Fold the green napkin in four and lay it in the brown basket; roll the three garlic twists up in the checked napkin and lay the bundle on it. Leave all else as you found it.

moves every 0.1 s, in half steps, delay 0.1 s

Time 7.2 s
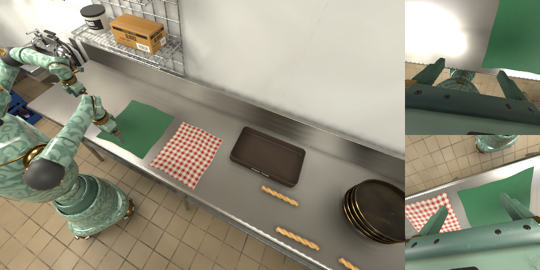C557 R395693374499600500415499553110e386631302 L337695435499600499584500446110e269643459

hold
R498492499e491486500 L498492499
R496478498e482464500 L499478497e495474491
R497462496e480448499 L497460496e494456486
R497450496e482442500 L497448496501500498500e493448483
R498450499e494450499 L498450499e495450484
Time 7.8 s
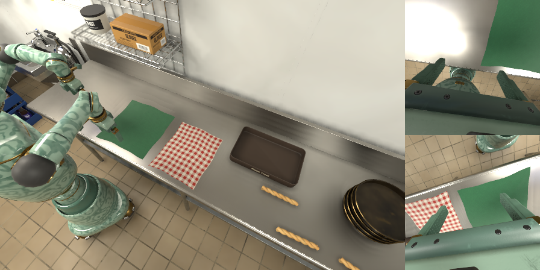C557 R394686374500600501416499553110e382622303 L337688434500600500584500446110e268635457

R499454502e495452502 L499456502e496454485
R501468503e493448505 L501468503e498460490
R501484503e496466507 L501486503499500502500e501478494
Re501490503
hold
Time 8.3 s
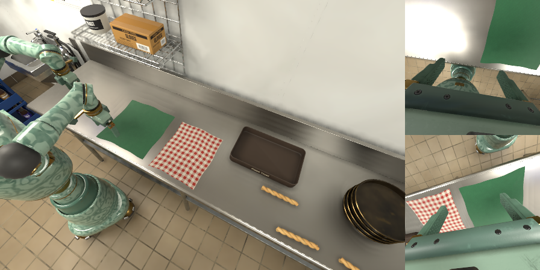C557 R394679374499600500415499553110e382612304 L337681435499600499584500446110e267627454

hold
hold
R505502489504500500460e511522477 L487500505487494496460
R512506479511502501460e523548453 L478504514472486493460
R514510476517502502460e523560440 L471508519461480490460
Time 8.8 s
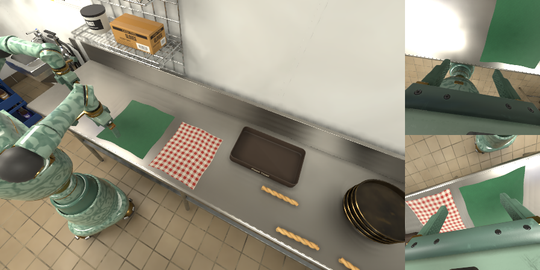C557 R396680372499600504416497554110e384617299 L335682436502599489587493451070e263631459

R511512477520500501500e513562437 L466508519455476487465
R506516478522500504460 L466506519447470485500
R500518482523498507460 L469502518444468483500
R499522488526494511466 L475498519443468481500
R495524493527492513500 L480496517444468482500
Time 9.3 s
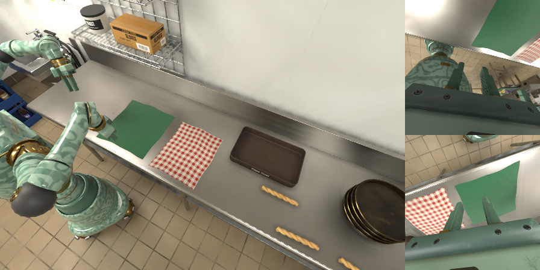C557 R397684367493596526416481550035e386636282 L327683441524582449592464486035e242650473

R490524502527488513500 L488492514443466481500
R488522510527484513500 L495486515444466482500
R489522519526482515500 L499482520444466482500
R489522523524480514500 L506480521444466482500
R488524530522476513500 L511480523444464483500
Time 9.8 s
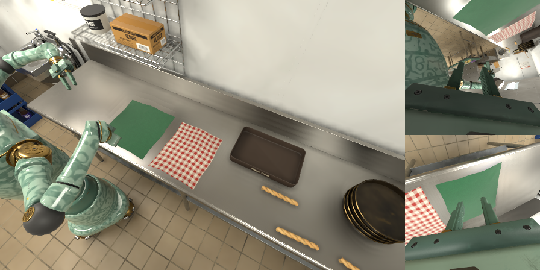C557 R395691371476585546414459530035e387650276 L326679446556542429581455536035e225671475

R488524534522474511500 L514480527443464485500
R487526540520474510500 L518480531442464487500e466556488
R485526544519472507500 L521480535444464488500e469548487
R486524547520470505500 L523482536444464491500
R487522549518470504500 L524484538441464493500
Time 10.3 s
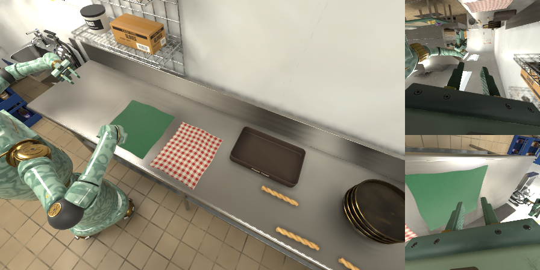C557 R391698382456573552414449498035e396659283 L331674455581500441557478579035e216685472

R487520554516470499500 L524486543440464495500
R486520556515468496500 L524492545441466498500
R489516559514468494500 L524496545440468500500
R491514560515470492500 L525500544439468501500
R494512562515472487500 L525504544438470503500
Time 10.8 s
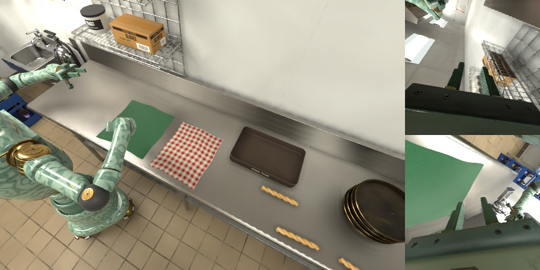C557 R388704398443568547418454467035e408671300 L337672468594476477530528591035e215697468

R495512560514474485500 L524508543439470506500
R497512561511474483500 L521516544440470508500
R499512562508476484500 L519524543439470510500
R498512564506478483500 L519530543440472513500
R499514562507478481500 L516536541441472516500
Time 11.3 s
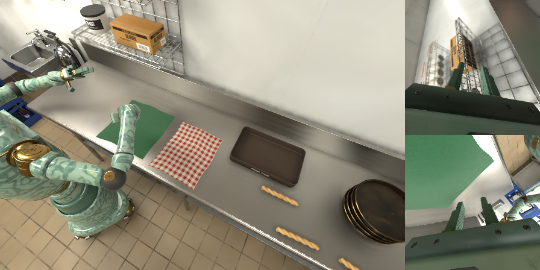C557 R387707414443572539423470444035e413681322 L343678480597482515503575566035e219703466

R500514563505480480500 L513542537443472521500
R500514563501482480500 L508550533443472525500e527490509
R500514563500482478500 L506554529444474528500
R501514561500482478500 L504558524443474530500
R503512562498484477500 L499560520446476533500
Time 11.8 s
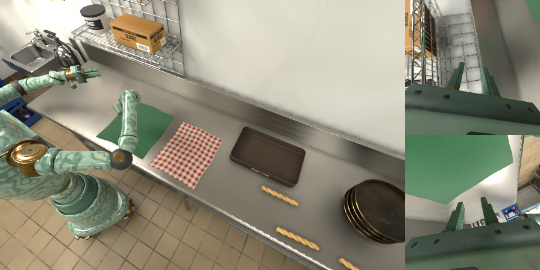C557 R387712431451582530431484429035e413684344 L346691488590520539473595516035e226700469

R503514562496486476500 L497560512448478539500
R503514562494486475500 L492560507448478542500
R503512562493486474500 L487558503450478542500
R503512562492488471500 L484556501451478545500
R504512560490490471500 L481550502453478546500
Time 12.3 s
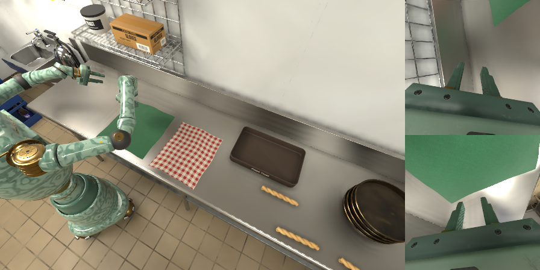C557 R388715448467593518440494420035e406680367 L344708490566567534442574465035e238691472

R504510555489490472500 L479544506455478547500
R503508548491492473500 L476538508457476548500
R504506538490494475500 L472528515459472547500
R504506529491494478500 L470520521462468546500
R502506523492494480500 L466514528469468540500
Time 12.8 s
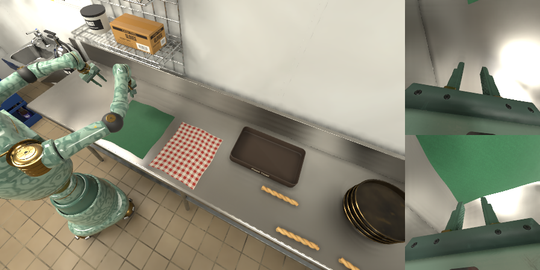C557 R389718460489599506446499416035e395675385 L337717494523596512434525429035e255678472

R499506520492496485500 L467508531475470532500
R499504515492498485500 L467504531482472527500
R499502511495498488500 L471502523488478521500
R500500504496498494500 L482500514495486511500
hold
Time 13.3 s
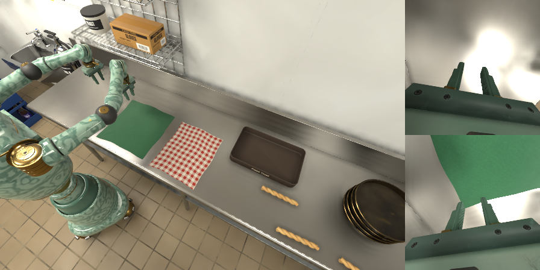C557 R389719464500600500449500414035e388673392 L330719501501600499448500414035e265672469

hold
hold
hold
hold
B501494501
B502484502
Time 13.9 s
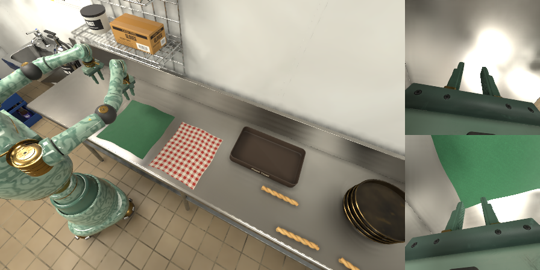C557 R389719463500600500449500414035e388673391 L330719501501600500449500414035e266672469

B502472503
B503461504
B505452506
B506445507
B506441507
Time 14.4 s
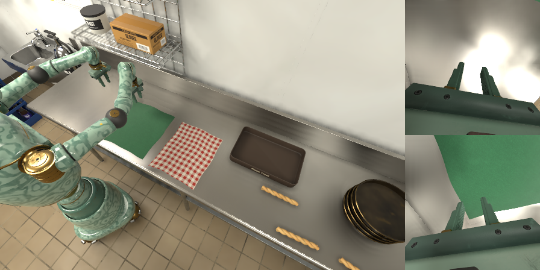C557 R407719456500600500450500413035e407673384 L347719492501600500450500413035e283672459

B506438507
B506436507
B506438507
B505443507
L497500501 B505450506
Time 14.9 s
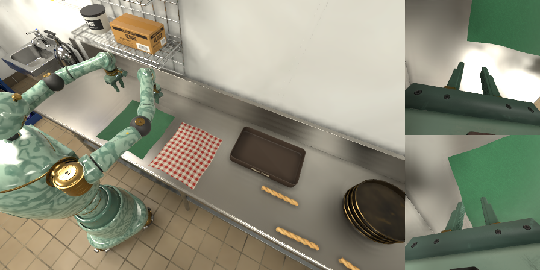C557 R434719444499600500452500412035e436673373 L374719479500600500452500412035e310672444

B504458505
B503468503
B502479502
B501491501
hold
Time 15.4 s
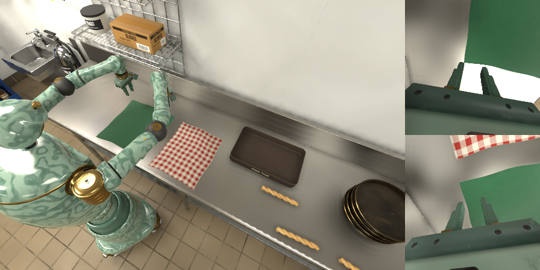C557 R447719439499600500453500411035e449673368 L386719473500600500453500411035e322672438

hold
hold
hold
hold
hold
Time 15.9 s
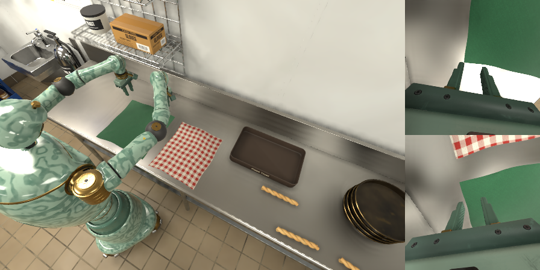C557 R446719440500600500453500412035e449673368 L385719474501600500453500412035e322672438

hold
hold
hold
R502522505 L501522503
R505546513497500501500 L501546507499500502500
R508564520 L503564513496500503500
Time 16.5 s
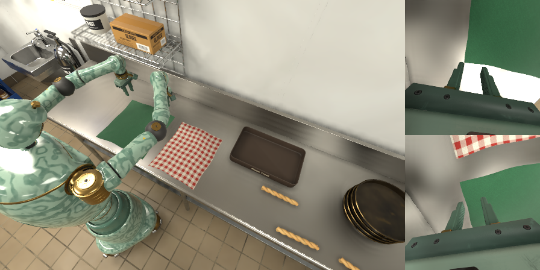C557 R446722440500600500453499411035e446675369 L385722474500600500453500411035e323675437

R507568521499500502500 L505568513
R505568516499500502500 L503568508499500502500
R504564511 L500564504
R501554507 L499552502
R500542504 L500540500
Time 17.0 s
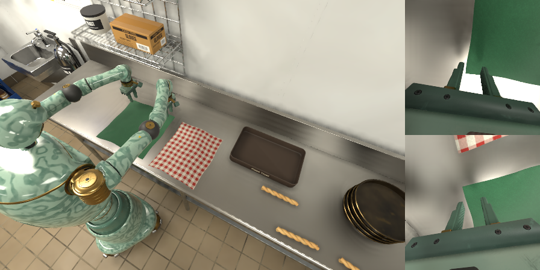C557 R448740444498600497454497411035e436681375 L386740477499600497454497411035e329683434

R500522500 L500520500
R501506498500502500500
hold
hold
hold
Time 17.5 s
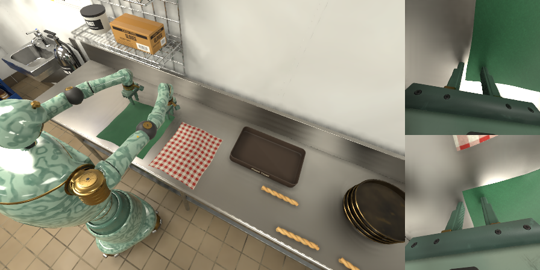C557 R448744445498600498453497412035e435682375 L386744477499600498453498412035e329684434

hold
hold
R498496499
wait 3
R501500498
R501502498 L500502500
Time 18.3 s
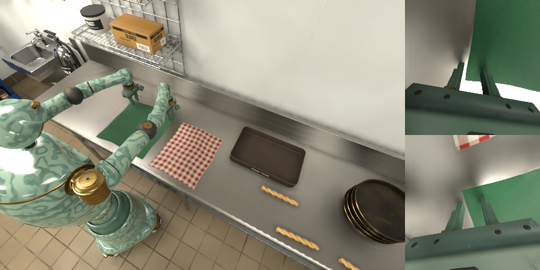C557 R448743445498600498453497412035e435682375 L386744477499600498454498411035e329684434

R498506499 L500504500
R498506499 L498506499
R500506500
R500506500
R500508500
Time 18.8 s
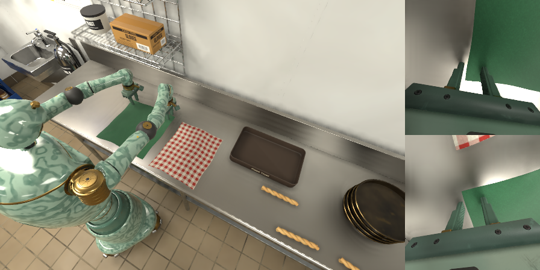C557 R448744445498600498453497412035e434682375 L386744477499600498454498411035e329684433

hold
hold
L500506500499502502500
R500506500
L500506500497500501500
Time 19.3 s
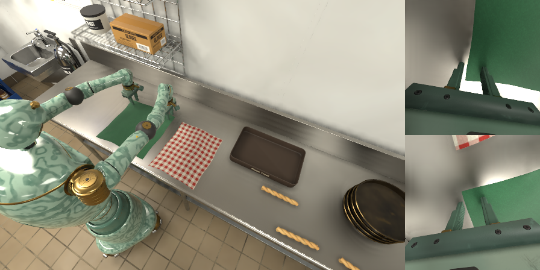C557 R448744445499600498453497412035e434682376 L386744477498600497453497412034e330684433

hold
L500506500500500500500
hold
hold
R501504498500500500465 L500506500499500502465
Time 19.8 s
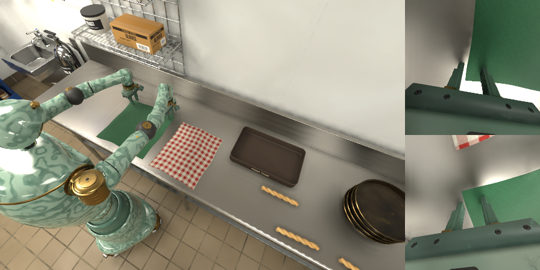C557 R448744445499600498453497412035e434682375 L386744477499600497453497412034e330684433

R499504497 L499506497
R498504495 L498506495500500500500
R497506492 L495508493
R495506491 L495508493
R495506491 L495506491
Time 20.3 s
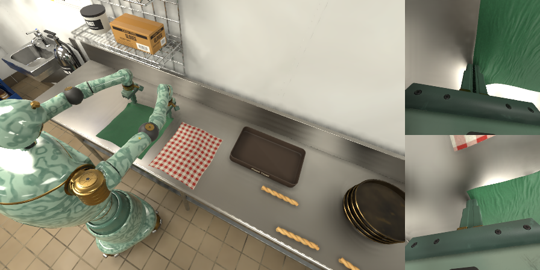C557 R447744443499600498453498412000e438684373 L385743476499600497453497412003e328684434

R497506492 L495506491
R497506492 L496508494
R497506492 L496506494
R497506492 L495506493
R497506492 L495506493
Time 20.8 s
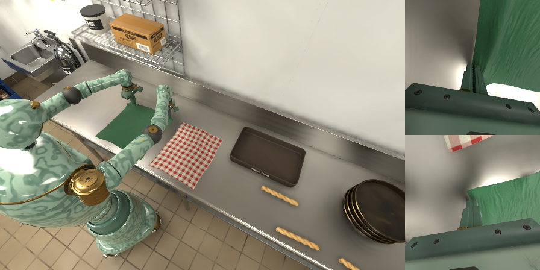C557 R447744442499600498453498412000e441685371 L384743474498600497453497412002e325685435

hold
hold
hold
R502490501501500498538 L499492502503500499535
R502476501504498497500 L501476503505500498500
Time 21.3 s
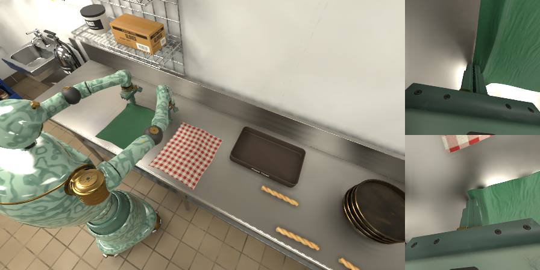C557 R447744441499600498453498412015e442685370 L384743473499600498453497412003e324685436

R501466503 L501468503
R500466500 L500466500
R500478500 L501478498501500498500
hold
L500500500
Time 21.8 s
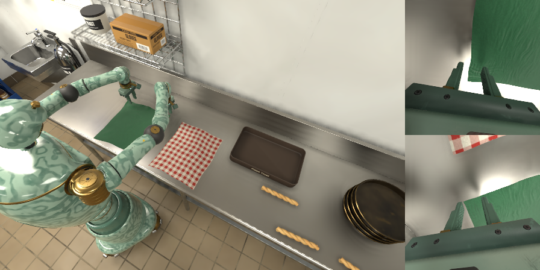C557 R447738442500600499454499411038e444683370 L384737474500600500453500412037e322682437

hold
R496500500 L496500498
R475508506501494498500 L479506492500494500500
R455516509501490498500 L461516488500488500500
R457524510500492500500 L461526488500490500500
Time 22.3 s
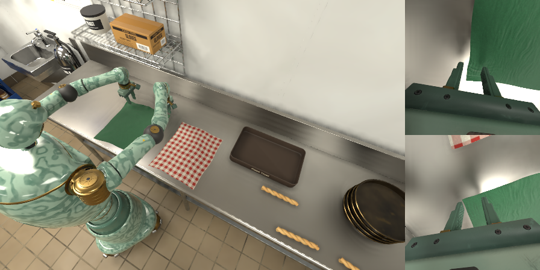C557 R442740443500600500457500410038e442684371 L380739473500600500457500410037e316684438

R472530506502496501500 L478530491
R490522502 L494520495
hold
hold
hold
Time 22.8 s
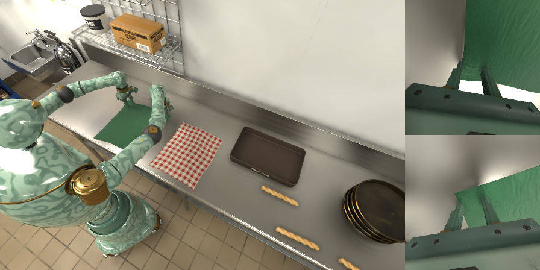C557 R439744444500600500459500409038e440686371 L378743472500600500459500409037e313686439

hold
hold
R501502498 L500500500
R501504498 L498504499
R500506500 L498506499
R498506499 L498506499
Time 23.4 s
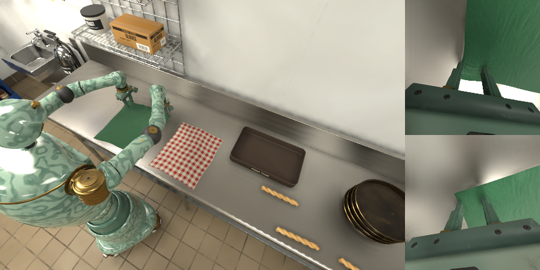C557 R439744444500600500459500409038e440686372 L377743472500600500459500409037e313687439

R498508499 L500508500
hold
hold
hold
R500508500498500499500
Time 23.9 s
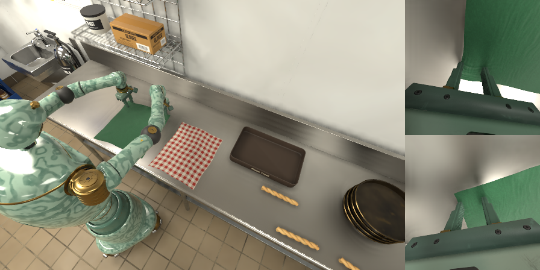C557 R439744444500600500459500409038e440686372 L377743472500600500459500409037e313687439

R500506500497500501500
hold
R500508500
hold
L500506500
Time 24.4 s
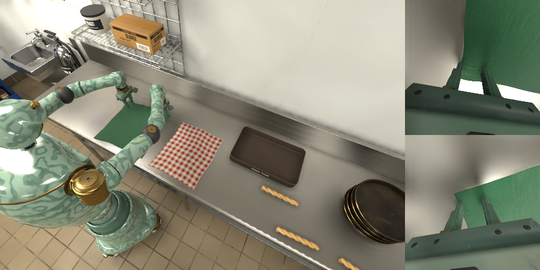C557 R439744444500600499459500409038e439686372 L377743472500600500459500409037e313687439

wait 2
R501508498499500502493 L499506497500500500493
R499508497 L499508497
R500508496500500500493 L497508496499500502493
R498508495 L497508496
R498508495497500501493 L497508496500500500493
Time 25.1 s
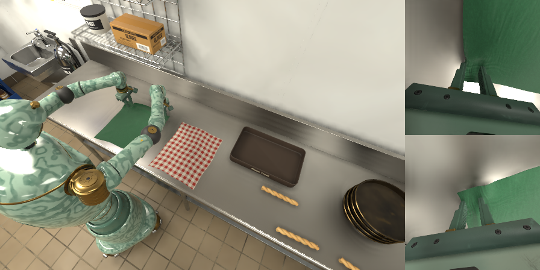C557 R438744444500600500459500409025e440686372 L377743471499600500459500409026e313687439

R498508495 L497508496
R498508495500500500493 L497508496498500499493
L495508496
R500508496499500502496 L495508496499498502495
R501508494 L495508496
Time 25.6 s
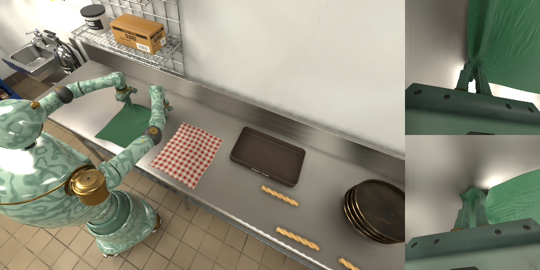C557 R438745443500600500459500409008e441687371 L377743470500600499459500409007e312687439

R501508494498502499497 L497510496499500502497
hold
R501508498498500499497
hold
L497510501500500500497
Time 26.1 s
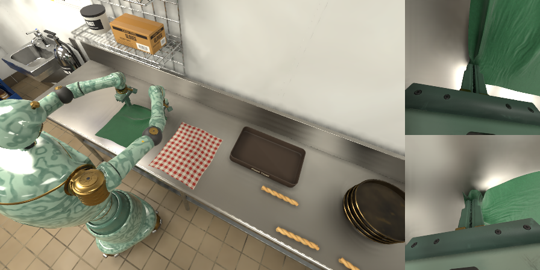C557 R438745442500600499459500409002e441687371 L377743470500600499459500409002e312687439

R503508499499500502504
L498510499499500502500
L498510499499500502504
R501496494501502498500 L495496496
R495472487504502497500 L490474488503502499500
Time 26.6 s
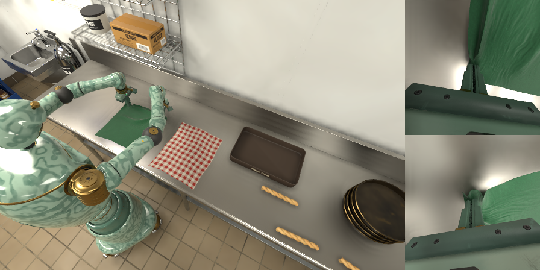C557 R437744442500600500459500409002e442687370 L377743469500600499459500409002e311687439

R492446480506502496500 L489448481507502499500
R490430475506502496500 L487432476507502499500
R491444478505502498500 L487444480504500500500
R497472487 L493472492
L498494499
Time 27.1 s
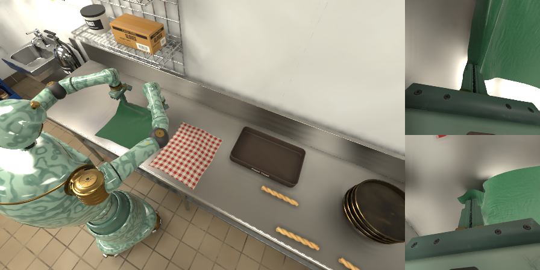C557 R435732438502600505457505410002e450683365 L374731465501600504458504409002e304681441

hold
hold
hold
hold
R500498500
R495490491 L495492493
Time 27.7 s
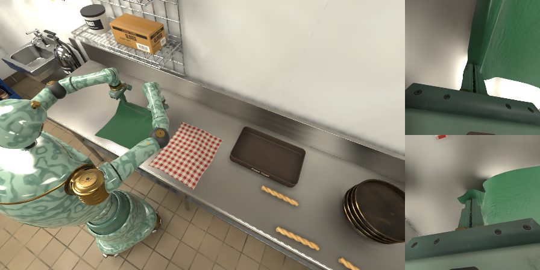C557 R435732438502600504457505410002e450683365 L374731465501600504458504409002e305681441

R486470473502500496500 L486470473503500499500
R478450454504500497500 L477448455504502497500
R470436439504500497500 L470436443505502498500
R466438432504498497500 L467438435505500498500
R463454426504498497500 L463454426504500497500
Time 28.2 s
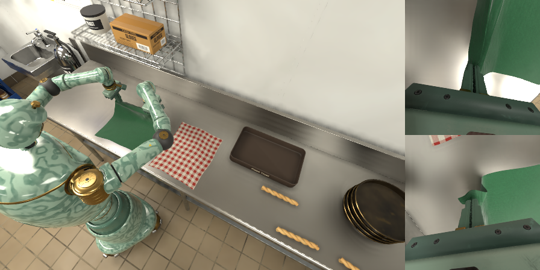C557 R430721428504600508458509410002e459676358 L370720456503600508457509410002e295673443

R459478420504500497500 L461480421504500497500
R460510418 L461512421503500499500
R462538419503500499500 L462538423503500499500
R465552427503500499500 L465550430503500499500
R468552433503500499500 L467552435503500499500
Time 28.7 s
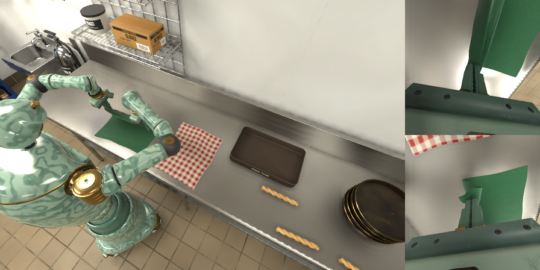C557 R420722408506599512458513410002e466676348 L360721436506599512458513410002e285673442

R472544444 L472544444503500499500
R480534459501500498500 L478532458
R491518478 L491516478
hold
L500500500
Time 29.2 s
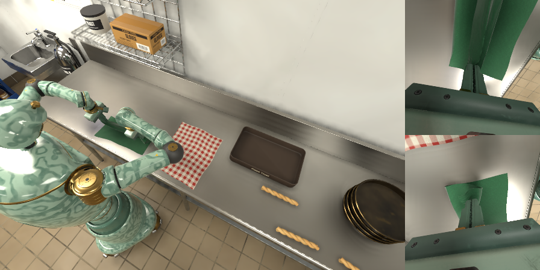C557 R415731397507599513459515410002e468680345 L355729425506599514458515410002e283677441

hold
hold
hold
R504478502503502499500 L503476504503500499500
R506454505505502498500e502476501 L506452505504500497500
R509436504505500498500 L510434507506500496500
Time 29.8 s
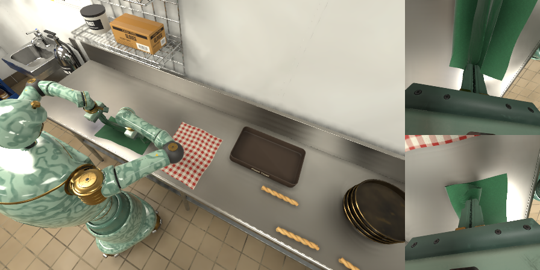C557 R415728398508599514458516411002e468677345 L355726426507599515458516411002e283674442

R509428504505500498500 L511426510506500496500
R512420508506502496500 L514418513506502496500e509452500
R514414512507502495500 L514412516507502495500e505450498
R515412514507502495500 L515410519509502495500e506444496
R516412517510502494500 L517410524512500495500e509450495
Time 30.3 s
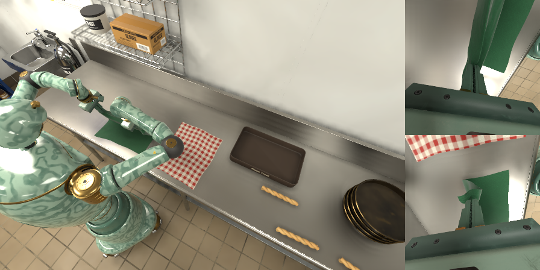C557 R419707401511597520458523412002e469662344 L359705429511597520458523412002e285660441

R517410524515502492500 L519410529515502492500
R517412528518502491500 L519412534518502491500
R519412534520502490500 L520412541520502490500
R522416537522502491500 L523416545522502491500
R527418545520504490500e490478506 L528420552522502491500
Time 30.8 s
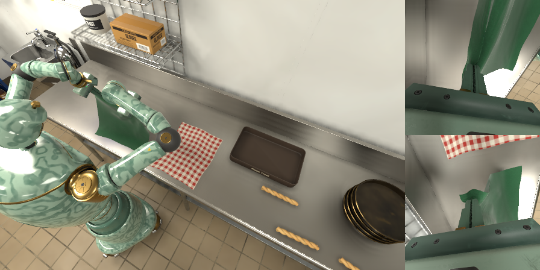C557 R423683408518592534458538418002e466650344 L364682439519592534459539418002e287649440

R530422548520504490500 L529424554520502492500
R529432550517502493500 L528434556515502492500
R527440549512502493500 L526442555513502495500
R525452544509502495500 L525454550511502496500
R524462538509502495500 L523464545509500495500
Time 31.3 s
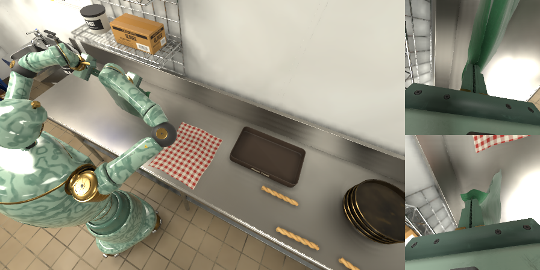C557 R431665421525585546460552425002e463646348 L372664453525585546460552425002e293645439

R518472531508502497500 L518474536508500497500
R515478523506502496500 L514480527505500498500
R509488513 L506488514
L500498504503500499500
R501502498500500500500
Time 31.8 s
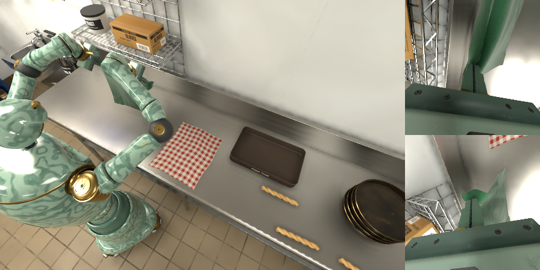C557 R435659428527582550460557428002e461645350 L376658460527583549460556427002e296645439

L498502499
Le505508503
hold
hold
hold
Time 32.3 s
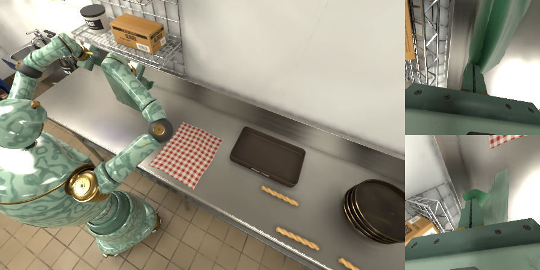C557 R435659428527582550460557428002e461646350 L376658460528582550460557428002e297646439

hold
hold
hold
hold
hold
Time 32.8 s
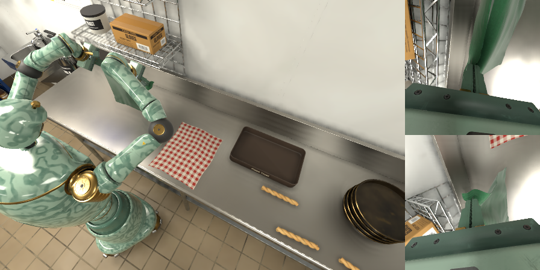C557 R435659428527582550460557428002e461646350 L376658460528582550460557428002e297646439

hold
hold
hold
R489516481497500501500 L488516483496500503500
R479530461492500503500 L478532463493500505500
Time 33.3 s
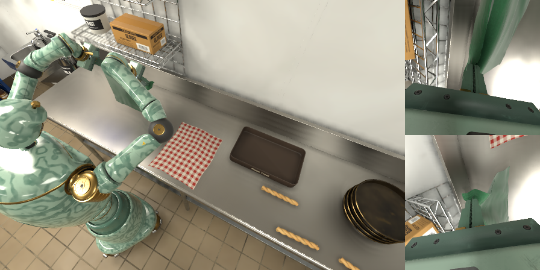C557 R435659428527582550460557428002e461646350 L376658460528582550460557428002e297646439

R473542447489500504500 L473542447490498506500
R469550440488500505500 L467548439488498507500
R466556437486500506500e516510481 L466554437485500508500
R465558436483500507500e512508486 L466558437485500508500
R466562437482500509500 L466560437484500510500
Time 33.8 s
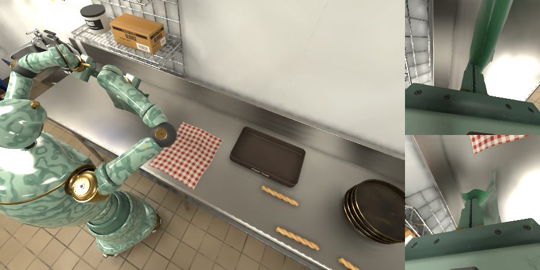C557 R427671413523588542458548423002e465647344 L368670445523588541458547423002e289646439

R466562437484500510500 L464562438484500510500
R467564435484500510500 L465562436484500510500
R466564437483500507500 L466562439482500509500
R468566438482500509500 L466566439482500509500
R467566439481500511500 L465568440481500511500
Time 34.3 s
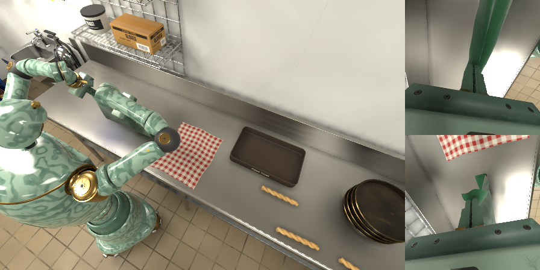C557 R418688397516594529455534417002e468650341 L360686429516594529455533417002e284649439

R470568443480500510500 L468568442480500513500e498530508
R471570446480500510500 L471572446479500512500
R476574457479500512500 L476576457479500512500
R485576472478500514500e505562509 L485578472479500512500
R503572504481500511500 L501572503481500511500
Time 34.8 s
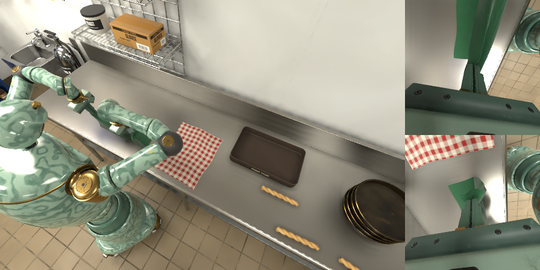C557 R411706384506599512452514413002e470660342 L352705417506599512452513413002e284659441

R517566533485500508500 L515568532485500508500
R527562549488500505500 L525564550490500506500
R529556554492500503500 L527558553493500505500
R530550553496500503500 L528552552
R529544550 L527546549
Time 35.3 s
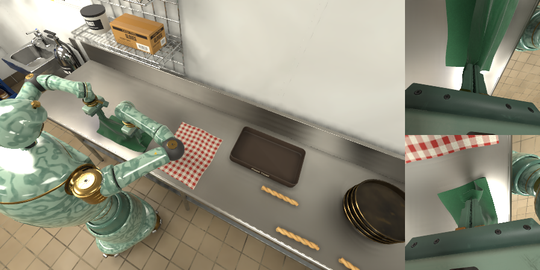C557 R416724394500600499452499412002e468674345 L358722426499600500452499412002e288673442

R524536543 L522536542e514538498
R517526533 L517526533
R511514519 L509514518
hold
L499498502
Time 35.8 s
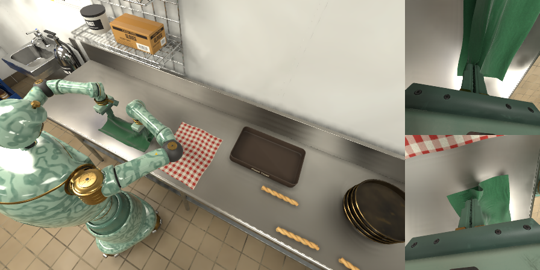C557 R421732402500600499452499412002e467680347 L362730434500600500452500412002e290679442

hold
hold
R500498500
hold
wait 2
R491480491501496498500 L487482485500496500500
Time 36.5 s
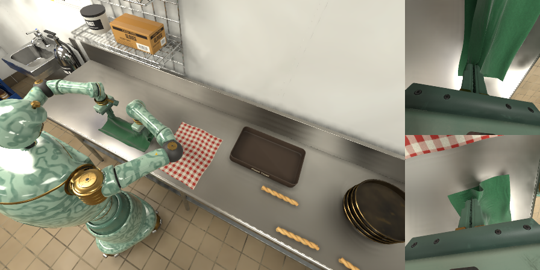C557 R421731402500600500452500412002e467680347 L362730435500600500452500412002e290679442

R479462483501492498500 L477466471500492500500
R469448476500490500500 L466454461500492500500
R468444471500490500500 L463448457498490499500
R468444464498490499500 L463448453497490501500
R467450457498492499500e499462502 L466452447497490501500
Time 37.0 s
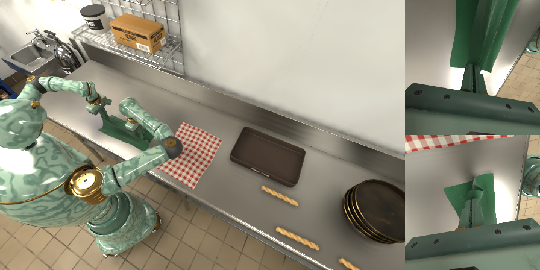C557 R414720397500600501459501409002e467669348 L355720426501600500458501409002e284669442

R470458447e504468493 L466458441
R472468439 L466464437
R472484435 L469472431
R475502437 L472486430
R482524455 L476512439
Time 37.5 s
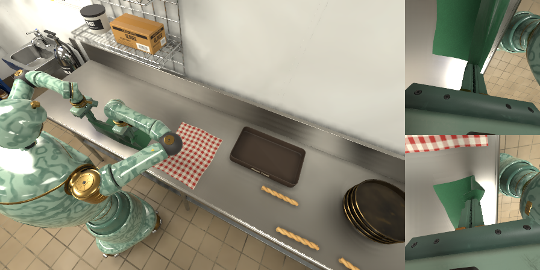C557 R406712383501600501461501408002e468663345 L347711410501600500461500408002e281660441

R492540480 L483536458
R505548516 L498548499
R517546542 L514550536e496552503
R521544553 L522548555e493552501
R522544555 L523546558e496546498
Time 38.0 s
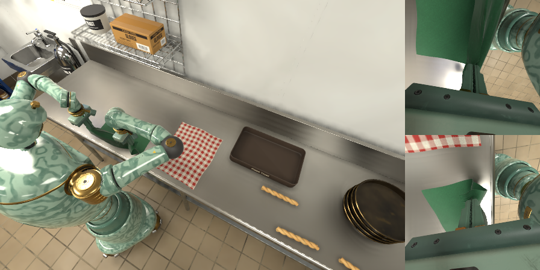C557 R407723384500600499461500408002e468672346 L346721409500600499461499408002e281670442

R521540553 L522544555e499542497
R521538548 L522542551
R517532542 L518536545503500499500
R515526534502500501500e494530504 L514528536
R509514518e496522500 L506514519
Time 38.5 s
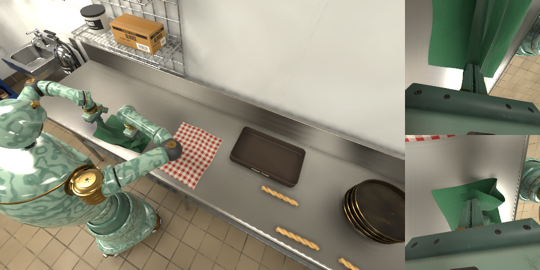C557 R412733396500600500461500408002e466681348 L351732422500600500462500408002e281679441

hold
R500498500 L500498500
hold
hold
hold
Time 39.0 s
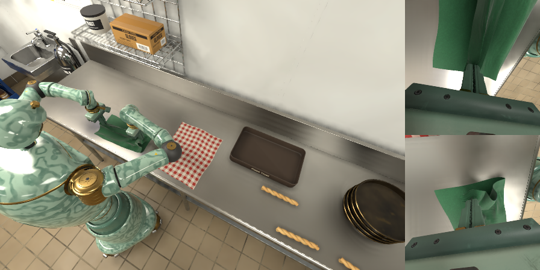C557 R413734398500600500461500408002e465682348 L352733424500600500462500408002e281679441

hold
hold
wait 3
R497514496500502500500 L498516495499502502500
R496528494500504500500 L496530494499504502500
R499532502500504500500 L500534504500504500500
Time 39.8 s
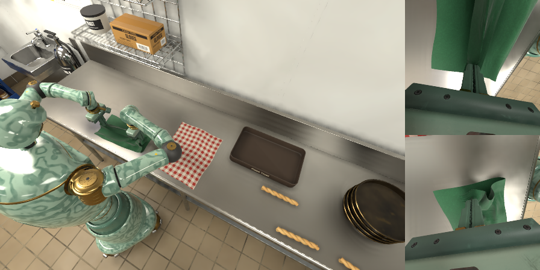C557 R413737397500600500460500408002e465684348 L352736423499600499460499408002e282681441

R504526515 L506526521
R508520524500502500500 L510518529500502500500
R510512525 L511512528
R508506515 L507506517
hold
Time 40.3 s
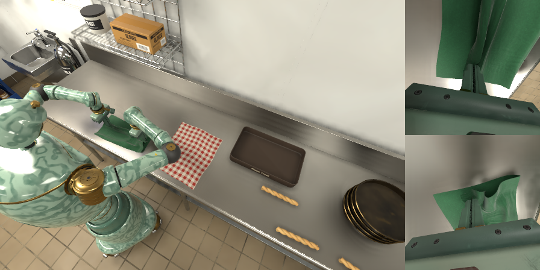C557 R414742402500600500459500409002e463688349 L354741429500600499459499409002e282684440

hold
hold
R500498500500500500540 L500498500502500501540
R501496503500500500540 L501494503502500501540
R505486512500500500523 L506486510500500500532
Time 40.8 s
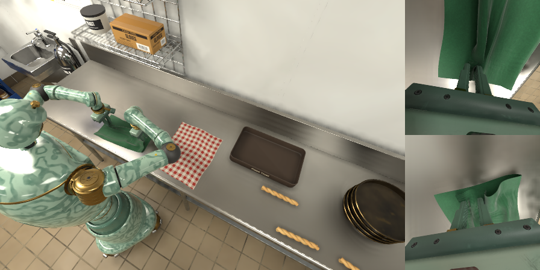C557 R415742403500600500459500409042e463688349 L354741429499600500459500409042e283684440

R509476518 L509476518
R509466518 L509464518
R507458512 L507456512
R504458506 L505458507503500499500
R501466503 L503466504
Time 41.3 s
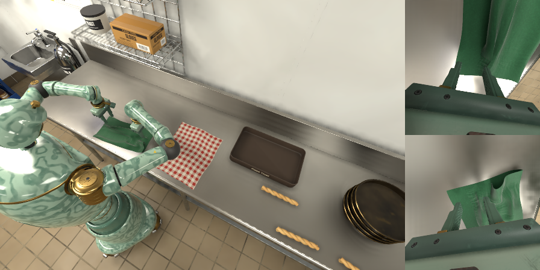C557 R417733406500600500458500409045e463681351 L356732433500600500459500409045e284678441

R502480501 L500480500500500500500
hold
R500498500 L500498500
hold
R497500496500500500505 L497500496500500500485
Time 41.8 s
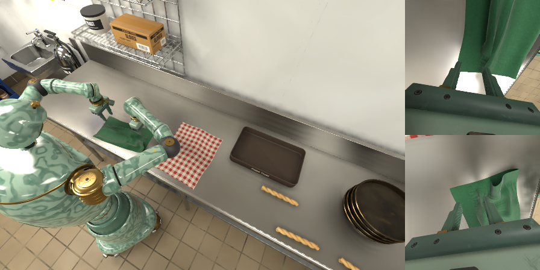C557 R417731407500600500458500409045e464680351 L356729433500600500459500409045e284676442

R491506478500498500500 L486508487500498500500
R483512458500496500500 L477516475
R476516448500496500500 L471520468500496500500
R475520446500496500500e509518482 L470524465500496500500
R478530454e506528483 L477534475500496500500
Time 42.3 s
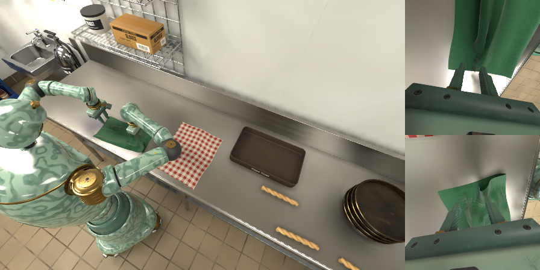C557 R412734397500600500461500408050e466682348 L351734427500600500461500408030e280679441

R484538465499498502500 L486540487
R492542480 L494538495
R498536495 L497528496
R500522500 L499516497
hold
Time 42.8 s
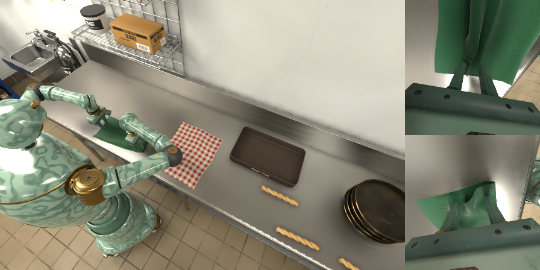C557 R410743392499600500462500408050e466689345 L349742425500600500462500408030e278684439

L500500500
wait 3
R498500499 L500500500
R498504499 L500504500
R501506498
R501506498 L499504497
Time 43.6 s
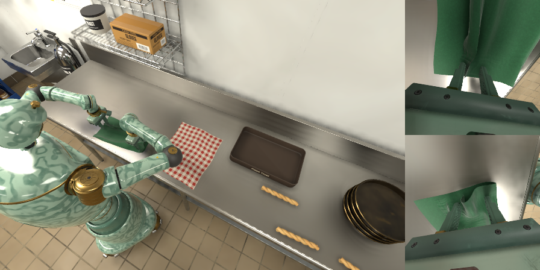C557 R410744392499600500462500407050e466689345 L349743425500600500462500408030e278684439

R500504500 L499506497
R498506499
L500506500
hold
hold
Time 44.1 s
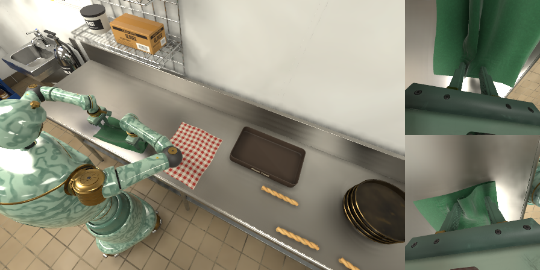C557 R410744392500600500462500407050e465689345 L349743425500600500462500408030e278684439

hold
R500504500500500500500
L498506499498500499500
R500504500498500499500 L498504499
hold
L500504500499500502500
hold
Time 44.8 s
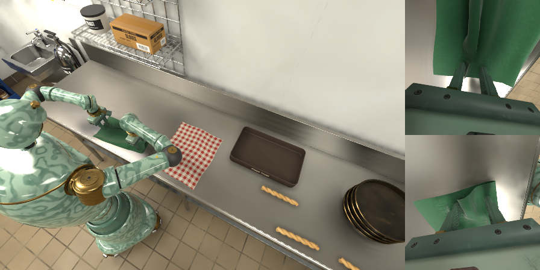C557 R410744392500600499462499407050e465689346 L349743425500600499462499408030e278685439

hold
hold
R502504501499500502531 L499504502500500500533
R502504505 L502504505
R505506509 L505504509
R505504512500500500500 L504504511
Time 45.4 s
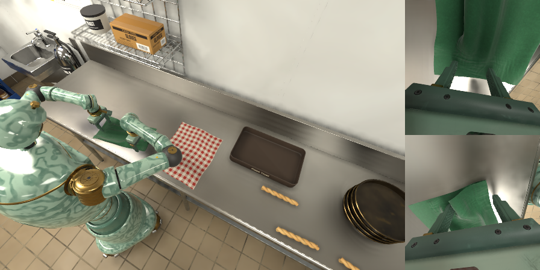C557 R411744393500600499462499407080e465689346 L349743426499600499462499408062e278684439

R505504512 L503506513
R504504511 L505504513
R503504508
L502504505
hold
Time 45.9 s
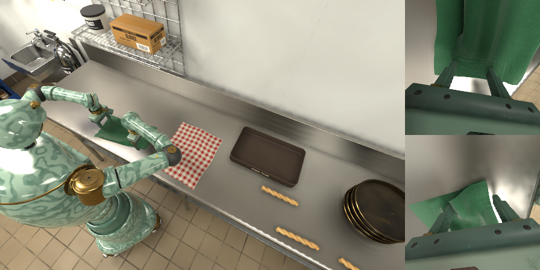C557 R412745395500600499462499407081e465689347 L350743428499600499462499408062e279684440

hold
hold
R502480505500494500500
R504462511500490500500
R506460523499490502500
R507474530
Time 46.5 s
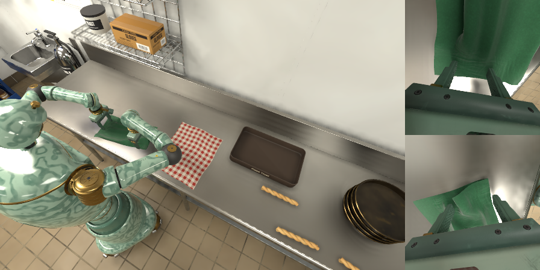C557 R412740397500600500467500406081e465685348 L350743429499600499462499408062e279684440

R506486523
hold
hold
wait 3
R500502500
hold
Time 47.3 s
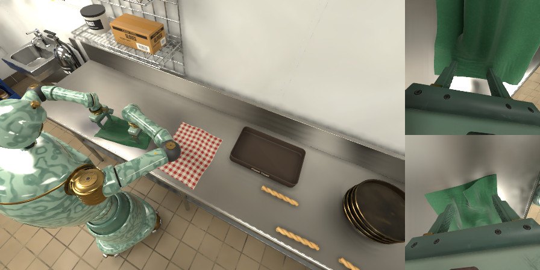C557 R413737401499600499468499405081e464684349 L350743429499600499462499408062e279684440

hold
hold
R513510495501498498474
R525522494
R521530494
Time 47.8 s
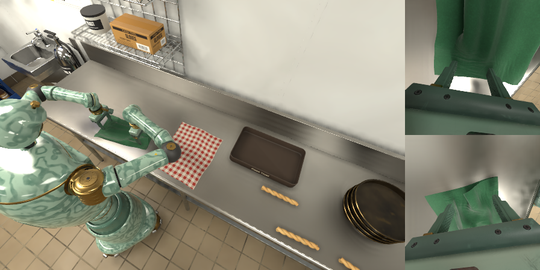C557 R416740400500600499469499405055e465686347 L350743429500600499462499408062e279684440

R508528497
R501518498
R500506500
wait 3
R500502500
R500506500
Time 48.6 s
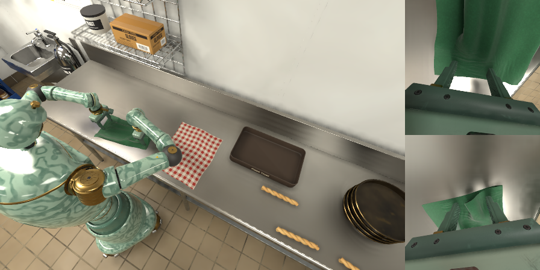C557 R417744400500600500469500405055e465689346 L350743429499600499462499408062e279684440

R500508500
R500506500
R500508500
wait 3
R500506500500500500500
hold
hold
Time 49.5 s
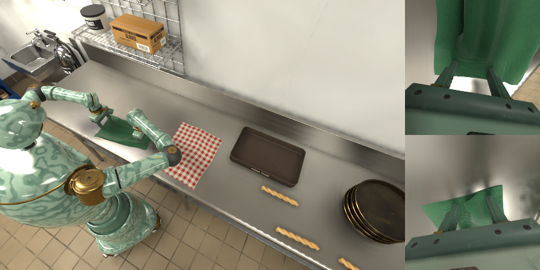C557 R417744400500600499469499405055e465689346 L350743429500600499462499408062e279684440

R498506499500500500500
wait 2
R500506500500500500530
R502506505
R503506508
R503506508
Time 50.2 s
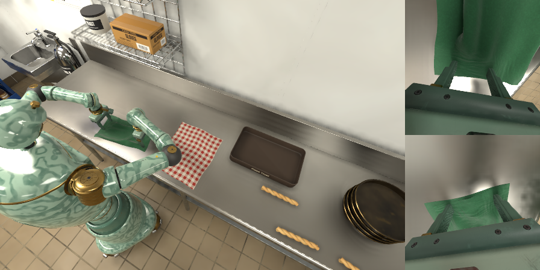C557 R417744401500600499468499405084e465689347 L350743429500600499462499408062e279684440

R503506508
R502506510
R503506508
hold
hold
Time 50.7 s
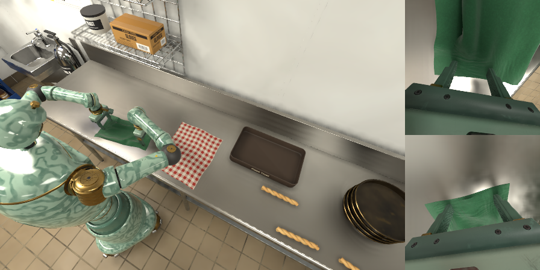C557 R418745403500600499469499405084e464689348 L350743429500600499462499408062e279684440

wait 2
R498482504 L501478494
R496458509500496500500 L503454486500496500500
R491450518500486500500 L507450477501484498500
R486458524500472500500 L509460464500470500500
R483468534500458500500 L515470452500456500500
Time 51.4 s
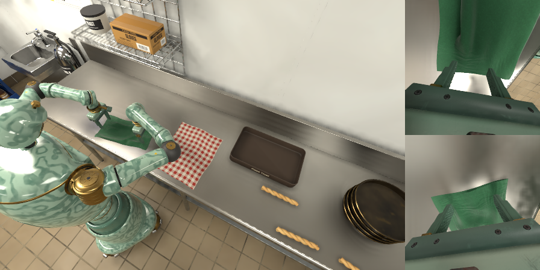C557 R417737405500600499475499403085e463684352 L351735425500600500469500405063e281678441

R481474544502448501500 L517476442500446500500
R476476548502444501500 L519478434500442500500
R474476549500444500500 L520478432498442499500
R474478549502444501500 L520478432499440497500
R473482547502444501500e457512537 L522480437500442500500
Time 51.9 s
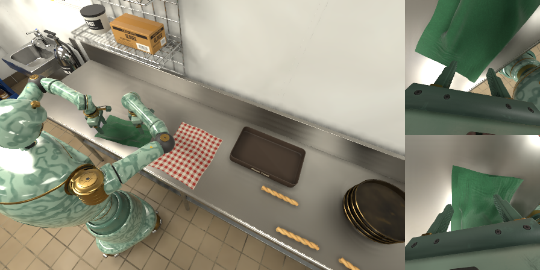C557 R411730418500600498524499403085e453683362 L356729409500600500519500402063e293668443

R469488540503444499500 L527486449500442500500
R464496536503444499500 L535494461498442499500
R460502532503444499500 L542502474498442499500e552486494
R458506526501446498500 L546506483498442499500e554492491
R458510522500446500500 L547510490501442498500e546492492
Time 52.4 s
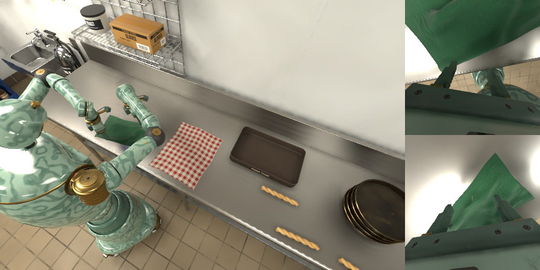C557 R402728428500600499569499428085e441687371 L365727398499600500566500425063e309661441

R461510521502446501500 L547510494501444498500
R463510520503452499500 L543510494498450499500
R467510517503458499500 L538510494498456499500
R473506514502468501500 L530508497501466498500
R480504508500476500500 L521504497501474498500
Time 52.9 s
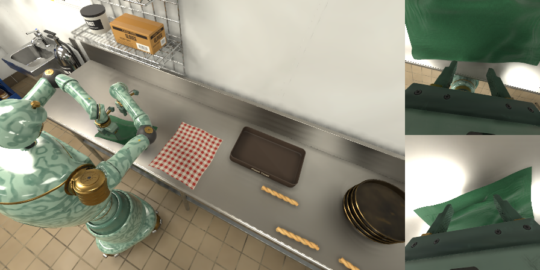C557 R392731433500600499593500464085e431691375 L376730397499600500593501463063e320659438

R489502504500486500500 L513502497501486498500
hold
L500498500500500500500
hold
hold
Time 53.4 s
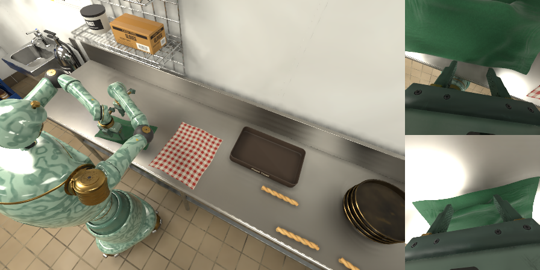C557 R390732434500600499596500472085e429691375 L379730397500600500596500472063e321658437

hold
hold
R495516496500502500460 L496518498500502500482
R493532492503504499500 L493534496
R493542492 L493544496
R495540496 L496542498
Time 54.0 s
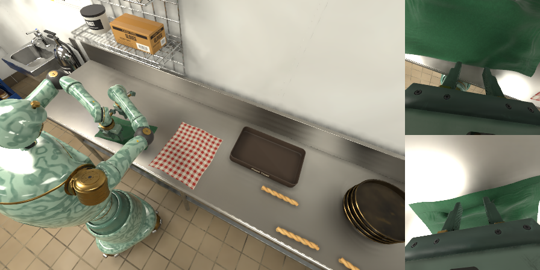C557 R389737433501600501596500471045e429695374 L378736396500600500596500471045e321662438

R497536496 L498536499e498536504
R498528499 L500528500e499530502
R500516500 L498516499
hold
hold
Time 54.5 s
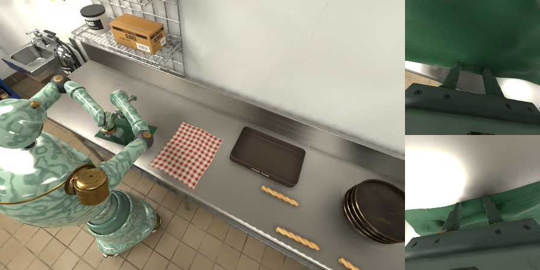C557 R389744433501600501596500471045e428699373 L378743396500600500596500471045e322668438

hold
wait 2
R498502499 L500502500
R498504499 L500504500
R498506499 L500506500
R501506498 L501504498
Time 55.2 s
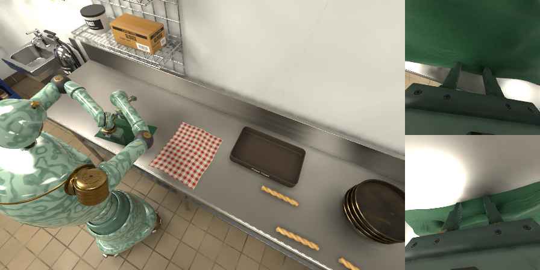C557 R389745433501600501596500471045e428700373 L378743396500600500596500471045e322669438

R501506498 L499506497
R500508500
L500506500498500499500
hold
R500508500499500502500
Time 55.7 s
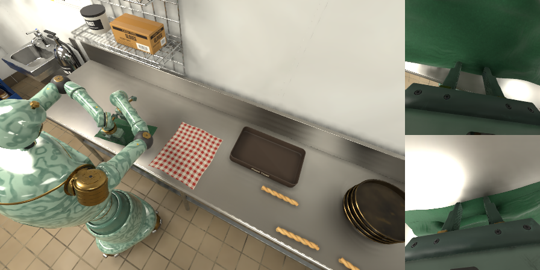C557 R389745433501600500596499471045e427700373 L378743396500600500596500471045e321669438

hold
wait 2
R500506500500500500500 L498506499500500500500
L498504499
R501506498500500500500 L500504500499500502500
hold
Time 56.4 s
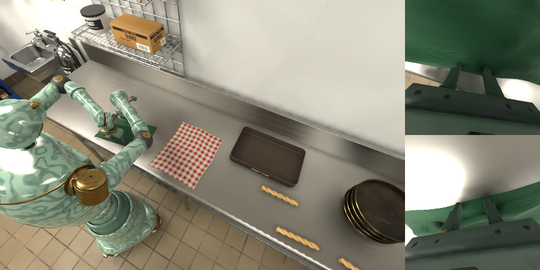C557 R389745433501600500596499471045e427700373 L378743396500600500596500471045e322668438

hold
R501506498500500500495 L498506499500500500495
L500506500
R503506499500500500495 L503504499500500500495
R505506498
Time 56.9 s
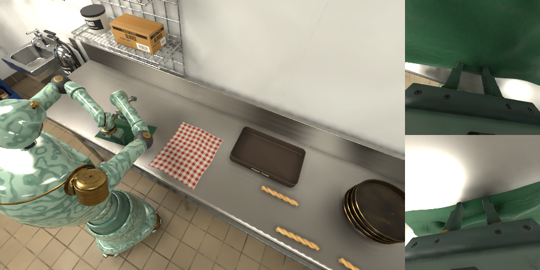C557 R389745433501600500596499471035e428700373 L378743396500600500596500471035e322669438

R505506498498500499495 L503506499500500500495
R505508498 L503506499
R505506498500500500495 L503506499500500500495
L504504500
R505506498500500500495 L505504498499500502495
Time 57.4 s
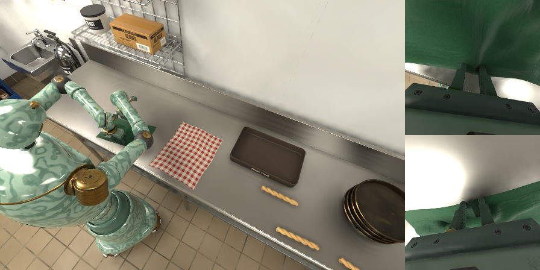C557 R389745432501600500596499471025e428700373 L378743396500600501596500470026e323668438

hold
R503506499501500498495 L500506500500500500495
R503506499 L500506500
R503506499500500500495 L500506500500498500495
hold
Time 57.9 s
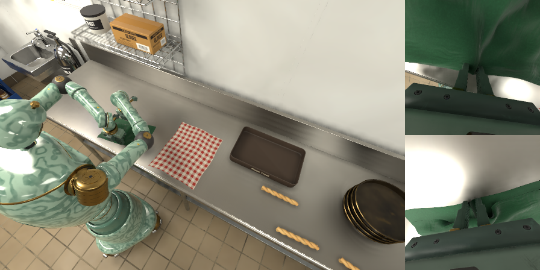C557 R390745432502600500596499471011e429700372 L379743396500600500596500470013e323668437

R503506499500500500497 L500506500500500500496
hold
R502506501500500500497 L500506500500500500497
hold
R503506499 L500504500497500501497
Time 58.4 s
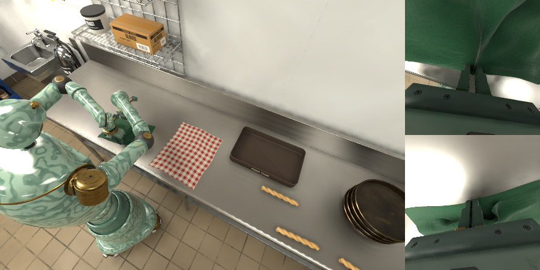C557 R390745432501600500596499471002e429700372 L379743396500600501596500471011e323668437

R505506498 L503504499497500501497
L503506499500500500497
R503506499498502499505
L500504500500500500497
hold
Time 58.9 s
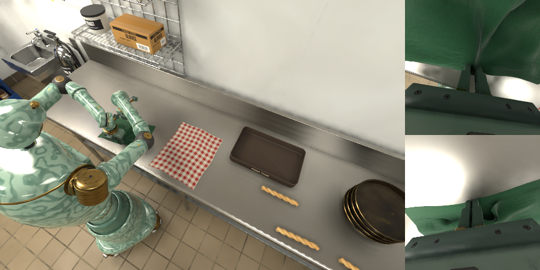C557 R390745432501600499595499470002e429699373 L379743396500600500596501471011e324668437

R503506499
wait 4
L500506500
R505508498 L503506499
hold
hold
hold
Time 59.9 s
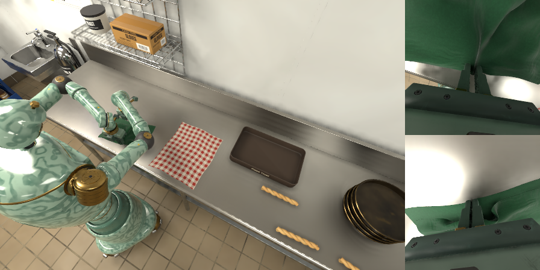C557 R390745432501600499595499470002e429700372 L380743396500600500596500471011e324668437

R504508500501500498500
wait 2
R505506498 L503506499
hold
L503506499
hold
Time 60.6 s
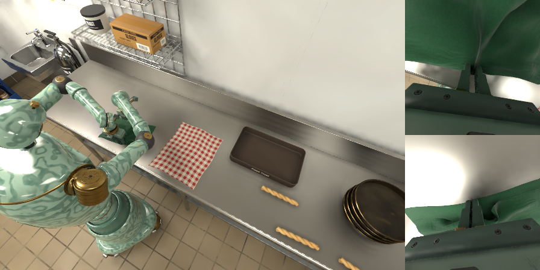C557 R391745432501600500595499470002e429700372 L380743396500600500596501471011e324668437

hold
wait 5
R504480502 L504478502
R506450505500498500500 L504448506
R505418507 L505420509498498499497
R505400507499500502500 L505402509498500499497
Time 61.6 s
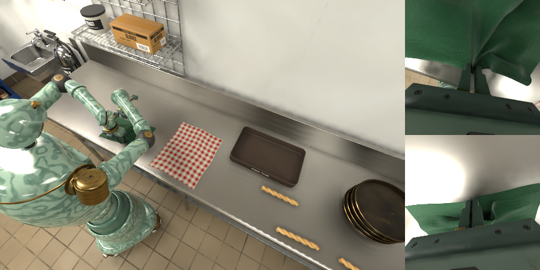C557 R392738433501600500596499471002e431693374 L381736397500600500596500471005e323661437

R510390503499504502500 L505390509500506500500e486430493
R520386496501510503500 L505386509500512500500e484434492
R533400483502528501500 L498402504502530501500
R545416471503546499500 L496416500503548499500
R552434463502556501500 L495432502504556500500
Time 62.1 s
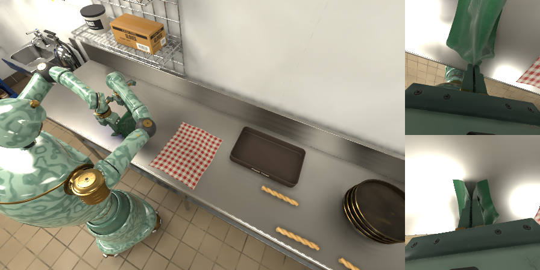C557 R398710432500600501590500457002e440672373 L381709399501600501590500456002e318645435

R554442462502558501500 L496444507504556502500
R555450460500560500500e552448461 L501452512504558502500e496500503
R552458461502558501500 L504458515504558500500
R550468462502558501500 L509466522504556500500
R548472461502558501500 L514470527504558502500
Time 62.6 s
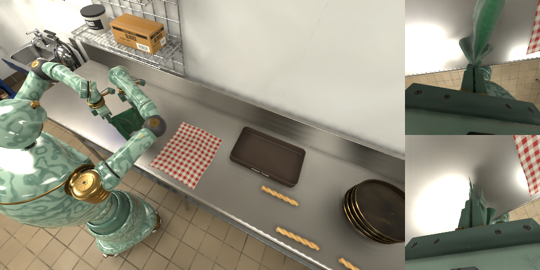C557 R412696422501600504556503417002e454658362 L381695402502600503555501416002e317644435

R544478459504558502500 L516478526505558503500
R543482459504558502500 L520482528506556501500
R537486456504558502500 L524486528506556501500e519528503
R532490458504556502500 L528490529505556503500e527532500
R529492459504556502500 L532492531505558503500
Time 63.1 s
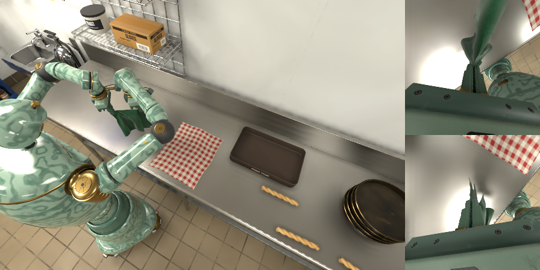C557 R423691411503600507505507400002e464650348 L387690409503600505505505400002e321650436

R527492460503556504500 L532494529505556503500
R520492463503550504500 L532494525505550503500
R516494468504542502500 L530494521506542501500
R512496475504534502500 L523496516504534500500
R507498481501526503500 L516498512504524500500
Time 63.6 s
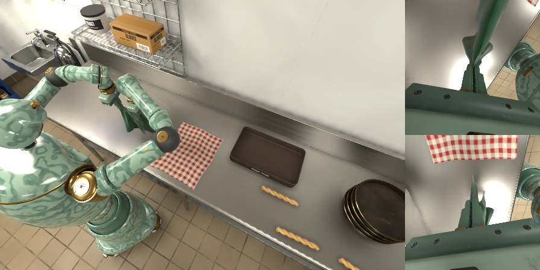C557 R429689402505599509460510409002e468645338 L395688417504600508460509409002e328655434

R503498488500514500500 L508498506502514501500
hold
L498500499500500500500
hold
R500500500
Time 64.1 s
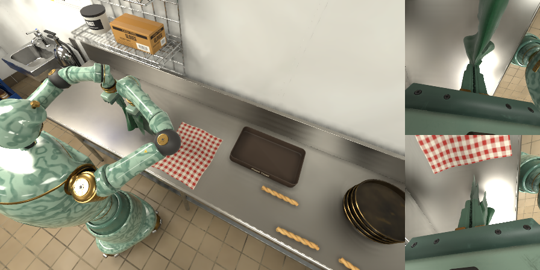C557 R430689400505599509452510413002e468644336 L397688418504600509452510413002e329656434

hold
hold
B500498500
B500494500
B501489500
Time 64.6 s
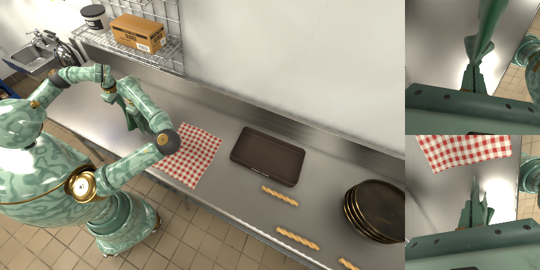C557 R430689400505599509452510413002e469645336 L397688418504600508452510413002e330656433

B501483500
B501478500
B501474500
L501498498 B502470500
B502465500
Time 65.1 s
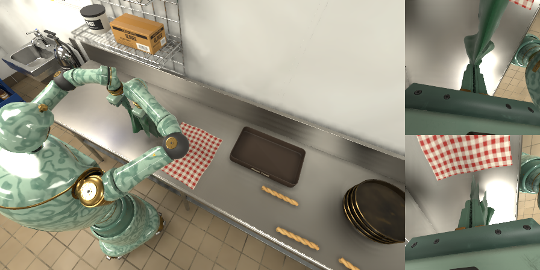C557 R440689395505599509452510413002e480645331 L407688413504600509452510413002e341656428

B502461501
B503457501
B503453500
B503450500
B503448500
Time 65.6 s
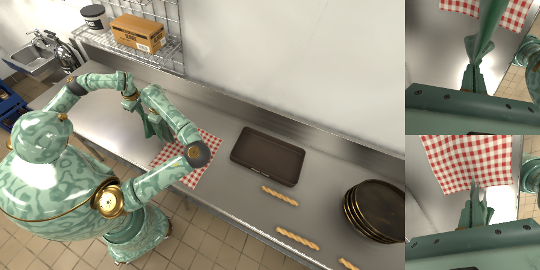C557 R460689386505599509452510413002e502645321 L427688403504600508452510413002e362656418

B503444500
B503442500
B504440500
B504439500
B504437501
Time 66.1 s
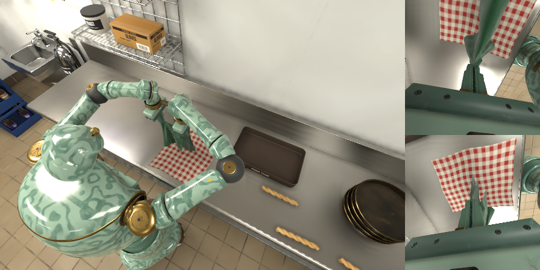C557 R488689372505599509452510413002e530645307 L455688390504600509452510413002e390656404

B503437501
B504436500
B504436500
B504437500
B503438500
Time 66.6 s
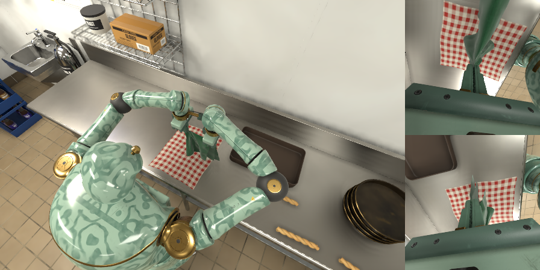C557 R519689358505599509453510412002e561645293 L486688375504600509453510412002e421656390

B503439500
B503441501
B503443500
B503445500
B503448500
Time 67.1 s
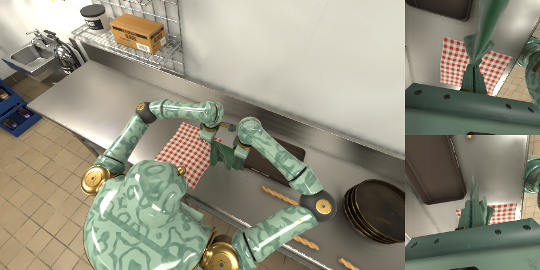C557 R548689344505599509453510412002e589645279 L515688361504600509453510412002e449656376

B503451501
B503454500
B503458500
B502462500
B502467500
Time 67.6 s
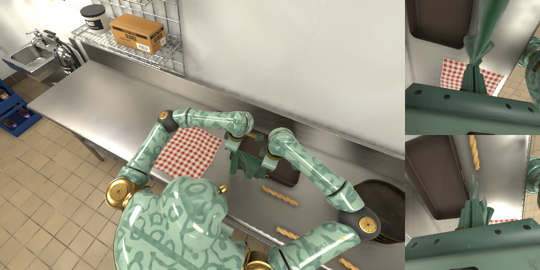C557 R570689333505599509453510412002e610645269 L537688351504600509453510412002e470656366

B502471500
B502475500
B501480500
B501484500
B500489500
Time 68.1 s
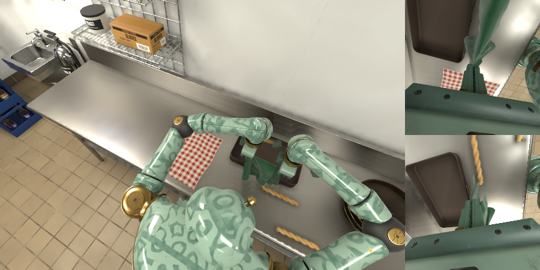C557 R583689327505599509453510412002e622645264 L549688345504600509453510412002e482656360

hold
hold
hold
hold
hold
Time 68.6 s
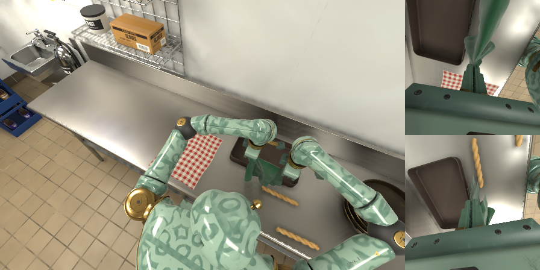C557 R584689327505599509453510412002e623645263 L551688344504600509453510412002e483656360

hold
hold
hold
hold
hold
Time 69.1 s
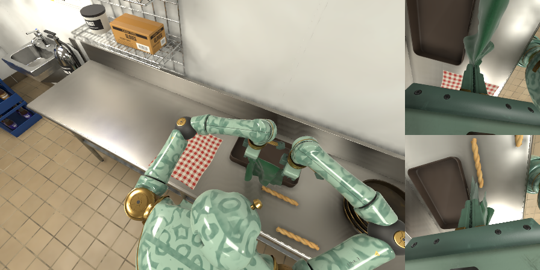C557 R584689327505599509453510412002e623645263 L551688344504600509453510412002e483656360

hold
hold
hold
hold
hold
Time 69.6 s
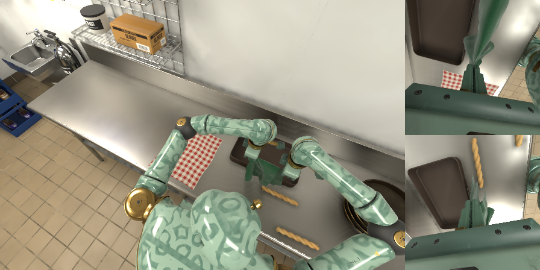C557 R584689327505599509453510412002e623645263 L551688344504600509453510412002e483656360

R505516518 L505516518
R513532537 L513534537
R520544554 L520546554
R525548562 L525550562501500498500
R529548563 L529548563e520562492
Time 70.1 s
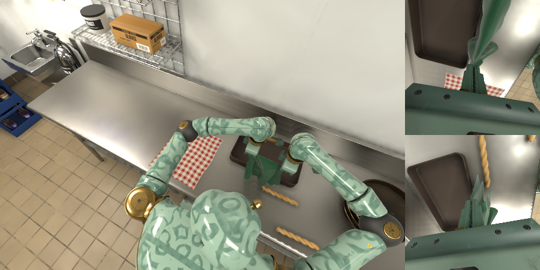C557 R588698337505600508453509412002e621651270 L555697354504600508453509412002e484665360

R531544564 L533544565
R533544565 L534546566
R533548565503502499500 L533548565504500500500
R534552563508502497500 L531554560509500495500
R531556560514500494500 L532558558515500492500
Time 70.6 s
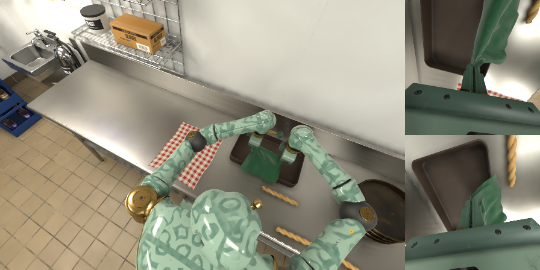C557 R597711354506599510452511413002e617662280 L564710372505599509453511412002e493678355

R530560557517500493500 L531560555518502491500
R528562556518500491500 L532560553518502491500
R528562556516500490500 L531562555516500490500
R528562556515502492500 L531562555516500490500
R527560553517500493500 L530560553516500490500
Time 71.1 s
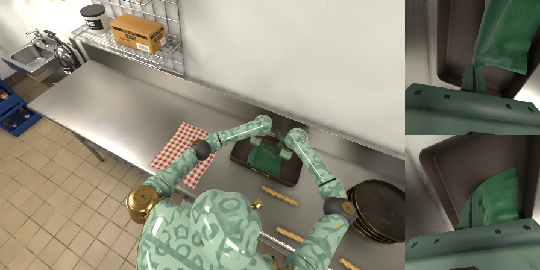C557 R604728369513597522454525415002e612674285 L572727386512597522454526415002e498685350

R526558551517500493500 L530558548515500492500
R524548543512500493500 L526548542512500493500
R517536533510500494500 L519534534510502494500
R508518520 L510516520507502495500
hold
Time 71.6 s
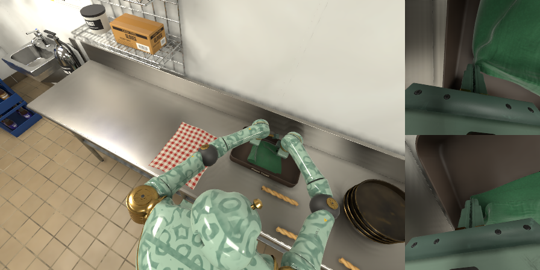C557 R610740378518593531456536418002e607682289 L577739396518593531455535418002e504684344

R500498500 L502498501
hold
hold
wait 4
L499498497
hold
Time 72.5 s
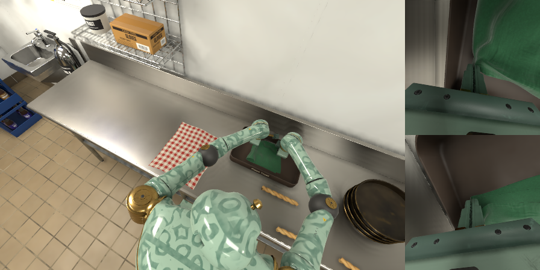C557 R610740379518593531456536418002e607682289 L578738396518593531455536418002e504684344

hold
hold
R499496497502500501518 L500498500500500500518
R499490497 L498494499
R504472493 L498484499
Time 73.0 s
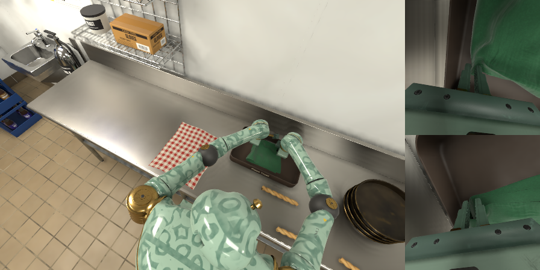C557 R610739378517593532456536418020e608682289 L578738396518593531455536418020e504684344

R505452485 L494476499502498501500
R499434466491500505500 L490466497
R497426443481502511500 L488460492499500502500
R504438415479502512500e542454456 L482456487491500505500
R515458392482502509500 L477456478485500508500
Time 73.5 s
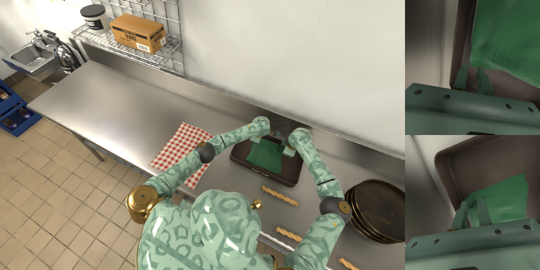C557 R610724367512597523453526416020e615673282 L575729395516594530455534417020e501683348

R526480379488502507500 L476458462485500508500
R532496375490504506500 L478462449487500509500
R534502376491504505500 L481474439487500509500
R533504378492504503500 L487484431486500506500
R534506376492504503500 L491496427488500507500e495512502
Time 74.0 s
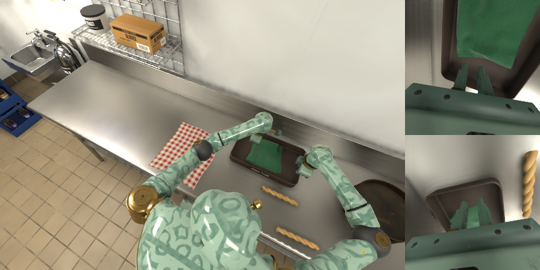C557 R618722335509598515449517416020e630670256 L570721382510598518453520414020e498684350

R535506375491504505500 L495502424490500506500
R534504376491504505500 L498504423490498506500
R535504379493504505500 L499506424488498505500
R535504379493504505500 L499506424491500505500
R533506378492506503500 L499506426491500505500
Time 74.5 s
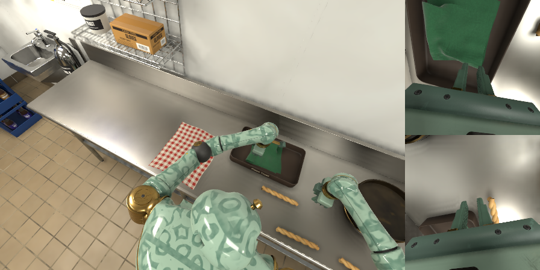C557 R628723303505599510445511417020e633670226 L569722362505599510453511412020e497687349

R534506376492506503500 L499506430491500505500
R533504378491504505500 L499504435491500505500
R532504380493504505500 L500504442492500503500
R533504383494504504500 L499504448494500504500
R530504394494504504500 L498502454494500504500
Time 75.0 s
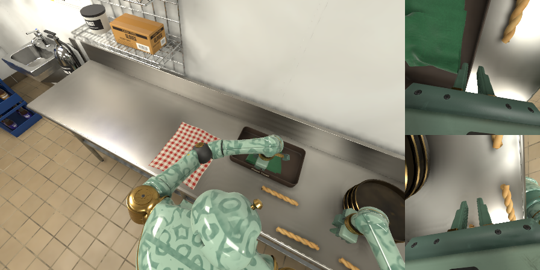C557 R636724271502600504442505419020e625669197 L569723346502600504453504412020e498687348

R525504408494504504500 L500502460495500502500
R520502427495502502500 L500502469496500503500
R516500445496502500500e476502464 L499502475496500503500
R510500467e486506480 L499500484
hold
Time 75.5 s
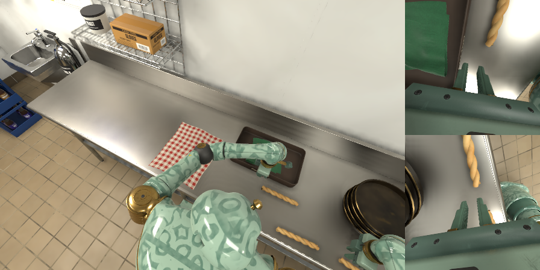C557 R642724254500600501440501420020e617668185 L569723338500600501453500412020e500687347

hold
hold
hold
hold
B499495500
B496487500
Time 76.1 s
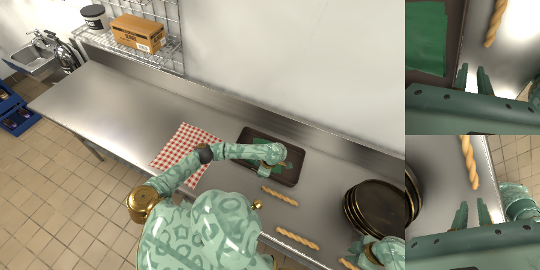C557 R642724254501600500440501420020e618668184 L569723338500600500453500412020e500687347

B494478500
B492471500
B491466501
B490464501
B490465500
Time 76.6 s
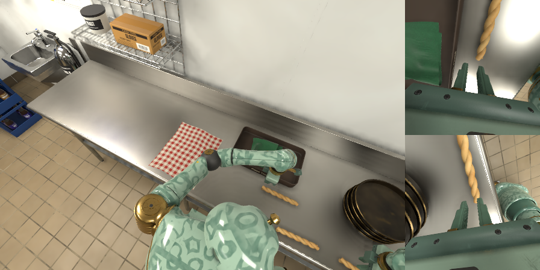C557 R652724244501600500440501420020e630668174 L579724328499600500453500412020e512687336

B491468500
B492473500
B494480500
B497490500
L496498503
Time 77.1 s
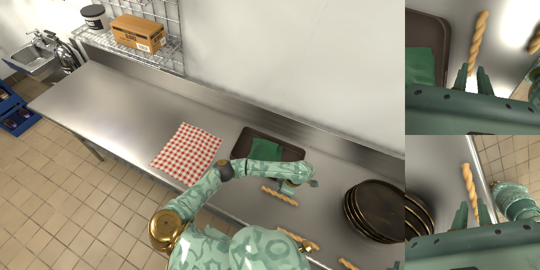C557 R663725233500600501440501420020e639668164 L590723317499600501453500412020e521687327

hold
hold
hold
hold
hold
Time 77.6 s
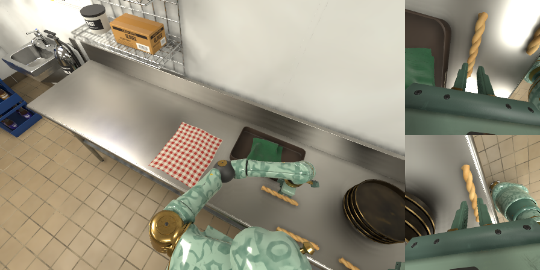C557 R663724233500600501440501420020e639668164 L590723317499600500453500412020e521687327

hold
hold
hold
R491522509500504500523 L508522497500498500523
R484546519499506502500 L515546496500494500500
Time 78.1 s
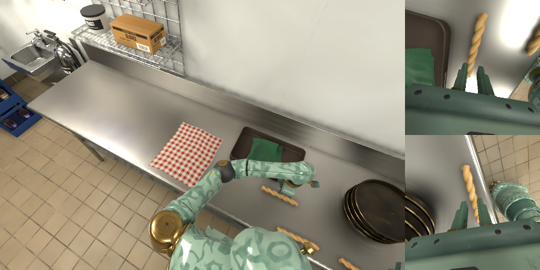C557 R663725233501600501439501420020e639668165 L590724317500600501453500412020e521688326

R484562519499506502500 L518564495
R488568516 L515568496501496498500
R491562509500502500500 L505562498
R496550503 L501548498
R498526499 L500526500
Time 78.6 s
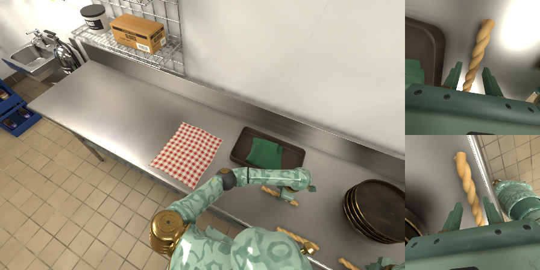C557 R659741237500600499437499423043e642669169 L593740317500600500457500410043e522698321

R498508499
hold
hold
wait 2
R500498500500500500477 L498500499500500500478
hold
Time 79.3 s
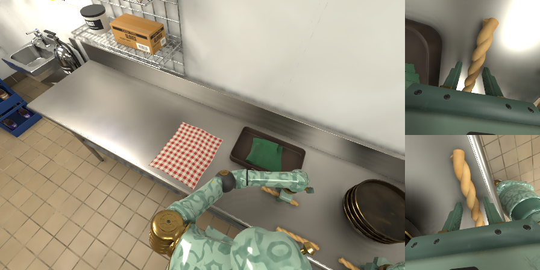C557 R659744237500600500437500423043e642669169 L594742316500600500456500410043e522698320

hold
hold
R498500499
L500498500500500500496
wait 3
R498472499 L498482499
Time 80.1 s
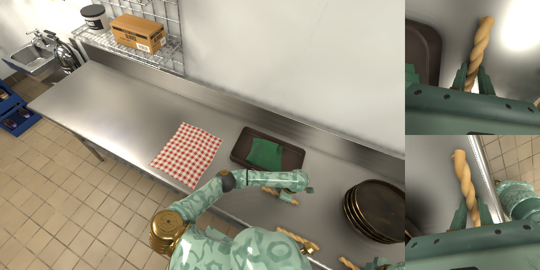C557 R659744237500600500437500423023e642669169 L594742317500600500456500410023e522698320

R498444499 L498464499
R493420505 L498452499
R482412518 L497444501e505472509
R460430549500498500500 L490436506
R435460582500496500500 L480434513
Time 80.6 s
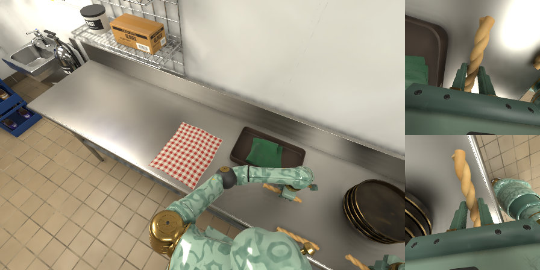C557 R655725242500600500437500423023e643668171 L593729317500600501456501410023e522691324

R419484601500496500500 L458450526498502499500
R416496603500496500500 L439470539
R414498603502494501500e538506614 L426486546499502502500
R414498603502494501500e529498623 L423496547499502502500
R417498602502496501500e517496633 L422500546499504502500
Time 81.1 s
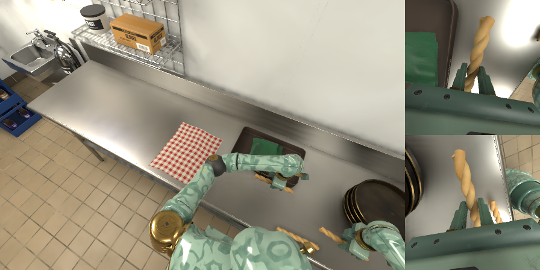C557 R634723269500600500440500420023e654670200 L578722327501600500455501411023e508687336

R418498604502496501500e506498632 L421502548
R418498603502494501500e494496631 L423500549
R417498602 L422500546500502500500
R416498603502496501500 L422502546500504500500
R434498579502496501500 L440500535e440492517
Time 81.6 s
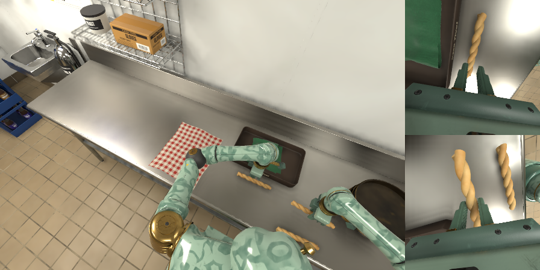C557 R612723297500600499444500417023e650669236 L557722339501600500452501412020e487689343

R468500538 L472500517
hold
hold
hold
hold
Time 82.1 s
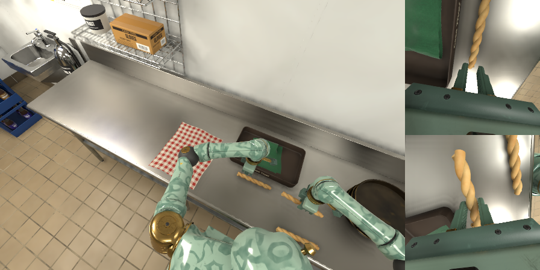C557 R608723302500600500444500417023e648669242 L554722342501600500452500412020e484688344

hold
hold
L516502490500494500540
L532504485500488500500
L537504483500488500500
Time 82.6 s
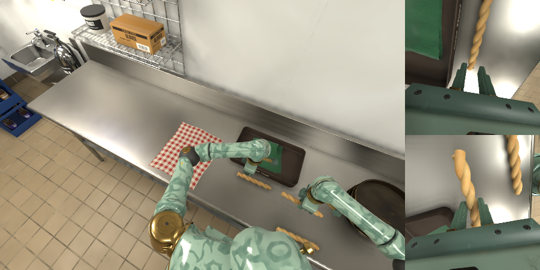C557 R608723302500600500444500417023e648669242 L557723340500600500456500410055e487687344

L532502485500490500500
L519502489500494500500
hold
hold
hold
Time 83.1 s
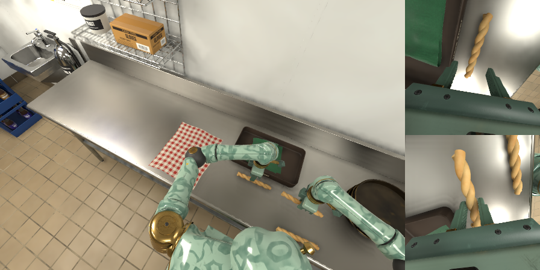C557 R608723302500600500444500417023e648669242 L561723338500600500460500408060e491687343

hold
L508520493500504500483
L516544486502510501500
L519562485502510501500e518556478
L515568487500508500500e513564473
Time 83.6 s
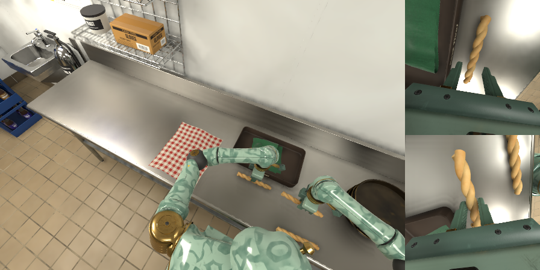C557 R608723302500600500444500417023e648669242 L564731336500600500455500410043e494694340

L506564492
L499550497500502500500
L498528499
hold
hold
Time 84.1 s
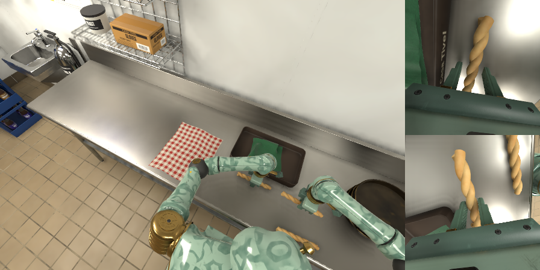C557 R608723302500600500444500417023e648669242 L565742335499600500454500411043e494702336

hold
L500498500500500500478
hold
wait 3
L498498499500500500496
hold
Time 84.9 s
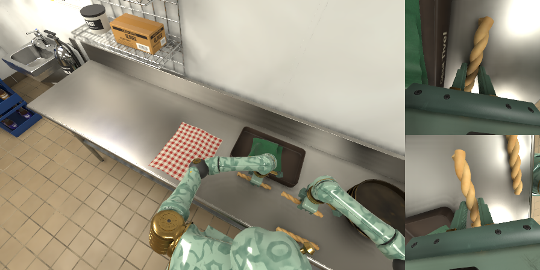C557 R608723302500600500444500417023e648669242 L565742335499600500453500411023e494702336

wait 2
R485498517 L500474500
R470498534500498500500 L498446499
R457498550 L494424504
R451498558500496500500 L482416509500500500500
R441498569 L451430527500502500500e457452528
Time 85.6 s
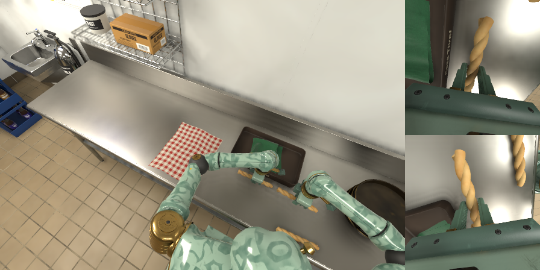C557 R601723310500600500445500416023e642668253 L564730336500600500453500412023e493691341

R435498577502496501500 L419456547e423478525
R434498579502496501500 L402480559498504499500e405494520
R436500576 L399492560500504500500e403502512
R446500565501498498500 L410498552500504500500e413506504
R455498556502496501500 L423498544e427504500
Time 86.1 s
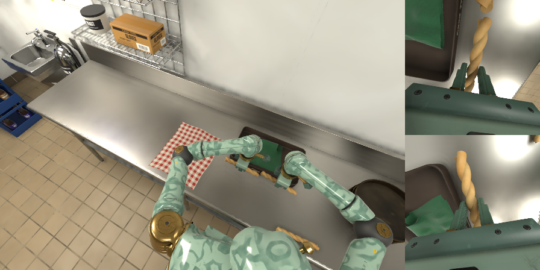C557 R586723328500600499448499415023e629668269 L545722347500600500452500413023e475688345

R463498544 L439500534e445504498
R473500533 L455500527502502501500
R487498518 L475500514
R496498505
hold
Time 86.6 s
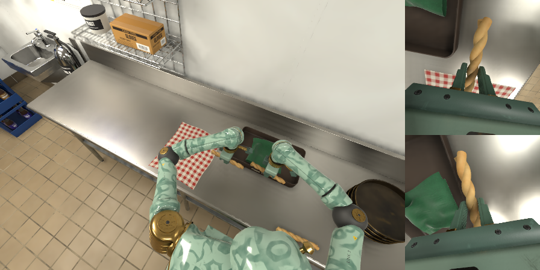C557 R578723339500600500450500414023e617669278 L530722356501600501450501414023e461689345

hold
hold
B500504500
B500510500
B500517500
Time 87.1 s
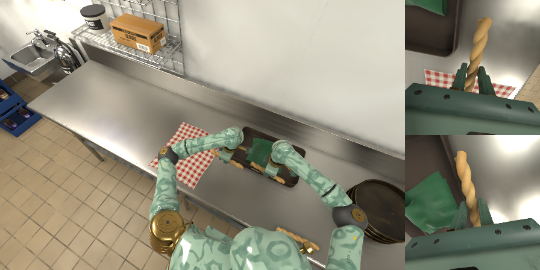C557 R577723339499600500450500414023e616669279 L529722356500600501450501414023e460689346

B500524500
B500530500
B500536500
B500542500
B500547500
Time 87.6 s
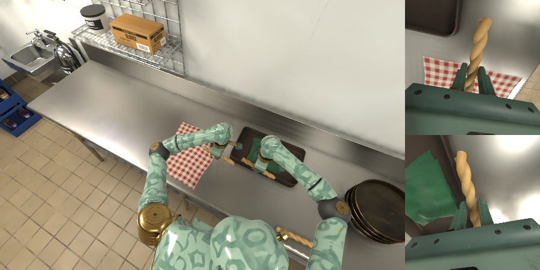C557 R564723347499600500450500414023e601669287 L516722364500600501450501414023e445689354

B500551500
B500555499
B501557499
B501559500
L500498500 B500560500
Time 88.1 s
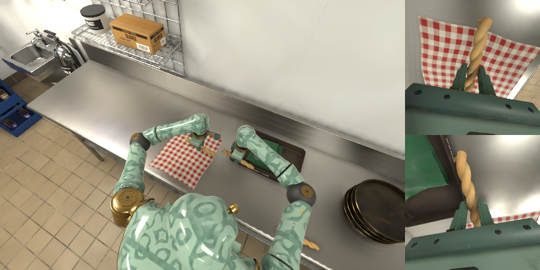C557 R539723361500600500450500414023e575669301 L491722378500600501450501414023e420689368

B500561500
B500560500
B500558500
R500500500 B500555500
B500553500
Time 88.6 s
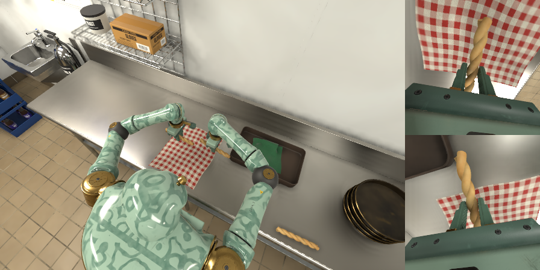C557 R511723376500600500450500414023e548669316 L463722393500600501450501414023e392689383

B500549500
B500544500
B500538500
B500532500
B500526500
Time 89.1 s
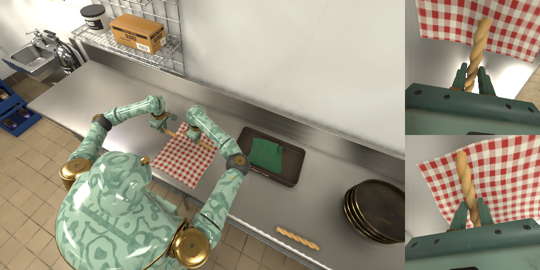C557 R490723388500600500450500414023e528669327 L442722405501600501450501414023e373689394

B500520500
B500513500
hold
hold
hold
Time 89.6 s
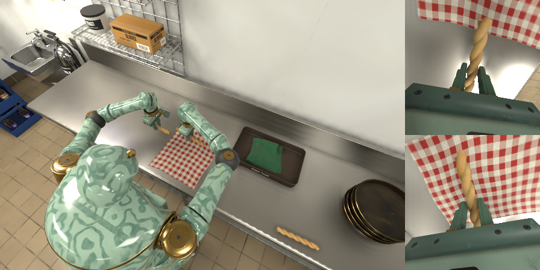C557 R483723391500600500449500414023e523669330 L435722408501600501450501414023e367689397

hold
hold
R504524500500498500500
R511552501501496498500
R511570501
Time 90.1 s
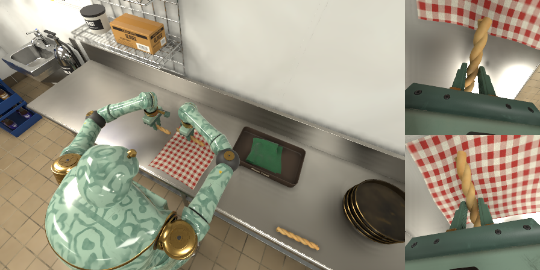C557 R484727391500600500450500413023e523673330 L436722408500600501450501414023e367689397

R506572501
R500560500
R498546499
R500524500
R501508498
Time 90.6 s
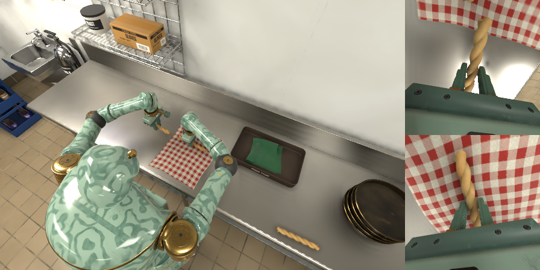C557 R485743391501600500451500413024e522682329 L436722408500600501450501414023e367689397

hold
hold
R500498500499500502510 L501498498
R500496500500500500505 L502498496
R498494499500500500500 L504498497
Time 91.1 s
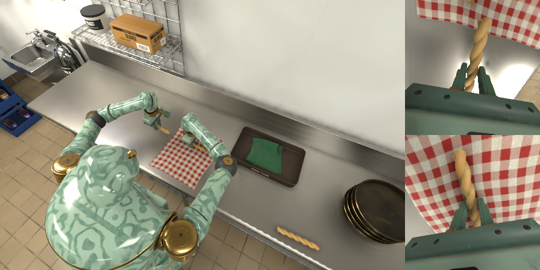C557 R485743391500600500451500413033e522682329 L436722408500600501450501414023e368689397

R499490497 L504500495
R499472497 L507500495
R501448498 L513500491
R506424492 L520498487
R516410481 L525498486
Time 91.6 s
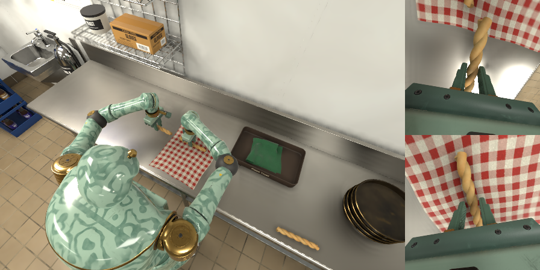C557 R485735391500600500451500413028e524675329 L438722407500600501450501414023e370689397

R545428453500498500500 L528500483
R575460423 L534500481
R593486405 L538500476
R597496403498498499500 L541498476
R594500404 L542498474500498500500e544502497
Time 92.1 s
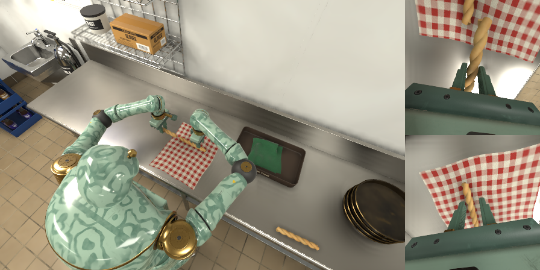C557 R502722375500600501452501412028e544669311 L447723402500600501450501414023e379688398

R595502402 L545500473
R595504402 L547502472
R598504401500498500500 L550500471
R595504402 L550498471
R596504400498498499500 L550500471
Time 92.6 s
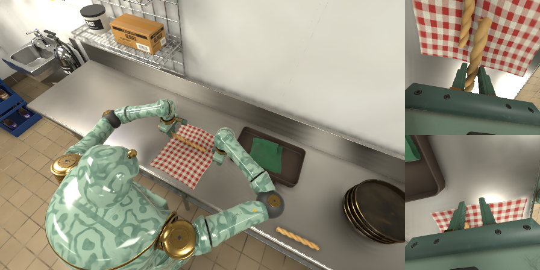C557 R527723349500600501453501412028e558670279 L460723395500600501450500413023e391687396

R595502402 L550500471
R595502402 L550500471e550504484
R595502402498498499500 L550502471498498499500e549506482
R595502402 L547506472e547506481
R594502404 L543514476
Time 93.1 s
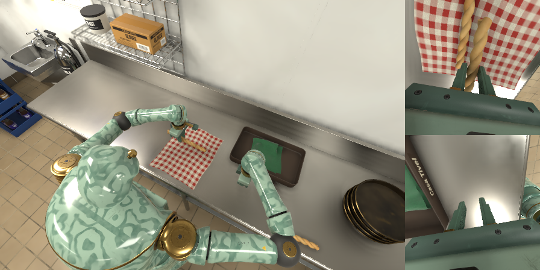C557 R552723323499600501455500411028e558671248 L473723387500600500451500413023e405688392

R593502405498498499500 L535524479
R593502405 L525532486
R593502405 L516536490
R594500404 L507538495
R593500405498498499500 L502536496
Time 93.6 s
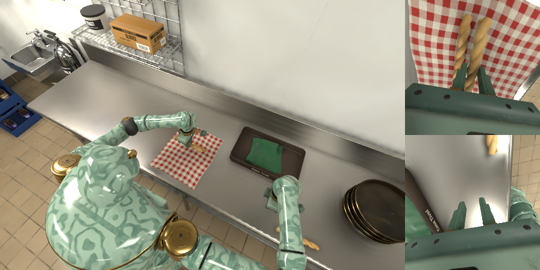C557 R578724298499600500455500410028e552669228 L481731383500600500451500413023e410694388

R591500409 L500532500
R588502412 L500528500e499526488
R577502420 L500524500e501524489
R567502431 L498522499
R555502447 L498518499
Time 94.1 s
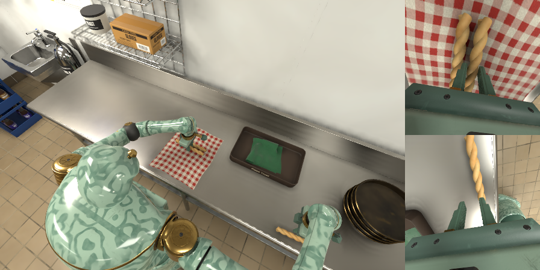C557 R600724274499600500456500410028e549668224 L481739383500600500451500413023e410700385

R541500462501498498500 L500512500
R521500479 L499508502
R508500493
R500500500498500499500
R499498502 L498500499
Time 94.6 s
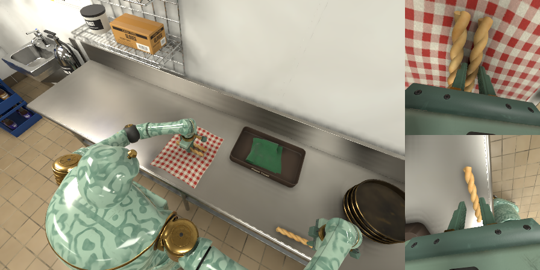C557 R608725267499600500457500410028e549668224 L481742383501600500451500413023e410701385

hold
hold
R500500500500500500515 L500498500502500501510
R497502501 L500498500502500501505
R497504501 L498496499
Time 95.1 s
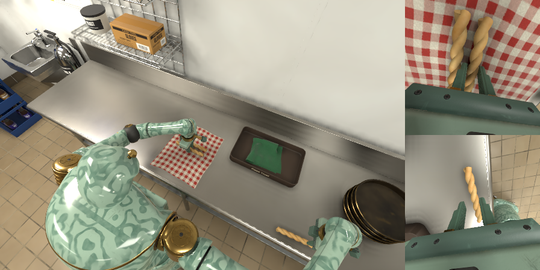C557 R608725267499600500457500410043e549668224 L481742383500600500451500413033e410701385

R497506501 L498492499
R492520503500504500500 L498474499
R484538505500506500500 L500456500
R483556507501506498500 L500438500
R486566506501504498500 L500428500
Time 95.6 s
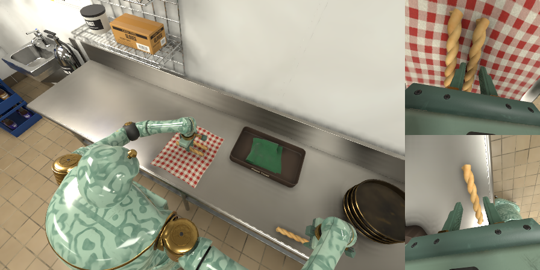C557 R606731268500600500455500411043e549668223 L481735383500600501451501413028e411695387

R491560505 L500434500
R496548503 L500448500
R500526500 L498472499
R498508499 L498490499
Le502506496
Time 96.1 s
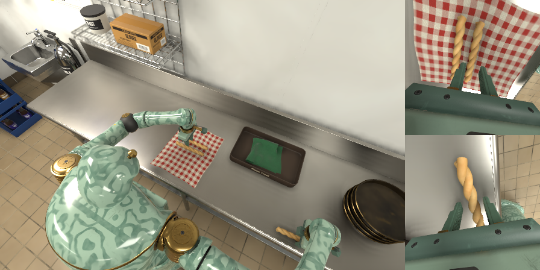C557 R604743269500600500454500411043e550669225 L481722383500600501451500413028e411686390

Re499504497
hold
hold
hold
hold
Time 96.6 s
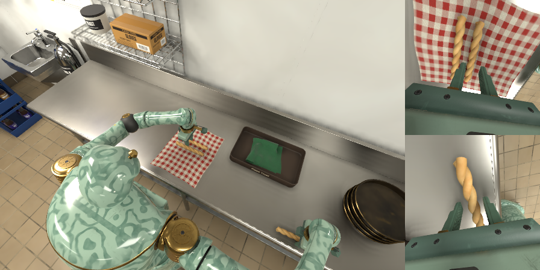C557 R604743269500600500454500411043e550669224 L481722383500600501451500413028e412687390

R500498500500500500477
hold
hold
hold
hold
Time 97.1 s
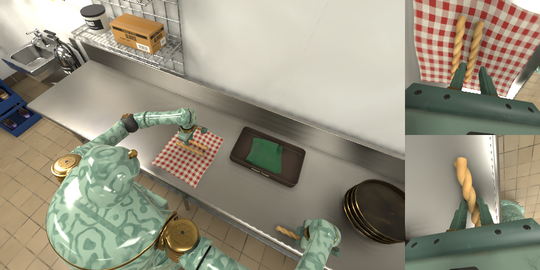C557 R604743269500600500454500411023e550669224 L481722383500600501451500413028e412687390

hold
R498472499 L493498505
R498444499 L484498510
R490420506 L479498516498500499500
R477416520 L476500517
R450434547 L475500519
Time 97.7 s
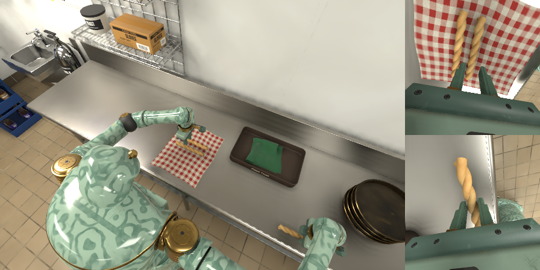C557 R603731270501600500453501411023e548668222 L478722385500600500451500413028e408687391

R424458572 L473498523
R409480585 L470498525
R404492591 L468498524
R404500591499502502500 L465498525
R404500591 L464498529e465504507
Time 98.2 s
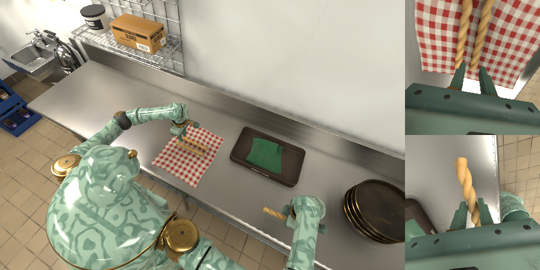C557 R582723290501600500453500412023e551668226 L470722392500600500451500413028e399687395

R404500591 L460498532e463506507
R405500589 L457498533e462504508
R404500591e527510576 L457498533e462504508
R407498590502500501500 L459498533
R407496590 L459498533
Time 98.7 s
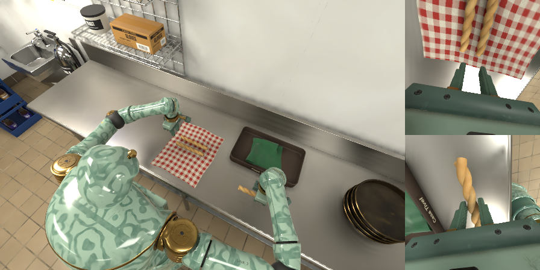C557 R557723315501600499453500412023e558670245 L460722400500600500451500413028e389688396

R406500587 L457500533
R407498590501502503500 L457498533
R407498590 L457498533
R407498590 L459498533
R407498590 L459498533
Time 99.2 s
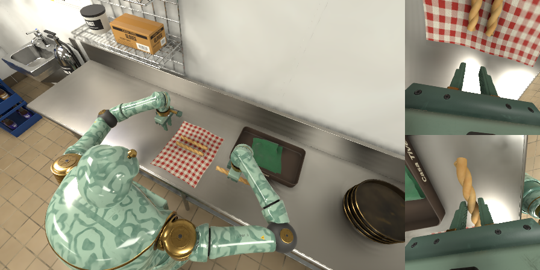C557 R533723339500600499452499412023e559672275 L449721409500600500451500413028e379688398

R405496589 L461498530
R405496589 L462498528
R407498590 L465498525
R407498590 L468498524
R407498590503502504500 L472498522
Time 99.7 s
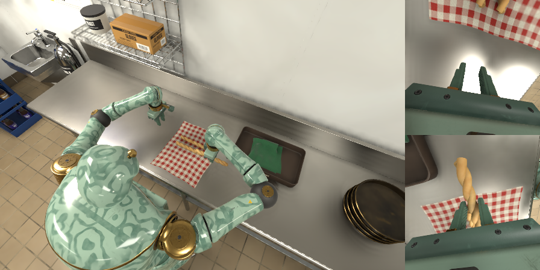C557 R508722363501600499452499412023e547670307 L439721417500600500451500413028e372688398

R408500588 L474498521500498500500
R412512584 L478498518
R423528576502500501500 L479498516
R448550552 L480498513
R472564529 L484498510
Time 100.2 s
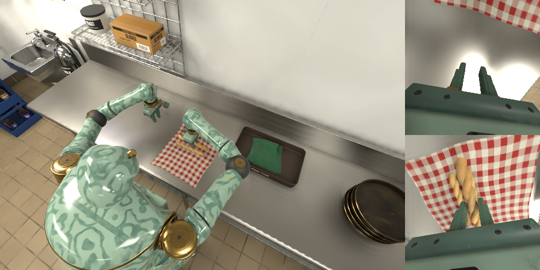C557 R485726385500600499451499413023e527673327 L432721423501600500452500412028e368688397

R492560512 L488498507
R501546503 L489498508
R503524499
hold
R501502498
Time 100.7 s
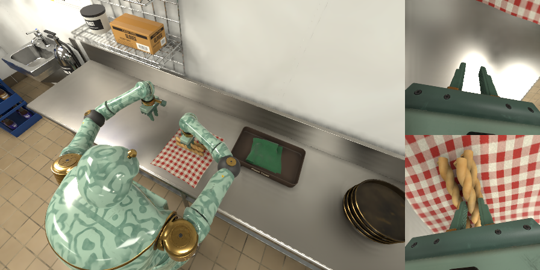C557 R483738387500600500451500413024e525680328 L430721425501600500452500412028e366688397

hold
hold
R500498500500500500511 L500500500500500500507
R500496500 L503500499
hold
R501492498 L507498499
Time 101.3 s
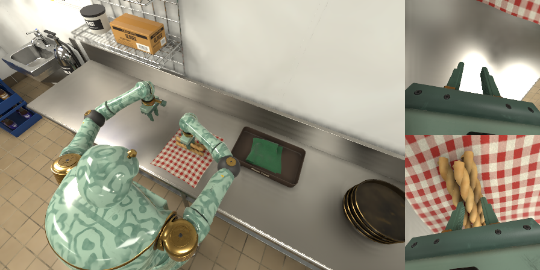C557 R483738387500600500451500413035e525680328 L430721425500600500452500412035e367688397

R503476499 L520500501
R508460502 L538504501
R530452508 L557508501
R555454516 L572508502
R575470524 L583510503
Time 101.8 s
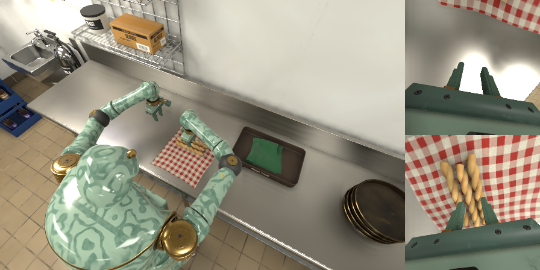C557 R487730388500600500451500413034e527674327 L440722425500600499452500412035e378688398

R586490529 L588512503502502501500
R588500530 L588512503
R589504528 L586510502502500501500
R581504526 L580510501
R571504524 L571508501
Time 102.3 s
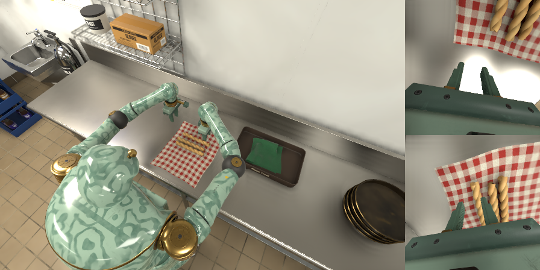C557 R510728396499600500451499413034e529675326 L463726426499600499451499413035e403686393

R557504519 L555506500
R544504515 L541504502
R523502507 L524502501
hold
R500498500
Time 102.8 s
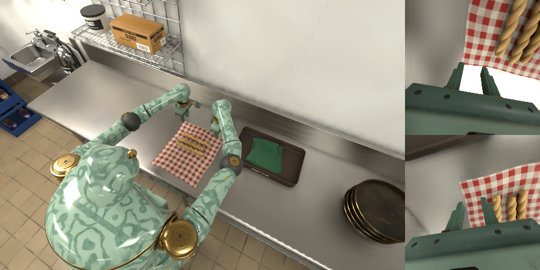C557 R522729400499600500451500413034e527675327 L474727427499600499451499413035e414683389

hold
hold
R500520500 L502520501
R502540501498500499500 L502542501
R502554501 L502554501
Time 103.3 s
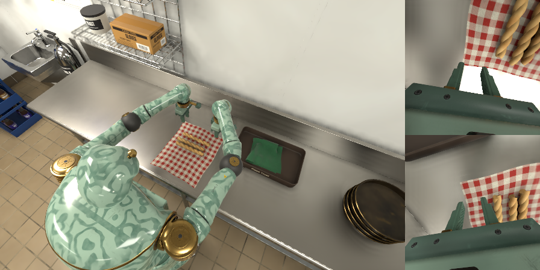C557 R522731400500600500451500413034e526677328 L474730427499600500451499413035e414685388

R500554500500500500500 L502554501
R501546498 L500546500
R501534498 L500534500501502498500
R498520499 L498518499
L498506499
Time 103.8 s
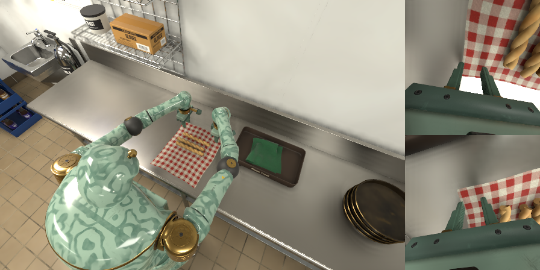C557 R523744400500600499451499413034e524683328 L475742427500600500451500413035e414690387

hold
hold
hold
R500500500 L500502500
R500504500 L500504500
R498506499 L499506497
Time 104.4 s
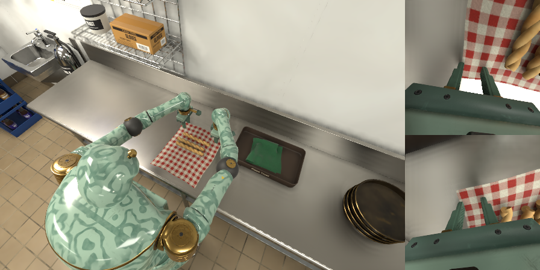C557 R523744400500600500451500413034e524683328 L475743427500600500451500413035e415690386

R498506499 L499506497
R499508497500500500497 L498508499500500500497
R501508498500500500509 L500508500
hold
R500508500
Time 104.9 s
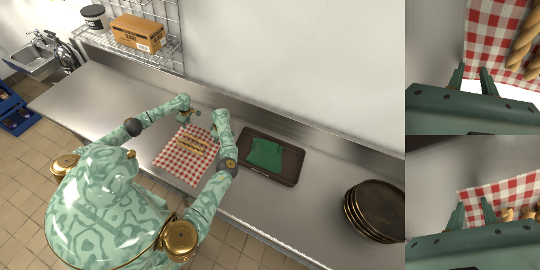C557 R523744400500600500451500413034e524684328 L475743427500600500451500413032e415690386

hold
R500508500499500502510
hold
R500508500500500500490
hold
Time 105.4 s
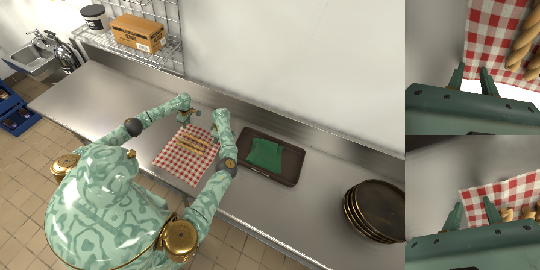C557 R523744400500600500451499413044e523684328 L475743427500600500451500413032e415690386

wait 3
R500508500500500500500
R501508498497500501500 L500508500499500502500
hold
R500506500 L500506500
hold
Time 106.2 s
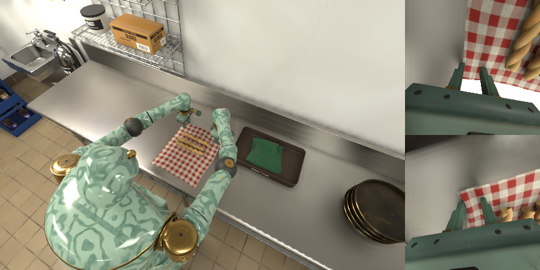C557 R522745400499600498451498413034e523683329 L475743427500600500451500413032e415690386

hold
hold
R500506500499500502500
R500508500497500501500
L498508499
hold
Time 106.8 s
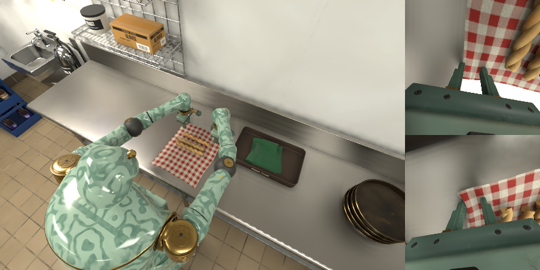C557 R522745400499600498451497413034e522683329 L475743427500600500451500413032e415690386

hold
R501508498499500502493 L500508500500500500493
R499508497 L499508497
R498508495 L497508496499498502493
R496508494500500500493 L496508494
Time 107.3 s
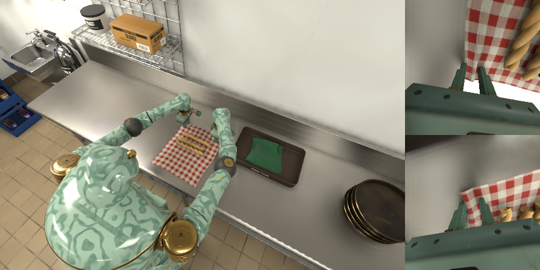C557 R522745400499600498451497413027e522683329 L474743427500600500451500413019e415690386

R497508492 L496508494500500500493
R496508494500500500493 L494508495
R496508494 L494508495499500502496
R496508494499500502495 L495510496
R497510492 L496508494500500500497
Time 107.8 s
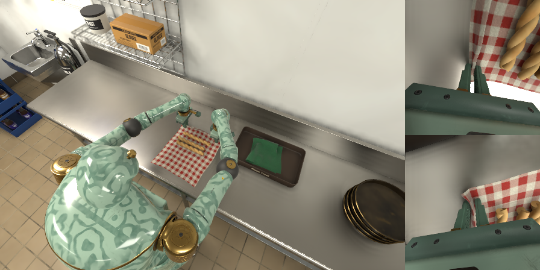C557 R521745398499600498451498413005e524684327 L474743425500600500451500413008e413692387

R496510494500500500497 L496508494
R496508494 L496508494
hold
L496508498497500501497
L496508498497500501504
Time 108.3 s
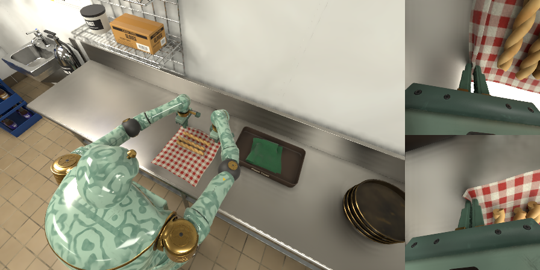C557 R521745398499600498451498413002e526684326 L473743424500600500451500413006e411693387

R501508498497500501504
hold
hold
R495486488510500494500 L494486490508500497500
R490462480521500488500 L489464481518498491500
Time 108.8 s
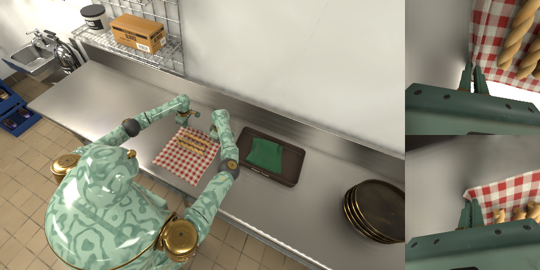C557 R521744397501600500451500413002e528684325 L473743424501600502451502413007e409694388

R485444468527500486500 L484446470524498487500
R480442463528500485500 L481444462527500486500
R480454463530500484500 L480456463528500485500
R481468466531500482500 L483470467528500483500
R482480464533502483500 L481482466531500482500
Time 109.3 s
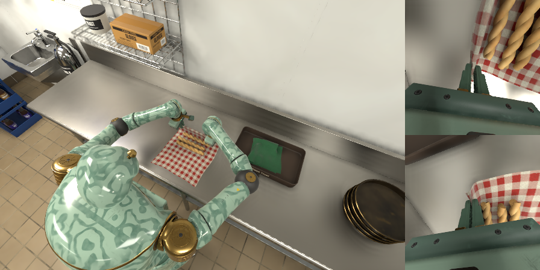C557 R516732389515595527454531417002e543680311 L468731416515595527454531417007e391699393

R480488463534502481500 L480488463533500483500
R480498463531500482500 L480496463533500483500
R481506466531500482500 L481504466533500483500
R485510471534500481500 L484512470533500483500
R485514472534500481500 L485516472533500483500
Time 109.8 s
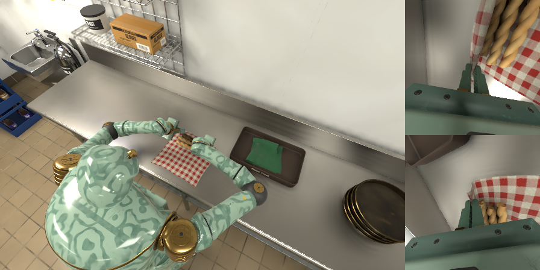C557 R511732380530579554462561431002e548685302 L463730407529579554462561431007e379707390

R485516472533502483500 L484518470533500483500
R486518473531502482500 L483518472531500482500
R487518476528500483500 L486518475528502483500
R488514479525500486500 L490514480524502487500
R493508488515500492500 L495508488514500494500
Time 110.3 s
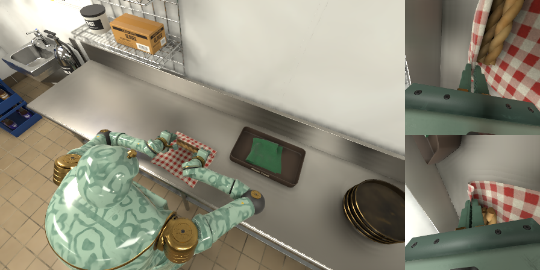C557 R507736373540556572473583451002e547696297 L460735400540556572473583451007e370715385

hold
R500500500
hold
L498498499
hold
hold
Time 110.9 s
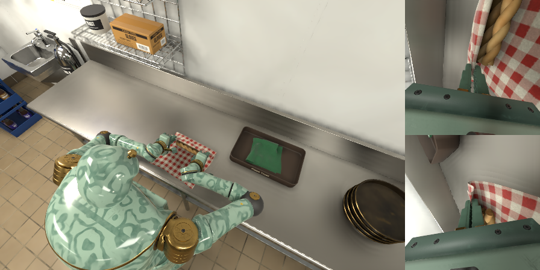C557 R507737372541554574474584453002e547697297 L459735399540555573473584452007e370716384

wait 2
R499498497500500500533 L499498497500500500528
R496496494 L496496494
R488484479 L488484479501500498500
R480474463499500502500e499504497 L480474463498500499500
R479474461488500505500e501496503 L480474459488500505500
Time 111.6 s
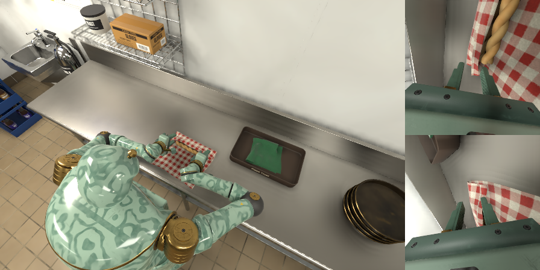C557 R505734370541554573474584453035e547698296 L458733396541554573474584452035e370718383

R480478468479500512500e503486508 L481478466479500512500
R484482474471500515500 L485482472472500515500
R486482475467500517500 L486482475469498518500e540516486
R485484472466500519500 L485482471466500519500e539488510
R482484469467500517500 L485482466467500517500e527436549
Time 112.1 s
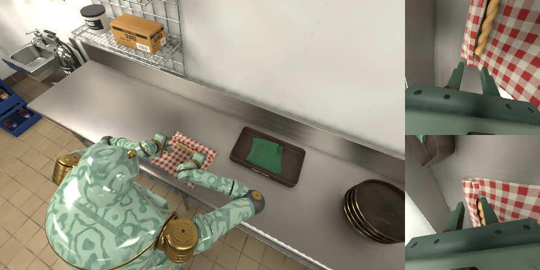C557 R501729361533574559464567435035e548691299 L453728388533574559465568435035e377720381

R478488463467500517500 L482486464466500519500e512398571
R476492459466500519500 L475492461465500521500e502386568
R476496455466500519500 L471496455466498519500e498398550
R474500449466500519500 L468498451466498519500e496414536
R471504446466500519500 L467502448466500519500e496434522
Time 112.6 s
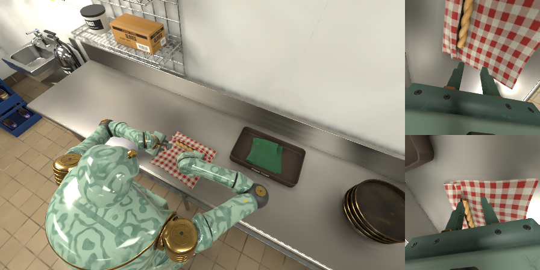C557 R495726351519592533455538419035e549682301 L447725377519592534455539420035e378695396

R467506444466500519500 L467504444463500520500e496458513
R469506445470500516500 L467506444466500519500e497480505
R472506448472500515500 L469506449470498516500e496492503
R476506457476498513500 L474506458476498513500
R482504469482498509500 L482504469482500509500
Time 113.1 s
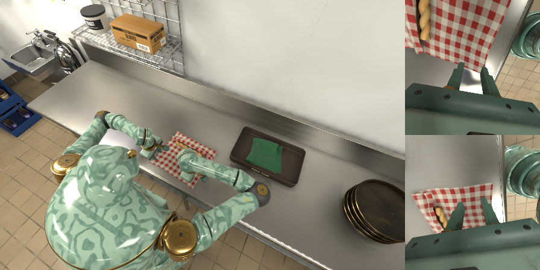C557 R487728337504600506451507413035e550680301 L439727363504600506452507413035e377689397

R489502481490500506500 L489502481490500506500
hold
hold
hold
hold
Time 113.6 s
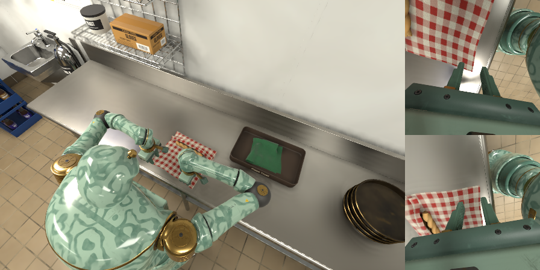C557 R485728333500600500451500413035e550680301 L437727360500600500452500412035e377689397

hold
R500500500
R500502500
hold
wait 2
R488518501501500498500 L491520509
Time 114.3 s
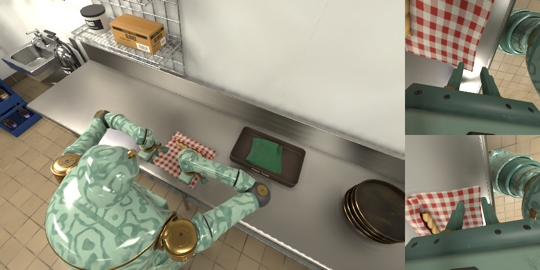C557 R485729334500600500451500413035e550680301 L437727360500600500452500412035e377689397

R479538503 L487540518501502498500
R479552503501500498500e483550512 L485556517
R486554502503500499500 L489558513503500499500
R494550499503500499500 L495550506e480552477
R498536499 L497536501
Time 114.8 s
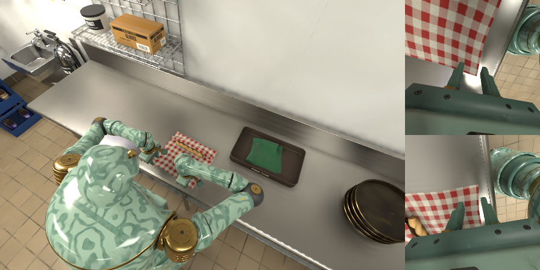C557 R481741334501600501451502413035e546691303 L434740364501600501451501413035e370702393

R498518499 L498520499
R500506500
hold
hold
hold
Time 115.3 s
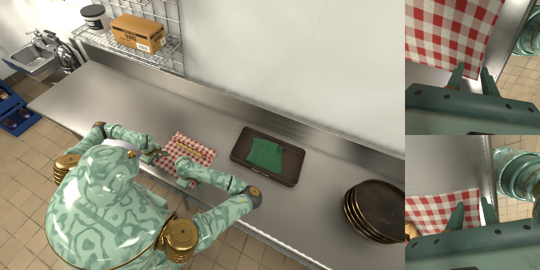C557 R481744334502600502452502413035e546693302 L434743364501600501451502413035e369704391

hold
R498500499 L500502500
R498502499 L501504498
R500504500 L499504497
R500506500 L498506499
R501506498
R500506500
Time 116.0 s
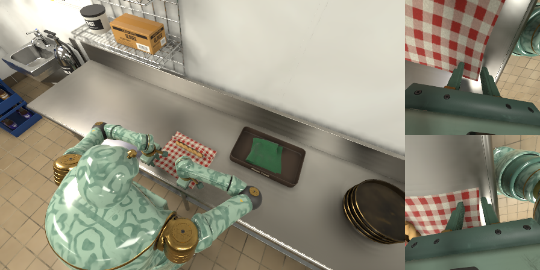C557 R481744334502600502452502413035e545694302 L434743364501600501451502413035e369705391

hold
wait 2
R499506497500500500500 L500504500
hold
R499504497499500502500
L498504499500500500500
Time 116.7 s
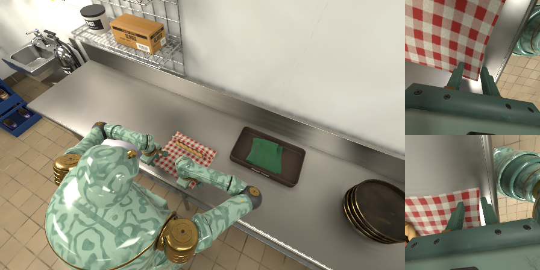C557 R481745334501600501452501413034e546694302 L434743364501600501451501413035e369705391

R500504500
R500504500
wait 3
L500506500497500501500
hold
hold
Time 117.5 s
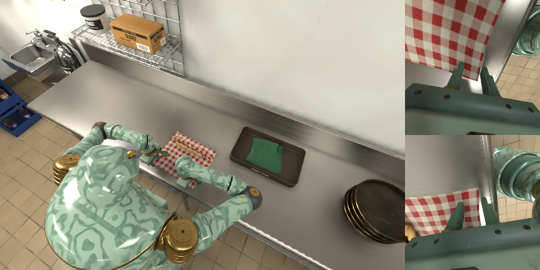C557 R481745334501600501451501413035e546694301 L434743364500600500451500413035e369705391

L498504499
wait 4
L499506497499500502500
hold
R500506500
hold
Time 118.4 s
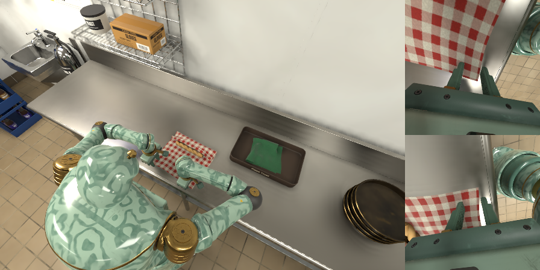C557 R481745334501600501451501413035e546694302 L434743364500600500451500413035e369704392

hold
R502506501498500499493 L500504500498500499493
R501504503 L502506501
R503504504500500500493 L503506504499500502493
R503504504 L502506505499500502493
R503506504500500500493 L502506505500500500493
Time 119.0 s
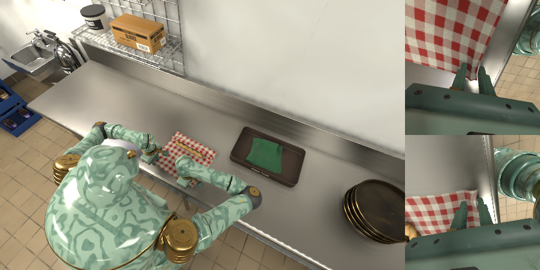C557 R482745335501600501451501413022e546694302 L435743365499600500451499413021e369704392

R504506506 L502506505498500499493
R504506506497500501494 L503506504498500499493
R504506506 L502506505
R505506504500500500497 L502506505499500502497
R505506504 L502506505
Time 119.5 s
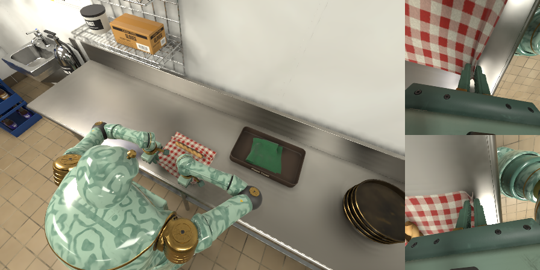C557 R482745336501600500451501413002e546693302 L435743366500600499451499413005e369704391

R503506504500500500497 L503506504500500500497
R503506504
hold
R502506501500500500504
hold
L499506502500500500504
hold
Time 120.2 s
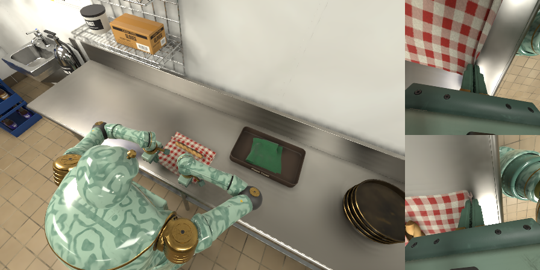C557 R482745336501600500451501413002e546694302 L435743366500600499451500413002e369704391

hold
R508482511 L506482510
R514458520500502500500 L514458520499502502500
R519436529 L520434528
R524426534498504499500 L523422531500504500500
R528422543 L528420538e526440519
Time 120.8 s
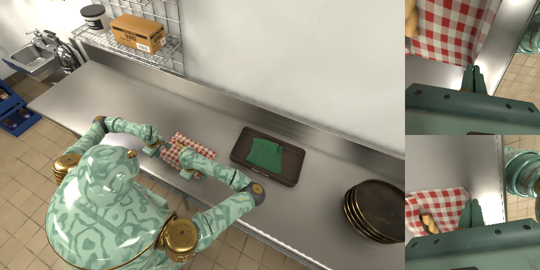C557 R487732343501600500449500414002e547683304 L439731372499600499449499414002e373693396

R532428549497502501500 L533428547500502500500e529448514
R536436558496502503500 L538436559499502502500e530452511
R540446564496500503500 L542446563496502503500e531450509
R543458570496500503500 L544460569496500503500e535454506
R547470572496500503500 L547472572496500503500e542470501
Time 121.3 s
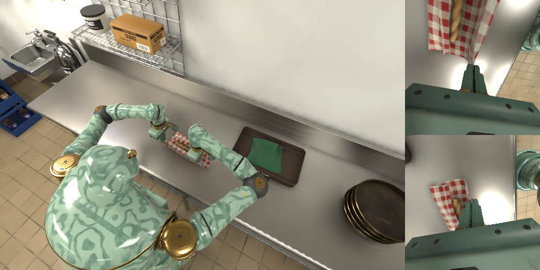C557 R497717359498600496448496414002e546672308 L450715387497600497448496415002e382680399

R549488573493500505500 L546492574491500505500e549490495
R549508573488500507500 L547510572488500507500e558496491
R545530571485500508500 L546530569487500509500e563498486
R544544569485500508500 L544544569488500507500e572510480
R539558561488500507500 L538556559488500507500e577526471
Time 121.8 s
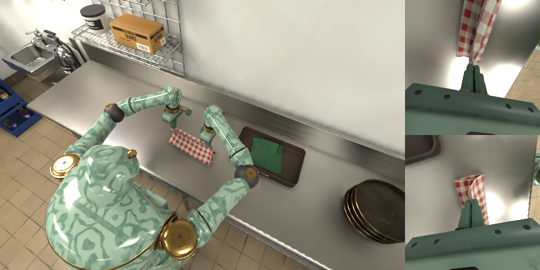C557 R509720378491598484449482416002e537675318 L462719407491598484449482416002e399678396

R533568552490500506500 L532568549489500508500
R526576542491500505500 L525574539492500507500
R520576532491500505500 L518576531495500506500
R514566522494500504500 L514564522496500505500
R510552516496500500500 L507546512
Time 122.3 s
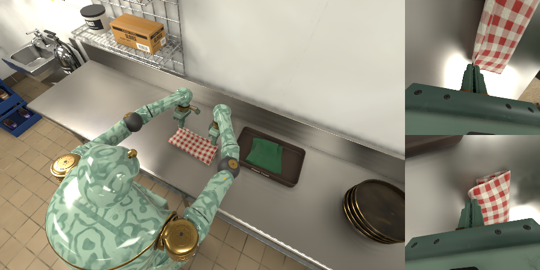C557 R516738388485596475451471418002e522683329 L469736417485596474451470418002e421681384

R505530507498500499500 L502522505
L499508502502500501500
hold
hold
hold
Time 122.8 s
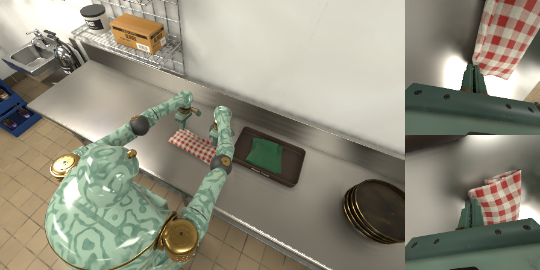C557 R517742389485596475451470418002e518684331 L469739417485596475451471418002e427680380

L498500499
hold
R500500500500500500533 L500498500500500500533
R500498500 L500496500
R501494503503500499500 L501496503503500499500e485508513
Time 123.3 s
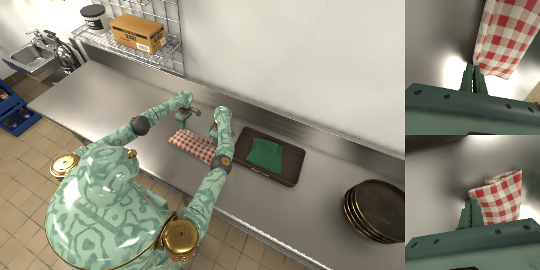C557 R517742389485595474451470418031e518684332 L469739418484596475451471418034e427679380

R503490504509502495500 L502492505509500495500e449528535
R502484505512502493500 L499488511513500491500e431534544
R502476505517500488500 L488476516520500487500
R497464505521500488500 L471470519520500486500
R486446497521502488500 L442466518517500488500
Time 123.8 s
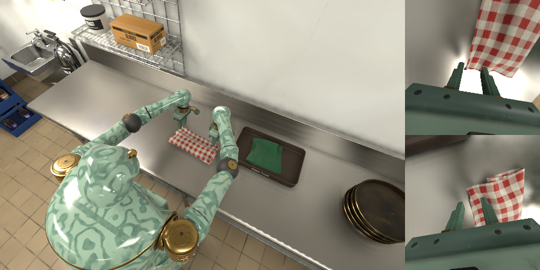C557 R517737391492599487449485415035e527684326 L467735421492599489449486415035e409686391

R471434486519502489500 L421466515513498491500
R455434478516500490500 L410468511507498495500
R443442476511500492500 L406470510504498497500
R431458477504500495500 L408470511504498497500
R422474482 L411472510504498497500
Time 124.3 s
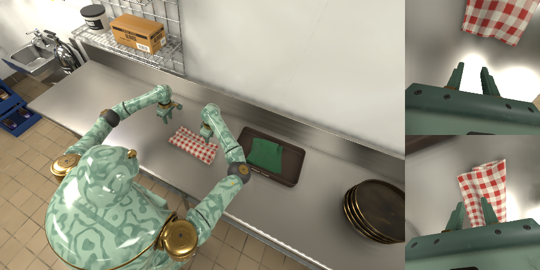C557 R505722387501600500447500415035e534677321 L444727425498600497450497413035e380687398

R422486486 L415474510503498499500
R428494492499498502500e477498520 L425476508503500499500
R445498495e479502516 L441480507501500498500
R460500496e486500511 L457486506
R479498497e492498507 L479492503500500500500
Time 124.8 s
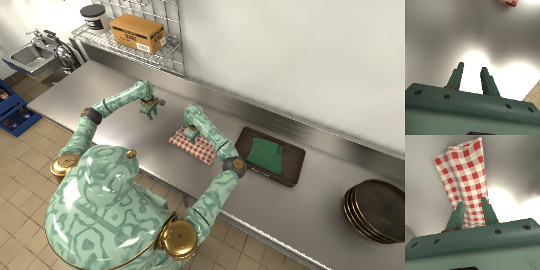C557 R488720385500600500448500415035e529675326 L426721427500600500451500413035e362684397

Le491492500
L501498498
hold
hold
R497502501500500500540
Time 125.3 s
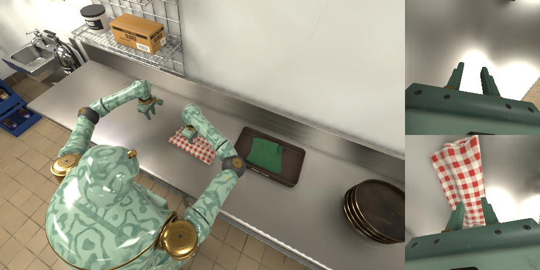C557 R487720385500600500448500415035e529675326 L425721427500600500451500413035e361683398

R488520507500502500540
R480540513500502500540
R480556513500500500535
R484564510
R491566505502502501500
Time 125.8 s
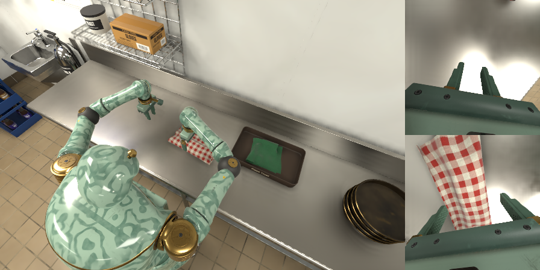C557 R484731387500600499448500415110e524682328 L425721427500600500451500413035e361683398

R497564501
R501554498
R500540500
R500522500
hold
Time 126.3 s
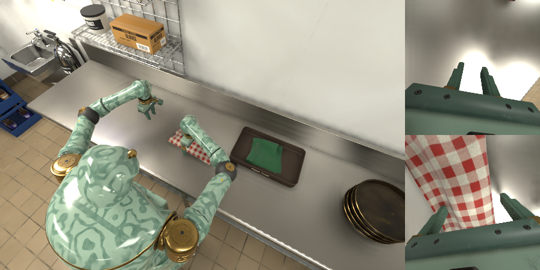C557 R483744388500600500447500415110e523690327 L425721427500600500451500413035e361683398

hold
hold
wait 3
R499496497
hold
hold
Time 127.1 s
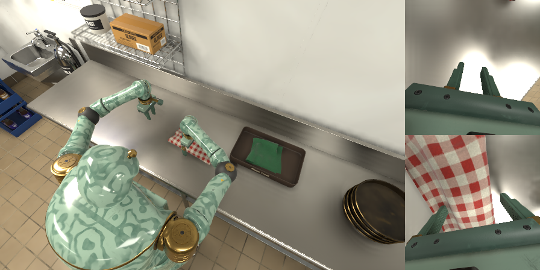C557 R483743387500600500447500415110e523690327 L425721427500600500451500413035e361683398

R500500500
R500500500500500500497
hold
R501502498500500500497
hold
R500500500500500500497
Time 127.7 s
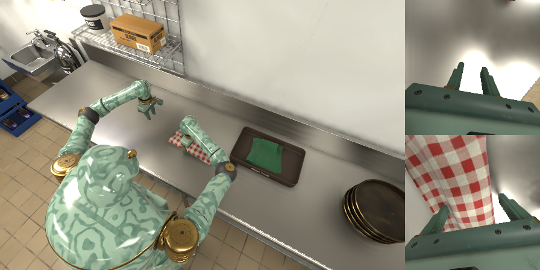C557 R483744387500600500447500415104e523690327 L425721427500600500451500413035e361683398

hold
R498498499500500500497
hold
R499500497500500500497
hold
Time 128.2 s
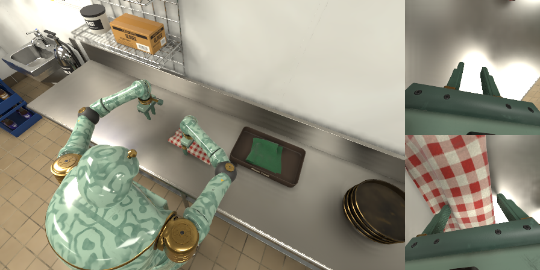C557 R483744387500600500447500415095e523690327 L425721427500600500451500413035e361683398

R500500500500500500497
R500498500
R500498500500500500497
hold
R501500498500500500497
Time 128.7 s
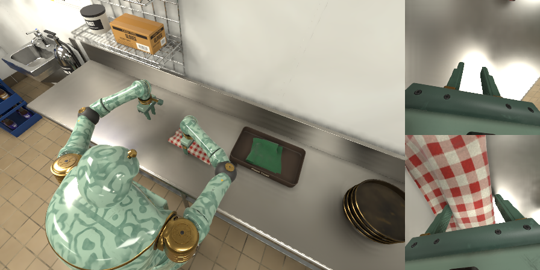C557 R483744388500600500447500415089e523690327 L425721427500600500451500413035e361683398

hold
R499498497500500500497
R498498499
R500498500500500500497
hold
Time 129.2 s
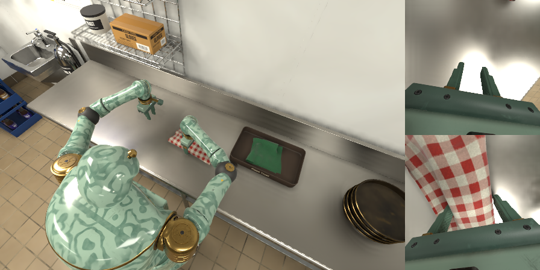C557 R483744387500600500447500415080e523690327 L425721427500600500451500413035e361683398

R501500498500500500497
hold
R498498499501500498497
hold
R498500499500500500497
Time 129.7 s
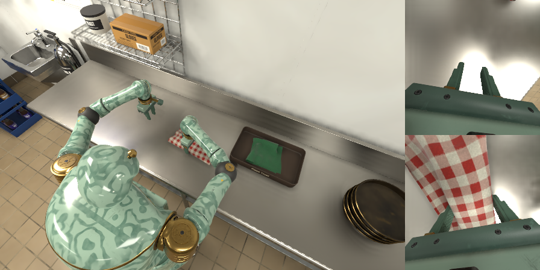C557 R483744387500600500447500415077e523690327 L425721427500600500451500413035e361683398

hold
hold
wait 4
R499490497
R499478497
R501470498
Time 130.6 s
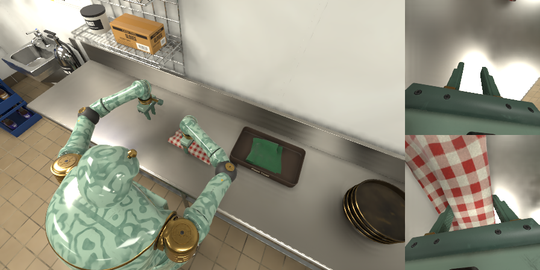C557 R483742387500600500447500415077e523689327 L425721427500600500451500413035e361683398

R501468498
R500478500
hold
hold
hold
hold
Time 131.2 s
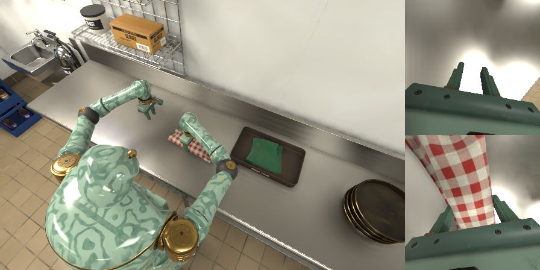C557 R483738387500600500447500415077e524686327 L425721427500600500451500413035e361683398

hold
R499474497
R499448497
R501428498e505460504
R506420496500498500500
R524418492
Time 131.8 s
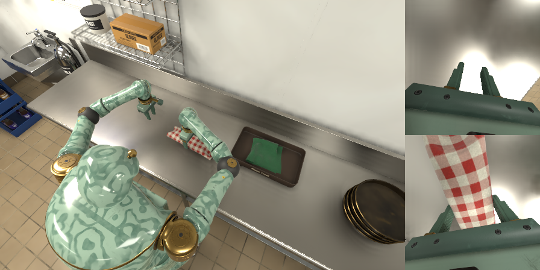C557 R484725387500600500447500415077e525678328 L425721427500600500451500413035e361683397

R546420484
R569444478503500499500
R587468473504498495500
R596486473504498495500
R598494472504498497500
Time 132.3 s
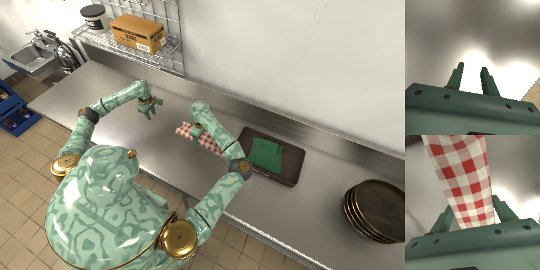C557 R503712382502600503448504414077e537670319 L425721427500600500451500413035e361683397

R598498472504498497500e547518445
R599498471504498497500
R599496471504498497500
R596496472504500497500
R596498472504500497500
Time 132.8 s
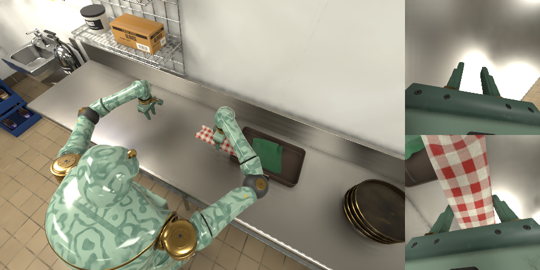C557 R529711375503600506450507414077e549674304 L425721427500600500451500413035e361683397

R596498472504498495500
R598498472504498495500
R598496472504498497500
R596496472504498497500
R596496472504500495500
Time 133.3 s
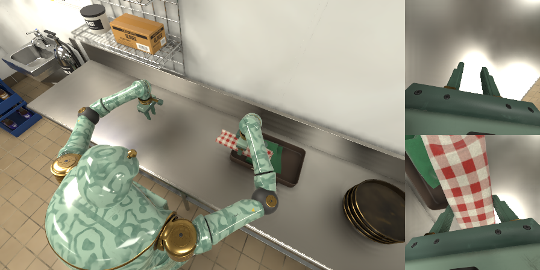C557 R555711367505599510452511413077e554676292 L425721427500600500451500413035e361683397

R599498471504500495500
R598500472504498497500
R594512477505498498500
R586530484
R563558504
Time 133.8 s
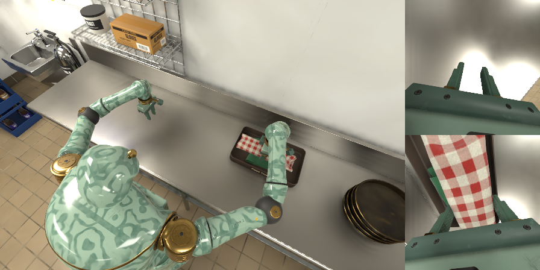C557 R581714361507599514453515413077e556679287 L425721427500600500451500413035e361683397

R535578524
R522582537
R521570544
R517558542
R512548535
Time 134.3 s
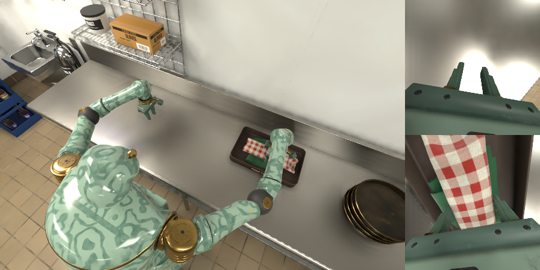C557 R589734369507599513453515413077e550685298 L425721427500600500451500413035e361683397

R508540524
R504528515
R500516509
hold
hold
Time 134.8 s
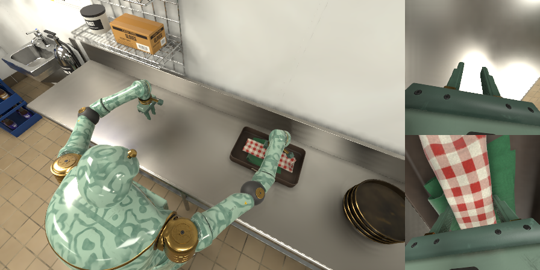C557 R590741372508599514453516413077e546686304 L425721427500600500451500413035e361683397

hold
hold
R499502502494500504500
R497506501488502507500
R496504500488502505500
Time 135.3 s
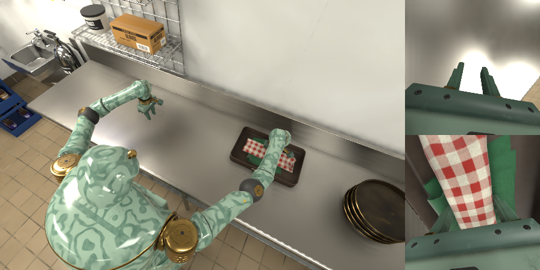C557 R590741373505599510452511413077e543683310 L425721427500600500451500413035e361683397

R496500498495500502500
hold
hold
hold
hold
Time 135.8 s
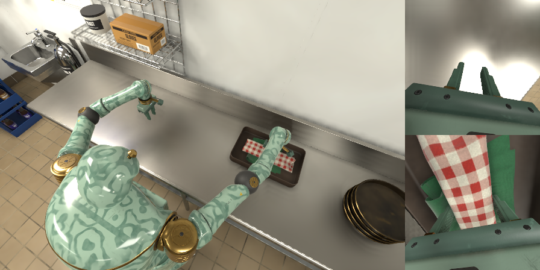C557 R590741372504600507452508412077e541681313 L425721427500600500451500413035e361683397

hold
R500498500500500500520
R500496500
hold
R498490499
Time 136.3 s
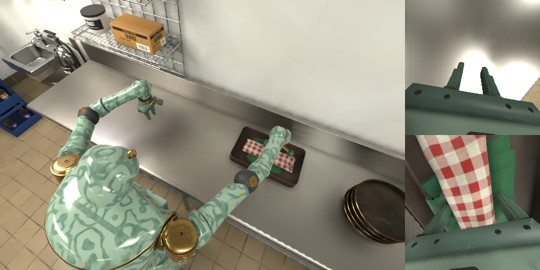C557 R590741373504600507452508413097e541681314 L425721427500600500451500413035e361683397

R499474497
R500454496
R498430495
R495412491
R487408480
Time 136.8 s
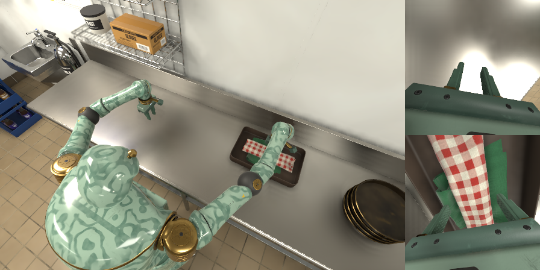C557 R590727372504600507452508413097e544678310 L425721427500600500451500413035e361683397

R476412466
R463436444500500500500
R448460428
R440480417
R437490415
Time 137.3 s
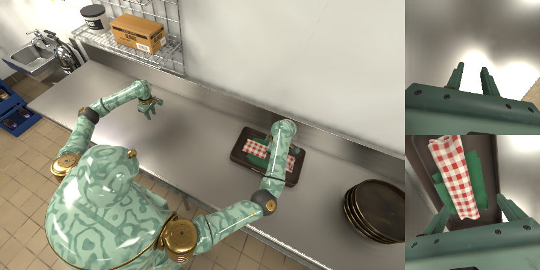C557 R579712358505600508452510413097e555680288 L425721427500600500451500413035e361683397

R434494416
R434494416497500501500
R434496416
R436496417
R440496424
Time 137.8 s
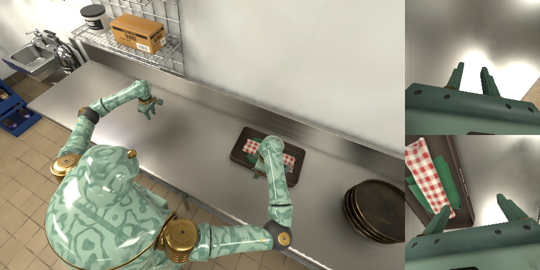C557 R562710336506600508452510413097e560677263 L425721427500600500451500413035e361683397

R447496432
R456496445
R466498456
R481500475
hold
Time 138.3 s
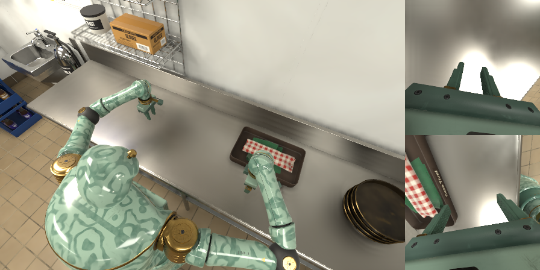C557 R552709323505600508452509413097e559674250 L425721427500600500451500413035e361683397

R498500499
hold
hold
hold
hold
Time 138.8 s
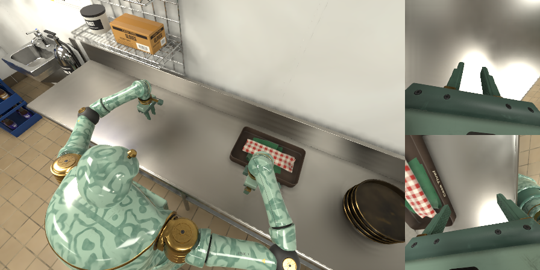C557 R552709323504600507452508413097e559674250 L425721427500600500451500413035e361683397

hold
hold
hold
hold
hold
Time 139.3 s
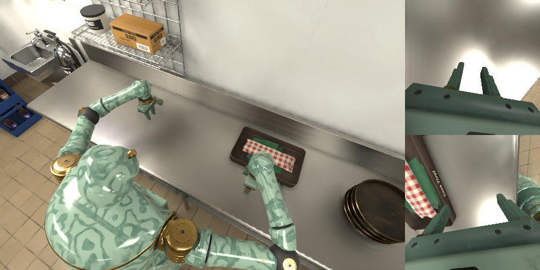C557 R552709323504600507452508413097e559674250 L425721427500600500451500413035e361683397

done
